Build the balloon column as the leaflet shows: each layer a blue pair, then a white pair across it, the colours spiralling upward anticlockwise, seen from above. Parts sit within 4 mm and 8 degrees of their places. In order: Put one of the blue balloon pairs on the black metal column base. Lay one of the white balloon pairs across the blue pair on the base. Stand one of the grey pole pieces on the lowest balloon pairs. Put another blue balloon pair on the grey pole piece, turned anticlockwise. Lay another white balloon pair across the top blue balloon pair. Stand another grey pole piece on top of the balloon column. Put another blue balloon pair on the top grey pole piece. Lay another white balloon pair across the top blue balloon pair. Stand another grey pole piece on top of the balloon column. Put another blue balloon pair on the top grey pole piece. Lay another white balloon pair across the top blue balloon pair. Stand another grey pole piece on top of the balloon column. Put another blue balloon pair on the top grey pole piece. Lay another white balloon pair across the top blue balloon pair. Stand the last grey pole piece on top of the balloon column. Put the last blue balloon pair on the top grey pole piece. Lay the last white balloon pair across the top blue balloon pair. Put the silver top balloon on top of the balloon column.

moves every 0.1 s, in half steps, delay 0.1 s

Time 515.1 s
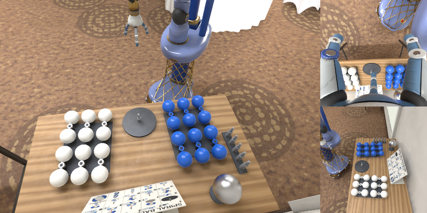C555 R467677512500600499591500458142t500418647i571541647m429541647e532576542

hold
B502500502
B506500506
B512500513
B519500519
B525501525
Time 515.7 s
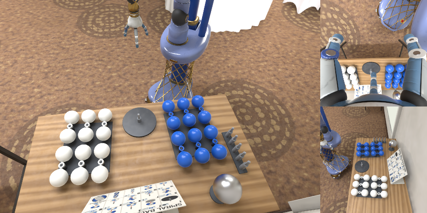C555 R467677507500600499592500461142t500418647i571541647m429541647e531576540

B530501531
B535502537
B539502541
B543502545
B546502548
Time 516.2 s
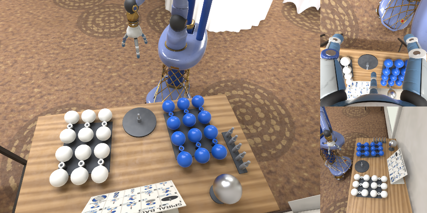C555 R468677481500600499596500473142t500418647i571541647m429541647e528576523

B549502550
B550503551
B550503553
B550503552
B549502550
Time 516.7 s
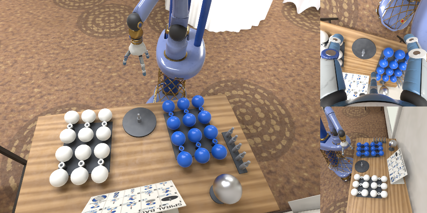C555 R475677443500600500600500491142t500418647i571541647m429541647e526576496

B547502548
B543502546
B540502542
B536502537
B531501532
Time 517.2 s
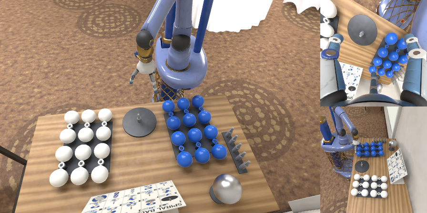C555 R488677412500600500600500508142t500418647i571541647m429541647e529576471

B525501526
B520500520
B514500514
B507500507
hold
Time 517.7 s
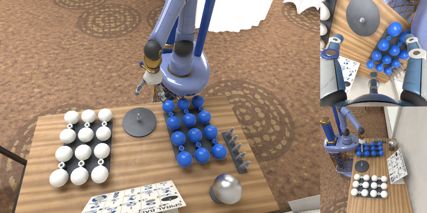C555 R495677397500600500599500516142t500418647i571541647m429541647e533576459

hold
hold
hold
hold
R506504491500502500500t500503500i497499500m503498500
R516512477500504500500t500509500i493496500m507496500
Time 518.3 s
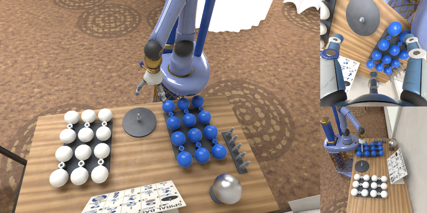C555 R496677397500600499599500516142t500418647i571541647m429541647e533576458

R530522454500508500500t500512500i490494500m510494500
R542534437500514500500t500510500i491494500m509495500
R553546423500516500500t500507500i491495500m509495500
R559554414500518500500t500506500i491495500m509495500
R561558410498518501500t500505500i491495500m509495500
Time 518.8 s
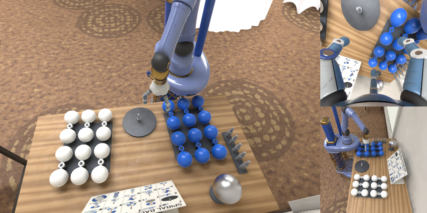C555 R504684384500600500600500507118t500432647i558533647m442534647e535578445

R561562410497520499500t500506500i491495500m509495500
R559564412497520499500t500507500i497498500m503498500
R559568412497520499500t500508500i497498500m503498500
R559570414497518499500t500500499i499499500m501499500
R557570415497518499500t500503500i489494499m511493499
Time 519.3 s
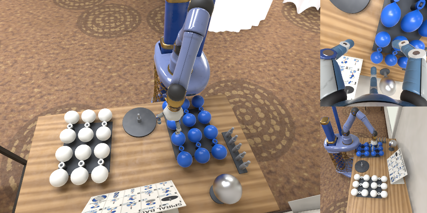C555 R520701361500600501599500489097t500443647i548528647m452528647e541588420

R556572416497520499500t500499500i499500500m501500500
R553570420497518499500t500502500i499500500m501500500e538570430
R546562432497516499500t500503500i503502500m497502500
R536548446497512499500
R524534463497508499500
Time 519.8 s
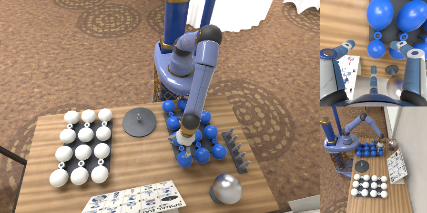C555 R534719340500600501596500473090t500445647i545526647m455526647e550605401

R515520479498506501500t500501500i501500500
R508508490
R502502496
hold
hold
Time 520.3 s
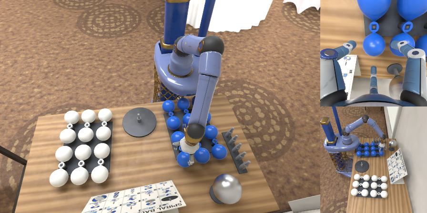C555 R538724334500600501595501469090t500447647i546526647m455526647e552611396

hold
R501514494
R502532489499498498500
R504552488
R503562491497500499500
R502564496
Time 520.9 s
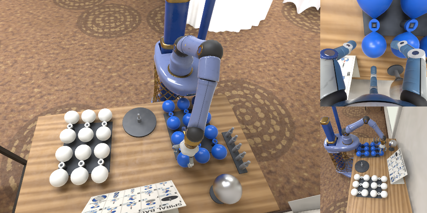C555 R538730332500600500595500470090t500447647i546526647m455526647e552616393

R500556500
R500540500
R500524500
R500510500
hold
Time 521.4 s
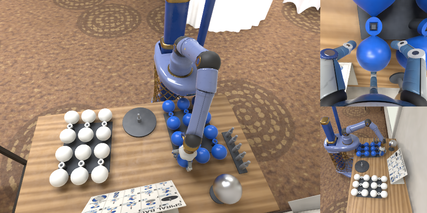C555 R538743332500600499595500469090t500447647i546526647m455526647e551624389

hold
hold
Rt500505500i495497500m505497500
Rt500511500i490495500m509494500
Rt500512500i490494500m510494500
Rt500500499i499499500m501499500
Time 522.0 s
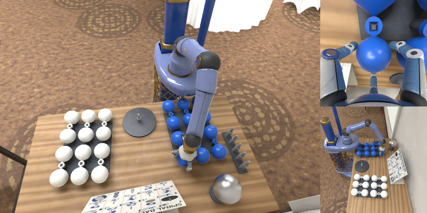C555 R538743332500600499595499469081t500452647i542524647m458524647e551624389

Rt500508499i488493498m512493498
Rt500517496i477486494m523486494
Rt500524495i470483491m531483491
hold
R500492500
R500480500m529483491
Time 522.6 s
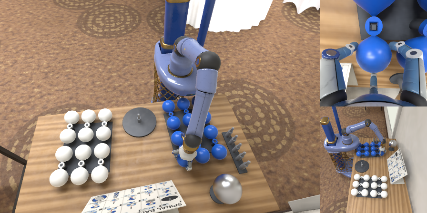C555 R538743332500600499595499469079t500453646i541524647m459524647e551624389

R498460504500502500500
R493436507500504500500
R476422518500514500500
R452426533502528499500e494444535
R431434547502542499500e488446536
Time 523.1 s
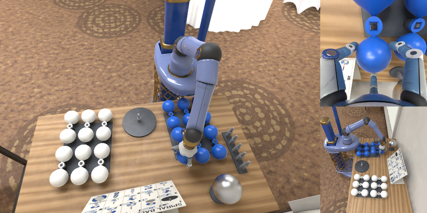C555 R536731334500600499594499465079t500453646i541524647m459524647e550615394

R417442556503550501500e479448537
R405454564501556502500
R400466567501558502500
R397478569503558501500
R396486572503558501500
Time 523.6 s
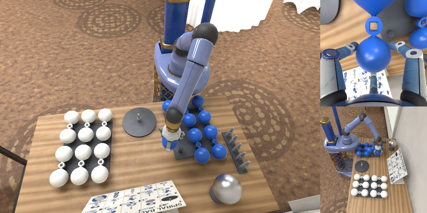C555 R514718349500600499569499428079t500453646i541524647m459524647e544602403

R396492572501556502500
R396496572501556502500
R397498569500556500500e461500502
R397502569500556500500
R400504570501554502500
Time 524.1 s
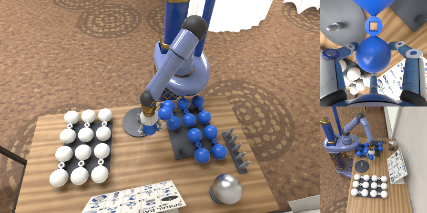C555 R487716367500600499524499403079t500453646i541524647m459524647e533598407

R401506569501554502500
R410506563501548502500
R424506552500540500500
R444504539500530500500
R464504526501520502500
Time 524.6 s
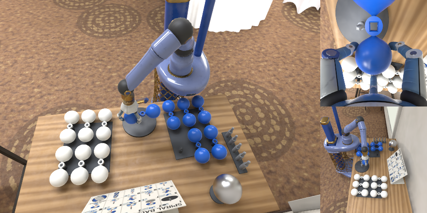C555 R463717384500600499479499402078t500453646i541523646m459523646e521601406

R480502513501512502500
hold
hold
hold
hold
hold
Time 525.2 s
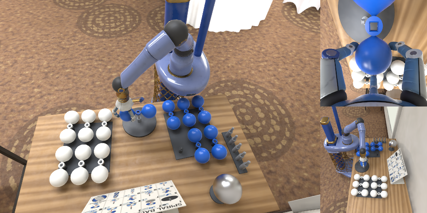C555 R458718388499600500469500405078t500453646i541523646m459523646e518602406

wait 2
R499508510
R497516521501502497500
R496528531501504494500
R495536532501504494500e477518494
R496540527
R498538516501502497500
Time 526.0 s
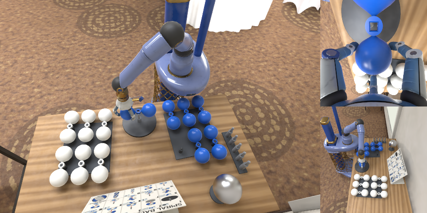C555 R457723393502600500467501406078t500453646i541523646m459523646e514604405

R500536507
R499534503
R501534502
R501534502
R498534501
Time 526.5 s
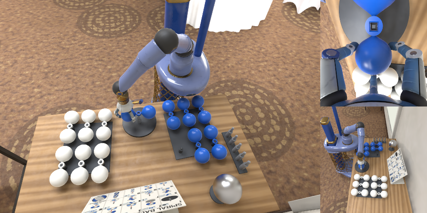C555 R457733395504600501466502406078t500453646i541523646m459523646e508610403

R502534499
R503530501
R503524501
R502520499m530485491
R502514499
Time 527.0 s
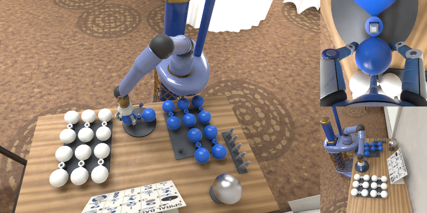C555 R457741396504600501466502406078t500453646i540524646m459523646e504614401

hold
R501502502
hold
hold
Rt500517497i478487495m523488495
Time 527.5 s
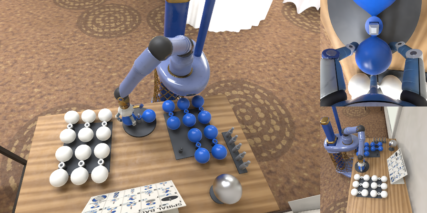C555 R457743396503600500466502406078t500453646i541524646m459524646e503616401

R502498499t500506499i492495499m508496499
R502496499t500499500i501500500m499500500
Rt500499500i501501500m499500500
R501496502t500498500i501501500m499501500
R500494500t500498500i502501500m499501500
R500488500t500496500i504502500m498502500
R499476498m498502500
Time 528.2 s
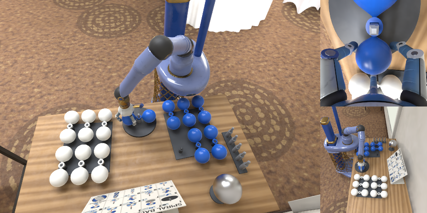C555 R457742396503600500466502406084t500450646i543525647m456525647e504615401

R497452499i502501500m498501500
R493432500500502500500i501500500m499500500e531464511
R482432505497514499500
R463444509494530499500
R439454516492550498500
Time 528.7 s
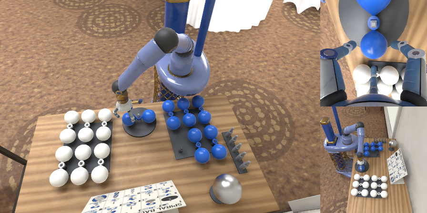C555 R455730396503600499462501407090t500447646i546527647m454527647e509608404

R421460518489564498500
R411474522487570494500
R405488523486572493500
R401498524485572491500
R398504523485574491500e428548518
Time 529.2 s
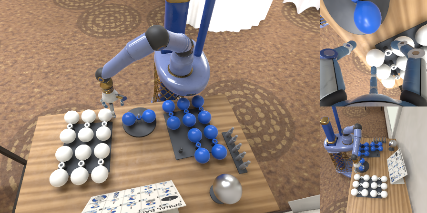C555 R435721401504599488419496442090t500447646i546527647m454527647e498610408

R398508523485574488500e426556522
R398512523484572486500e423560528
R401514524485570484500
R405516523485566484500
R417516518487556484500
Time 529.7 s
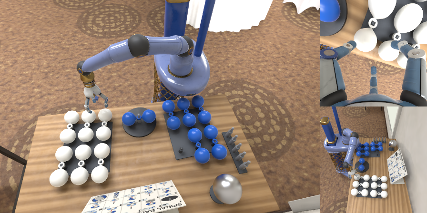C555 R409723407504596473400505504090t500447646i546527647m454527647e478625415

R433512515489546486500
R456508509492532491500
R473506506495520496500
hold
R496502500498502501500
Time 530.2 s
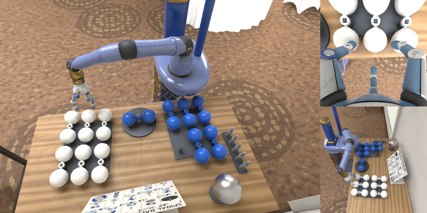C555 R393725410504593464410519538090t500447646i546527647m454527647e466637424

R500500500498500501500
R500500500
hold
hold
hold
R499512491
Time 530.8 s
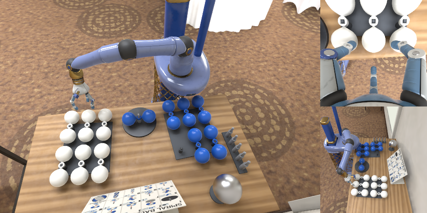C555 R393726410503593463410519539090t500447646i546527647m454527647e466637425

R501528483
R503546475
R505556471498500501500
R503558475
R502552477
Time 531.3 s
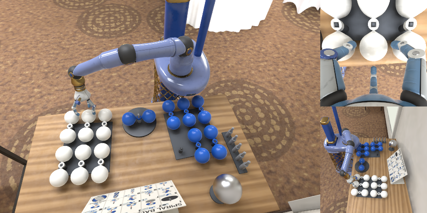C555 R393736405503593463410519539090t500447646i546527647m454527647e465643424

R502536484
R502520492
R501510497
hold
hold
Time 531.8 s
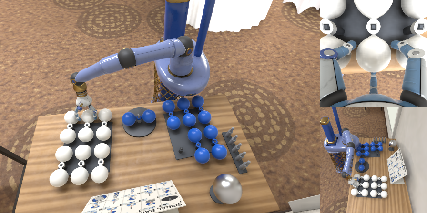C555 R393743402503593463410519539090t500447646i546527647m454527647e464648423

R500498500
hold
hold
hold
R501498497
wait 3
Rt500506500i495497500m505497500
Rt500512500i490494500m510494500
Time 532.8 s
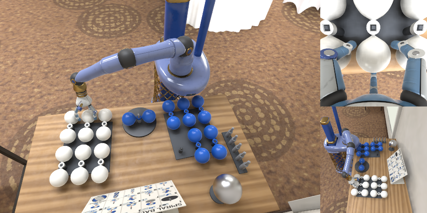C555 R393743401503593462410519539090t500447646i546527647m454527647e464648423

Rt500512500i490494500m510494500
Rt500501500i499500500m501499500
Rt500508499i489493498m512492498
Rt500517496i478487494m523486494
Rt500524494i471483491m531482491
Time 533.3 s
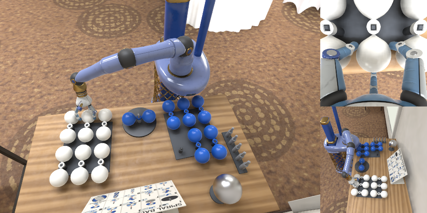C555 R393743401503593462410519539080t500452647i541524647m457525647e464648423

hold
R500492500e506498494
R500480500
R501458502
R506432501
R521412503500498500500
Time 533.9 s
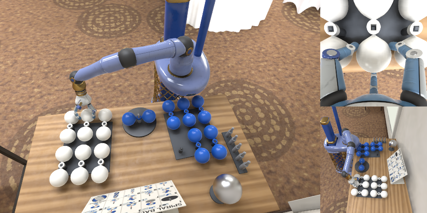C555 R393738402503593462410519539079t500454646i541524646m458525646e465646422

R540404507
R565416513502498499500e556408476
R591436515502496499500e568408473
R609460518503494498500t500522495m529481491
R620476520
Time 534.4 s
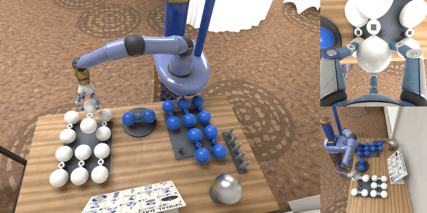C555 R406717404502593462409518538079t500454646i541524646m458525646e478623417

R624490522503496498500
R624498522503494498500
R622504523503494498500e563446502
R621508522503494498500e560454504
R610510519
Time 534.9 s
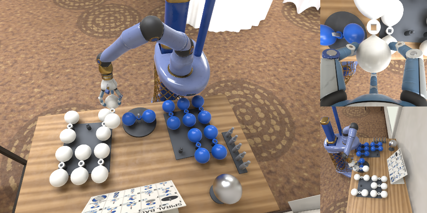C555 R438715409503593464408517534079t500454646i540524646m458525646e496603417

R592512517502496496500
R567512511502496496500
R543508508
R525504505
Ri471485492
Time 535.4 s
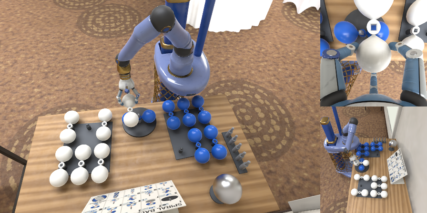C555 R459717412505593465407517532079t500454646i540524646m458525646e505596419

hold
hold
hold
hold
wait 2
R511508502
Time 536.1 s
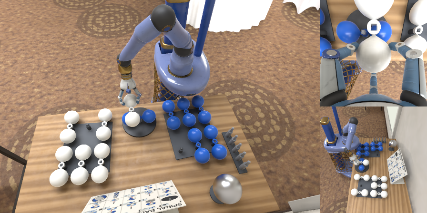C555 R461718412506593465407518532078t500454646i540524646m457524646e506596420

R524516504
R535522506500498500500
R538528507
R530532507499500498500
R519532504499500498500
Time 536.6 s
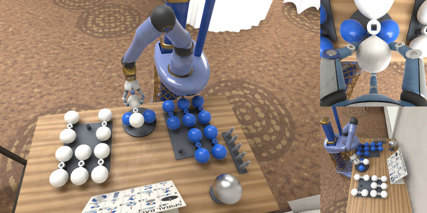C555 R467722413506593465407517531078t500454646i540524646m457524646e505596419

R508530502
R503528501
R501528502
R500528500i472483492
R500528500
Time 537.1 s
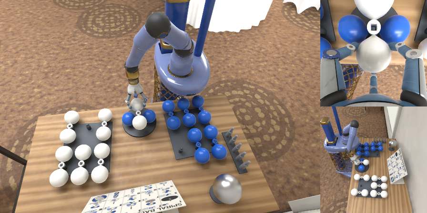C555 R469731414507593464407518531078t500454646i540524646m457524646e500601416

R500526500
R500520500
R500514500
R500508500
hold
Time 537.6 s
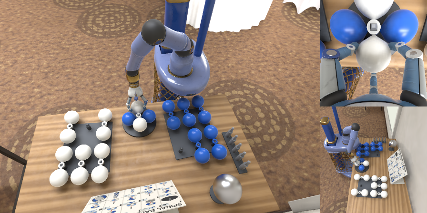C555 R469737414506593464407518531078t500454646i540524646m458524646e496607413

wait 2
R500498500t500512498i485492497m516491497
Rt500501500i500500501m500500501
R500496500t500499500i501500500m499500500
Rt500498500i501500500m499500500
R500496500t500498500i501500500m499500500
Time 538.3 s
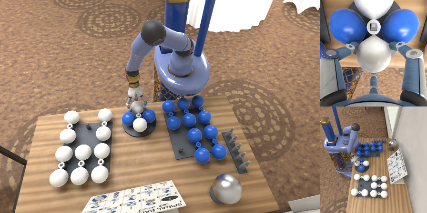C555 R469737414506593464407518531082t500452646i542525647m456526647e496607413

R500496500t500498500i502501500m498501500
R499488506t500498500i502502500m498502500
R498474511i502501500m498501500
R497446521t500498500m500500499e526460526
R495418529t500499500i501500500m501499500e546440542
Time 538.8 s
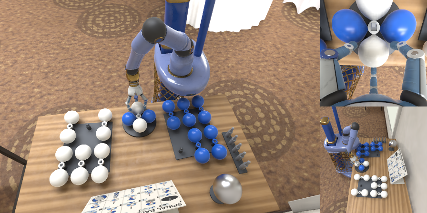C555 R469734415506593464407518531088t500449646i544526647m454527647e497604415

R502394529500498500500
R514382522501496502500
R535382503505492504500
R557390482506488506500
R578408462508484505500
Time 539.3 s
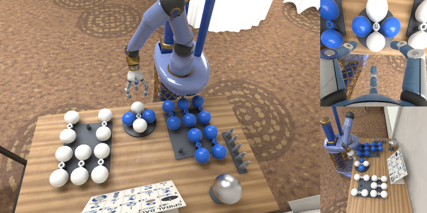C555 R472707421505594465405516528088t500448646i544526647m454526647e518584434

R590428444507482503500e539472696
R594446432506482506500e510496648
R597454425505482508500
R604470425506482506500
R609482425505482504500
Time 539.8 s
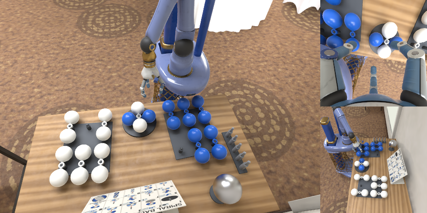C555 R495689407504596472401508515088t500448646i545526647m455526647e531576472

R610494427505482504500
R613504427505480504500
R613512427507480503500
R613518427506482501500
R611524428506484501500
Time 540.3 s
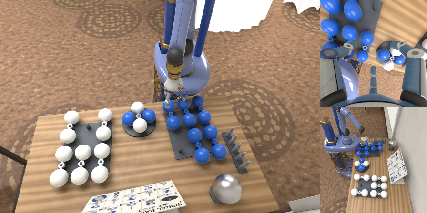C555 R523688387502598480400502499088t500448646i545526647m455526647e534576462

R610530431504484502500
R610534431504482502500
R610536431506482501500
R610538431506484501500
R609540432506484501500
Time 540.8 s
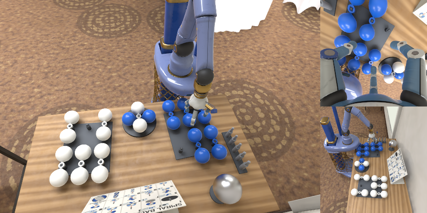C555 R551696369501599486401499484088t500448646i545526647m455526647e545580438

R609540432504484500500
R609540432504484500500
R607542431504484502500
R609542432504484502500
R609542432504484500500
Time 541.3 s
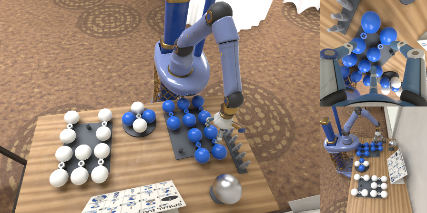C555 R579705351500600492404498471088t500448646i545526647m455526647e560593417

R609542432504484500500
R609542432504484500500
R604540435504484500500
R590536444504486500500
R575530454503488498500
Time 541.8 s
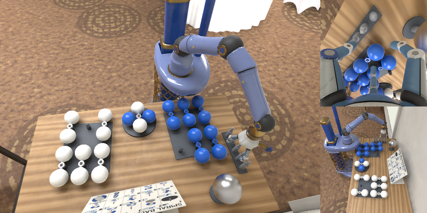C555 R606715333499600498410499457088t500448646i545526647m455526647e575618401

R553522468502492499500
R532516479501494497500
R515508490
hold
hold
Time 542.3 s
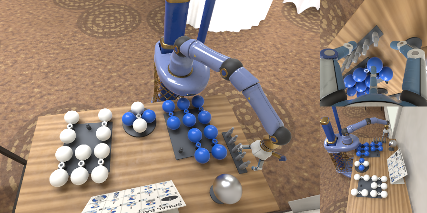C555 R618720326500600500413500452088t500448646i545526647m455526647e581638395

hold
hold
R504502495497500499500
R508502490
R508504487496500498500
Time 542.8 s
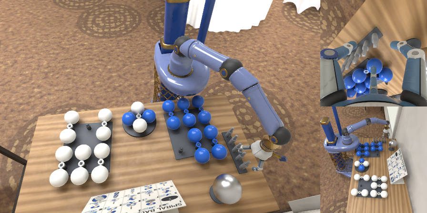C555 R619720325501600499413500451088t500448646i545526647m455526647e581638395

R507502488496500498500
R503502493
hold
hold
R500498500
hold
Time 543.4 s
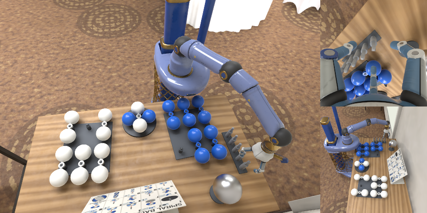C555 R620721323502600497413500451088t500448646i545526647m455526647e581640394

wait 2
R498512501t500506500i495497500m505498500
R498530501t500511500i490494500m510495500
R497550499t500512500i490494500m510494500
R497566499497500499500t500512500i490494500m510494500
R498570501t500512500i489494500m510494500
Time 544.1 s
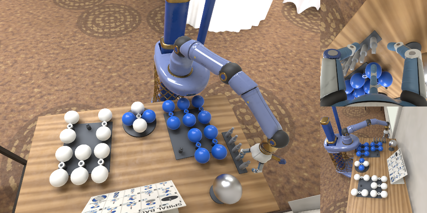C555 R620727323501600497413500451069t500458646i537521647m462522647e581643393

R501564502t500512500i489494500m511494500
R500546500t500512500i489494500m511494500
R500528500t500512500i489493500m511494500
Rt500512500i489493500m511494500
R500502500t500510500i490494500m511493500
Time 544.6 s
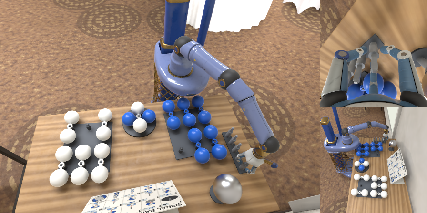C555 R620741323502600496413500452033t500477647i521513647m477513647e582651392

Rt500503499i495497498m504497498
Rt500507496i489494494m510494494
Rt500513493i483490489m517490489
Rt500515492i481490488m519490489
R500496500i482490489
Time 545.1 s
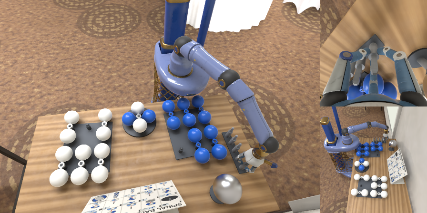C555 R620741323502600496413500452020t500483646i516508647m483510646e582651392

R500486500
R500468500t500513493
R494440502
R486418504500496500500
R464414514501490502500
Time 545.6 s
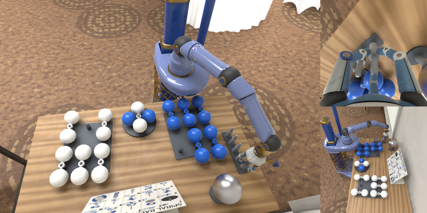C555 R619735323502600496413500451020t500483646i515508646m483510646e582646393

R437422524503482501500
R410436534503474501500
R392448539501470502500
R385456543501466502500
R383460544503466501500
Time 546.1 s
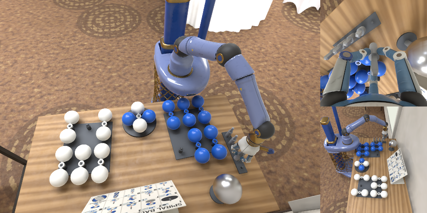C555 R602717330502600496423499437020t500483646i515508646m483510646e571618399

R383460544504466502500
R383460544504466502500
R383464544504466502500
R383468547503466501500
R381472548501466502500
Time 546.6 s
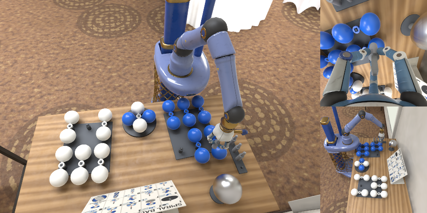C555 R572706342503600497446499416020t500483646i515508646m483510646e552598408

R381476551501466502500
R382484553503466501500
R382488553503464501500
R383492554503464501500i482491490m518489490
R382496557503466501500
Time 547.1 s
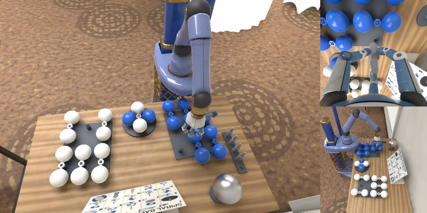C555 R541701355503600498474499403020t500483646i515508646m483510646e536588420

R383502559501466502500
R383506559501466502500
R386510559501466502500
R386514559503466501500
R389516560502466499500
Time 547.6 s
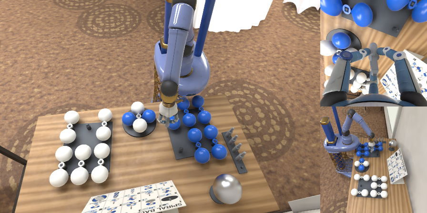C555 R511702371503600499506499400020t500483646i515508646m483510646e524584429

R390520562500468500500
R393522562500468500500
R396522560501468502500
R408518550501472502500
R426514541501478502500
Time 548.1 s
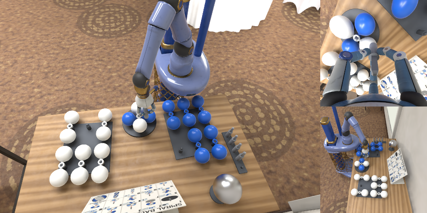C555 R482707388504600500535499406020t500483646i515509646m483510646e511586433

R450510530500484500500
R469506518498490501500
hold
R497500502
hold
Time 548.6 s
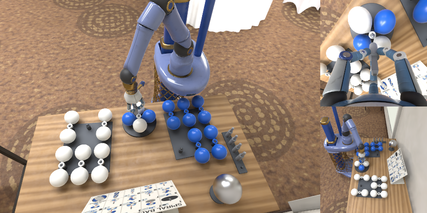C555 R470710395504600500547498412020t500483646i515509646m483510646e504588435

hold
hold
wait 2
R503504505
R508510512
R509516518
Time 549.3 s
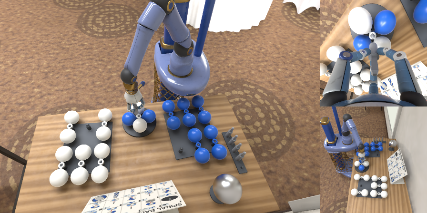C555 R470711395503600500546499411020t500483646i515509646m483510646e505588435

R510520520
R510524515498502501500
R507524510
R503524505
R501526502
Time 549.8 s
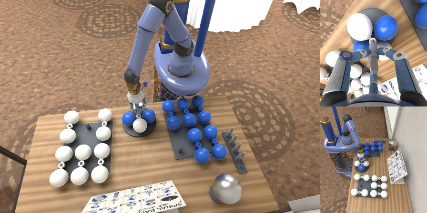C555 R472716399503600500546498411020t500483646i515509646m483510646e504588435

R500526500
R500524500
R501522502
R500520500
R500516500
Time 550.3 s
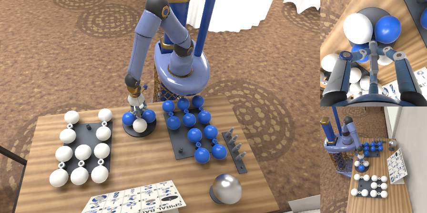C555 R472723399503600500546498411020t500483646i515509646m483510646e500592432

R500512500
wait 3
Rt500507497i491495495m510494495
Rt500500499i499500500m501500500
R500498500t500499500i501500500m499500500
R500496500t500499500i501501500m499501500
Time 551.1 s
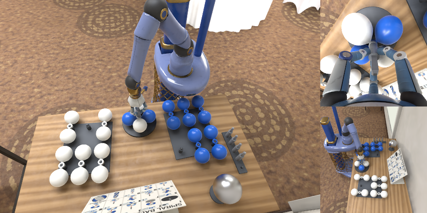C555 R472725399503600500546498411021t500482646i516509647m482510646e499593430

R500496500t500498500i501501500m499501500
R500496500t500498500i502501500m498501500
R500488500t500491500i508505499m493504499
R500474500t500486501i512507500m489507500
R500448500t500482501i515509500m485509500
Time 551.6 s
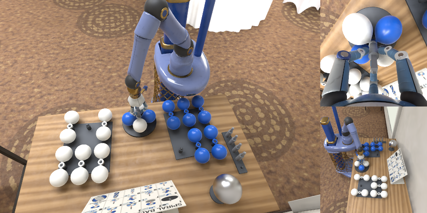C555 R472724399503600500546498411030t500478646i519511647m479512647e499592431

R502424499t500482500i516509500m484509500
R507418496502498499500t500482500i516510500m484509500
R514426489502496499500t500487500i513508500m488507500
R534448476500492500500t500492500i508505500m493504500
R558472460500486500500
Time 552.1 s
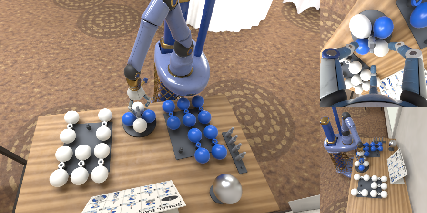C555 R474706398503600500547499412083t500450647i542525647m457525647e509584439

R581494445500480500500
R595510436500476500500
R602518434500476500500
R602522434500476500500
R602526434499474498500
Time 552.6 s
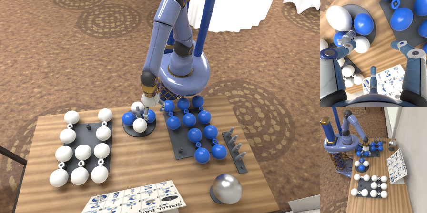C555 R495705384502600500562499421089t500447647i545527647m454526647e517584435

R601528432497474499500
R601530432497476499500
R602530434498476501500
R601530435500474500500
R601530435500474500500
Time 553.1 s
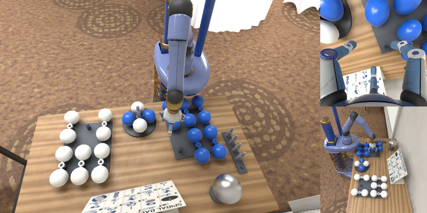C555 R521712366501600501578500437089t500447647i545527647m454526647e523590420

R600532433497476499500
R600532433497476499500
R598530434498476501500
R595530436498476501500
R582526447497480499500
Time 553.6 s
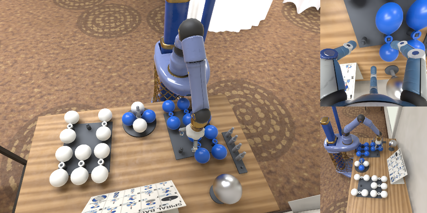C555 R548720348500600501590501456089t500447647i545527647m454526647e533601403

R566520458497484499500e523542466
R544514469497488499500e514530477
R526508481
R513504491499496498500
hold
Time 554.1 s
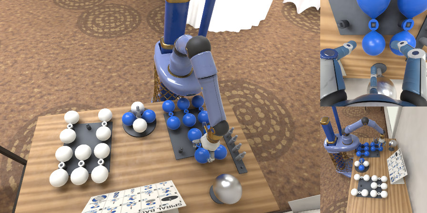C555 R563725338500600501595501469089t500447647i545527647m454526647e540611395

R498500501500500500500
R498498501
hold
hold
hold
R497512499
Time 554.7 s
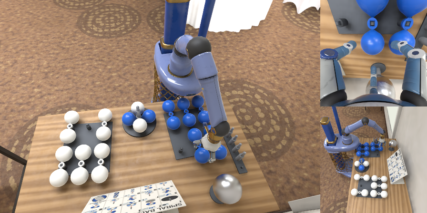C555 R564725337500600500595500469089t500447647i545527647m454526647e540612395

R494526499
R496544498
R497556499497502499500
R498562501
R499556503
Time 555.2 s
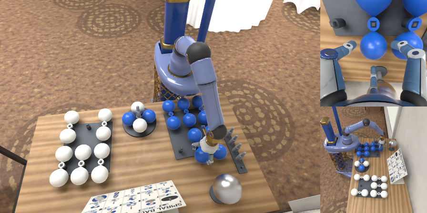C555 R563734337500600500595500469089t500447647i546527647m454526647e540616392

R501540502
R500524500
R499510498500500500500
hold
hold
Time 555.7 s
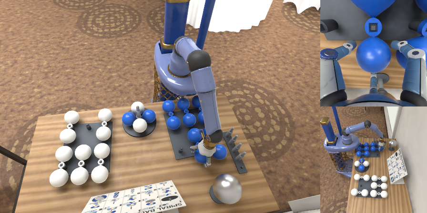C555 R563743337500600500595500468089t500447647i546527647m454526647e541622388

hold
Rt500506500i495497500m505497500
Rt500511500i491494500m510495500
Rt500512500i490494500m510494500
Rt500503499i496497499m504497499
Rt500511498i484491497m515490497
Rt500520496i474485493m526484493
R500492500t500524494i471483491m530483491
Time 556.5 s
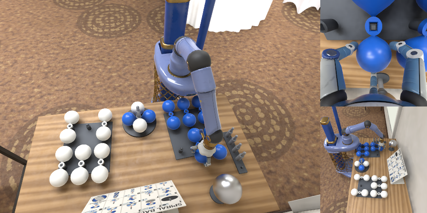C555 R563743337500600500595500468080t500452647i542524647m458524647e541622388

R500478500
R495460503
R485440507500504500500t500522495
R465430516500510500500
R437434529500518500500
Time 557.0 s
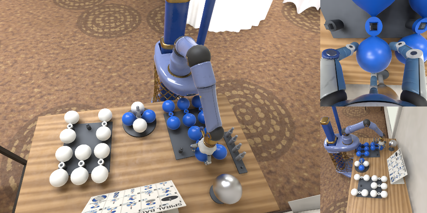C555 R561735337500600499595500467079t500453646i541524646m459524646e540616391

R413440539502522499500
R401442545503526501500
R396444548503528501500
R391448552501530502500
R388454551500530500500
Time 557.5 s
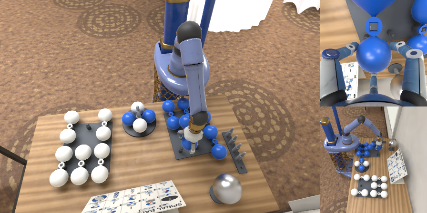C555 R540719348500600499586500449079t500453646i541524646m459524646e529600405

R388458551502528499500
R385462551503528501500
R385464551501528502500
R386464552501528502500
R386466552502530499500
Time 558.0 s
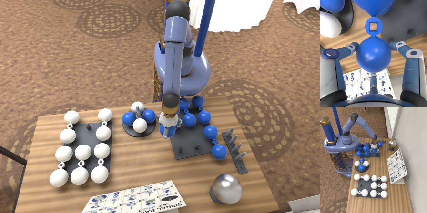C555 R510708362500600499570499428079t500453646i541524646m459524646e519590420

R386468552502530499500
R388470551501528502500
R397472547501524502500
R412476540501522502500
R433482529501516502500
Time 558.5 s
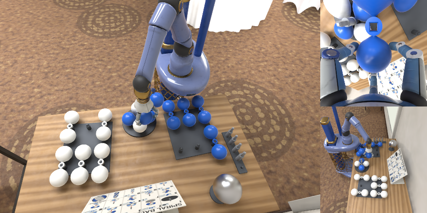C555 R481700376500600499550499413079t500453646i541524646m459524646e512587431

R457488518501510502500
R478494510500506500500
R491498504
hold
R502500499501500502500
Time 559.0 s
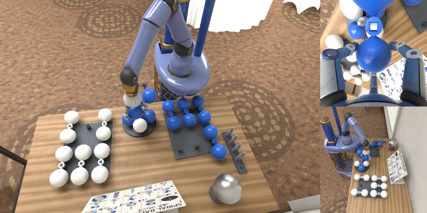C555 R471697381500600499541499409079t500453646i541524646m459524646e509587434

hold
hold
hold
hold
R490506507
R479514516
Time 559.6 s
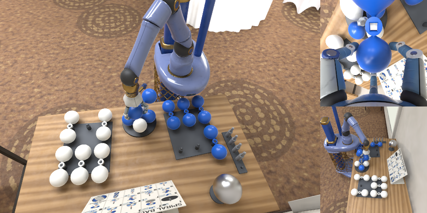C555 R471697381499600499541500409079t500453646i541524646m459524646e509587433

R469524522
R466530524498500501500
R474532519
R483532511
R493532504500500500500
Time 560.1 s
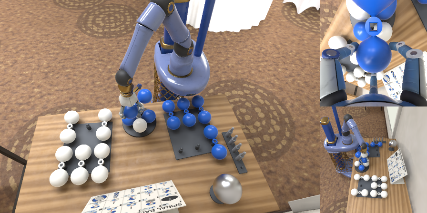C555 R464704386499600499542499409079t500453646i541524646m459524646e505589433

R498534504
R501534502
R502534499
R502534499
R500534500
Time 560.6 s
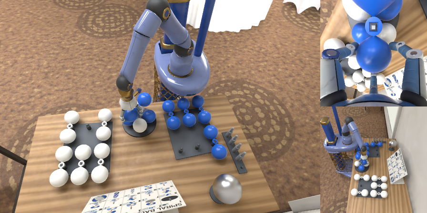C555 R463714386499600499542499409079t500453646i541524646m459524646e501592430

R501530502
R500524500
R500518500i471484491
R500514500
hold
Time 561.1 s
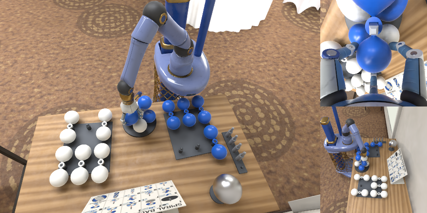C555 R463721386499600499542499409079t500453646i541524646m459524646e498596426

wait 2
Rt500511498i485491497m515491497
R500498500t500499500i500500501m500500501
Ri501500500m499500500
R500496500t500499500i501501500m499501500
Rt500499500i501501500m499501500
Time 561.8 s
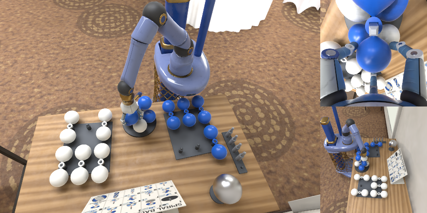C555 R463721386499600499542499409082t500451646i542525647m457525647e497596426

R500494500t500498500i502501500m498501500
R500488500t500496500i503502500m497502500
R500474500i502501500m498501500
R498444501
R497416502499506498500
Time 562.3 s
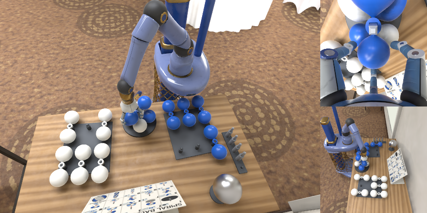C555 R463718386499600499542499409089t500448646i545527647m454527647e499595427

R487398509496530498500
R472392516492556498500
R465394520490570495500
R464404521490572492500
R461430521490572492500
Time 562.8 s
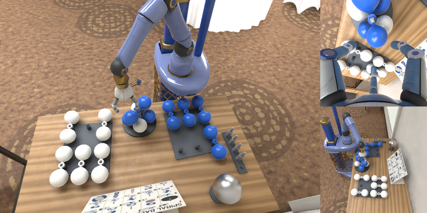C555 R458692389499600493509493401090t500447646i545527647m454527647e508585439

R458458523489574490500
R452488526490576488500
R449512528490576488500
R449534528490576485500
R447548529490576485500
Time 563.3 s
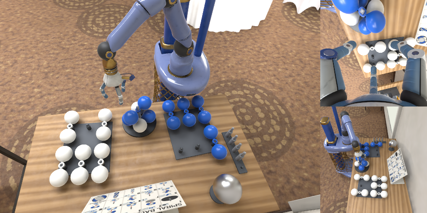C555 R447683395501599483444487418090t500447646i545527647m454527647e508584443

R446562530489574483500
R447572532491574482500
R447580532490574480500
R446586530490574480500e428548499
R444592531491574479500
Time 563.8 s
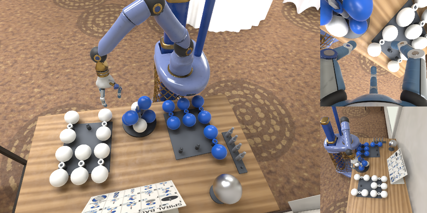C555 R433700402503596473404496474090t500447646i545527647m454527647e494592440

R447592532492570477500
R455582527491560479500
R464568521493548485500
R474548515496534491500
R484530508497520492500
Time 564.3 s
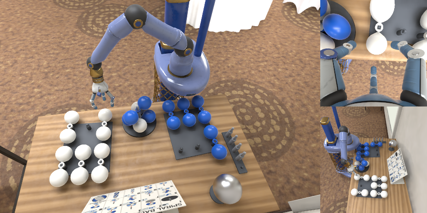C555 R420722410503593464406515531090t500447646i545527647m454527647e476607440

R493514504498510497500
hold
hold
hold
hold
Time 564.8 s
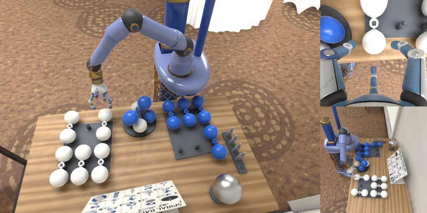C555 R418726411503593463410519540090t500447646i545527647m454527647e473610440

R501512494
R500528488
R500544481
R500554478
R502558477
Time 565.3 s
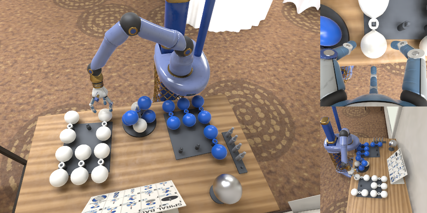C555 R418733408503593463410519539090t500447646i545527647m454527647e471614439

R503552479
R502536484
R502522492
hold
R500502500
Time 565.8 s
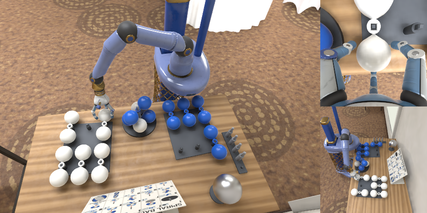C555 R418743404503593463410519539090t500447646i545527647m454527647e467622437

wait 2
Rt500506501i496497500m505497500
Rt500512501i491494500m509495500
Rt500512500i490494500m510494500
R500500500500498500500t500503499i496497499m504497499
Rt500511498i485491497m515491497
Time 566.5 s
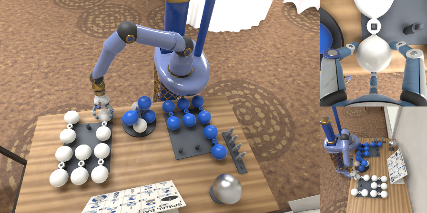C555 R418743404503593463410519539081t500453647i542525647m458525647e467622437

Rt500520496i474484493m526484493
R500492500t500524494i471483491m530483491
R500480500
R502458499
R503432498501496502500t500522495
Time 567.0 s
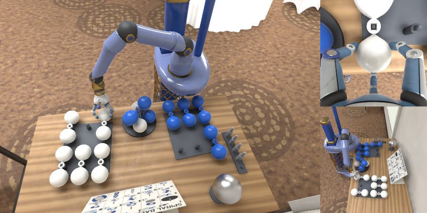C555 R418741404503593463410519539079t500454646i541524646m459524646e468621437

R511408498503488501500
R522392498503476501500
R533384495504464500500
R540384496506458501500
R548390493504452500500
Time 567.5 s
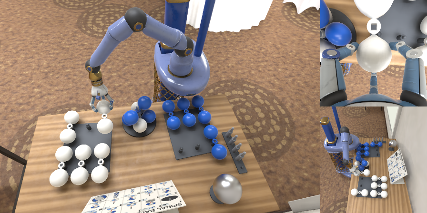C555 R423717404507594465404516524079t500454646i541524646m459524646e479606437

R557396492503446498500
R568418492503444498500
R580448491501446497500
R582480490500450496500
R576506492500458496500
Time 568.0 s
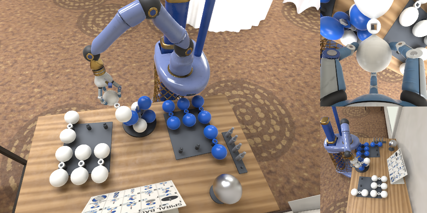C555 R440694402520595474403515480079t500454646i541524646m459524646e493593439

R561518494500468496500
R541516497500480496500
R521510499
R509504499499496498500
hold
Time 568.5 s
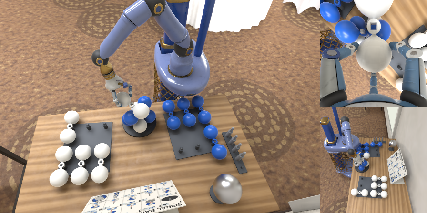C555 R453697400528594480412517457079t500454646i541524646m459524646e496591439

hold
hold
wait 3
R507506510
R513514520502502499500
R520522530
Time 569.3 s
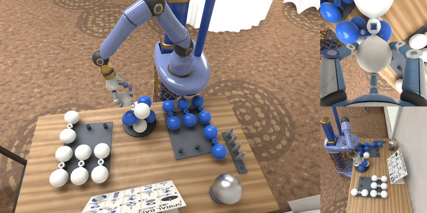C555 R454698401529594479412517456079t500454646i541524646m459524646e496591439

R523528535501502497500
R518532529
R511532517i471484491
R504530507
R502528503
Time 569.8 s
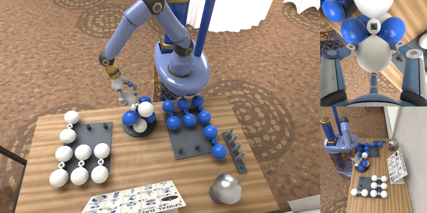C555 R459705408530593479412519457079t500454646i541524646m459524646e495591441

R501526502
R500526500
R500526500
R500526500
R500520500
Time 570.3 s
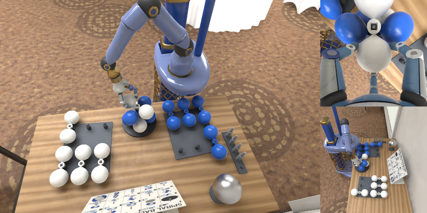C555 R459712408530593480412519457079t500454646i541524646m459524646e491594439

R500514500
R500508500
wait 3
R500498500t500511498i485491497m515491497
Rt500501500i500500501m500500501
R500496500t500499500i501500500m499500500
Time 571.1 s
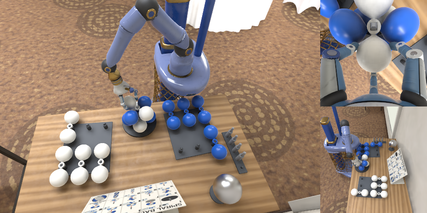C555 R459716408530593480412519457079t500453646i541524646m458524646e489595439

Rt500499500i501501500m499501500
R500496500t500498500i501501500m499501500
R500496500t500498500i502501500m498501500
R497488502t500497500i502501500m498501500
R490476507
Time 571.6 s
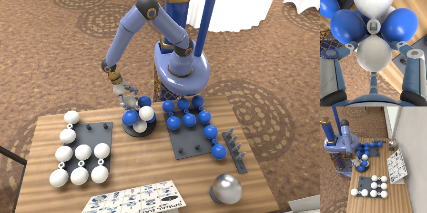C555 R459715408530593480412519457085t500450647i544526647m456526647e490595439

R482450512
R476424515
R487414513i500499500
R502420503501498502500
R533442488502496503500m500499500
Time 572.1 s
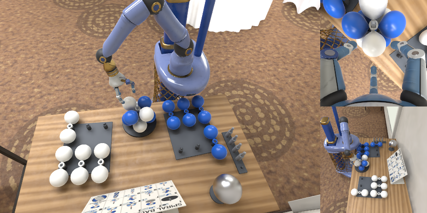C555 R455700411529593479412518457088t500448646i545527647m455527647e496590443

R564466473502494503500
R588488460503494505500
R606504450502492506500
R616512447502492506500
R616512447502492506500
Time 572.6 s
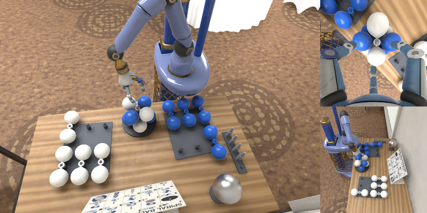C555 R472693403525595482413515453088t500448646i545526647m454526647e511582445

R616512447502492506500
R616512447502492506500
R617512446502492506500
R617512446502492506500
R616514447502492506500
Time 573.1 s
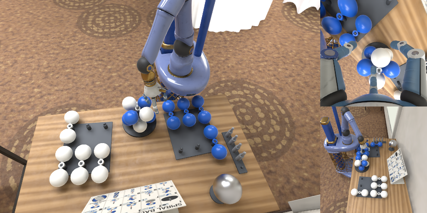C555 R503696389520597486416510447088t500448646i545526647m454526647e524579445

R616514447502492506500
R616516447500490504500
R616516444500490504500
R616518444502492506500e521516448
R616520444502492506500
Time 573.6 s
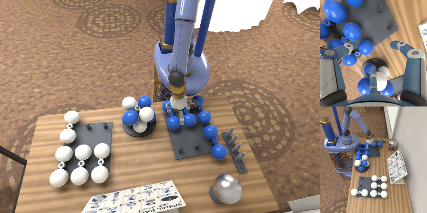C555 R533701375515598490420506441088t500448646i545526647m454526647e531581436

R614522445500492504500
R616522447500490504500
R616524447502490506500
R616526447502492506500
R614526445502492506500
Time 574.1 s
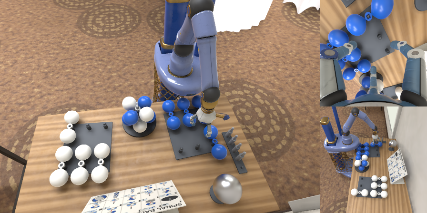C555 R564706360510599494424503435088t500448646i545526647m454526647e542588420

R614528445502492506500
R613530446503492505500
R613532446503490505500
R611532447502490506500
R608532449502492506500
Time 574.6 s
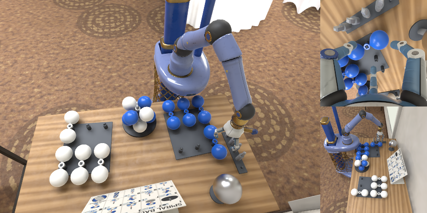C555 R594714346504600498429502429088t500448646i545526647m454526647e560604405

R593528456500492504500
R574524464499494503500
R549516473498496501500
R529510482500498500500
R512504490
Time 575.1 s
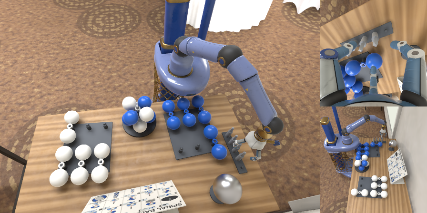C555 R616720336500600500434500425088t500448646i545526647m454526647e575624398

hold
hold
hold
hold
hold
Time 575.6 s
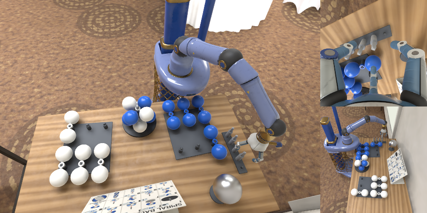C555 R618721335500600501434500425088t500448646i545526647m454526647e576626397

R500514500t500506500i495497500m505498500
R498530501500498500500t500511500i491495500m510495500
R498550501t500512500i490494500m510494500
R498564501t500512500i490494500m510494500
R500572500497500499500t500512500i489494500m511494500
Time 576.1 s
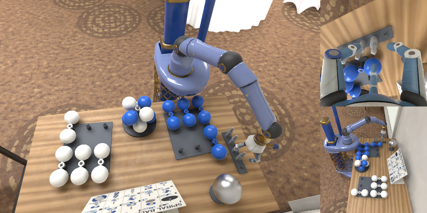C555 R617728335500600501435500424067t500459647i536521647m463521647e577629396

R500566500t500512500i489494500m511494500
R498546501t500512500i489494500m511494500
R498528501t500512500i489494500m511494500
Rt500512500i489493500m511494500
R500502500t500510500i489494500m511493500
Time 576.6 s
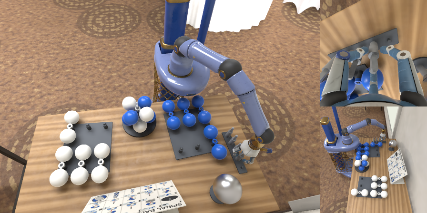C555 R617741335500600500434500424030t500479647i521512647m479512647e579637394

Rt500504498i494496497m506496497
R500500500t500509495i488493493m512493493
Rt500514492i481489488m519490488
Rt500515493i481490489
R500496500t500514493
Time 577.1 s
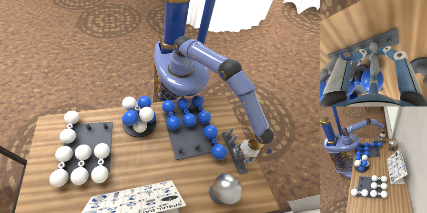C555 R617742335500600499434500424020t500483646i516509647m484509646e579638394

R500484500
R498466501
R492438503i482489489e483456506
R483414504500504500500
R459400510501508502500
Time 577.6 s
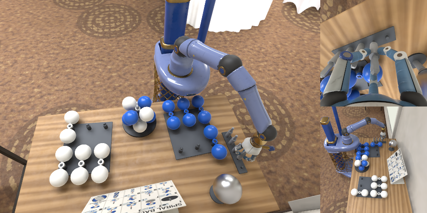C555 R616732335500600499434499425020t500484646i517509647m484509646e577632395

R435396518501512502500
R421396522503514501500
R417396523503516501500
R415400524501516502500
R411406529501518502500
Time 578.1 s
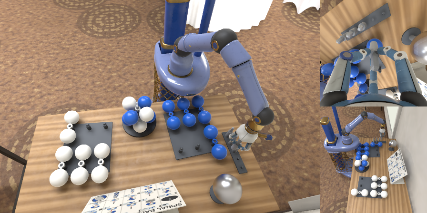C555 R599705340500600499426499433020t500484646i517509647m484509646e566608403

R403416534503518501500
R396428538504518502500
R388440544504518502500
R384452549501518502500
R381466551501518502500
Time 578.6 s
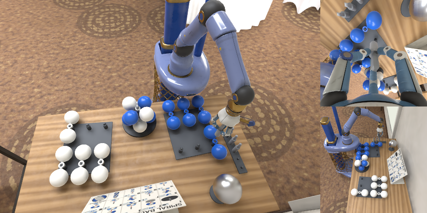C555 R572686351500600499416499446020t500484646i517509647m484509646e551590419

R380476554503518501500
R381486555504518502500
R380492558502518503500i481490488m518492490
R380498558501518502500
R379504559501518502500
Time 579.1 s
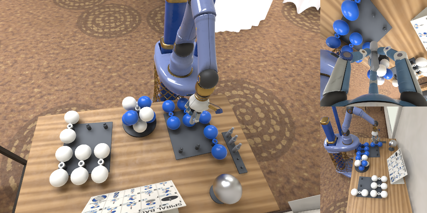C555 R541682366499600499409499460020t500484646i517509646m484509646e540581435

R382508560501516502500
R382510560501516502500
R380512561501516502500
R380512558502518503500
R382512560502516503500
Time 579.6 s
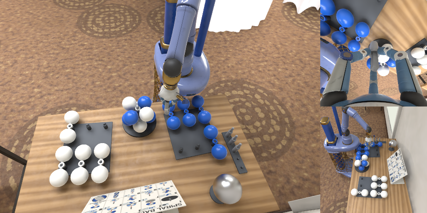C555 R510684382499600499404499474020t500484646i517509646m484509646e534578446

R382514560501516502500
R383514559501516502500
R387512557501516502500
R398510549501514502500m518493490
R416508543501512502500
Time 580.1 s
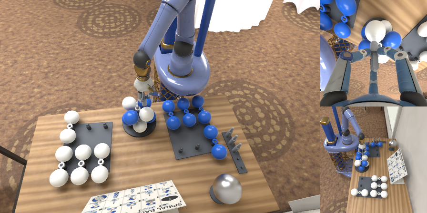C555 R481688397499600500401499488020t500484646i517509646m484509646e528578446

R442506528502508503500
R464504518502504503500
R484500508499502503500
R494500502
hold
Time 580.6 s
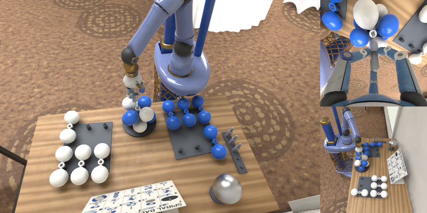C555 R469689403498600500400498493020t500484646i517509646m484509646e524580443

hold
hold
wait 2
R504502495500502500500
R511506491
R515510486501504497500
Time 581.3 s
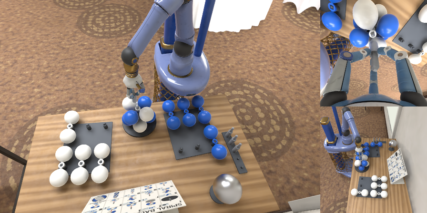C555 R470689402497600500400497494020t500484646i517509646m484509646e524580443

R515514483
R510516486
R507516493499502498500
R505520497
R502524499
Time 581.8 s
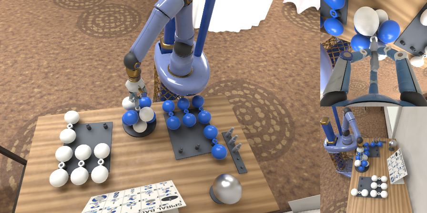C555 R473693399499600500400499496020t500484646i517509646m484509646e523581439

R500526500
R500524500
R501522502
R500520500
R500516500
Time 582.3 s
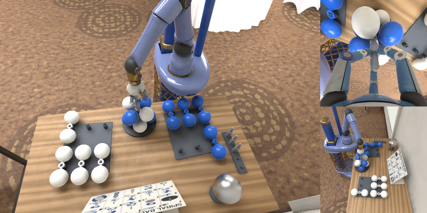C555 R473699399499600500400499496020t500484646i517509646m484509646e521582436

R500512500
Rt501513494i480491489m518493491
hold
R500500500
hold
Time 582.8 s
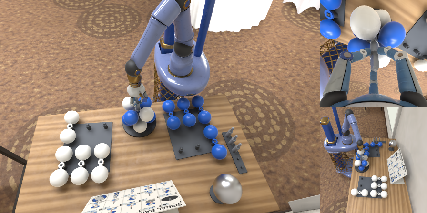C555 R473702399499600500400499496020t500484646i517510646m484510646e520583434

Rt501509495i485492492m514495493
Rt500503499i495497498m505498498
R500498500t500499500i501500500m499500500
R500496500t500499500i501501500m499500500
Rt500498500i501501500m499501500
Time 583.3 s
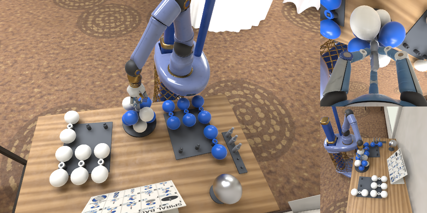C555 R473702399499600500400499496022t500483646i518510647m483510646e520583434

R500496500t500498500i501501500m498501500
R500496500t500493500i504503500m495503500
R500486500t500488500i509505500m490505500
R500474500t500483500i513508500m487507500
R500446500t500482500i515509500m485509500
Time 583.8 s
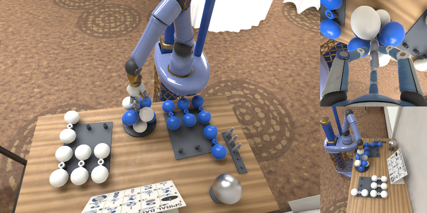C555 R473700399499600500400499496035t500475646i523513647m478513646e521583435

R500424500t500482500i516509500m484509500
R508428497t500483500i515508500m485509500
R522446493503502501500i509505500
R550470485503504501500
R580492479503506501500m498501500
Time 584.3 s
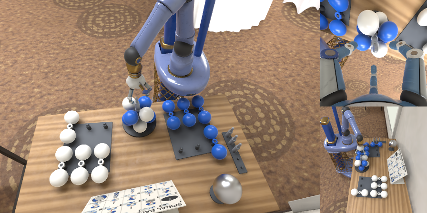C555 R475685398499600500400499497086t500449646i544525647m456525647e526579445

R602512474506510501500
R616526470506512501500
R622536468504510500500
R621542470504510500500
R619546471504510500500
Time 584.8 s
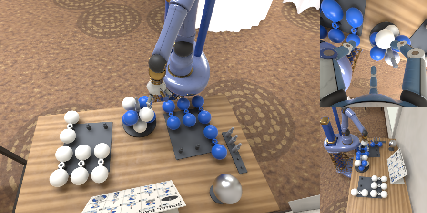C555 R501688391497600504400497505089t500447646i545526647m454526647e533578447

R619550471504512500500
R619552471504512500500
R616554470504510500500e526522438
R615556468504510500500
R616556470504512500500
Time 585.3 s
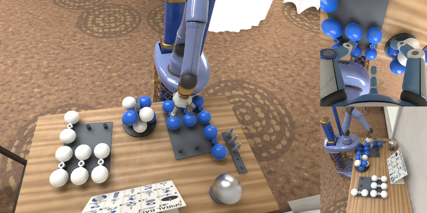C555 R532701383496599510401495515089t500447646i545526647m454526647e539581434

R616556470503512501500
R616556470503510501500
R615556468503510501500
R611554469503510501500
R597548473503510501500
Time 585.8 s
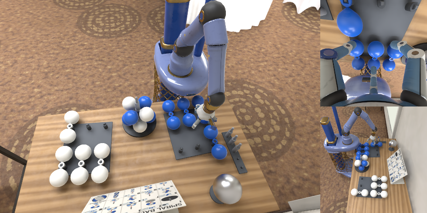C555 R563716375496599515403492524089t500447646i545526647m454526647e554592417

R580540479503508501500
R555528486
R534516490499502498500
R514506496499502498500
hold
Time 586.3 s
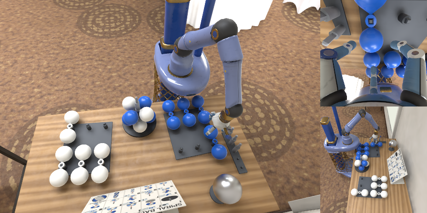C555 R581725370495598518405490530089t500447646i545526647m454526647e565602409

hold
hold
hold
R502514499
R504530500
R504548502499500498500e504526476
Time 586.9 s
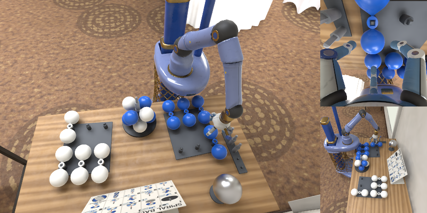C555 R582727370496598517405491530089t500447646i545526647m454526647e565603408

R503560508e504530473
R498562508
R497556509
R497538507
R499522506
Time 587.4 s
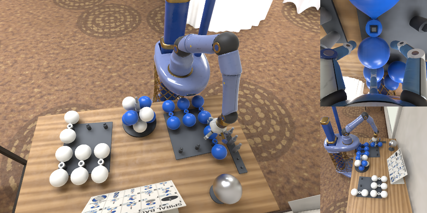C555 R582742372496598517405491530089t500447646i545526647m454526647e568611402

R499510503
hold
hold
hold
Rt500506501i495497500m505497500
Rt500512501i491495500m510494500
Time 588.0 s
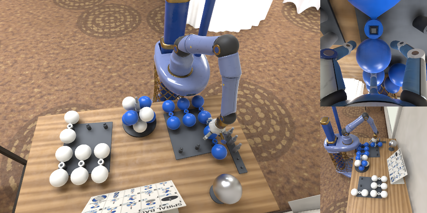C555 R582744372497599517405492530089t500447646i545526647m455526647e568613401

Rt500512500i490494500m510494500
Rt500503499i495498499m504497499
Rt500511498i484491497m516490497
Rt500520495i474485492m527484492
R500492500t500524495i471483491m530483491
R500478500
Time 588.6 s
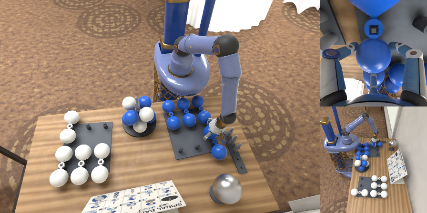C555 R582744372497599517405492530079t500453647i541524646m458524646e568613401

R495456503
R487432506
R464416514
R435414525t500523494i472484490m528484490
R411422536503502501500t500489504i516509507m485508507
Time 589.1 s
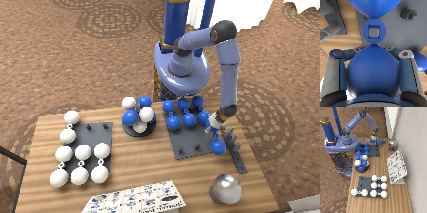C555 R577728374497599516405492530029t500472643i517510640m483510640e564603408

R402432540t500486504i522513508m479512508
R434458526t500485504i523514507m478513507
R473486510t500495501i509506502m491506502
Rt500502499i499499499m501500499
R500500500500500500500t500504499i495497498
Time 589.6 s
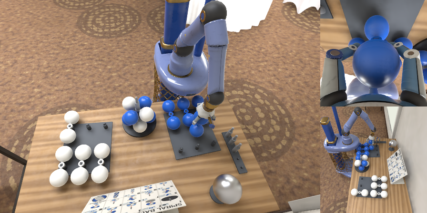C555 R561717381497598517405492531070t500458647i538523648m462522648e553591418

Ri495497499m504497499
hold
hold
Rm501500500
hold
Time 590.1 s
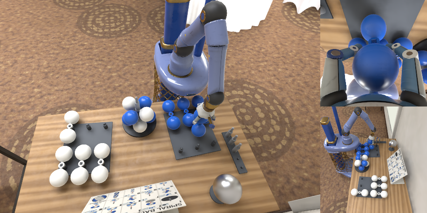C555 R561717381497599517405492531061t500462647i533519647m467519647e553591418

hold
R500492500
R500482500
R498464497
R496446491500498500500
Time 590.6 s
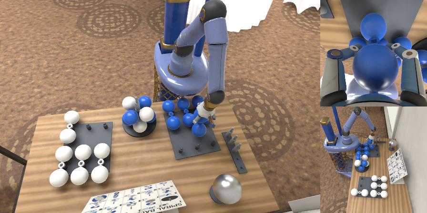C555 R561714381497599517405492531060t500462647i533519647m467519647e553590420

R488442477499492498500
R479452461498486497500
R467468438495478496500
R458484420492472495500
R451496410492470495500
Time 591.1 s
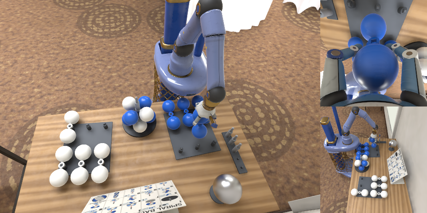C555 R556702371498599513402495519060t500462647i533519647m467519647e549587423

R449502407492468495500
R448506405490468495500
R446510406490468495500
R447520408491470497500
R451532410492474498500
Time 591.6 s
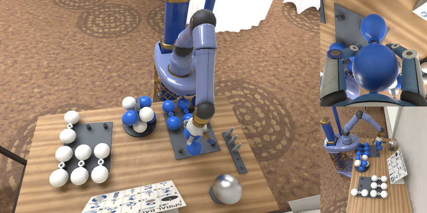C555 R542703346499600506400500491060t500462647i533519647m467519647e542595411

R456546417492480498500
R459556426493484500500
R467558438494488499500
R475552450494490499500
R482540464
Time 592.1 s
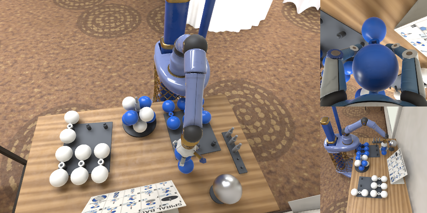C555 R531716326500600502403501475060t500462647i533519647m467519647e536610396

R489526479496496500500
R495514489
hold
hold
hold
hold
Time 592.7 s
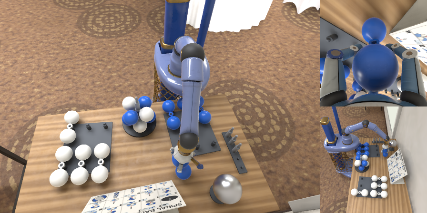C555 R529721322500600500404500472060t500462647i533519647m467519647e534617391

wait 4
R494504506t500497500i503501500m497501500
R488508510t500494500i505503500m495503500
R473514517
R462520522
R454524528
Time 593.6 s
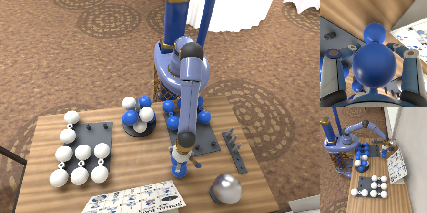C555 R526723324500600500404500472069t500457647i537521647m463521647e533616392

R447524529
R447526529
R449530528
R452534529503500501500
R455538529
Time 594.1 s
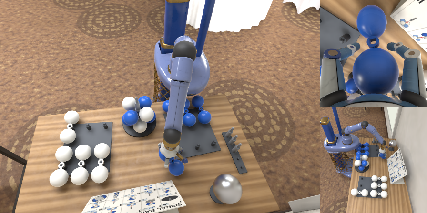C555 R513730332500600500404500472071t500456646i538522647m462522647e526616393

R457542530500496500500e464514499
R461546528500492500500
R466548524500486500500
R471550521500482500500
R476548518500484500500
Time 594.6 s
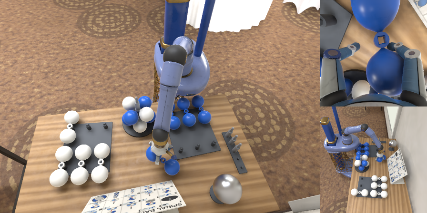C555 R502741339500600501406500467072t500456646i538522647m462522647e517620392

R480542513498488501500
R488530508498492501500
R494518506
hold
R500502500
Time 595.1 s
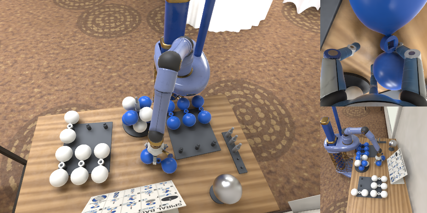C555 R498751342500600500409500458072t500456646i538522647m462522647e513626391

R500500500
hold
Rt500497500i503501500m497501500
Rt500492500i507504500m493504500
R500498500t500492500i508504500m492504500
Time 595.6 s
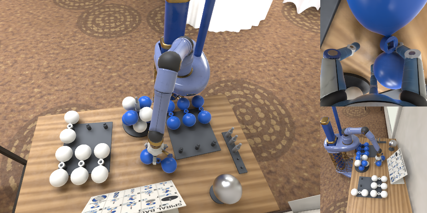C555 R498751342500600500409500458075t500454647i539523647m461523647e513626391

R500496500t500494500
hold
R500496500
R500496500
R500492500
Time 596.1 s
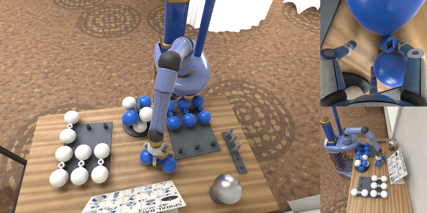C555 R498751342500600500409500458089t500447647i546526647m454526647e513625391

R500486500
R500482500
R500482500
R500484500
R500488500
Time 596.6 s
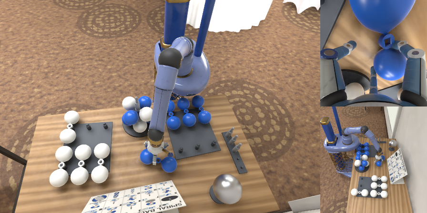C555 R498747342500600500409500458090t500447647i546526647m454526647e513623392

hold
hold
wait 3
R500486500
R500470500
R500448500
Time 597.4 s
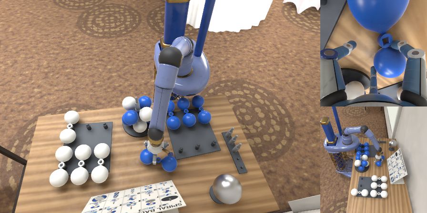C555 R498745342500600500409500458090t500447647i546526647m454526647e514621393

R495434496503498498500
R479438483513486494500
R463456469522476490500
R452480459527468487500
R450494459526468485500
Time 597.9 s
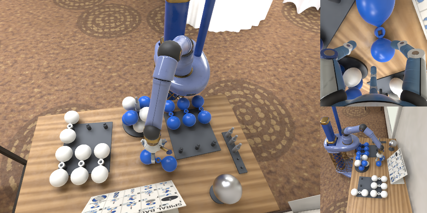C555 R494731339503600508414506450090t500447647i546526647m454526647e512619395

R459504467520476487500
R474506481513484491500
R487504492
R496502498
hold
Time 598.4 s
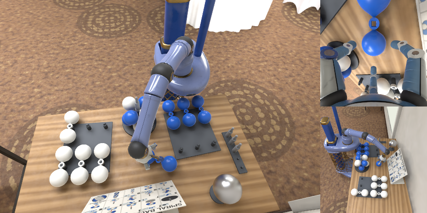C555 R485730333509597525426523437090t500447647i546526647m454526647e506640388

hold
hold
R501506502
R502514503
R502526506
R503534508
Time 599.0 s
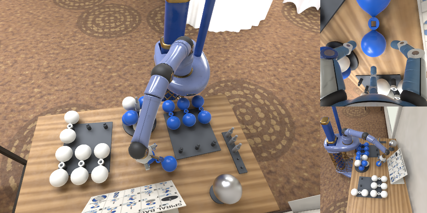C555 R486732333509597524426523437090t500447647i546526647m454526647e506640388

R502540511
R503542512
R503540512
R504536509
R502526506
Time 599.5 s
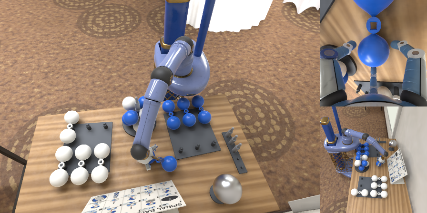C555 R486743336509597525426523437090t500447647i546526647m454526647e505643387

R502518506
R502508503
hold
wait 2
Rt500506500i495498500m505497500
Rt500511500i491495500m510495500
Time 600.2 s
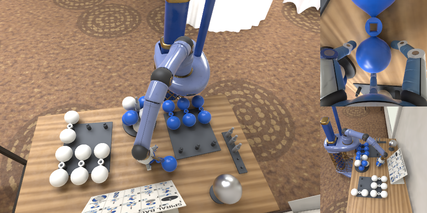C555 R487746337509597524426523437090t500447647i546526647m454526647e505645387

Rt500512500i490494500m510494500
Rt500501500i499499500m501499500
Rt500508499i488493498m512493498
Rt500517496i477487494m523487494
Rt500524494i470483491m530483491
hold
Rm529483491
hold
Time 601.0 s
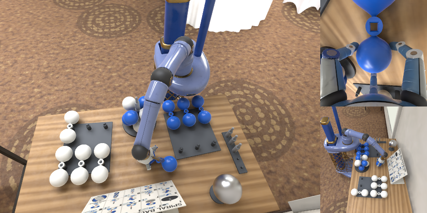C555 R487746337509597524426523437079t500454646i541524647m459524646e505645387

hold
R500486500
R498470501
R497442507499502503500
R498416516500506504500
R496400538497516507500e502392539
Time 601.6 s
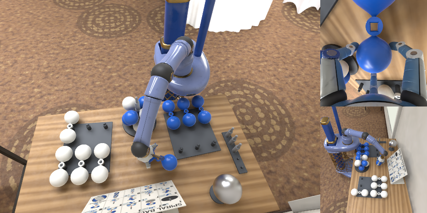C555 R486738338508597524425521438079t500454646i541524647m459524646e506639388

R493394559497528509500e505374559
R492392572496532512500e516372568
R495392573496534512500e526384574
R493394574496534512500
R492394576495534510500
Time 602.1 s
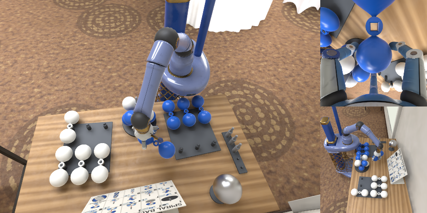C555 R485710353503598517410510458079t500454646i541524647m459524646e509608403

R493396578495536510500
R491400582495536510500
R491408589494538509500
R491416596492540510500
R489430605492540510500
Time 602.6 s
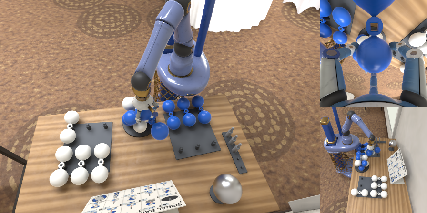C555 R483685375498600510401499489079t500454646i541524647m459524646e519586428

R488444615492540510500
R488464617491540508500
R489480619492538505500
R489496605493534504500
R492506584495526503500
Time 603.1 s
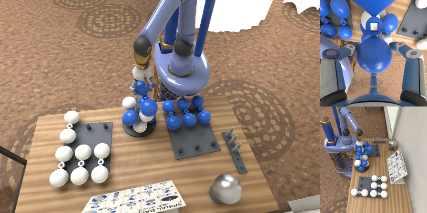C555 R480675405493600502403492524078t500454646i541524647m459524646e532576456

R494508556498518504500
R497506535499510503500
R499504517
hold
hold
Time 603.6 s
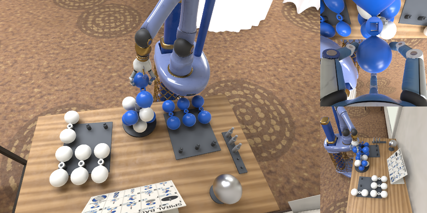C555 R480676416490600500407491535078t500454646i541524647m459524646e536576466

hold
hold
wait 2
R487506499
R473514496497502499500
R462524493
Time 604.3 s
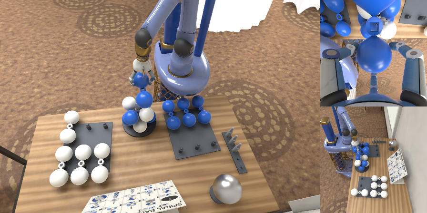C555 R479677416491600500407491535078t500454646i541524647m459524646e536576465

R458530494498500501500
R466532496497500502500
R480532499
R493532500
R499534498
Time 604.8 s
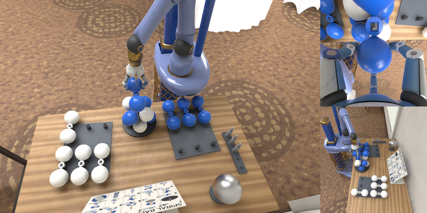C555 R470684415491600498407492536078t500454646i541524647m459524646e529576456

R500534500
R501534502
R501534502
R500532500
R500528500
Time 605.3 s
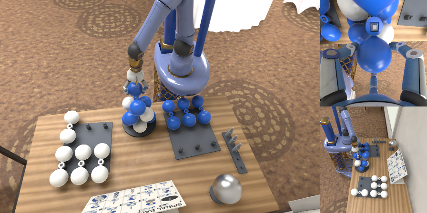C555 R470694415490600498407492536078t500454646i541524647m459524646e525578451

R500526500
R500520500
R500514500
hold
hold
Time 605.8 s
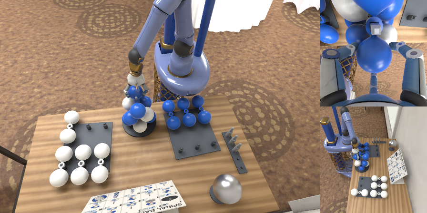C555 R470700414490600498407492536078t500454646i541524647m459524646e522579447

R500500500
hold
Rt500517497i477487495m522486495
R500498500t500506499i492496499m508495499
Rt500499500i501500500m499500500
R500496500t500499500i501501500m499501500
Rt500499500i501501500m499501500
Rt500498500i502501500m499501500
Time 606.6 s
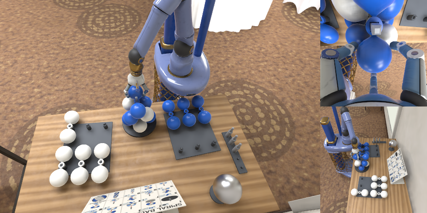C555 R470700414490599498407492536083t500452646i543526647m457525646e522579447

R500496500t500495500i504502500m497502500
R502486499i503501500
R503472501i501500500m498501500
R504446500
R505422497
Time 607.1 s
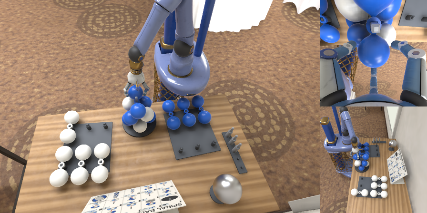C555 R470696415490599498407492536090t500447646i546527647m454527646e524578449

R496422486499500498500
R480436470496500498500
R459462443493502497500
R440486422492502495500
R426506407490502495500
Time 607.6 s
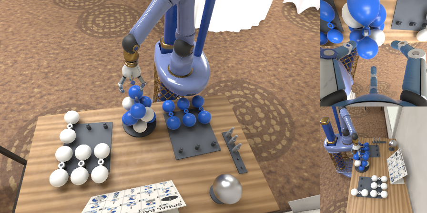C555 R465680406491599494407494537090t500447646i546527647m454527646e528577454

R421522403485502495500e427534424
R424540404482502495500
R427558409482502495500
R432572413483502496500
R436582420483504496500
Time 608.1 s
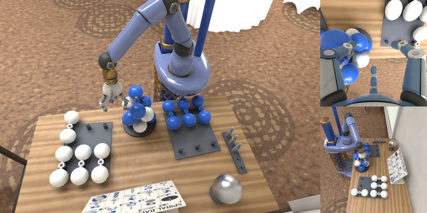C555 R446689381497599483408504538090t500447646i546527647m454527646e509587433

R439588425482502495500
R441592426482502495500
R443596430483504496500
R448596434483504496500
R457584444484502498500
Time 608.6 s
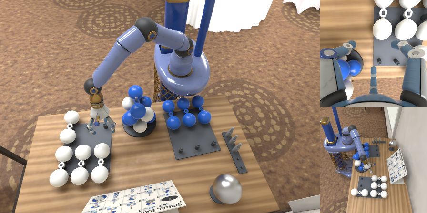C555 R430712361502596471409514539090t500447646i546527647m454527646e488608420

R465570456487502499500
R476548470490502499500
R484532482
R492514491496500500500
hold
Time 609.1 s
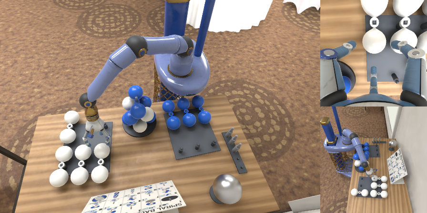C555 R423726352504593464410519539090t500447646i546527647m454527646e478625415

R500500500
hold
hold
R500512496
R501526490
R502544482
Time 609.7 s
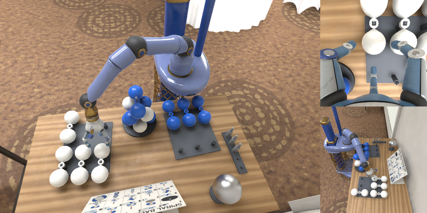C555 R423727352503593463410519539090t500447646i546527647m454527646e477627415

R502554477
R502558477
R501552480
R503536486
R502522492
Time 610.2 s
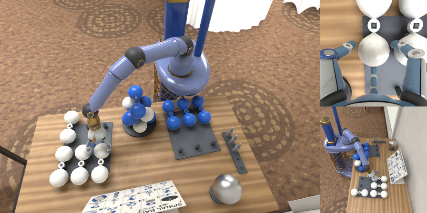C555 R423740346504593463410519539090t500447646i546527647m454527646e475638411

hold
R499502498
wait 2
Rt500503500i498498500m502498500
Rt500509500i493496500m507496500
Rt500512500i490494500m511494500
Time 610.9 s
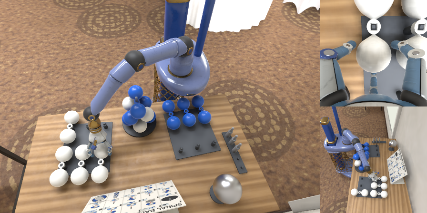C555 R423743345503593463410519539090t500447646i546526647m454527646e475641410

Rt500512500i490494500m511494500
Rt500504499i494496499m506496499
Rt500512497i482490496m517489496
Rt500521495i472484492m527483492
Rt500524495i470483491m529483491
R500498500t500523495
R500488500
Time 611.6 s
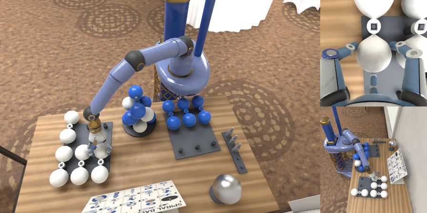C555 R423743345503593463410519539079t500453646i541524646m459524646e475641410

R501472502
R505444504501496502500
R510420508502486503500
R522402519506468506500
R534394530512452507500
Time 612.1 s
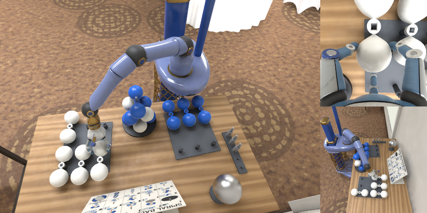C555 R424732346504593463408517535079t500453646i541524646m459524646e477632411

R542390535512442507500
R543390537512438504500
R541390538510438501500
R541392538509438499500
R543394541508434497500
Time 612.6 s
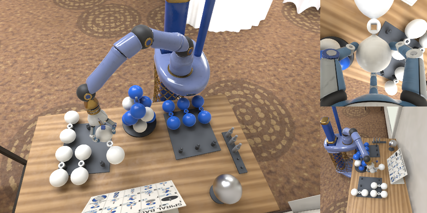C555 R434704355513596475401510488079t500453646i541524646m459524646e485613418

R547396546508432497500
R548404552506430494500
R550416558503428491500
R551436567502428489500
R549458573501432487500
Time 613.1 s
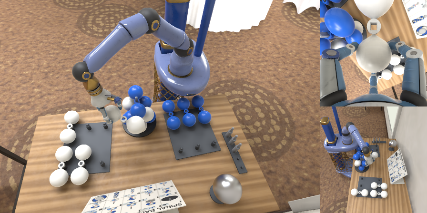C555 R447679369525596491426513434079t500453646i541524646m459524646e491601426

R545484569501442487500e508476535
R534504559500454488500
R523512542499470491500
R515512526501482494500
R506506513
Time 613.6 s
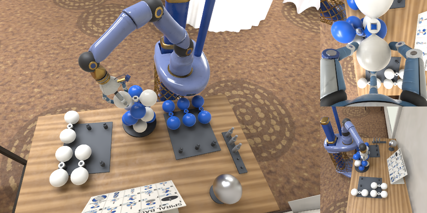C555 R457675385534594503464516408078t500453646i541524646m459524646e494594434

R500502504
hold
hold
hold
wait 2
R499506513500498500500
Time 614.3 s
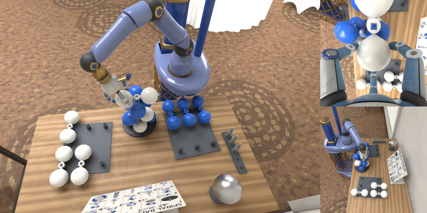C555 R458676386534594505468517407078t500453646i541524646m459524646e494594435

R496514527502498499500
R492522539
R489526543
R491530534502498499500
R495530522
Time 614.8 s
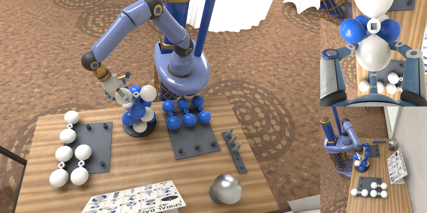C555 R457681394535593506469518407078t500453646i541524646m459524646e494593437

R498532508i472483491m529485491
R501530502
R500530500
R500532500
R500532500
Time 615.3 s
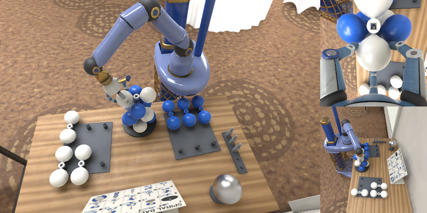C555 R456689396535593507470519407078t500453646i542523646m459524646e491595436

R500530500
R500524500
R500518500
hold
R500502500i470484491m528484492
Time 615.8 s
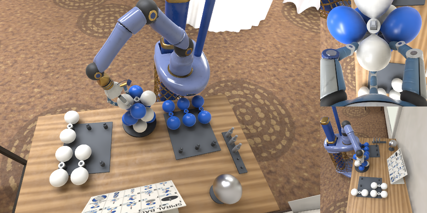C555 R456696396535593507470519407078t500453646i542523646m459524646e489597435

hold
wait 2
Rt500512498i485492497m515492497
R500498500t500499500i500500501m501500500
R500496500i501500500m499500500
Rt500498500i501500500m499500500
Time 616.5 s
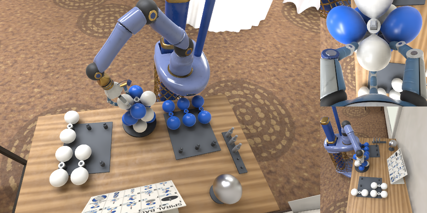C555 R456696396535593507469519407081t500452646i543524647m458525646e489597435

R500496500i501501500m499501500
R500496500t500498500i502501500m498501500
R496488500t500497500i502502500m498502500
R489476498i501501500m498501500
R481454496t500499500
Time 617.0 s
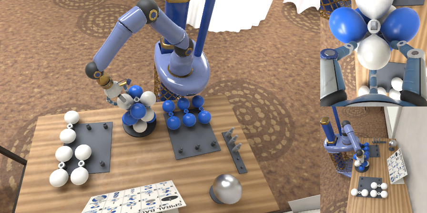C555 R455694396535593507469519407087t500449646i545526647m456526646e489597435

R480436491
R497436485501502502500
R524448478502502503500
R559454466500504504500
R587458458500506504500
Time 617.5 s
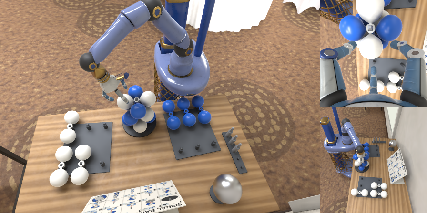C555 R456680392533594507468519407088t500448646i545526647m455526646e493594436

R608468454500506507500
R617482453501506509500
R622496457500508507500
R624510463502508506500
R623522466502508506500
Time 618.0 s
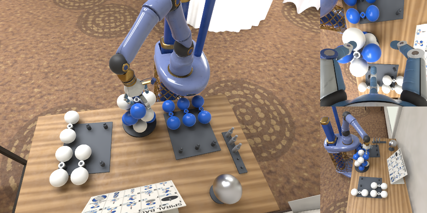C555 R485675380527596506461516410088t500448646i545526647m455526646e510585437

R623528466500508507500
R622532468500508507500
R622536471500506507500e529496493
R620540472497506507500e525500486
R620542472497508507500e524504478
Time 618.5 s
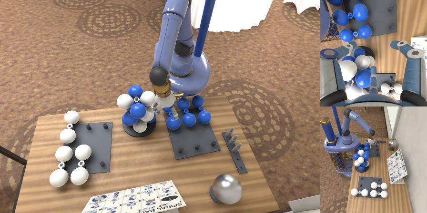C555 R517683371520598505454514413088t500448646i545526647m455526646e522582436

R620542472499508506500
R620544472499508506500
R620546472498506508500
R620546472498506508500
R620546472497508507500
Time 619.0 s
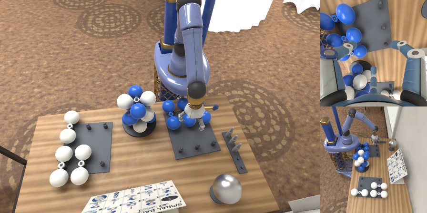C555 R549695364513599504447510416088t500448646i545526647m455526646e529585427

R617546472497508507500
R619546473497508507500
R619546471497508507500
R619546471497506507500
R619546471497506507500
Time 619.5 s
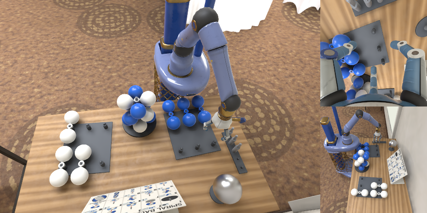C555 R580707356507600502440506420088t500448646i545526647m455526646e545594412

R617546472497508507500
R613544472497508507500
R599540476496506505500e570562472
R581532478496504505500
R556522483
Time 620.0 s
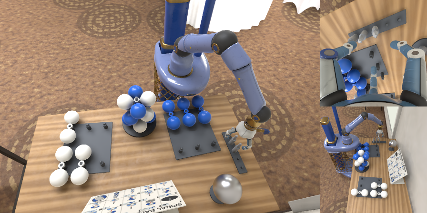C555 R609718349501600501435502424088t500448646i545526647m455526646e566609402

R534514490498502501500
R513506494
hold
hold
hold
hold
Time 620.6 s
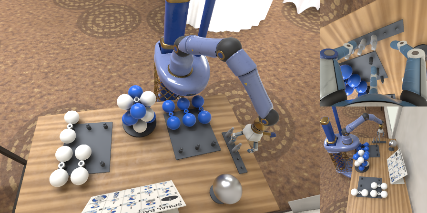C555 R615721347500600501434500425088t500448646i545526647m455526646e572616400

hold
R500512500t500503501i498499500m503498501
R500530500t500509501i493496500m508496501
R498552501497498499500t500512500i490494500m511494500
R498566501t500512500i490494500m510494500
R498570501t500513500i489494500m510494500
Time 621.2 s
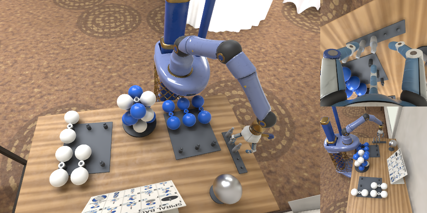C555 R615727347500600500434500424074t500456647i540523647m461523647e573619399

R500564500t500513500i489494500m510494500
R500546500t500513500i489494500m511494500
R500528500t500513500i489494500m511494500
R500512500t500513500i489494500m511494500
Rt500506500i489493500m511493500
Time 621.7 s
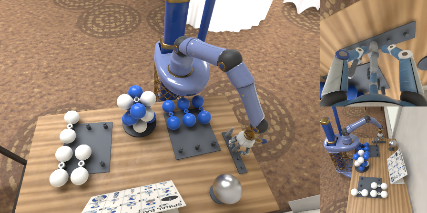C555 R615741347500600500435500424036t500476647i524514647m477514647e576627396

Rt500506499i494497499m505497499
Rt500504498i496498498m504498498
Rt500510495i489495494m510495494
Rt500515493i482490490m518490490
R500498500t500516492i480488488m520489488
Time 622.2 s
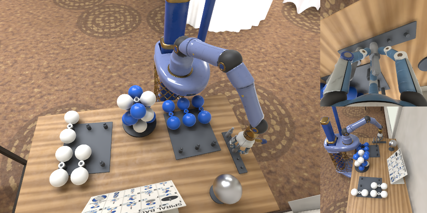C555 R615742347500600499435499424021t500484647i517510647m483510647e576627396

R500486500t500515493
R497468499
R494442502m519489489
R486420504
R462410511
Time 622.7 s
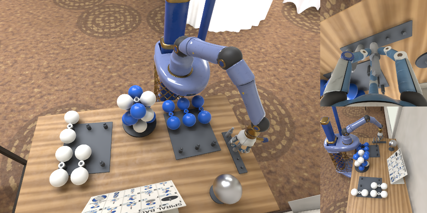C555 R615735347500600499435499424020t500485646i517510647m483510646e575623398

R436412515e444424527
R413420520
R399428525
R393432526
R393434526
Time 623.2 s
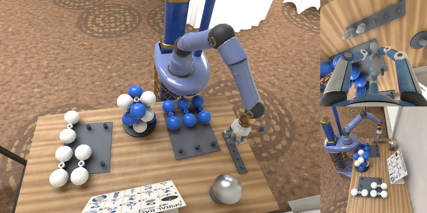C555 R597714352500600498435499424020t500485646i517510647m483510646e560603406

R393434526
R391434527502502503500
R391434527
R391436527
R391440530
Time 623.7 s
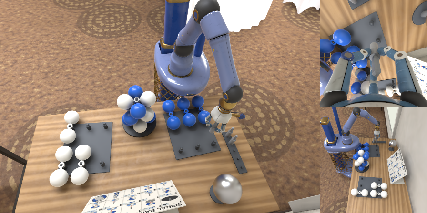C555 R569696359500600498434498425020t500485646i517510647m483510646e545587422

R389444534
R387448535
R385450536
R386454538501500502500
R385460539
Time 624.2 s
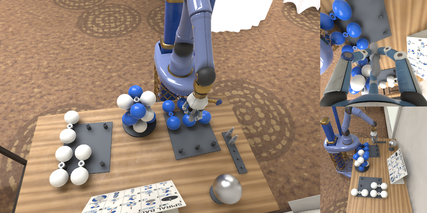C555 R541682368500600498434498425020t500485646i517510647m483510646e536579440

R382464543
R383468544
R383472547
R383476547
R382480550
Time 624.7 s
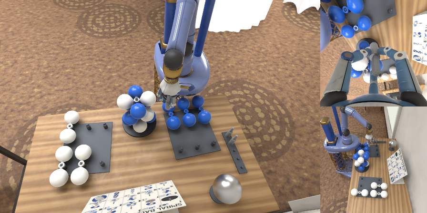C555 R511673380499600498434498425020t500485646i517510647m483510646e534577451

R382484553
R384488553499502503500
R388492551
R402494544
R421496537
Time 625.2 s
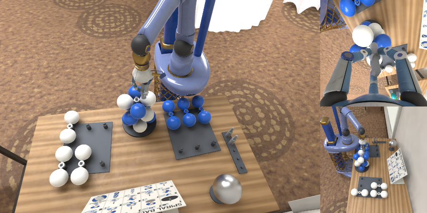C555 R481669394499600497434497425020t500485646i517510647m483510646e530577453

R447498525
R468500516
R485500507
hold
R500498500
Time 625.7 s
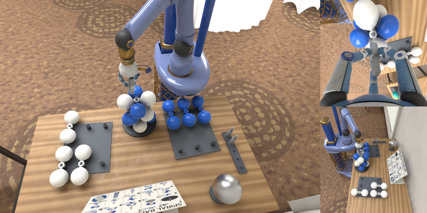C555 R468668400499600498434497425020t500485646i517510647m483510646e526578451

hold
hold
R500500500
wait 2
R507504500500498500500
R515510497t500514493i480489488m519490489
R522514498500496500500
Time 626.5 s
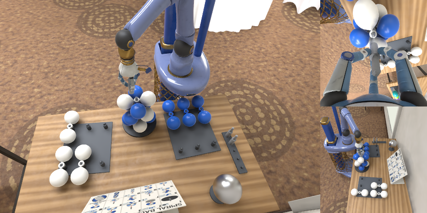C555 R468669400498600498434497425020t500485646i517510647m483510646e526577451

R522518498
R518522498497498499500
R512522500
R506522501
R503526501
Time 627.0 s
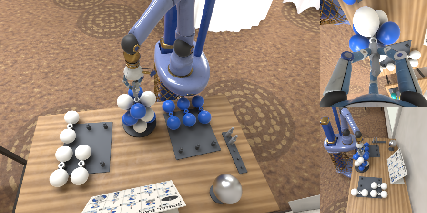C555 R473674399498600497436496423020t500485646i517510646m483510646e527577452

R500526500
R500524500
R500522500
R500522500
R500516500
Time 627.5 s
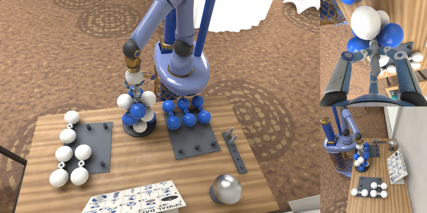C555 R473680399499600497436496423020t500485646i517510646m483510646e526578449

R500512500
hold
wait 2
Rt500507497i490494495m510495496
R500498500t500501500i499500500m501500500
R500496500t500499500i501500500m499500500
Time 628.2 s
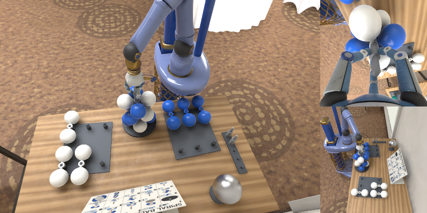C555 R473683399498600497436496423020t500485646i517510647m483510646e525578448

Rt500498500i501501500m499501500
R500498500t500498499i501501499m499501499
R500496500t500498499i502501499m498501499
R500486500t500490500i507504500m493504500
R500470500t500485500i511506500m488506500
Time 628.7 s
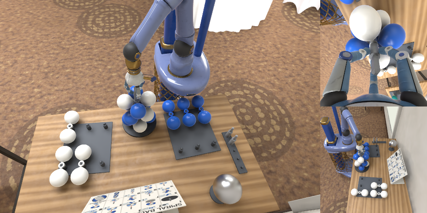C555 R473682399498600497436496423026t500482646i519511646m481511646e525578449

R500440500t500482500i514508500m485508500
R499416498t500482500i515509500m484509500
R499408498t500482500i516509500m484509500
R499414498t500485500i513507500m487508500
R500438500m493504500
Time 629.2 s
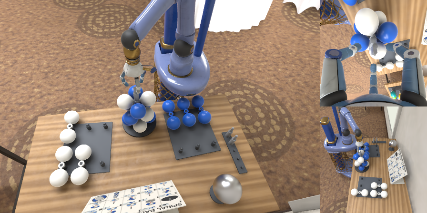C555 R473666399498600496436496423072t500456646i538522647m461522647e529577455

R500462500
R499482498
hold
hold
hold
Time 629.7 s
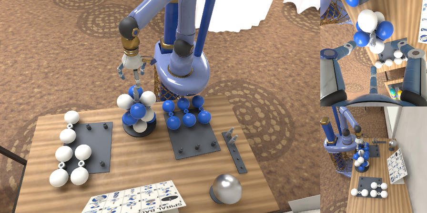C555 R473656399498600497436496423089t500447646i546526647m454526647e531576457

B499498500
B498494500
R498500501 B495487500
B492480500
B490473500
B488468500
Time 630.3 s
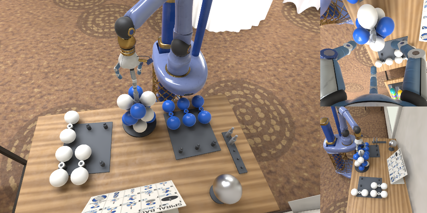C555 R468656400498600497436496423089t500447646i546526647m454526647e525576458

B486463500
B485460500
B484457500
B483456499
B483456499
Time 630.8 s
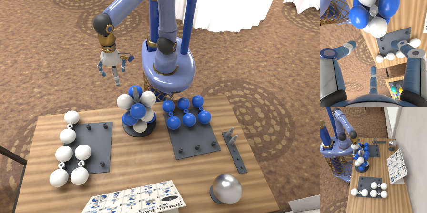C555 R447656404498600497436496423089t500447646i546526647m454526647e505576462

B484457500
B485459500
B486462500
B488467500
B490473500
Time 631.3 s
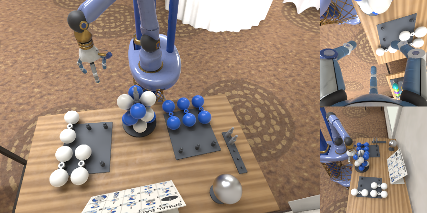C555 R424656409499600497436496424089t500447646i546526647m454526647e482576466

B492479500
B494486500
hold
hold
hold
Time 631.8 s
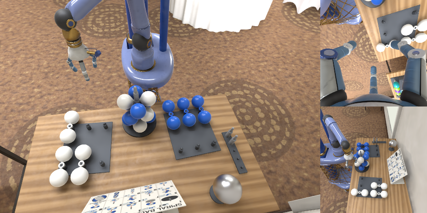C555 R414656411499600497436496424089t500447646i546526647m454526647e472576469

hold
hold
hold
hold
hold
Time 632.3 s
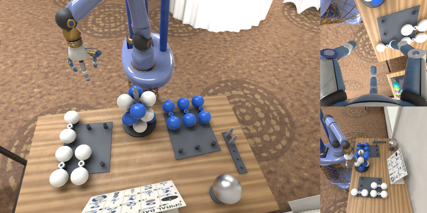C555 R414656411498600497436496424089t500447646i546526647m454526647e472576469

R515500497500496500500
R533502493500488500500
R562504489500478500500
R589508483501470502500
R613508479503462501500
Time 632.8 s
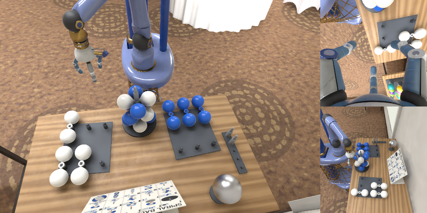C555 R424657409498600497445496417089t500447646i546526647m454526647e474576471

R625510476502458499500
R627510475502456499500
R627510475502456499500
R630510476502454499500
R630512476502454499500
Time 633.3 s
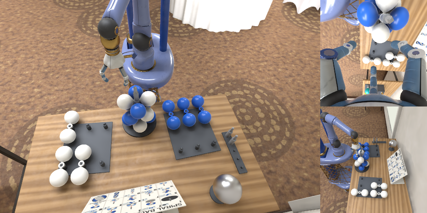C555 R456660403498600498480497402089t500447646i546526647m454526647e480576479

R630518476501454497500
R627526475501452497500
R624538475501450497500
R622546476501448497500
R615560478501446497500
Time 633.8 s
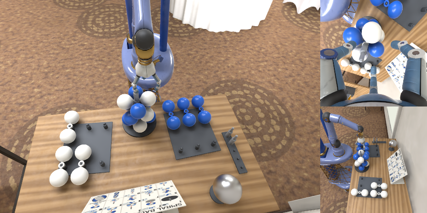C555 R489667396498600498523499403089t500447646i546526647m454526647e481576474

R607572478502444499500
R597586480503442498500
R587598484501442497500
R575608487500444496500
R563614490501446497500
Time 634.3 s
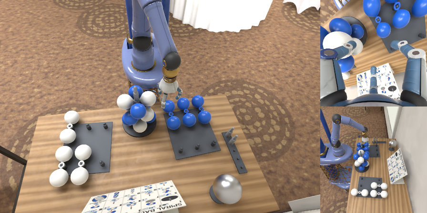C555 R515689391498600500568501427090t500447646i546526647m454526647e484579452

R548620490501448497500
R538620492501452497500
R528606496499460498500e522554419
R519588497498468497500e518548436
R509562499498478497500
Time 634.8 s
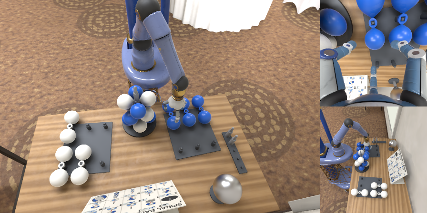C555 R526718389499600501592501461090t500447646i546526647m454526647e491592428

R503538498499486498500
R502518499
hold
hold
hold
hold
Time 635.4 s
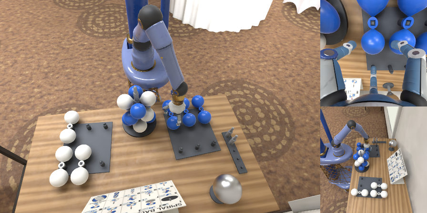C555 R527725389500600500595500469090t500447646i546526647m454526647e493597422

hold
R498512501
R498528501
R497546499
R497558499
R498562501
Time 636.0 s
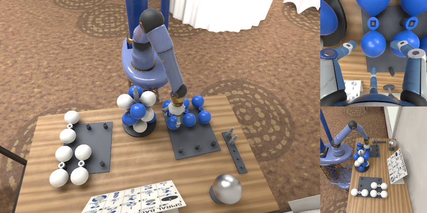C555 R526731388500600500595500469090t500447646i546526647m454526647e495600419

R498556501
R501540502
R500524500
R500510500
hold
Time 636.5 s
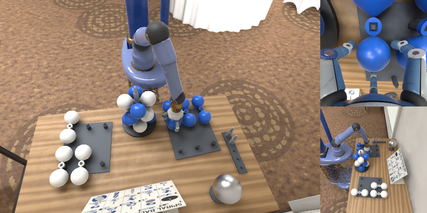C555 R526743388500600500595500469090t500447646i546526647m454526647e500608413

hold
Rt500503500i498499500m503499500
Rt500509500i493496500m507496500
Rt500512500i490494500m510494500
Rt500508500i490494500m502499500
Rt500504499i494497499m506496499
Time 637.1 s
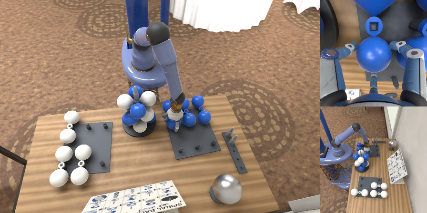C555 R526744388500600500595500469081t500452647i542524647m458525647e501608413

Rt500513498i483490497m518489497
Rt500522495i473484492m529483492
Rt500524495i471483491m531483491
R500498500m530483491
R500486500
R500470500500502500500
R497444502500512500500
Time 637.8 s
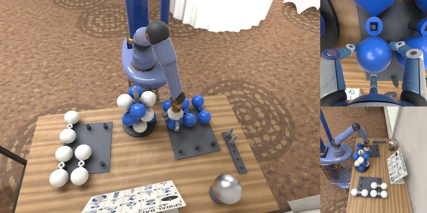C555 R526742388500600500595500469079t500453646i541524647m459524647e500607413

R492420505500524500500
R484398508500542500500
R479384509500558500500
R476378511503566501500
R475378514503568501500
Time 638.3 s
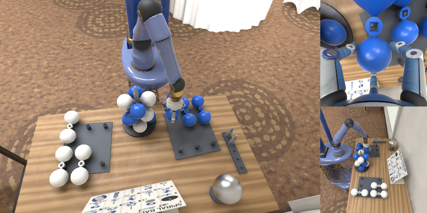C555 R523717390500600499579499438079t500453646i541524646m459524647e493592427

R475380514503568501500
R473380513501570502500
R467382515501572502500
R457386518503574501500
R448394522503576501500
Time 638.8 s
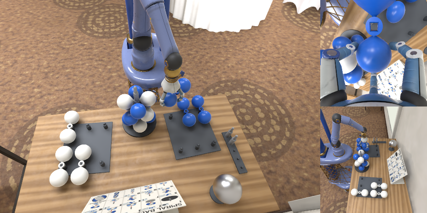C555 R515686395500600499527499404079t500453646i541524646m459524647e486579453

R438404526503576501500
R427418531501576502500
R417428534501578502500
R407440536503578501500
R399450539503576501500
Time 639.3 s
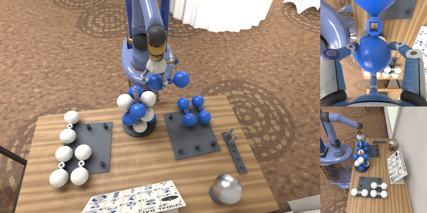C555 R497663403501600499459499409079t500453646i541524646m459524647e480576477

R394462542501574502500
R394470542501570502500
R405482537504558502500
R423490528504546502500
R446494520502530503500
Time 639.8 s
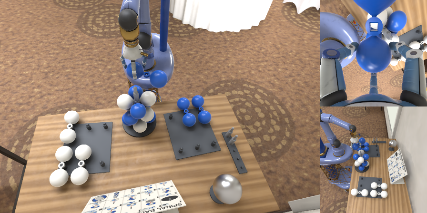C555 R471656414501600500415501447079t500453646i541524646m459524647e481577492

R468496513501518502500
R485498507501510502500
R494500502
hold
hold
hold
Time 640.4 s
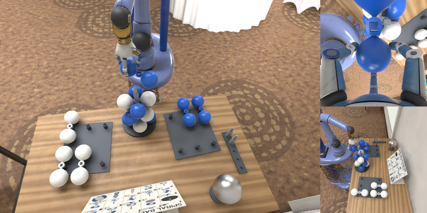C555 R465655416500600500409500459079t500453646i541524646m459524647e482578494

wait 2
R492506488
R485514476500498500500
R480524465
R478530462
R482534471
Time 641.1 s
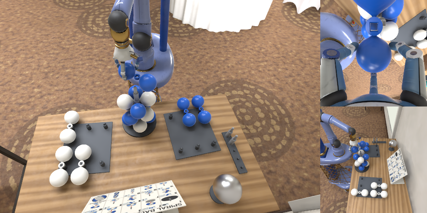C555 R463658412500600501409501458079t500453646i541524646m459524647e481577488

R489534483
R496532493
R499532498
R500534500
R501534502m529482491
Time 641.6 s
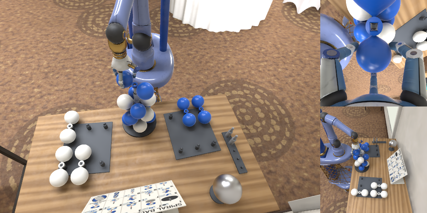C555 R460667407500600501409501458079t500453646i541524646m459524647e479576480

R500534500
R500532500
R500528500
R501524502
R501520502
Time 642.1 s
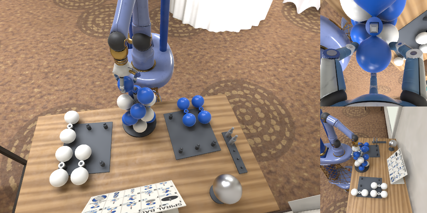C555 R460676407500600501409500458079t500453646i541524646m458524647e478576477

R500514500
R500508500
hold
hold
hold
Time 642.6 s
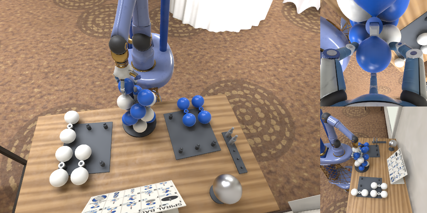C555 R460679407500600500409500458079t500453646i541524646m458524647e478576475

hold
R500498500t500517497i478487495m523486495
Rt500506499i492496499m508495499
R500496500t500499500i501500500m499500500
Rt500499500i501501500m499501500
R500496500t500499500i501501500m499501500
R500496500t500498500i501501500m499501500
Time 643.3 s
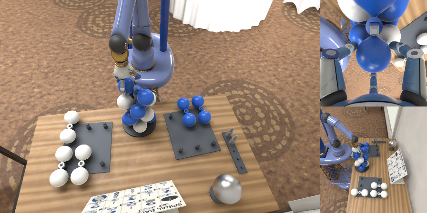C555 R460678408500600500409500458083t500451647i543525647m456525647e478576475

R499486498t500496500i503502500m497502500
R499472498
R499444498i502501500m499501500
R495420496
R483420485498504501500
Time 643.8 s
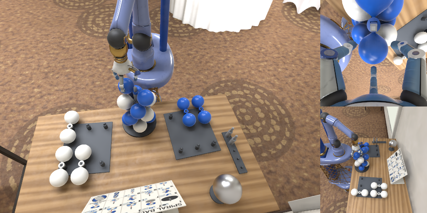C555 R460669407500600500409500458090t500447646i545527647m454527647e479576479

R466438470496510500500
R447470451494516499500
R431500437492522498500
R423534428489526498500
R420560428486530497500
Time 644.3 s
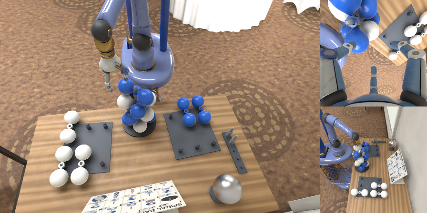C555 R447660396501600495405499470090t500447646i545527647m454527647e477576474

R421578430486532497500
R423588433486532497500
R427592435483530496500
R429594439483530496500
R429596439485530495500
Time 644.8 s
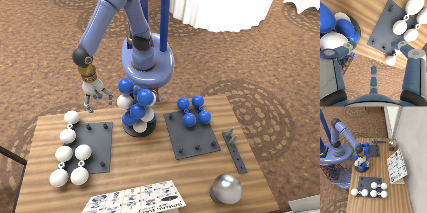C555 R428681378502599483400502497090t500447646i545527647m454527647e468581449

R432598439485530495500e438550426
R433600441484530494500
R433598441484530494500
R435598440486528493500
R439596442486526493500
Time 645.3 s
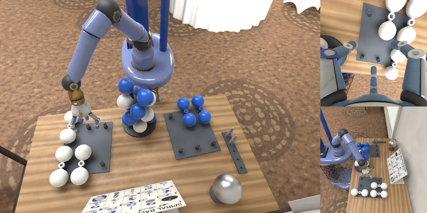C555 R410706361503596472403509523090t500447646i545527647m454527647e452595429

R445586452487524492500
R453570461488520493500
R467548471491514497500
R482530483494510499500
R493514493
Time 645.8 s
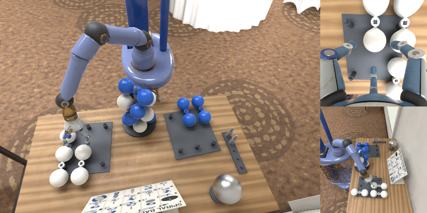C555 R398724350503593464409518538090t500447646i545527647m454527647e438613419

hold
R500502500
hold
R500500500
hold
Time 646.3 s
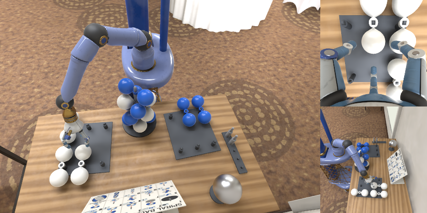C555 R397726350503593463410518539090t500447646i545527647m454527647e437615418

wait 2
R501512494
R501528487499500498500
R504546481
R502556477
R504556476
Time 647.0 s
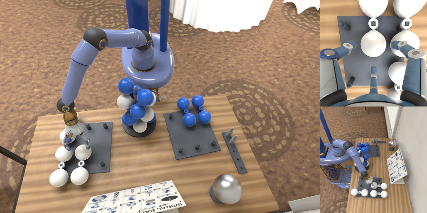C555 R397731348503593463410519539090t500447646i545527647m454527647e435619416

R503552479
R502536484
R501522490
hold
hold
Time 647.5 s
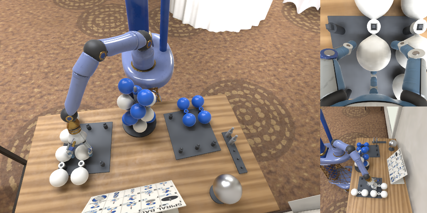C555 R398742343504593463410519539090t500447646i545527647m454527647e434629411

hold
Rt500503500i498498500m502498500
Rt500509500i493495500m507496500
Rt500512500i490494500m510494500
Rt500511500i490494500m510494500
Rt500507499i490494499m510494499
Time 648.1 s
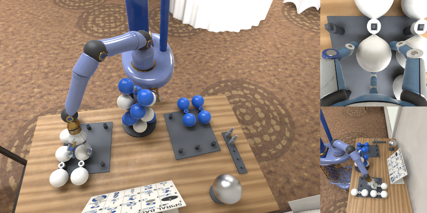C555 R398743343503593463410519539081t500452647i542525647m457525647e434629411

Rt500515497i479487495m521487495
R500498500t500523494i470482490m530482490
R500488500i470483491
R500470500m529483491
R501440502500498500500
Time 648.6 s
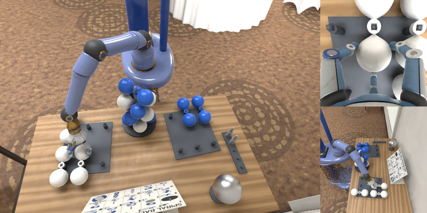C555 R398741343503593463410519539078t500454647i541524646m459524646e434629412

R505414504501494502500
R512394511504482507500
R519384519508468509500
R527380528512454511500
R534382535515442512500
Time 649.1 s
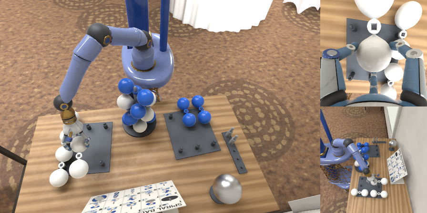C555 R401716346504594466404513524078t500454647i541524646m459524646e441613417

R539384539516434514500
R540388541516432511500
R542388539517430508500
R540388541516430506500
R543388541514428503500
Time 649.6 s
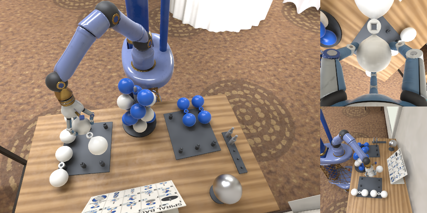C555 R411686357509598482406502466078t500454647i541524646m459524646e451597427

R544390543514426500500
R547396543515426497500
R551402546514426496500
R556414547512424492500
R560428549512424490500
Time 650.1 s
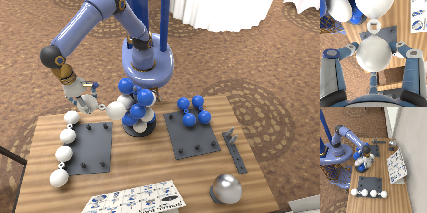C555 R424659369513599500446508416078t500454647i541524646m459524646e457589437

R564444551513424487500
R571460554512424485500
R579482556510426482500
R581502555509430480500
R574520548509440480500
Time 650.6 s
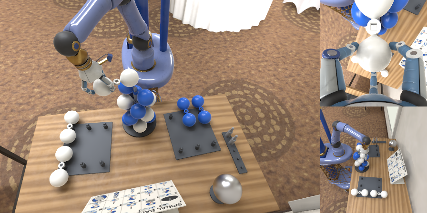C555 R443649383518596519512517402078t500454647i541524646m459524646e463583445

R562528541506454484500
R543526527504470488500
R527518516503482493500
R512508507502492496500
R504502502
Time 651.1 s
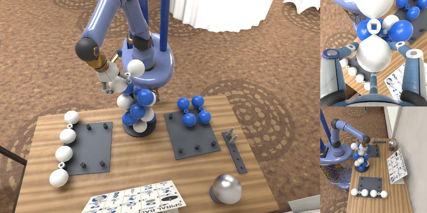C555 R455655391520594529543518412078t500454647i541524646m459524646e467581449

hold
hold
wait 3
R510506493
R521514484
R531524475
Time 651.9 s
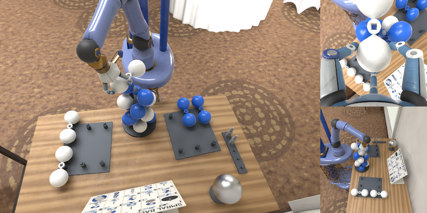C555 R457656390520593529544518412078t500454647i541524646m459524646e467581448

R535528473502500499500
R527530480
R517532489
R505530497
R500530500
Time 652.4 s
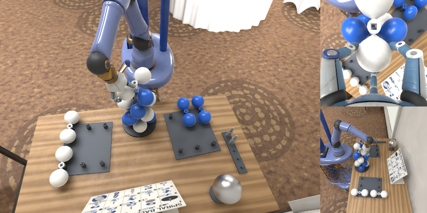C555 R463663385521593530544519412078t500454647i541524646m459524646e466583443

R500530500
R500530500
R500528500
R500526500
R501522502
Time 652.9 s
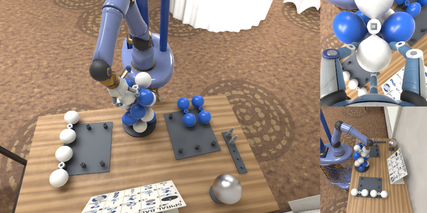C555 R463671385521593530544518412078t500454647i541524646m459524646e465585441

R500518500
hold
hold
hold
Rt500517497i477488495m523488495
Rt500506499i492496499m508496499
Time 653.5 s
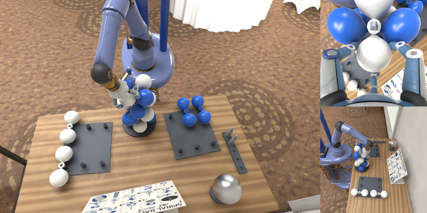C555 R463674385521593530544518412079t500454647i541524647m459525647e465585440

R500498500t500499500i501500500m499500500
R500496500t500499500i501500500m499500500
Rt500498500i501501500m499500500
R500496500t500498500i501501500m499501500
R498486497t500497500i502502500m497501500
R493474493i502501500
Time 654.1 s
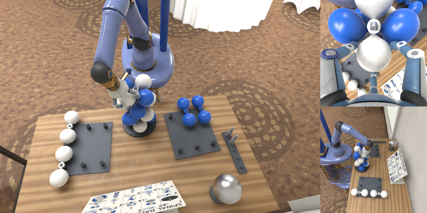C555 R463673385521593530544518412085t500450647i544526647m456526647e465585440

R487456484t500498500i501500500m499500500
R490442478
R510448479498498501500
R540466484496496500500
R577480486492492498500
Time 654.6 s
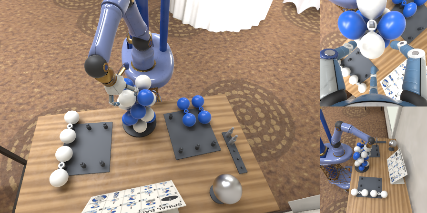C555 R463662381520594529544518412088t500448647i545526647m454526647e465585440

R605488485491490497500
R623490485488488496500
R629494483485488495500
R631502485485488495500
R631514485485488495500
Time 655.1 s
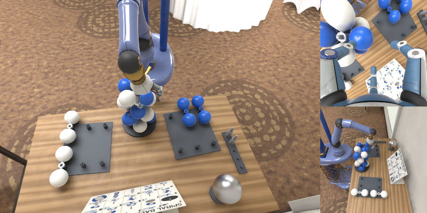C555 R492659376520596521553508416088t500448647i545526647m454526647e473583442

R631526485485488495500e524506485
R626536485485488495500e524510478
R623546487484488498500e528514470
R623552487484488498500e533518467
R622558486483488496500e540524462
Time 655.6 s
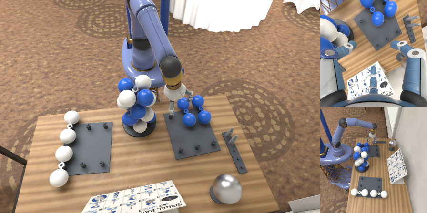C555 R526668372519597511562497422088t500448647i545526647m454526647e481585437

R619560485483488496500
R616564487484488498500
R616568487484488498500
R613570487484490498500
R613572487484490498500
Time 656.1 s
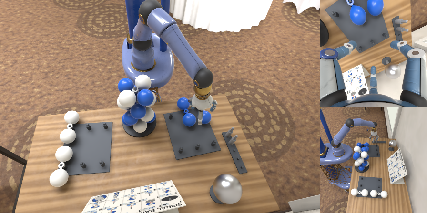C555 R557685367520598502571487430088t500448647i545526647m454526647e494594425

R611572488484488498500
R611574488484488498500
R611574488484488498500
R612572485483488499500
R612572485484488501500
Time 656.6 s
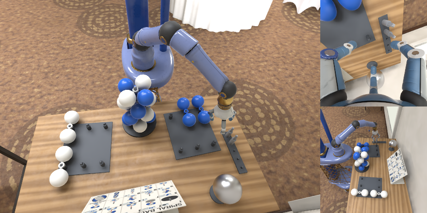C555 R586703364520598492578479440088t500448647i545526647m454526647e514610417

R608572487484490501500
R593564490486490500500
R576550489487492499500
R554534491490494499500
R533524493
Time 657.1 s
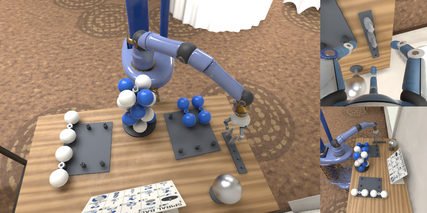C555 R611719361520597484583475450088t500448647i545526647m454526647e535634417

R514512496
R503504498
hold
hold
hold
hold
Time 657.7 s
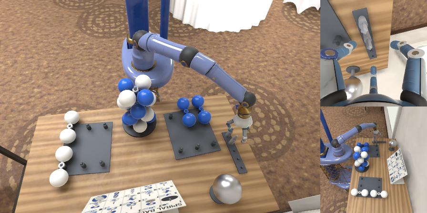C555 R614721360520596482583474451088t500448647i545526647m454526647e538641418

hold
R499500498
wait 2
R498498501
hold
R499502498t500503500i498499500m503499500
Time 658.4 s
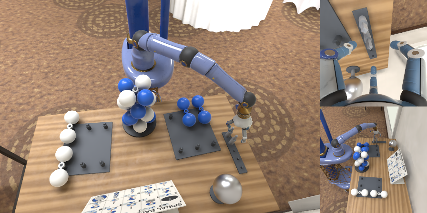C555 R613721360520596482583474451088t500448647i545526647m454526647e538641418

R497512499t500508500i493496500m507496500
R496528500499500498500t500512500i490494500m510494500
R494548499t500512500i490494500m510494500
R494566499t500512500i490494500m510494500
R497570499t500512500i489494500m511494500
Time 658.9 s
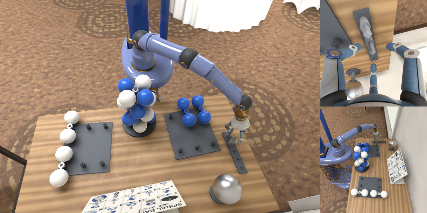C555 R612729359521596482583473451064t500461647i535520647m465520647e538643418

R500564500t500512500i489494500m511494500
R501546502t500512500i489494500m511494500
R500526500t500512500i489494500m511494500
R500510500t500512500i489494500m511494500
Rt500505500i490494500m510494500
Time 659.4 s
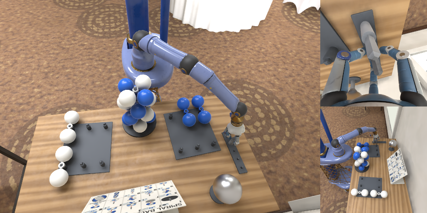C555 R612741359521596482583473451027t500480647i519511647m481511647e539652417

Ri498499499m502499499
Rt500507497i492495495m509495495
Rt500513493i485492490m516491490
Rt500516491i480489488m520489488
R500498500
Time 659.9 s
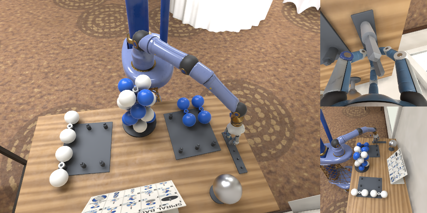C555 R612741359521596482583473451021t500483647i517509647m483510647e539652417

R500486500
R498468501t500514493
R496440500
R487414501
R464400507500506500500
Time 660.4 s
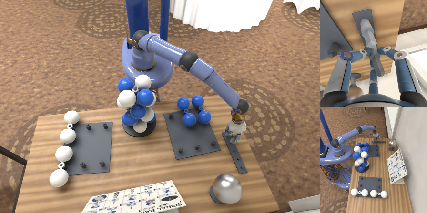C555 R612733359521596481583472451020t500484646i517509646m483510646e539647417

R442396514501510502500
R419404519501514502500
R406416520503516501500
R400422522503518501500
R398422523501518502500
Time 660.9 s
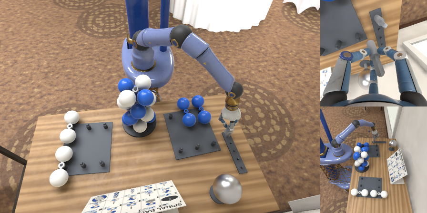C555 R593708364519596479577472442020t500484646i517509646m483510646e526616421

R398422523502518503500
R400422522502518503500
R399422520502518503500
R398422523501518502500
R398422523501518502500
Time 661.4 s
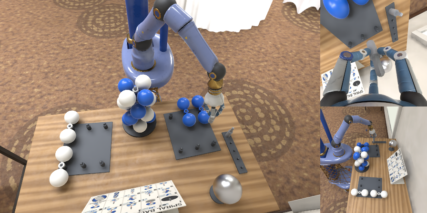C555 R567688370515596476567472431020t500484646i517509646m483510646e508593433

R400424522501518502500
R399426520501518502500
R397428521501518502500
R394430523501518502500
R395432525501518502500
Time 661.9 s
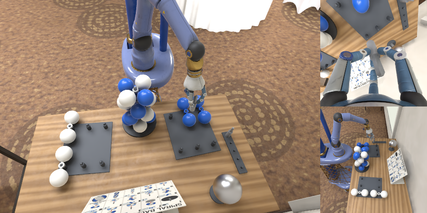C555 R540669376512596473555471422020t500484646i517509646m483510646e491580452

R390436526500518500500
R389442527500520500500
R386448526500520500500
R384454527500520500500
R381460529500520500500
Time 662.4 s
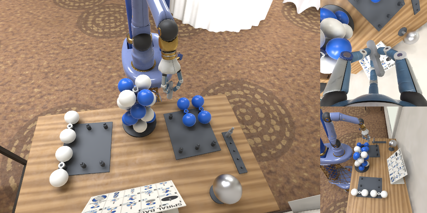C555 R511654383508595470541470414020t500484646i517509646m483510646e480576474

R380466532498518501500
R382474531498518501500i480491489
R385482532498518501500
R399490527500516500500
R417496523501514502500
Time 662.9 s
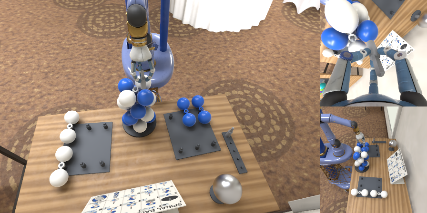C555 R481647392504594467526467409020t500484646i516510646m483510646e476577492

R443498515501510502500
R465500508
R483500504
hold
R500498500498502501500
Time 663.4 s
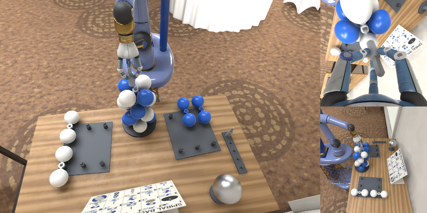C555 R470647395502595468521468408020t500484646i516510646m483510646e476578496

hold
hold
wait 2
R503504505503500501500
R507510510506500498500
R510516515509500499500
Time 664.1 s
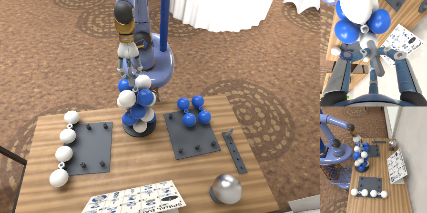C555 R470647396502595467521468408020t500484646i516510646m483510646e476578496

R509520518507500500500
R508522516506500498500
R505522511
R502524503
R501526502
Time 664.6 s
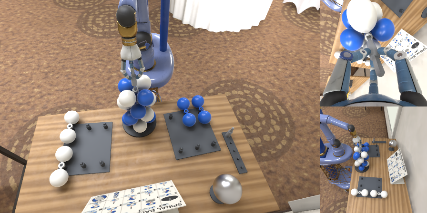C555 R472652399503596473520473406020t500484646i516510646m483510646e476578496

R500524500
R500524500
R500522500
R500522500
R500516500
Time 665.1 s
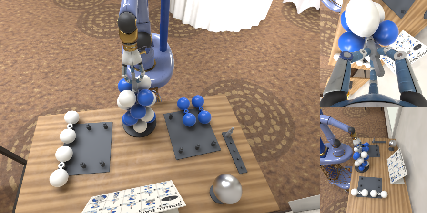C555 R472659399503596473520473406020t500484646i516510646m483510646e476578494

R500512500
hold
R500502500
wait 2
Rt500507497i490495495m510495495
R500498500t500499500i499500500m501500500
R500496500i501500500m499500500
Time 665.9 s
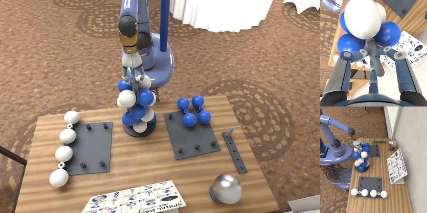C555 R472662399503596473520473406021t500484646i517510646m483510647e476578494

Rt500499500i501501500m499500500
R500498500t500499500i501501500m499501500
R500496500t500498500i502501500m498501500
R500486500t500491500i507504500m493504500
R500474500t500486500i511506499m489506499
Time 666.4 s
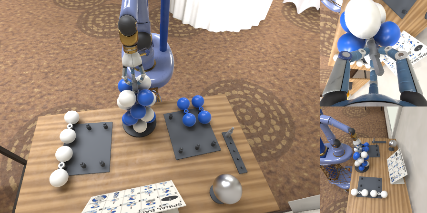C555 R472661399503596473520473406026t500481646i519511647m481511647e476578494

R500448500t500482500i514508500m486508500
R501426497501500502500t500482500i516509500m485509500
R506428498t500482500i516510500m484510500
R517446496501496502500t500486500i513508500m487508500
R540478496504488502500
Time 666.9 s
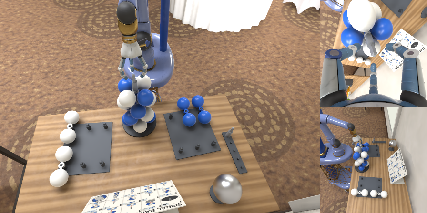C555 R473647399502596473520473406072t500456647i538522647m462522647e476578497

R566510495505482504500
R591536494507476507500
R604552495507470507500
R603570493507466507500
R598584494507466507500
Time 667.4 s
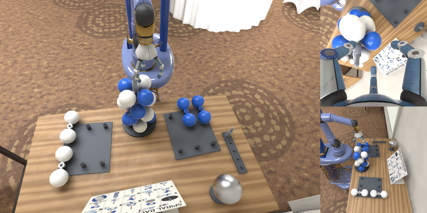C555 R491650398501598478538479410090t500447647i546527647m454527647e476577491

R592594495509466506500
R588598496508466505500
R582602494507466503500
R581602496507466503500
R578604495508466502500
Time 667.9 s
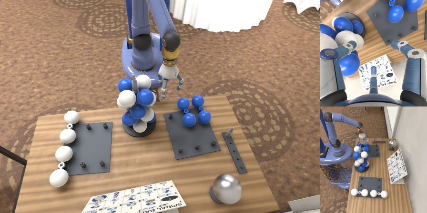C555 R515675396500599486564489424090t500447647i546527647m454527647e483576470

R576604496508466502500
R574606497508466502500
R576606496507466503500
R573606495507466500500
R571602495507468500500
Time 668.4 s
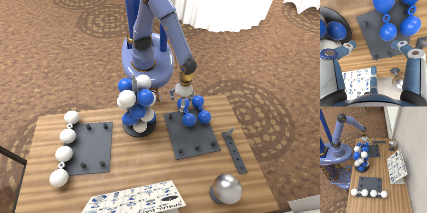C555 R535702395499600494585498447090t500447647i546527647m454527647e497584443

R562590496506472498500
R550574496504478500500
R534550497502484499500
R521530499501490497500
R509514499
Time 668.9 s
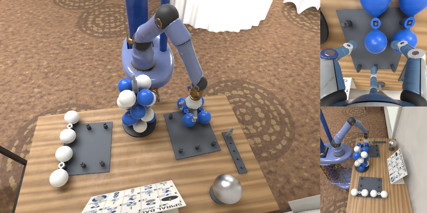C555 R550724394499600500594501467090t500447647i546527647m454527647e510599426

hold
R499500498500500500500
hold
hold
R500512500
R500526500
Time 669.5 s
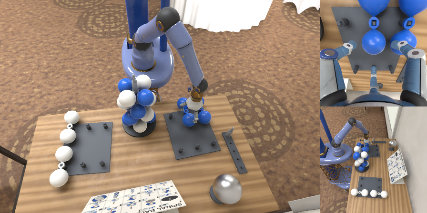C555 R551726394500600500595500469090t500447647i546527647m454527647e511600425

R500544500
R499558503
R501562502499500498500
R500556500
R500538500
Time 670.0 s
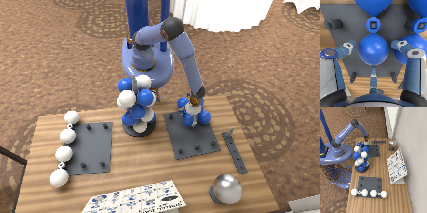C555 R552739394500600500595500469090t500447647i546527647m454527647e516608421

R498522501
R498510501
hold
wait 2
Rt500506500i496497500m504497500
Rt500511500i491494500m509495500
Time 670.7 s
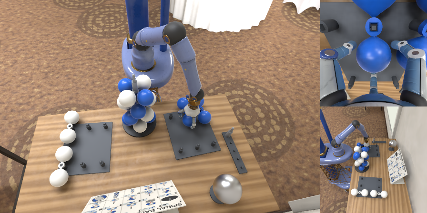C555 R551743394500600500595500469090t500448647i546527647m454527647e518611419

Rt500512500i490494500m510494500
Rt500501500i499500500m501499500
Rt500508498i489494498m511493498
Rt500517496i478487494m523486494
Rt500524494i470482491m530482491
Ri471483491
R500492500
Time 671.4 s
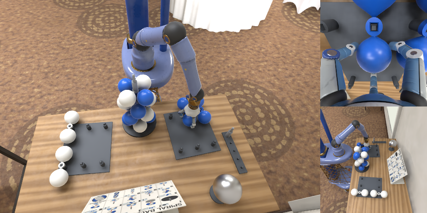C555 R551743394500600500595500469079t500454646i541524646m458524647e518611419

R500478500
R494454499500504500500
R483426496500510500500
R467404493500520500500
R449390490501532502500
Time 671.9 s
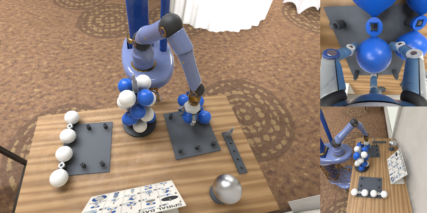C555 R549732393501600499593499464079t500454646i541524646m458524647e514605422

R437386491501538502500
R433384489501540502500
R433386489501542502500
R432384487501542502500
R431384490503540501500
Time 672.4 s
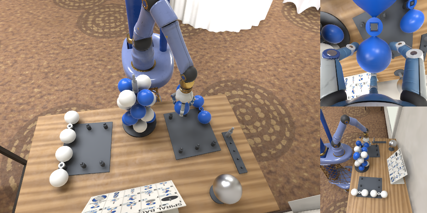C555 R533702391500600499575499434079t500454646i541524646m458524647e497587438

R433384489503540501500
R432384487501542502500
R432386487501542502500
R429388489501542502500
R423390488502542503500
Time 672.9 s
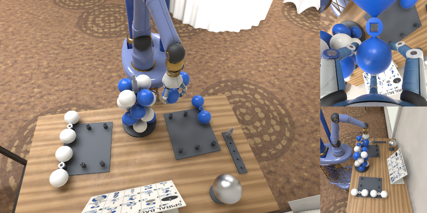C555 R515671389501600499547499412078t500454646i541523646m458524647e486578457

R419392488502544503500
R414398489501546502500
R405406490501546502500
R396414491501546502500
R389426493501548502500
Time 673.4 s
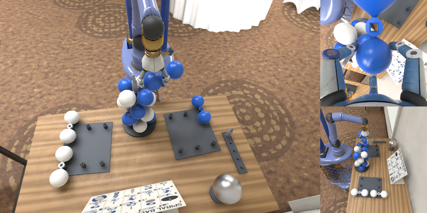C555 R492645387500600499509499400078t500454646i541523646m458524647e481576466

R382442495501550502500
R385462496501544502500
R396482498501536502500i471485492
R420494502501526502500
R447500503501518502500
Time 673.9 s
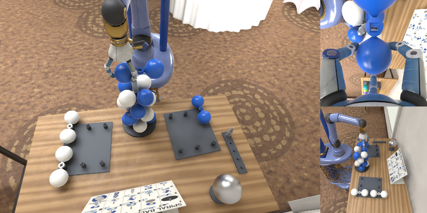C555 R464634386500600500471500404078t500454646i541524646m458524647e478576466

R471502500501510502500
hold
R497500499
hold
hold
hold
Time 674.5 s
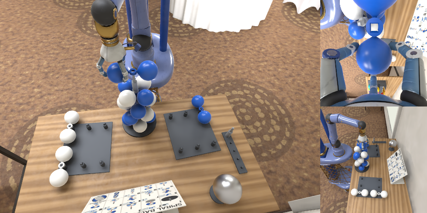C555 R459634386499600500465500406078t500455646i541524646m458524647e477576465

Rm530484491
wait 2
R499506513499500498500
R496514527
R492524539501500497500
R491530541501500494500
R495534532
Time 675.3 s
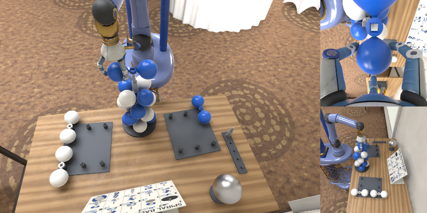C555 R458637391500600500465500406078t500455646i541524646m458524646e477576470

R497534521501498497500
R499534510
R499534503
R500534500
R500534500
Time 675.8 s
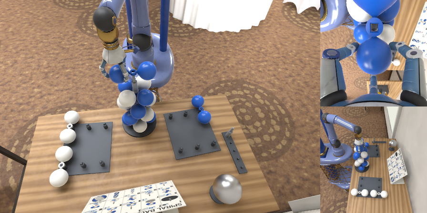C555 R457646396503600500466501406078t500455646i541524646m458524646e477576473

R500534500
R500532500
R501528502
R499524503
R500520500
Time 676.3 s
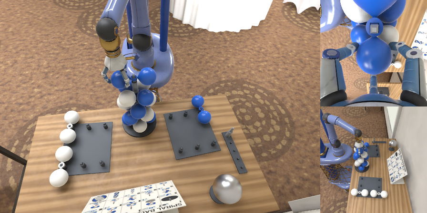C555 R457655396503600501466502406078t500455646i541524646m458524646e477576472

R500514500
R500508500
hold
hold
hold
R500498500t500511498i485492497m516492497
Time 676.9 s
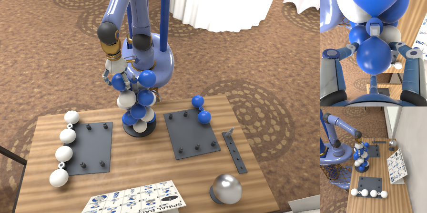C555 R457658396503600501466501406078t500455646i541524646m458524646e477576471

R500496500t500501500i500500501m500500501
Rt500499500i501500500m499500500
R500498500t500498500i501500500m499500500
R500498500t500498500i501501500m499500500
R500494500t500498500i502501500m498501500
R500486500t500495500i503502500m497502500
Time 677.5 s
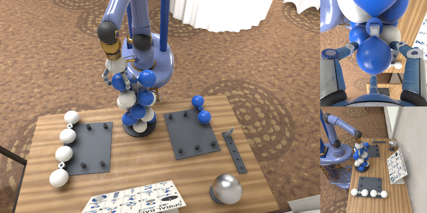C555 R457658396503600500466501406084t500452646i543525647m455526647e477576471

R499474498
R497448499i501501500m500501500
R493428500500502500500m501500500
R478434500500510500500
R457458497503518501500
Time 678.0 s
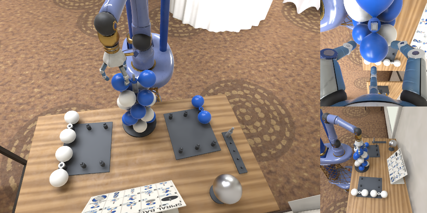C555 R457647396503600500466501406090t500447646i546527647m454527647e477576473

R428490496503532501500
R405516497501544502500
R387538499501552502500
R383554499501554502500
R388572501501554502500
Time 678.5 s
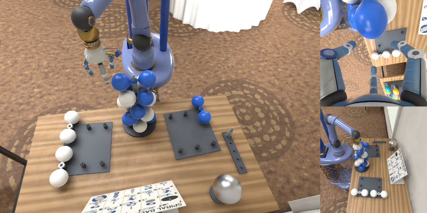C555 R437646396503600501438502421090t500447646i546527647m454527647e474576466

R397584502500554504500
R404592503500552504500
R408596505500550504500
R412600504499550503500
R415602505499550503500
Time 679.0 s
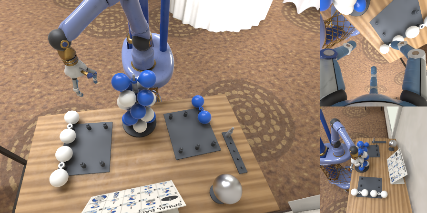C555 R410668396503600501409503459090t500447646i546527647m454527647e465581449

R417604504498548504500
R419606504499546506500e440550444
R421608506500546504500
R421608503499546503500
R423608502498546504500
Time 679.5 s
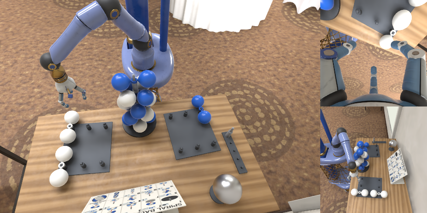C555 R388695398502600501400502501090t500447646i546527647m454527647e450594432

R427604505498544504500
R434590505498540504500
R447574503498532504500
R463552502498522504500
R478532500499514503500
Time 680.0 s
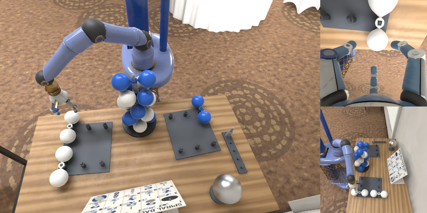C555 R370720399501600501407501537090t500447646i546527647m454527647e434613422

R490516499
hold
hold
hold
hold
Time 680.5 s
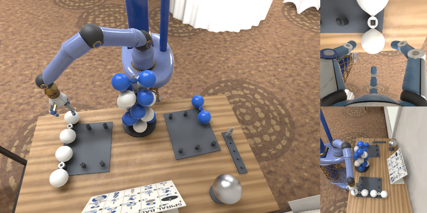C555 R367724399500600500410500543090t500447646i546527647m454527647e431617421

R500514500
R503530501
R503550501
R503562501498500501500
R503564501
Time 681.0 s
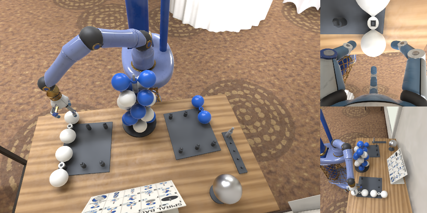C555 R368730399500600500410500543090t500447646i546527647m454527647e430620420

R501556502
R500538500
R500522500
R500510500
hold
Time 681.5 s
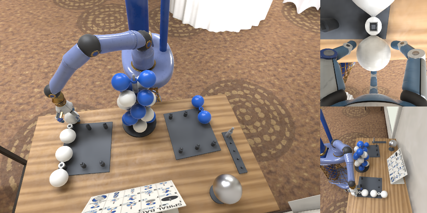C555 R368743399500600500410500543090t500447646i546527647m454527647e427627418

hold
hold
Rt500506501i496497500m504497500
Rt500512501i491494500m509494500
Rt500512500i490494500m510494500
Rt500500499i499499500m501499500
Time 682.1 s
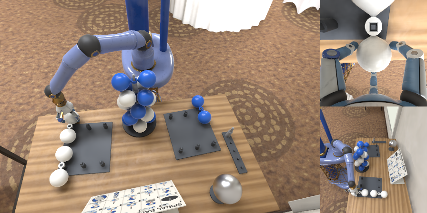C555 R368743399500600500410500543081t500453647i542525647m457525647e427627418

Rt500508498i488493498m512493498
Rt500517496i477486494m523486494
Rt500524495i470483491m530483491
hold
R500492500t500523495
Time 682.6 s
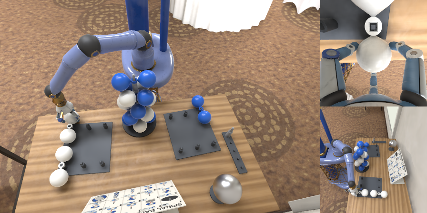C555 R368743399500600500410500543079t500453646i541524646m458524646e427627418

R500478500
R506452501
R516424502500498500500
R531400504
R549388509502498499500
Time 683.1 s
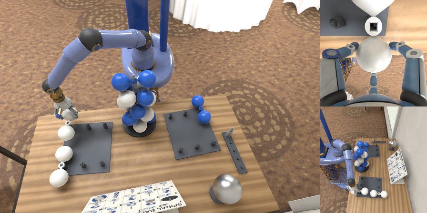C555 R370731399499600499409500542079t500454646i541524646m459524646e430620419

R559384510
R563382509502498499500
R563382509
R563382509503498498500
R563382509503498498500
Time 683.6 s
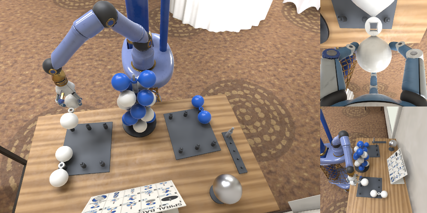C555 R385700401499600499409499541079t500454646i541524646m459524646e448598428

R563382509
R566382510502498499500
R570386509
R576390510503498498500
R579394511
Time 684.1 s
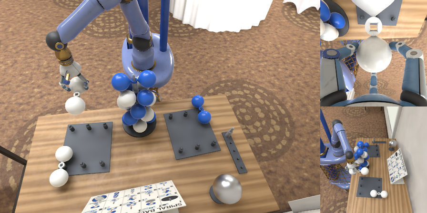C555 R403670404498600499408499539079t500454646i541524646m459524646e465582446

R586398511503498498500
R592404514503496498500
R600412514
R607422514
R615434516501498497500
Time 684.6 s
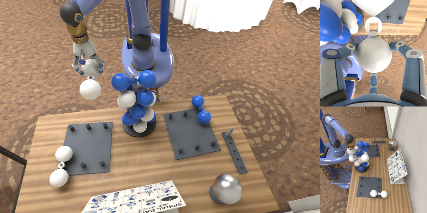C555 R427645408499600501407498537079t500454646i541524646m459524646e474576471

R619444518
R612458518503498498500
R600472514503498498500
R578484509
R550492508
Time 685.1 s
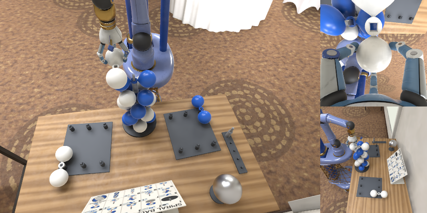C555 R455634412499600501406498535079t500454646i541524646m459524646e475577488

R529496505
hold
hold
hold
hold
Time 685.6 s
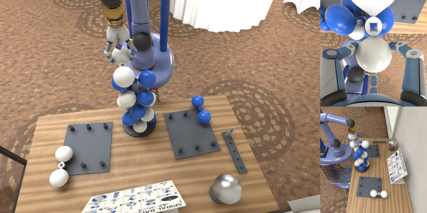C555 R460633412499600502406499535079t500454646i541524646m459524646e475577491

R500500500
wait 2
R513506501
R527514504
R539524508
R541530509
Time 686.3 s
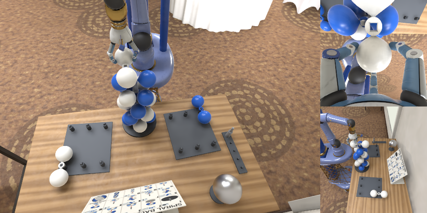C555 R464635413499600502406499535079t500454646i541524646m459524646e475578492

R535534506
R521534503499502498500
R508528502
R501522502
R501520502
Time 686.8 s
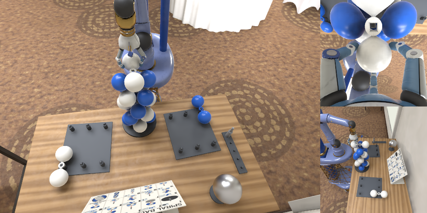C555 R470644414500600501407499536079t500454646i541524646m459524646e475578494

R500520500
R500520500
R500520500
R500516500
R500512500
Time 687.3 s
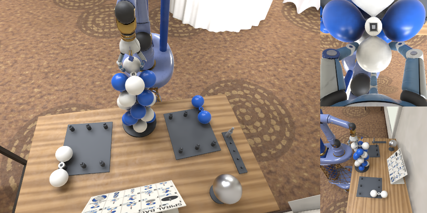C555 R470649414500600501407499536079t500454646i541524646m459524646e475578494

hold
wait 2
Rt500512498i485492497m515491497
R500498500t500499500i500500501m500500501
Ri501500500m499500500
R500496500t500499500i501500500m499501500
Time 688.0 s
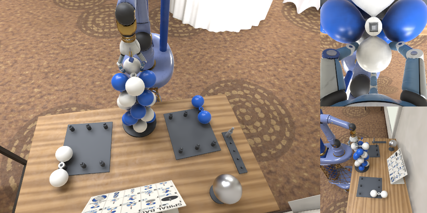C555 R470650414500600501407500536080t500453646i542524647m458525647e475578493

Rt500499500i501501500m499501500
R500496500t500498500i502501500m498501500
R500488500t500497500i502501500m498501500
R499474498
R501448497
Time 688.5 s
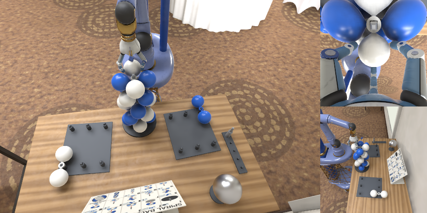C555 R470649414500600501407500536086t500450646i544526647m455526647e475578494

R502426496500498500500
R516426492500496500500
R533442485500492500500
R561472473500486500500
R583498463500478500500
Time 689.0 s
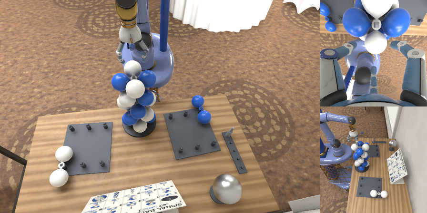C555 R474633413500600500406500533088t500448646i545526647m455526647e475578493

R599526462501474497500
R608544464498472497500
R607558467498470497500
R606564469498470497500
R605568470497470495500
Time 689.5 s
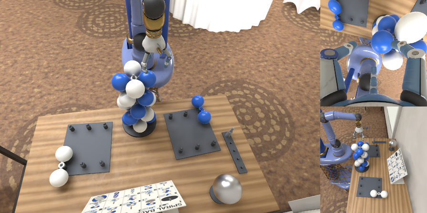C555 R499640403500600500401500511088t500448646i545526647m455527647e478576481

R603570471495470496500m500499500
R602572474495470496500
R602574474495470496500
R601574473498470497500
R601574473498470497500
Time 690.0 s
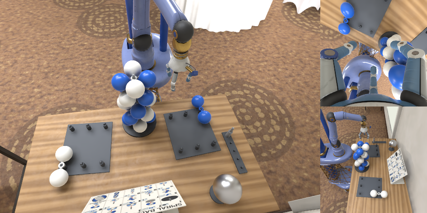C555 R526658395502600499401502483088t500448646i545526647m454526647e485577464

R600576474495470496500
R601576475495470496500
R601574475495470496500
R601576475495470496500
R600576474495470496500
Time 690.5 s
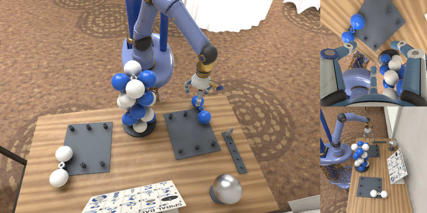C555 R552677388503600498409502458088t500448646i545526647m454526647e499585444

R600576474495470496500
R600576474493470497500m501500500
R600576474493470497500
R601576475493470497500
R600576474494470499500
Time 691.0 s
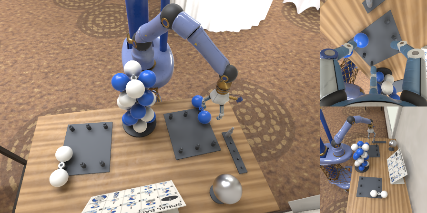C555 R579697380505600496424501435088t500448646i545526647m455526647e517602429

R600576474494470499500
R595574474495472496500
R583564477495476496500
R566550481494480499500
R546534487496486498500
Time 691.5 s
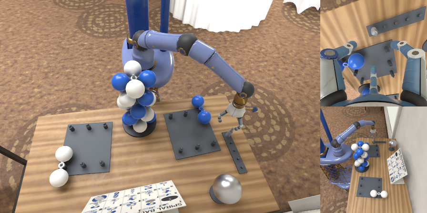C555 R603716374507600495443500418088t500448646i545526647m455526647e535629421

R528522492496492498500
R513510494496496498500
hold
hold
hold
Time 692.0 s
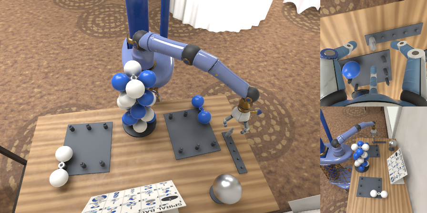C555 R610721372508599493449498414088t500448646i545526647m455526647e541640421

hold
R502514499t500506500i495497500m505497500
R503530498t500511500i490495500m510495500
R503552498t500512500i490494500m510494500
R501566497502500499500t500512500i490494500m510494500
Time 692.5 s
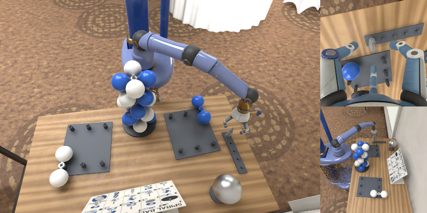C555 R611724372508599493449498414078t500454647i541524647m459523647e541642421

R499570498t500512500i489494500m511494500
R500564500t500512500i489494500m511494500
R501546502t500512500i489494500m511494500
R500528500t500512500i489493500m511494500
R499512498t500512500i489493500m511493500
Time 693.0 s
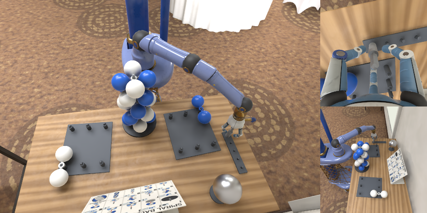C555 R611740371508599494449499414041t500473647i525515647m475515647e543654421

Rt500510500i489494500m511494500
Rt500504498i494497497m506497497
Rt500507495i490494493m511494493
Rt500512493i485491490m517490489
hold
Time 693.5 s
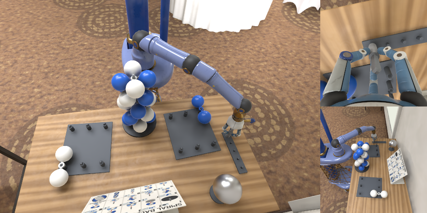C555 R611741371508599494449499414021t500482646i516509646m483510647e543655421

R500496500t500509496i489495494m512492493
R500486500
R500470500
R496440500
R487414501
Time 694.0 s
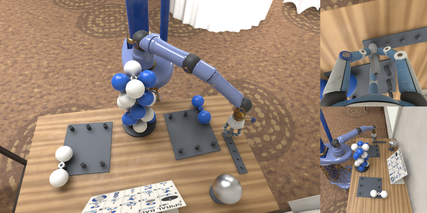C555 R611739371508599494449499414021t500483646i516509646m483510646e543652421

R464400507i489494495m513492493
R441396512t500511495i487493494m515491492e446374497
R426394514t500513494i485492492m517490490e433372503
R423396514501500502500i484491491m518489489e432384513
R423398514e432398520
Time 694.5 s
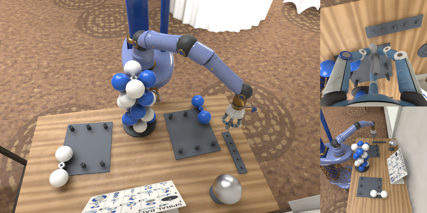C555 R600714373509599493449499414020t500483646i516509646m483510646e532624421

R420400513m517489490
R420398513501500502500
R423396514
R423396514
R420398513
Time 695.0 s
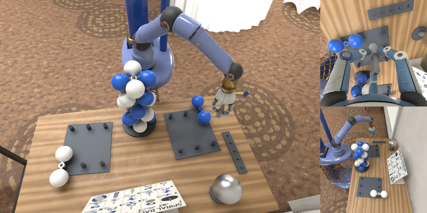C555 R580687377509599492449498414020t500483646i516509645m484510646e513599429

R420400513
R418402513
R413406513
R407410515501500502500
R404416517
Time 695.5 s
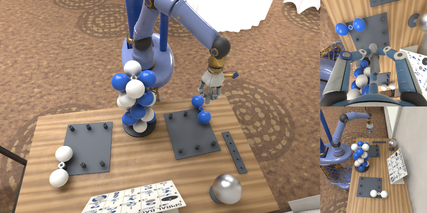C555 R559662381509599492449498414020t500483646i516509645m484510646e497584443

R399420517
R397426517
R392432517
R388440518499500503500t500513493i485492492m517488490
R384444520
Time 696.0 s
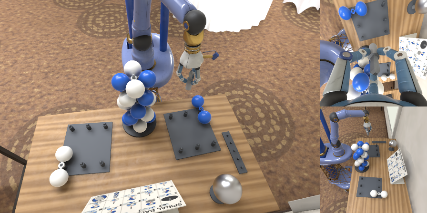C555 R532642386509599492449497414020t500483646i516509645m484510646e485577461

R383452521
R380458521
R377466520
R375472521
R375478521
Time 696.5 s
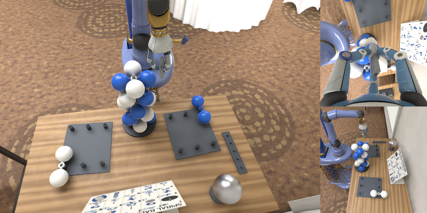C555 R502630392509599491449496414020t500483645i516509645m483509646e480576477

R380484521
R395488518
R414490515
R442494509
R464496507
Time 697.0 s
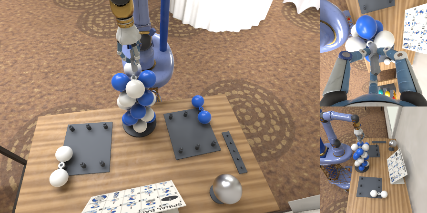C555 R473626398509599491449497414020t500483645i516509645m483509646e479576483

R483498504
hold
hold
hold
hold
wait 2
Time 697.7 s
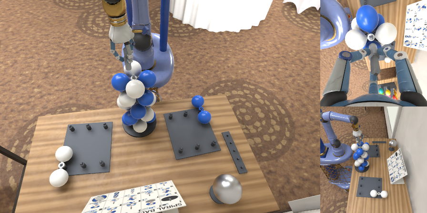C555 R469626399508599491449497414020t500483645i516509645m483509646e479576483

R506504498
R512510500501498502500
R517516501502498503500
R520520501503498505500
R517520501
R510522501
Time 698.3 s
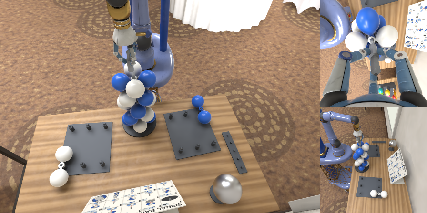C555 R472629399506600493450497413020t500483645i516509645m483509646e479576483

R504524500
R502526499502500499500
R500524500
R498524501500500500500
R499522503
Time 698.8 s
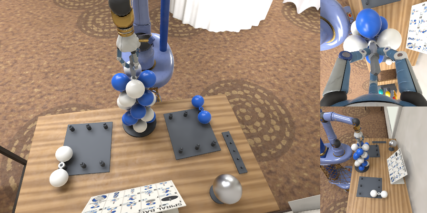C555 R473635399506600494450498413020t500483645i516509645m483509646e479576482

R500522500
R500516500
R500512500
hold
R500502500
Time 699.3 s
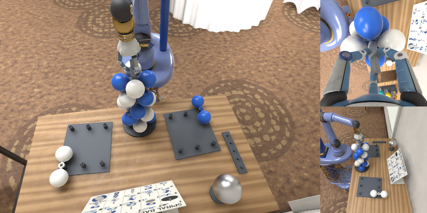C555 R473640399506600494450497413020t500483645i516509645m483509646e479576483

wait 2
R500498500t500510495i489494495m513491492
Rt500503499i496498499m505497498
R500496500t500499500i501500500m499500500
Rt500499500i501501500m499501500
R500496500t500499500i501501500m499501500
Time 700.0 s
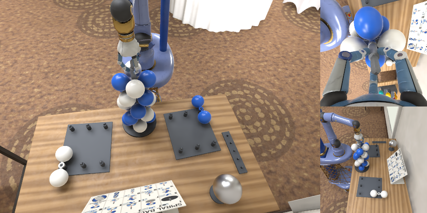C555 R473640399506600494450497413022t500482646i517509646m482510646e479576483

R500496500t500498500i502501500m499501500
R500488500t500494500i505503500m495502500
R500476500t500488500i510506500m491505500
R499450498t500484500i514508500m487508500
R501428497t500482500i516509500m484509500
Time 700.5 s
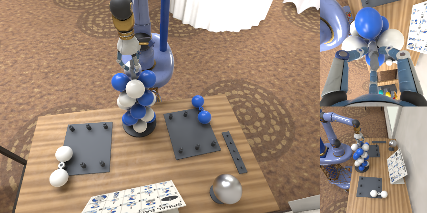C555 R473637399506600494450497413035t500474646i522513646m477513646e479576483

R504428495500498500500t500482500i517510500m484510500
R512446490500494500500t500484500i514509500m486508500
R533472477501486502500
R552500466501478502500i505503500m495503500
R567526464499470503500
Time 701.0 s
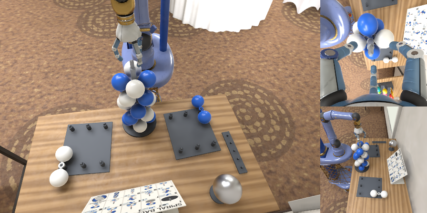C555 R476623396505600494455497411085t500449646i544526646m456525647e479576479

R577544472499466503500
R587564484499460503500
R591578494499456503500
R591588501498456501500
R589590505498456501500
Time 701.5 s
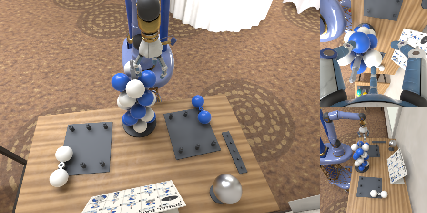C555 R497636390504600496486496401089t500447646i546527646m454526647e480576472

R586590508498456501500
R586592511498456501500
R584594512498458501500
R582594513500458500500
R582594513500458500500
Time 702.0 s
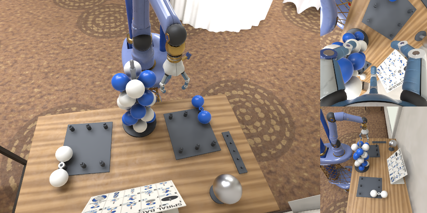C555 R519660391502600497525496403089t500447646i546527646m454526647e484577464

R582596513498458501500
R585596514500456500500
R584594515500456500500
R582594513500458500500
R582594513500458500500
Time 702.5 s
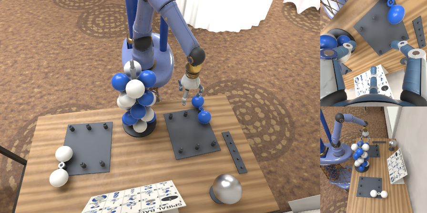C555 R541685394501600498560498420090t500447646i546527646m454526647e493582447

R582596513500458500500
R582596513500458500500
R582592513500458500500
R579590511500460500500
R566578510499466498500
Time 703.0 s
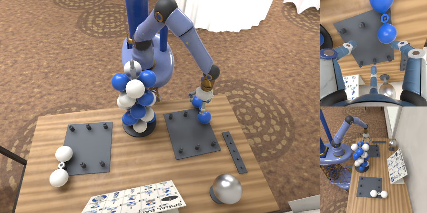C555 R563710397500600500585500448090t500447646i546527646m454526647e510596431

R553564509499472498500
R537542505499480498500
R523526502499488498500
R510512501
hold
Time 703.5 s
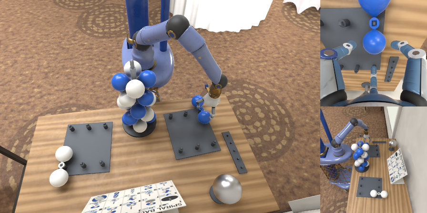C555 R576725399500600500595500468090t500447646i546527646m454526647e522608425

R500500500500500500500
hold
hold
R499510498
R499526498
R499546498
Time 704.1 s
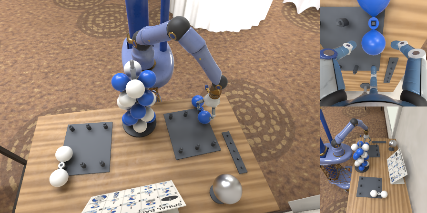C555 R576727399500600500595500469090t500447646i546527646m454526647e522609424

R498558501
R498560501
R500556500
R500542500
R500524500
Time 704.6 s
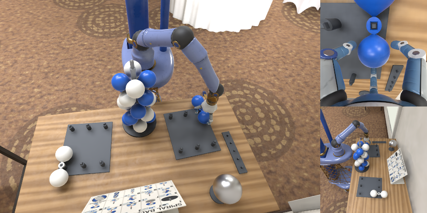C555 R576741399500600500595500469090t500447646i546527646m454526647e527617421

R498508501
hold
R500500500
hold
Rt500504500i497498500m502499500
Rt500509500i493496500m507496500
Rt500512500i489494500m510494500
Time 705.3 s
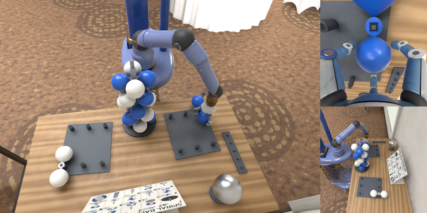C555 R576743399500600500595500469089t500448646i545526646m455526647e528619421

Rt500507500i494496500m506496500
Rt500507499i490494498m510494498
Rt500516497i479487495m522487495
R500498500t500523495i470482491m530482491
R500486500
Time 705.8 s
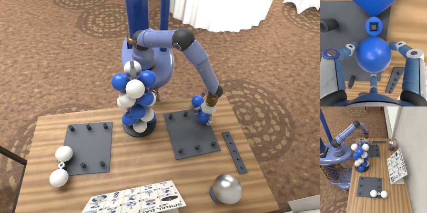C555 R576743399500600500595500469079t500453646i541524646m458524647e528619421

R498470501i471484492m529484492e483482499
R492444498500502500500e469464503
R480420494500504500500e458446513
R459404491502510499500e445430521
R439398487502516499500e433424525
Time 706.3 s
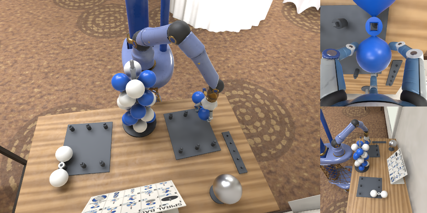C555 R573730398500600499594499467079t500453646i541524646m458524647e523612422

R428396485501518502500e427426531
R425396484501518502500
R426398486501520502500
R425396484501520502500
R425396484501518502500
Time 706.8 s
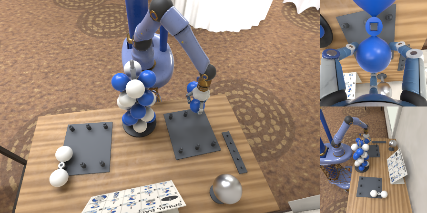C555 R555703395501600499587499451079t500453646i541524646m458524647e504593432

R425396484501518502500
R425396484501520502500
R425396484503520501500
R425398484504518502500
R424398482501518502500
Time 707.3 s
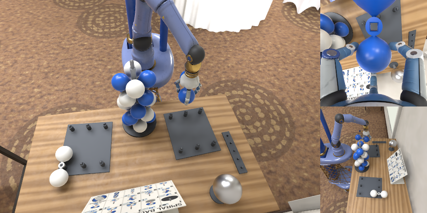C555 R535676391501600499578499438079t500453646i541524646m458524647e489581448

R423398483501520502500
R421398484501520502500
R419402481501520502500
R417404482501518502500
R414406482501518502500
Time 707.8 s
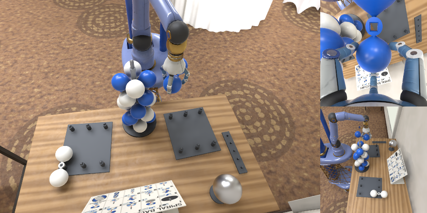C555 R515649387501600499566498425079t500453646i541524646m458524647e483577461

R412406481501520502500
R407410481501520502500
R404414481501520502500
R404420481501520502500
R404426481501518502500
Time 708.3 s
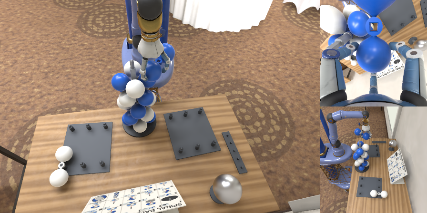C555 R491626383501600499552499415079t500453646i541524646m458524647e480577464

R413440483501516502500
R428454487501512502500
R449470490501508502500
R468482495501506502500
R483492496
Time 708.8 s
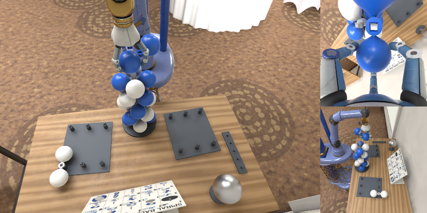C555 R473613380500600499543499410079t500453646i541524646m458524647e477578457

hold
hold
hold
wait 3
R490506507
R479514516
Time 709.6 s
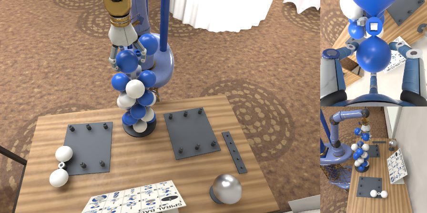C555 R472612380500600500542500409079t500453646i541524646m458524647e477578456

R470522524
R465528527503500501500
R473532520
R483532511i472483492
R492532505
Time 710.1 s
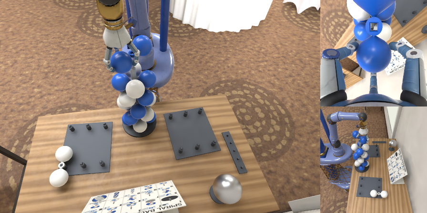C555 R465619385500600501542501409079t500453646i541524646m458524647e477577462

R497534502
R500534500
R501534502
R501534502
R500532500
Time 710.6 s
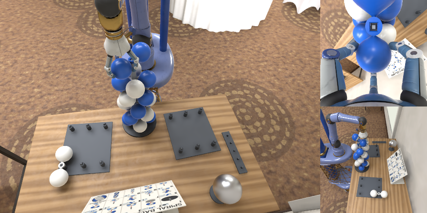C555 R464628386500600501542501409079t500453646i541524646m458524647e477577464

R500528500
R500526500
R500520500
R500514500
R500506500
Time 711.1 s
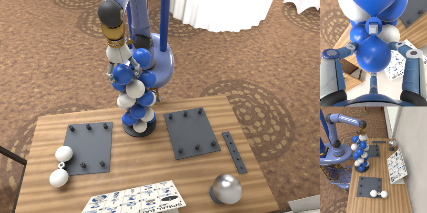C555 R464635386500600501542501409079t500453646i541524646m458524647e477577465

hold
hold
Rt500512498i485491498m515492498
R500498500t500501500i500500501m500500501
R500496500t500499500i501500500m499500500
Rt500498500i501500500m499500500
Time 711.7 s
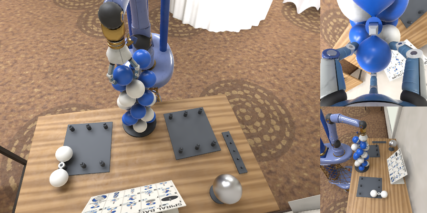C555 R464636386500600501542501409080t500453646i542524647m458525647e477577465

R500498500t500498500i501500500m499500500
R500496500t500498500i502501500m498501500
R500486500t500496500i503502500m497502500
R500472500
R499446498t500498500i501501500m499501500
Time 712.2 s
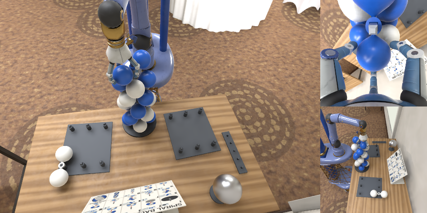C555 R464634386500600501542501409087t500449647i545525647m455526647e477577465

R496426498
R483432492498508501500
R464452485497518499500
R437482472494534499500
R414512463493546500500
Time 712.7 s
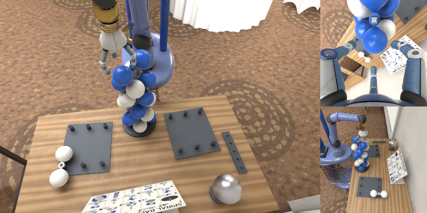C555 R460620385500600499536500407090t500447647i546526647m454527647e476577461

R402540459492556498500
R399560458491562497500
R403578460490564495500
R410588463490564495500
R416596466490562495500
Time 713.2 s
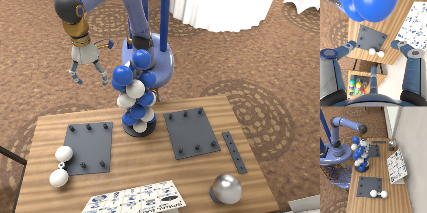C555 R436630374501600493487493401090t500447647i546526647m454527647e469580451

R420600468490562495500
R424604471488562493500
R427606471487562492500
R428610473489560490500
R429610472491560489500
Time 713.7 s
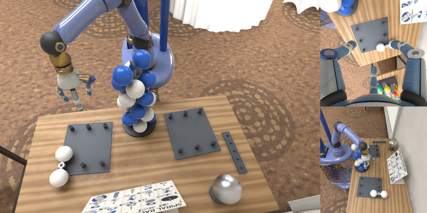C555 R415656365502599484436489424090t500447647i546526647m454527647e461585441

R432612472491558489500
R433610474490558488500
R432610475490558488500
R430612474489558486500
R432612472490558485500
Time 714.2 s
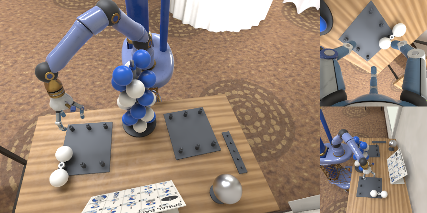C555 R397685358503597476406495468090t500447647i546526647m454527647e450598427

R433610474490558485500
R433610474490558485500
R436606475491556482500
R443594478492548484500
R453578483492538488500
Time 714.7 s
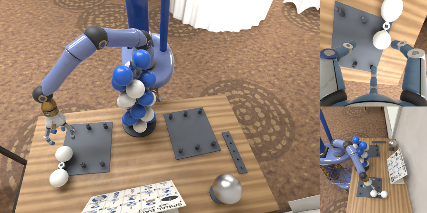C555 R380713351504595468402510518090t500447647i546526647m454527647e435619417

R468552487493528493500
R480532491494518494500
R492514495
hold
R500500500
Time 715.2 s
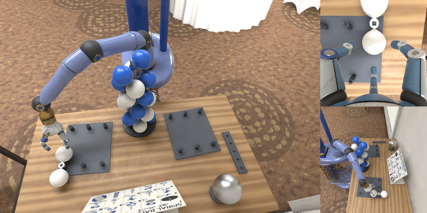C555 R372726347504593463410519538090t500447647i546526647m454527647e428632414

hold
hold
R500512496500502500500
R499526491
R500542486
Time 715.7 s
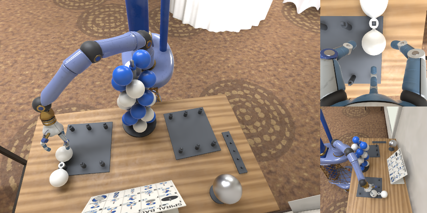C555 R372728347503593463410519539090t500447647i546526647m454527647e428632414

R501554480
R502556477
R503552479
R502536484
R501522490
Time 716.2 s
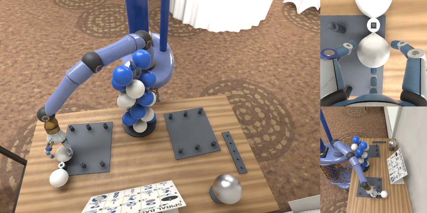C555 R372741342503593463410519539090t500447647i546526647m454527647e426645411

hold
hold
hold
R500500500
Rt500503500i498499500m502499500
Rt500509500i493496500m506496500
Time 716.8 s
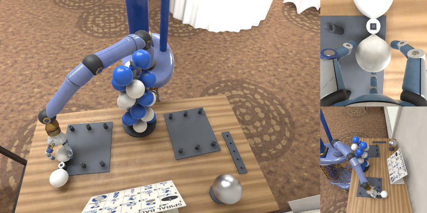C555 R372743341503593463410519539090t500447647i546526647m454527647e426648411

Rt500512500i490494500m510494500
Rt500512500i490494500m510494500
Rt500504499i494496499m506496499
Rt500512497i483490496m517490496
Rt500521495i472484492m528483492
Rt500524494i470483491m529483491
R500496500
R500484500t500523495
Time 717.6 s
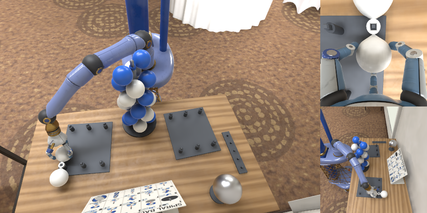C555 R372743341503593463410519539079t500454646i541524647m458524647e426648411

R501468502i471483491
R509438506500496500500
R518410512503492501500
R527388520503488501500
R535380528503484501500
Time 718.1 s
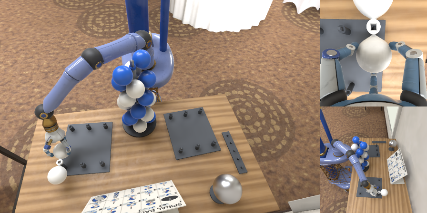C555 R374731342504593463409518537079t500454646i541524647m458524647e428637412

R538376530504482500500
R540376529504482500500
R540376529504482500500
R541376531504482500500
R541374531504482500500
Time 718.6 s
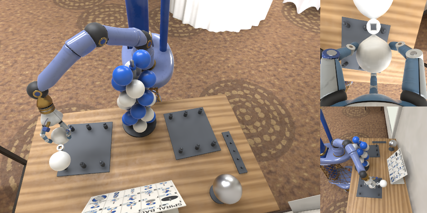C555 R384699349508594466404516523079t500454646i541524647m458524647e438612420

R540374529503480498500
R538376530503480498500
R540378529503482498500
R543376529502482499500
R542378532502480499500
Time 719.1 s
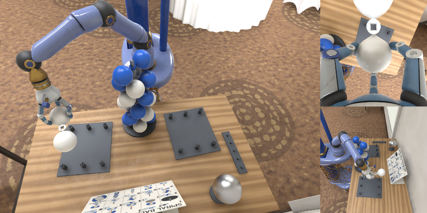C555 R395667357513594469402516507079t500454646i541524647m458524647e447596430

R547380536502480499500
R553384537503480498500
R560390545503480498500
R565396549502478499500
R576404555502478499500
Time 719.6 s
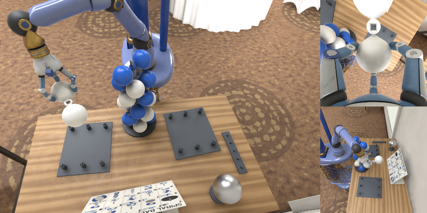C555 R409636367517594472402515490079t500454646i541524647m458524647e455587441

R584414560501478497500
R590430566501476497500
R593442571502476496500
R600458574502478496500
R600472574501480497500
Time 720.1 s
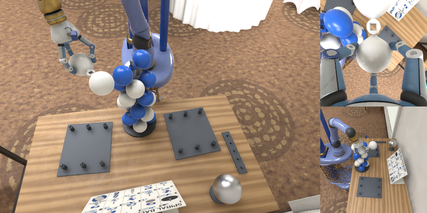C555 R431616384523594476406516471079t500454646i541524647m458524647e467579458

R589486568501482497500
R574494555501486497500
R550500537501490497500
R531500523502494499500
R515500512
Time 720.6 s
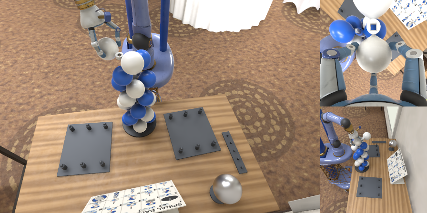C555 R452612399527594479411516458079t500454646i541524647m458524647e478576477

hold
hold
hold
hold
hold
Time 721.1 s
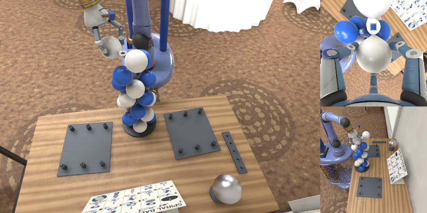C555 R454612400528594480411517457079t500454646i541524647m458524647e479576479

hold
R507506510501500497500
R516514521
R522524531
R526530536499500498500
R520532527501502497500
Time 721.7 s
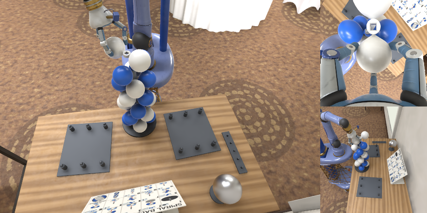C555 R458616405529594480411518457079t500454646i541524647m458524647e480576483

R511530517
R504530507
R502528503
R501528502
R500528500
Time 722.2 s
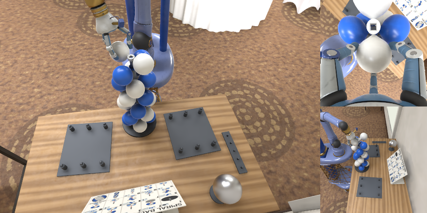C555 R460624408530593480411519458079t500454646i541524647m458524647e483577489

R500526500m529484492
R500524500
R500520500
R500516500
hold
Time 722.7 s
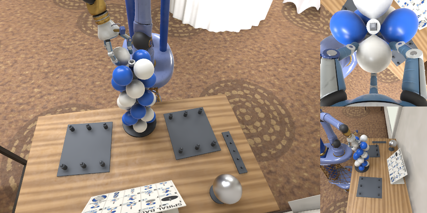C555 R460631408530593480411519458079t500454646i541524647m459524647e483577490

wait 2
Rt500511498i485491497m515492497
R500498500t500499500i500500501m500500501
Ri501500500m499500500
R500496500t500499500i501501500m499501500
Rt500499500i501501500m499501500
R498496501t500498500i502501500m498501500
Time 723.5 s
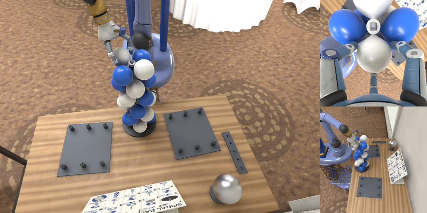C555 R460631408530593480411519458083t500452646i543525647m457526647e483577490

R495490503t500497500i502501500m498501500
R492478505
R485454510t500498500
R477434512m500499500
R475428514
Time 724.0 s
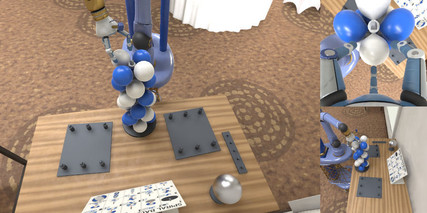C555 R458626410530593480411519458088t500448646i545526647m455527647e483577490

R477434512
R485452510
R490470507
R495486503
hold
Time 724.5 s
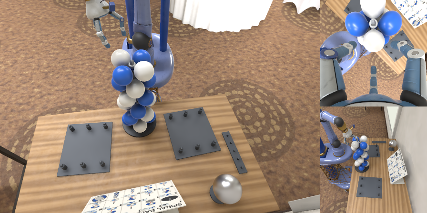C555 R453611413529593479411519458088t500448646i545526647m455526647e482577487

hold
hold
B502508500
B504520500
B505529500
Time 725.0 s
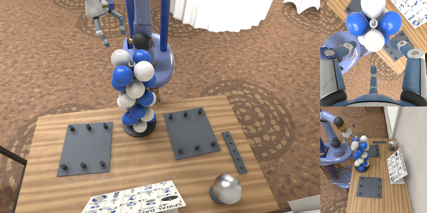C555 R454611413530593480411519458088t500448646i545526647m455526647e482577487

B505529500
B504520500
hold
hold
hold
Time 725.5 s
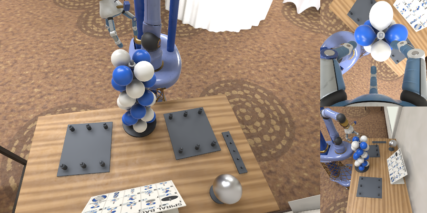C555 R465611412530593480411519458088t500448646i545526647m455526647e494577486

hold
hold
hold
hold
hold
R511496491498496501500t500495501i504503500m496503500
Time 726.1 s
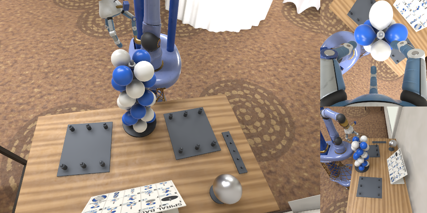C555 R465611413530593480411519458088t500448646i545526647m455526647e494577486

R525492479495490503500t500489501i509505500m491506500
R546488461487482506500t500485500i513508500m487508500
R566482443482472509500t500483499i515509499m485509499
R583482430480464513500t500482499i516509499m484509499
R595486419476460515500t500486500i513507500m487507500
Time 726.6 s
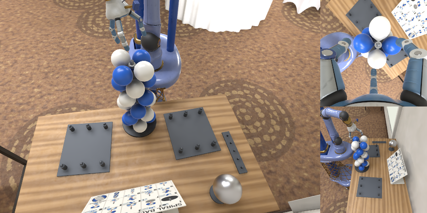C555 R474608405528593476417512446119t500432647i558534647m442534647e494577486

R600494416474458515500t500493500i508504500m492504500
R600502416472456516500t500497500
R598514415473456517500
R599524417473456520500
R597534421473454520500
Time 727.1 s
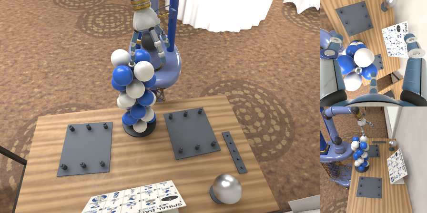C555 R499608383525591467444486419142t500418646i571541647m429541647e492576479

R593546423474454522500
R590558425472456523500
R586568427473458525500
R581576433475458523500
R576584437477460524500
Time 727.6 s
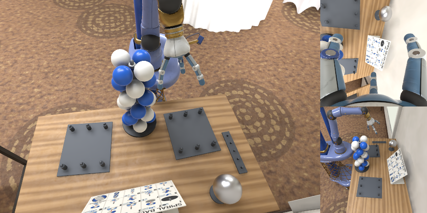C555 R523621362521588457485459410142t500417646i571541647m429541647e493576467

R572592442477462524500
R570598446477462524500
R566600448477464524500
R562602448479464526500
R563602450480464527500
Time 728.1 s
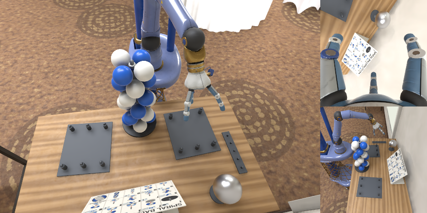C555 R541644346518583448525445421142t500417646i571541647m429541647e497580451

R563604450480466527500
R563604450480466527500
R562604448482466528500
R562604448482468528500
R562604448481468529500
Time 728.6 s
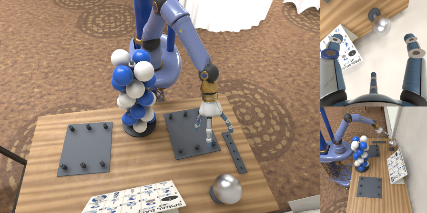C555 R558671331515579440561445443142t500417646i571541647m429541647e509590432

R561604451481468529500
R557598451482470531500
R550586456484474527500
R541570464486478523500e554570472
R527548475489486516500e536550482
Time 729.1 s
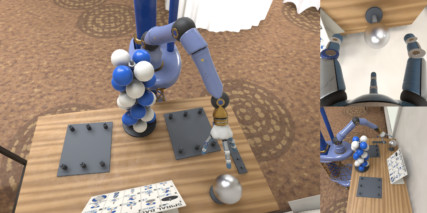C555 R573696318512573433586459470142t500417646i571541647m429541647e529609419

R516530485494492509500e523532492
R506512491495496503500e515516497
hold
R500500500
hold
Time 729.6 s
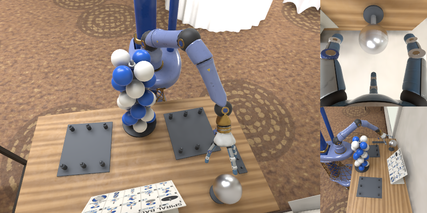C555 R577703314511571430591465478142t500417646i571541647m429541647e534617417

hold
hold
R499502491
R502502482
R503504479
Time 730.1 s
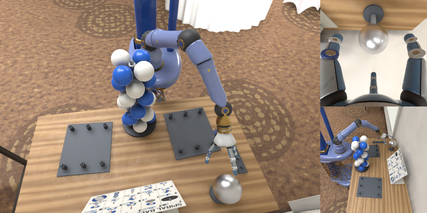C555 R577704313511570430591465478142t500417646i571541647m429541647e534617416

R504502483501498502500
R501500490
hold
hold
hold
hold
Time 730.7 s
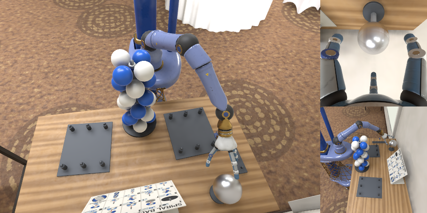C555 R578704310511571430591465479142t500417646i571541647m429541647e532621413

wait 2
R501500502
R503500501
hold
R500500500
hold
R500500500
R500504496
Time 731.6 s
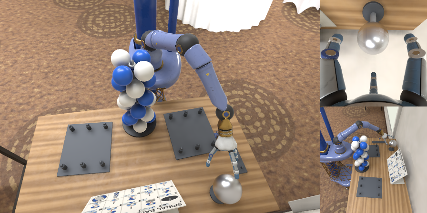C555 R578704310511571430591465479142t500417646i571541647m429541647e532621413

R501512487499502498500
R503524475
R506536465
R508548454
R511554447
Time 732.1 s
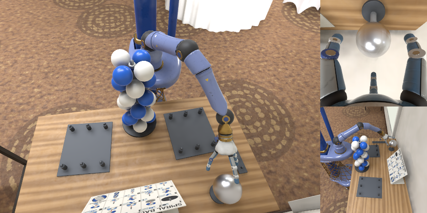C555 R579709305510571430591465478142t500417646i571541647m429541647e533628409

R510554446499498498500
R509548451
R507536462
R504526473
R503514486
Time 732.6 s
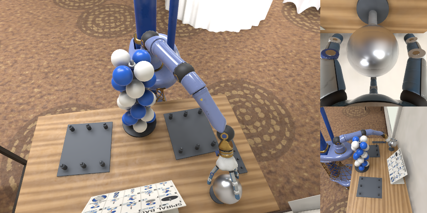C555 R581722293511571431591465478142t500417646i571541647m429541647e532653402

hold
hold
hold
Rt500503500i497499500m503499500
Rt500509500i492496500m508496500
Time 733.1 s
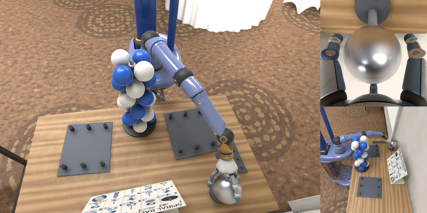C555 R581724291511571430591464479142t500418647i571541647m429541647e532658401

Rt500512500i490494500m510494500
Rt500511500i491495500m509495500
Rt500508500i491495500m509495500
Rt500498501i497498501m503498501
Rt500504503i488493503m511493503
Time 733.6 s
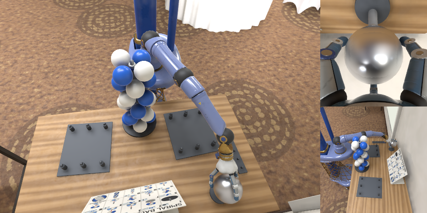C555 R581724291512571430591464479126t500429646i561536646m439536646e532658401

Rt500512503i480489503m520489503
Rt500516502i479488502m522488502
Rt500515502
R500498500
R500486500i479489502
R500470500
R498442501
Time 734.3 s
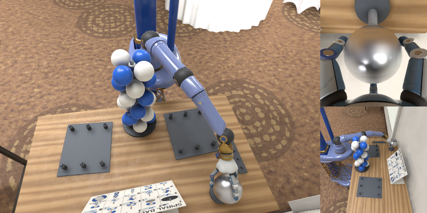C555 R581723291512571430591464479124t500428648i560534647m439534647e532657401

R496418505
R486400523502500496500
R474394545504500495500
R461400565506500494500
R455408577506500494500
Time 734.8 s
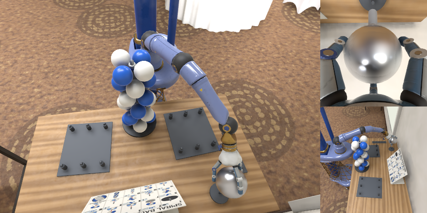C555 R579702296513571430590462479124t500428648i560534647m439534647e528633404

R454414580508500495500
R452414581508500495500
R452416581507502493500
R455414581507502493500
R456414579508500495500
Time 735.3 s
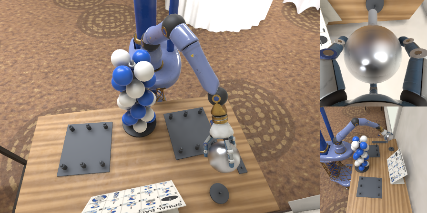C555 R567679316518572433587457477124t500428648i560534647m439534647e515601420

R453416578510500493500
R453416578509500492500
R450414578509500492500
R447412572509498492500
R442412569511498491500
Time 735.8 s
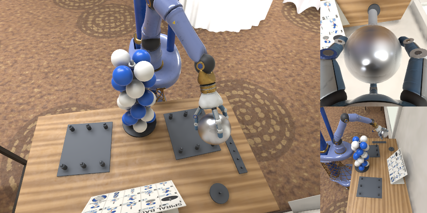C555 R555657338523574437584453474124t500428648i560534647m439534647e499583441

R436414563510500489500t500514502i479488502m521488502
R431414559511500488500
R424414552513500487500
R420416542515500486500
R414420529515498483500
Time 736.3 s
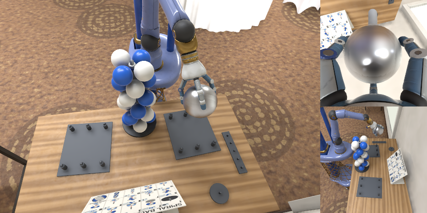C555 R538635355530577444579447470124t500428648i560534647m439534647e494576467

R409426518516498480500
R415440505514498481500
R429456493514498484500
R450474489510500489500
R466486491506500494500
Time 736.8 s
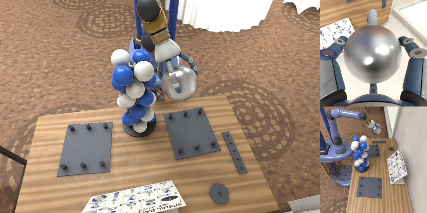C555 R517618360543577453570439464124t500428648i560534647m439534647e493576470

R486492497
hold
R499500498
hold
hold
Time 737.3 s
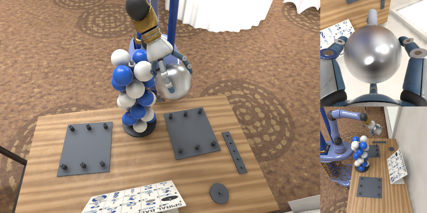C555 R513616359545577455569438462124t500428648i560534647m439534647e491576467

hold
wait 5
R499488503501502502500
R494472506502506506500t500513502i480487502m521487502
R487448513501514513500
R480428520502520518500
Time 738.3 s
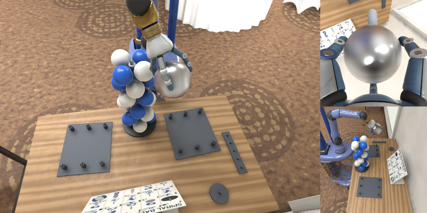C555 R512612360541579454569441459124t500428648i561533647m439534647e492576468

R470412531501526523500e504498521
R459406543500532529500e503498527
R447412558496536531500e508500538
R436426567493540530500e516502551
R428448577492538532500
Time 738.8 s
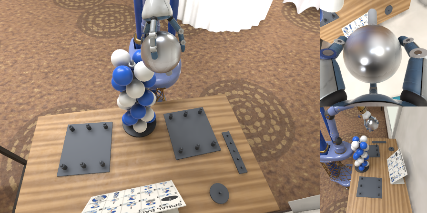C555 R500590371508584446567456441124t500427648i561533647m440533648e493576474

R425468582489536531500
R424488585487534528500
R425502582487530525500
R434510571491524520500e522524579
R449514557494518516500e510520563
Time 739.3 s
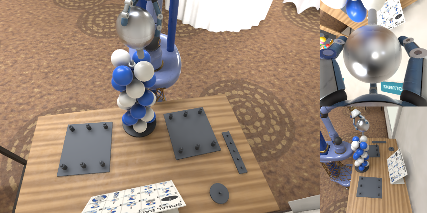C555 R480585392472575440557463427124t500427648i561533647m440533648e501579496

R465512537495512510500e504516543
R479508523497508507500e505510526
R490504511
hold
hold
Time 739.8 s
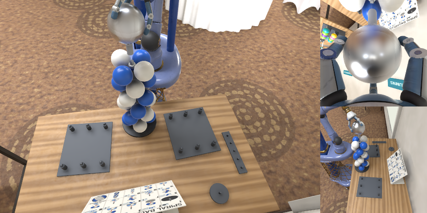C555 R474587400463571440553464424124t500427648i561533647m440533648e502583507

hold
Ri479489502m520487502
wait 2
R500506500
R500510500
R501514502498502501500
R502518503
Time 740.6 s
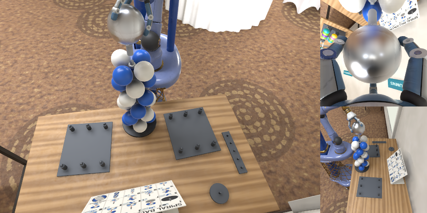C555 R474588400463571440553464423124t500427648i560533648m439533648e503583507

R502522503
R501522502e492504513
R500524500i480488502
R500526500
R501526502
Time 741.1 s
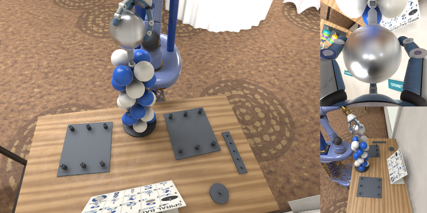C555 R474594400462570440553463423124t500427648i560533648m439533648e502584510

R501524502
R500522500
R500520500
R500516500
R500512500
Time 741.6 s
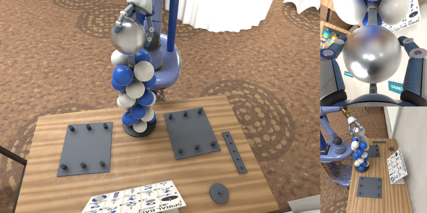C555 R474600400462570440553463423124t500427648i560533648m439533648e503585513

R500506500
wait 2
Rt500507502i490494502m510494502
R499500498t500501500i500500501m501500500
R499498498t500499500i501500500m499500500
Rt500499500i501501500m499501500
R500496500t500498500i501501500m498501500
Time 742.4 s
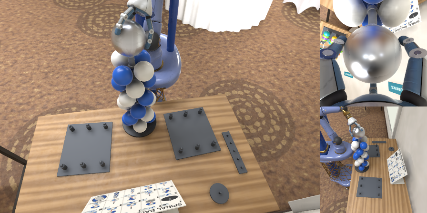C555 R474601400462571440553464423128t500426647i562534648m438534647e503586513

R501494502t500498500i502501500
R505490508t500493500i507505500m493505500
R512484518i507505500m493505500
R522466534t500496499i505504499m495504499
R528446544i502502499
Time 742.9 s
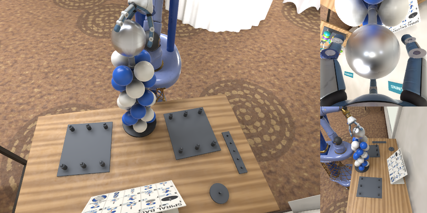C555 R475599402462571440553464423142t500419647i569539648m430539647e503586514

R533436550m500501500
R535434554e493506512
R533440550500500500500m500501500
R528444546
R522458534
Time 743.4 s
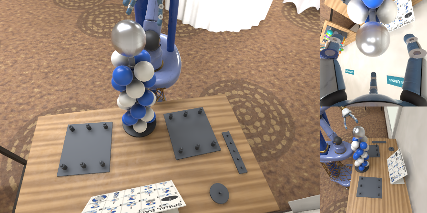C555 R484584415462570440553463424142t500418646i571541647m429541647e503588518

R513474520
R505488508
hold
hold
hold
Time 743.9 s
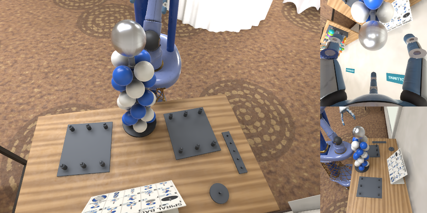C555 R487578420462570440553463423142t500418646i571541647m429541647e503588518

hold
hold
hold
hold
hold
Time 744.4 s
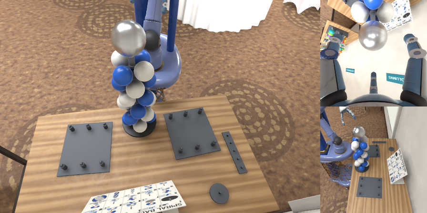C555 R487578420462570440553463423142t500418646i571541647m429541647e503588518

hold
hold
hold
hold
hold
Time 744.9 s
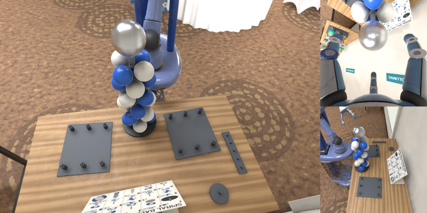C555 R487578420462570440553463423142t500418646i571541647m429541647e503588517

done
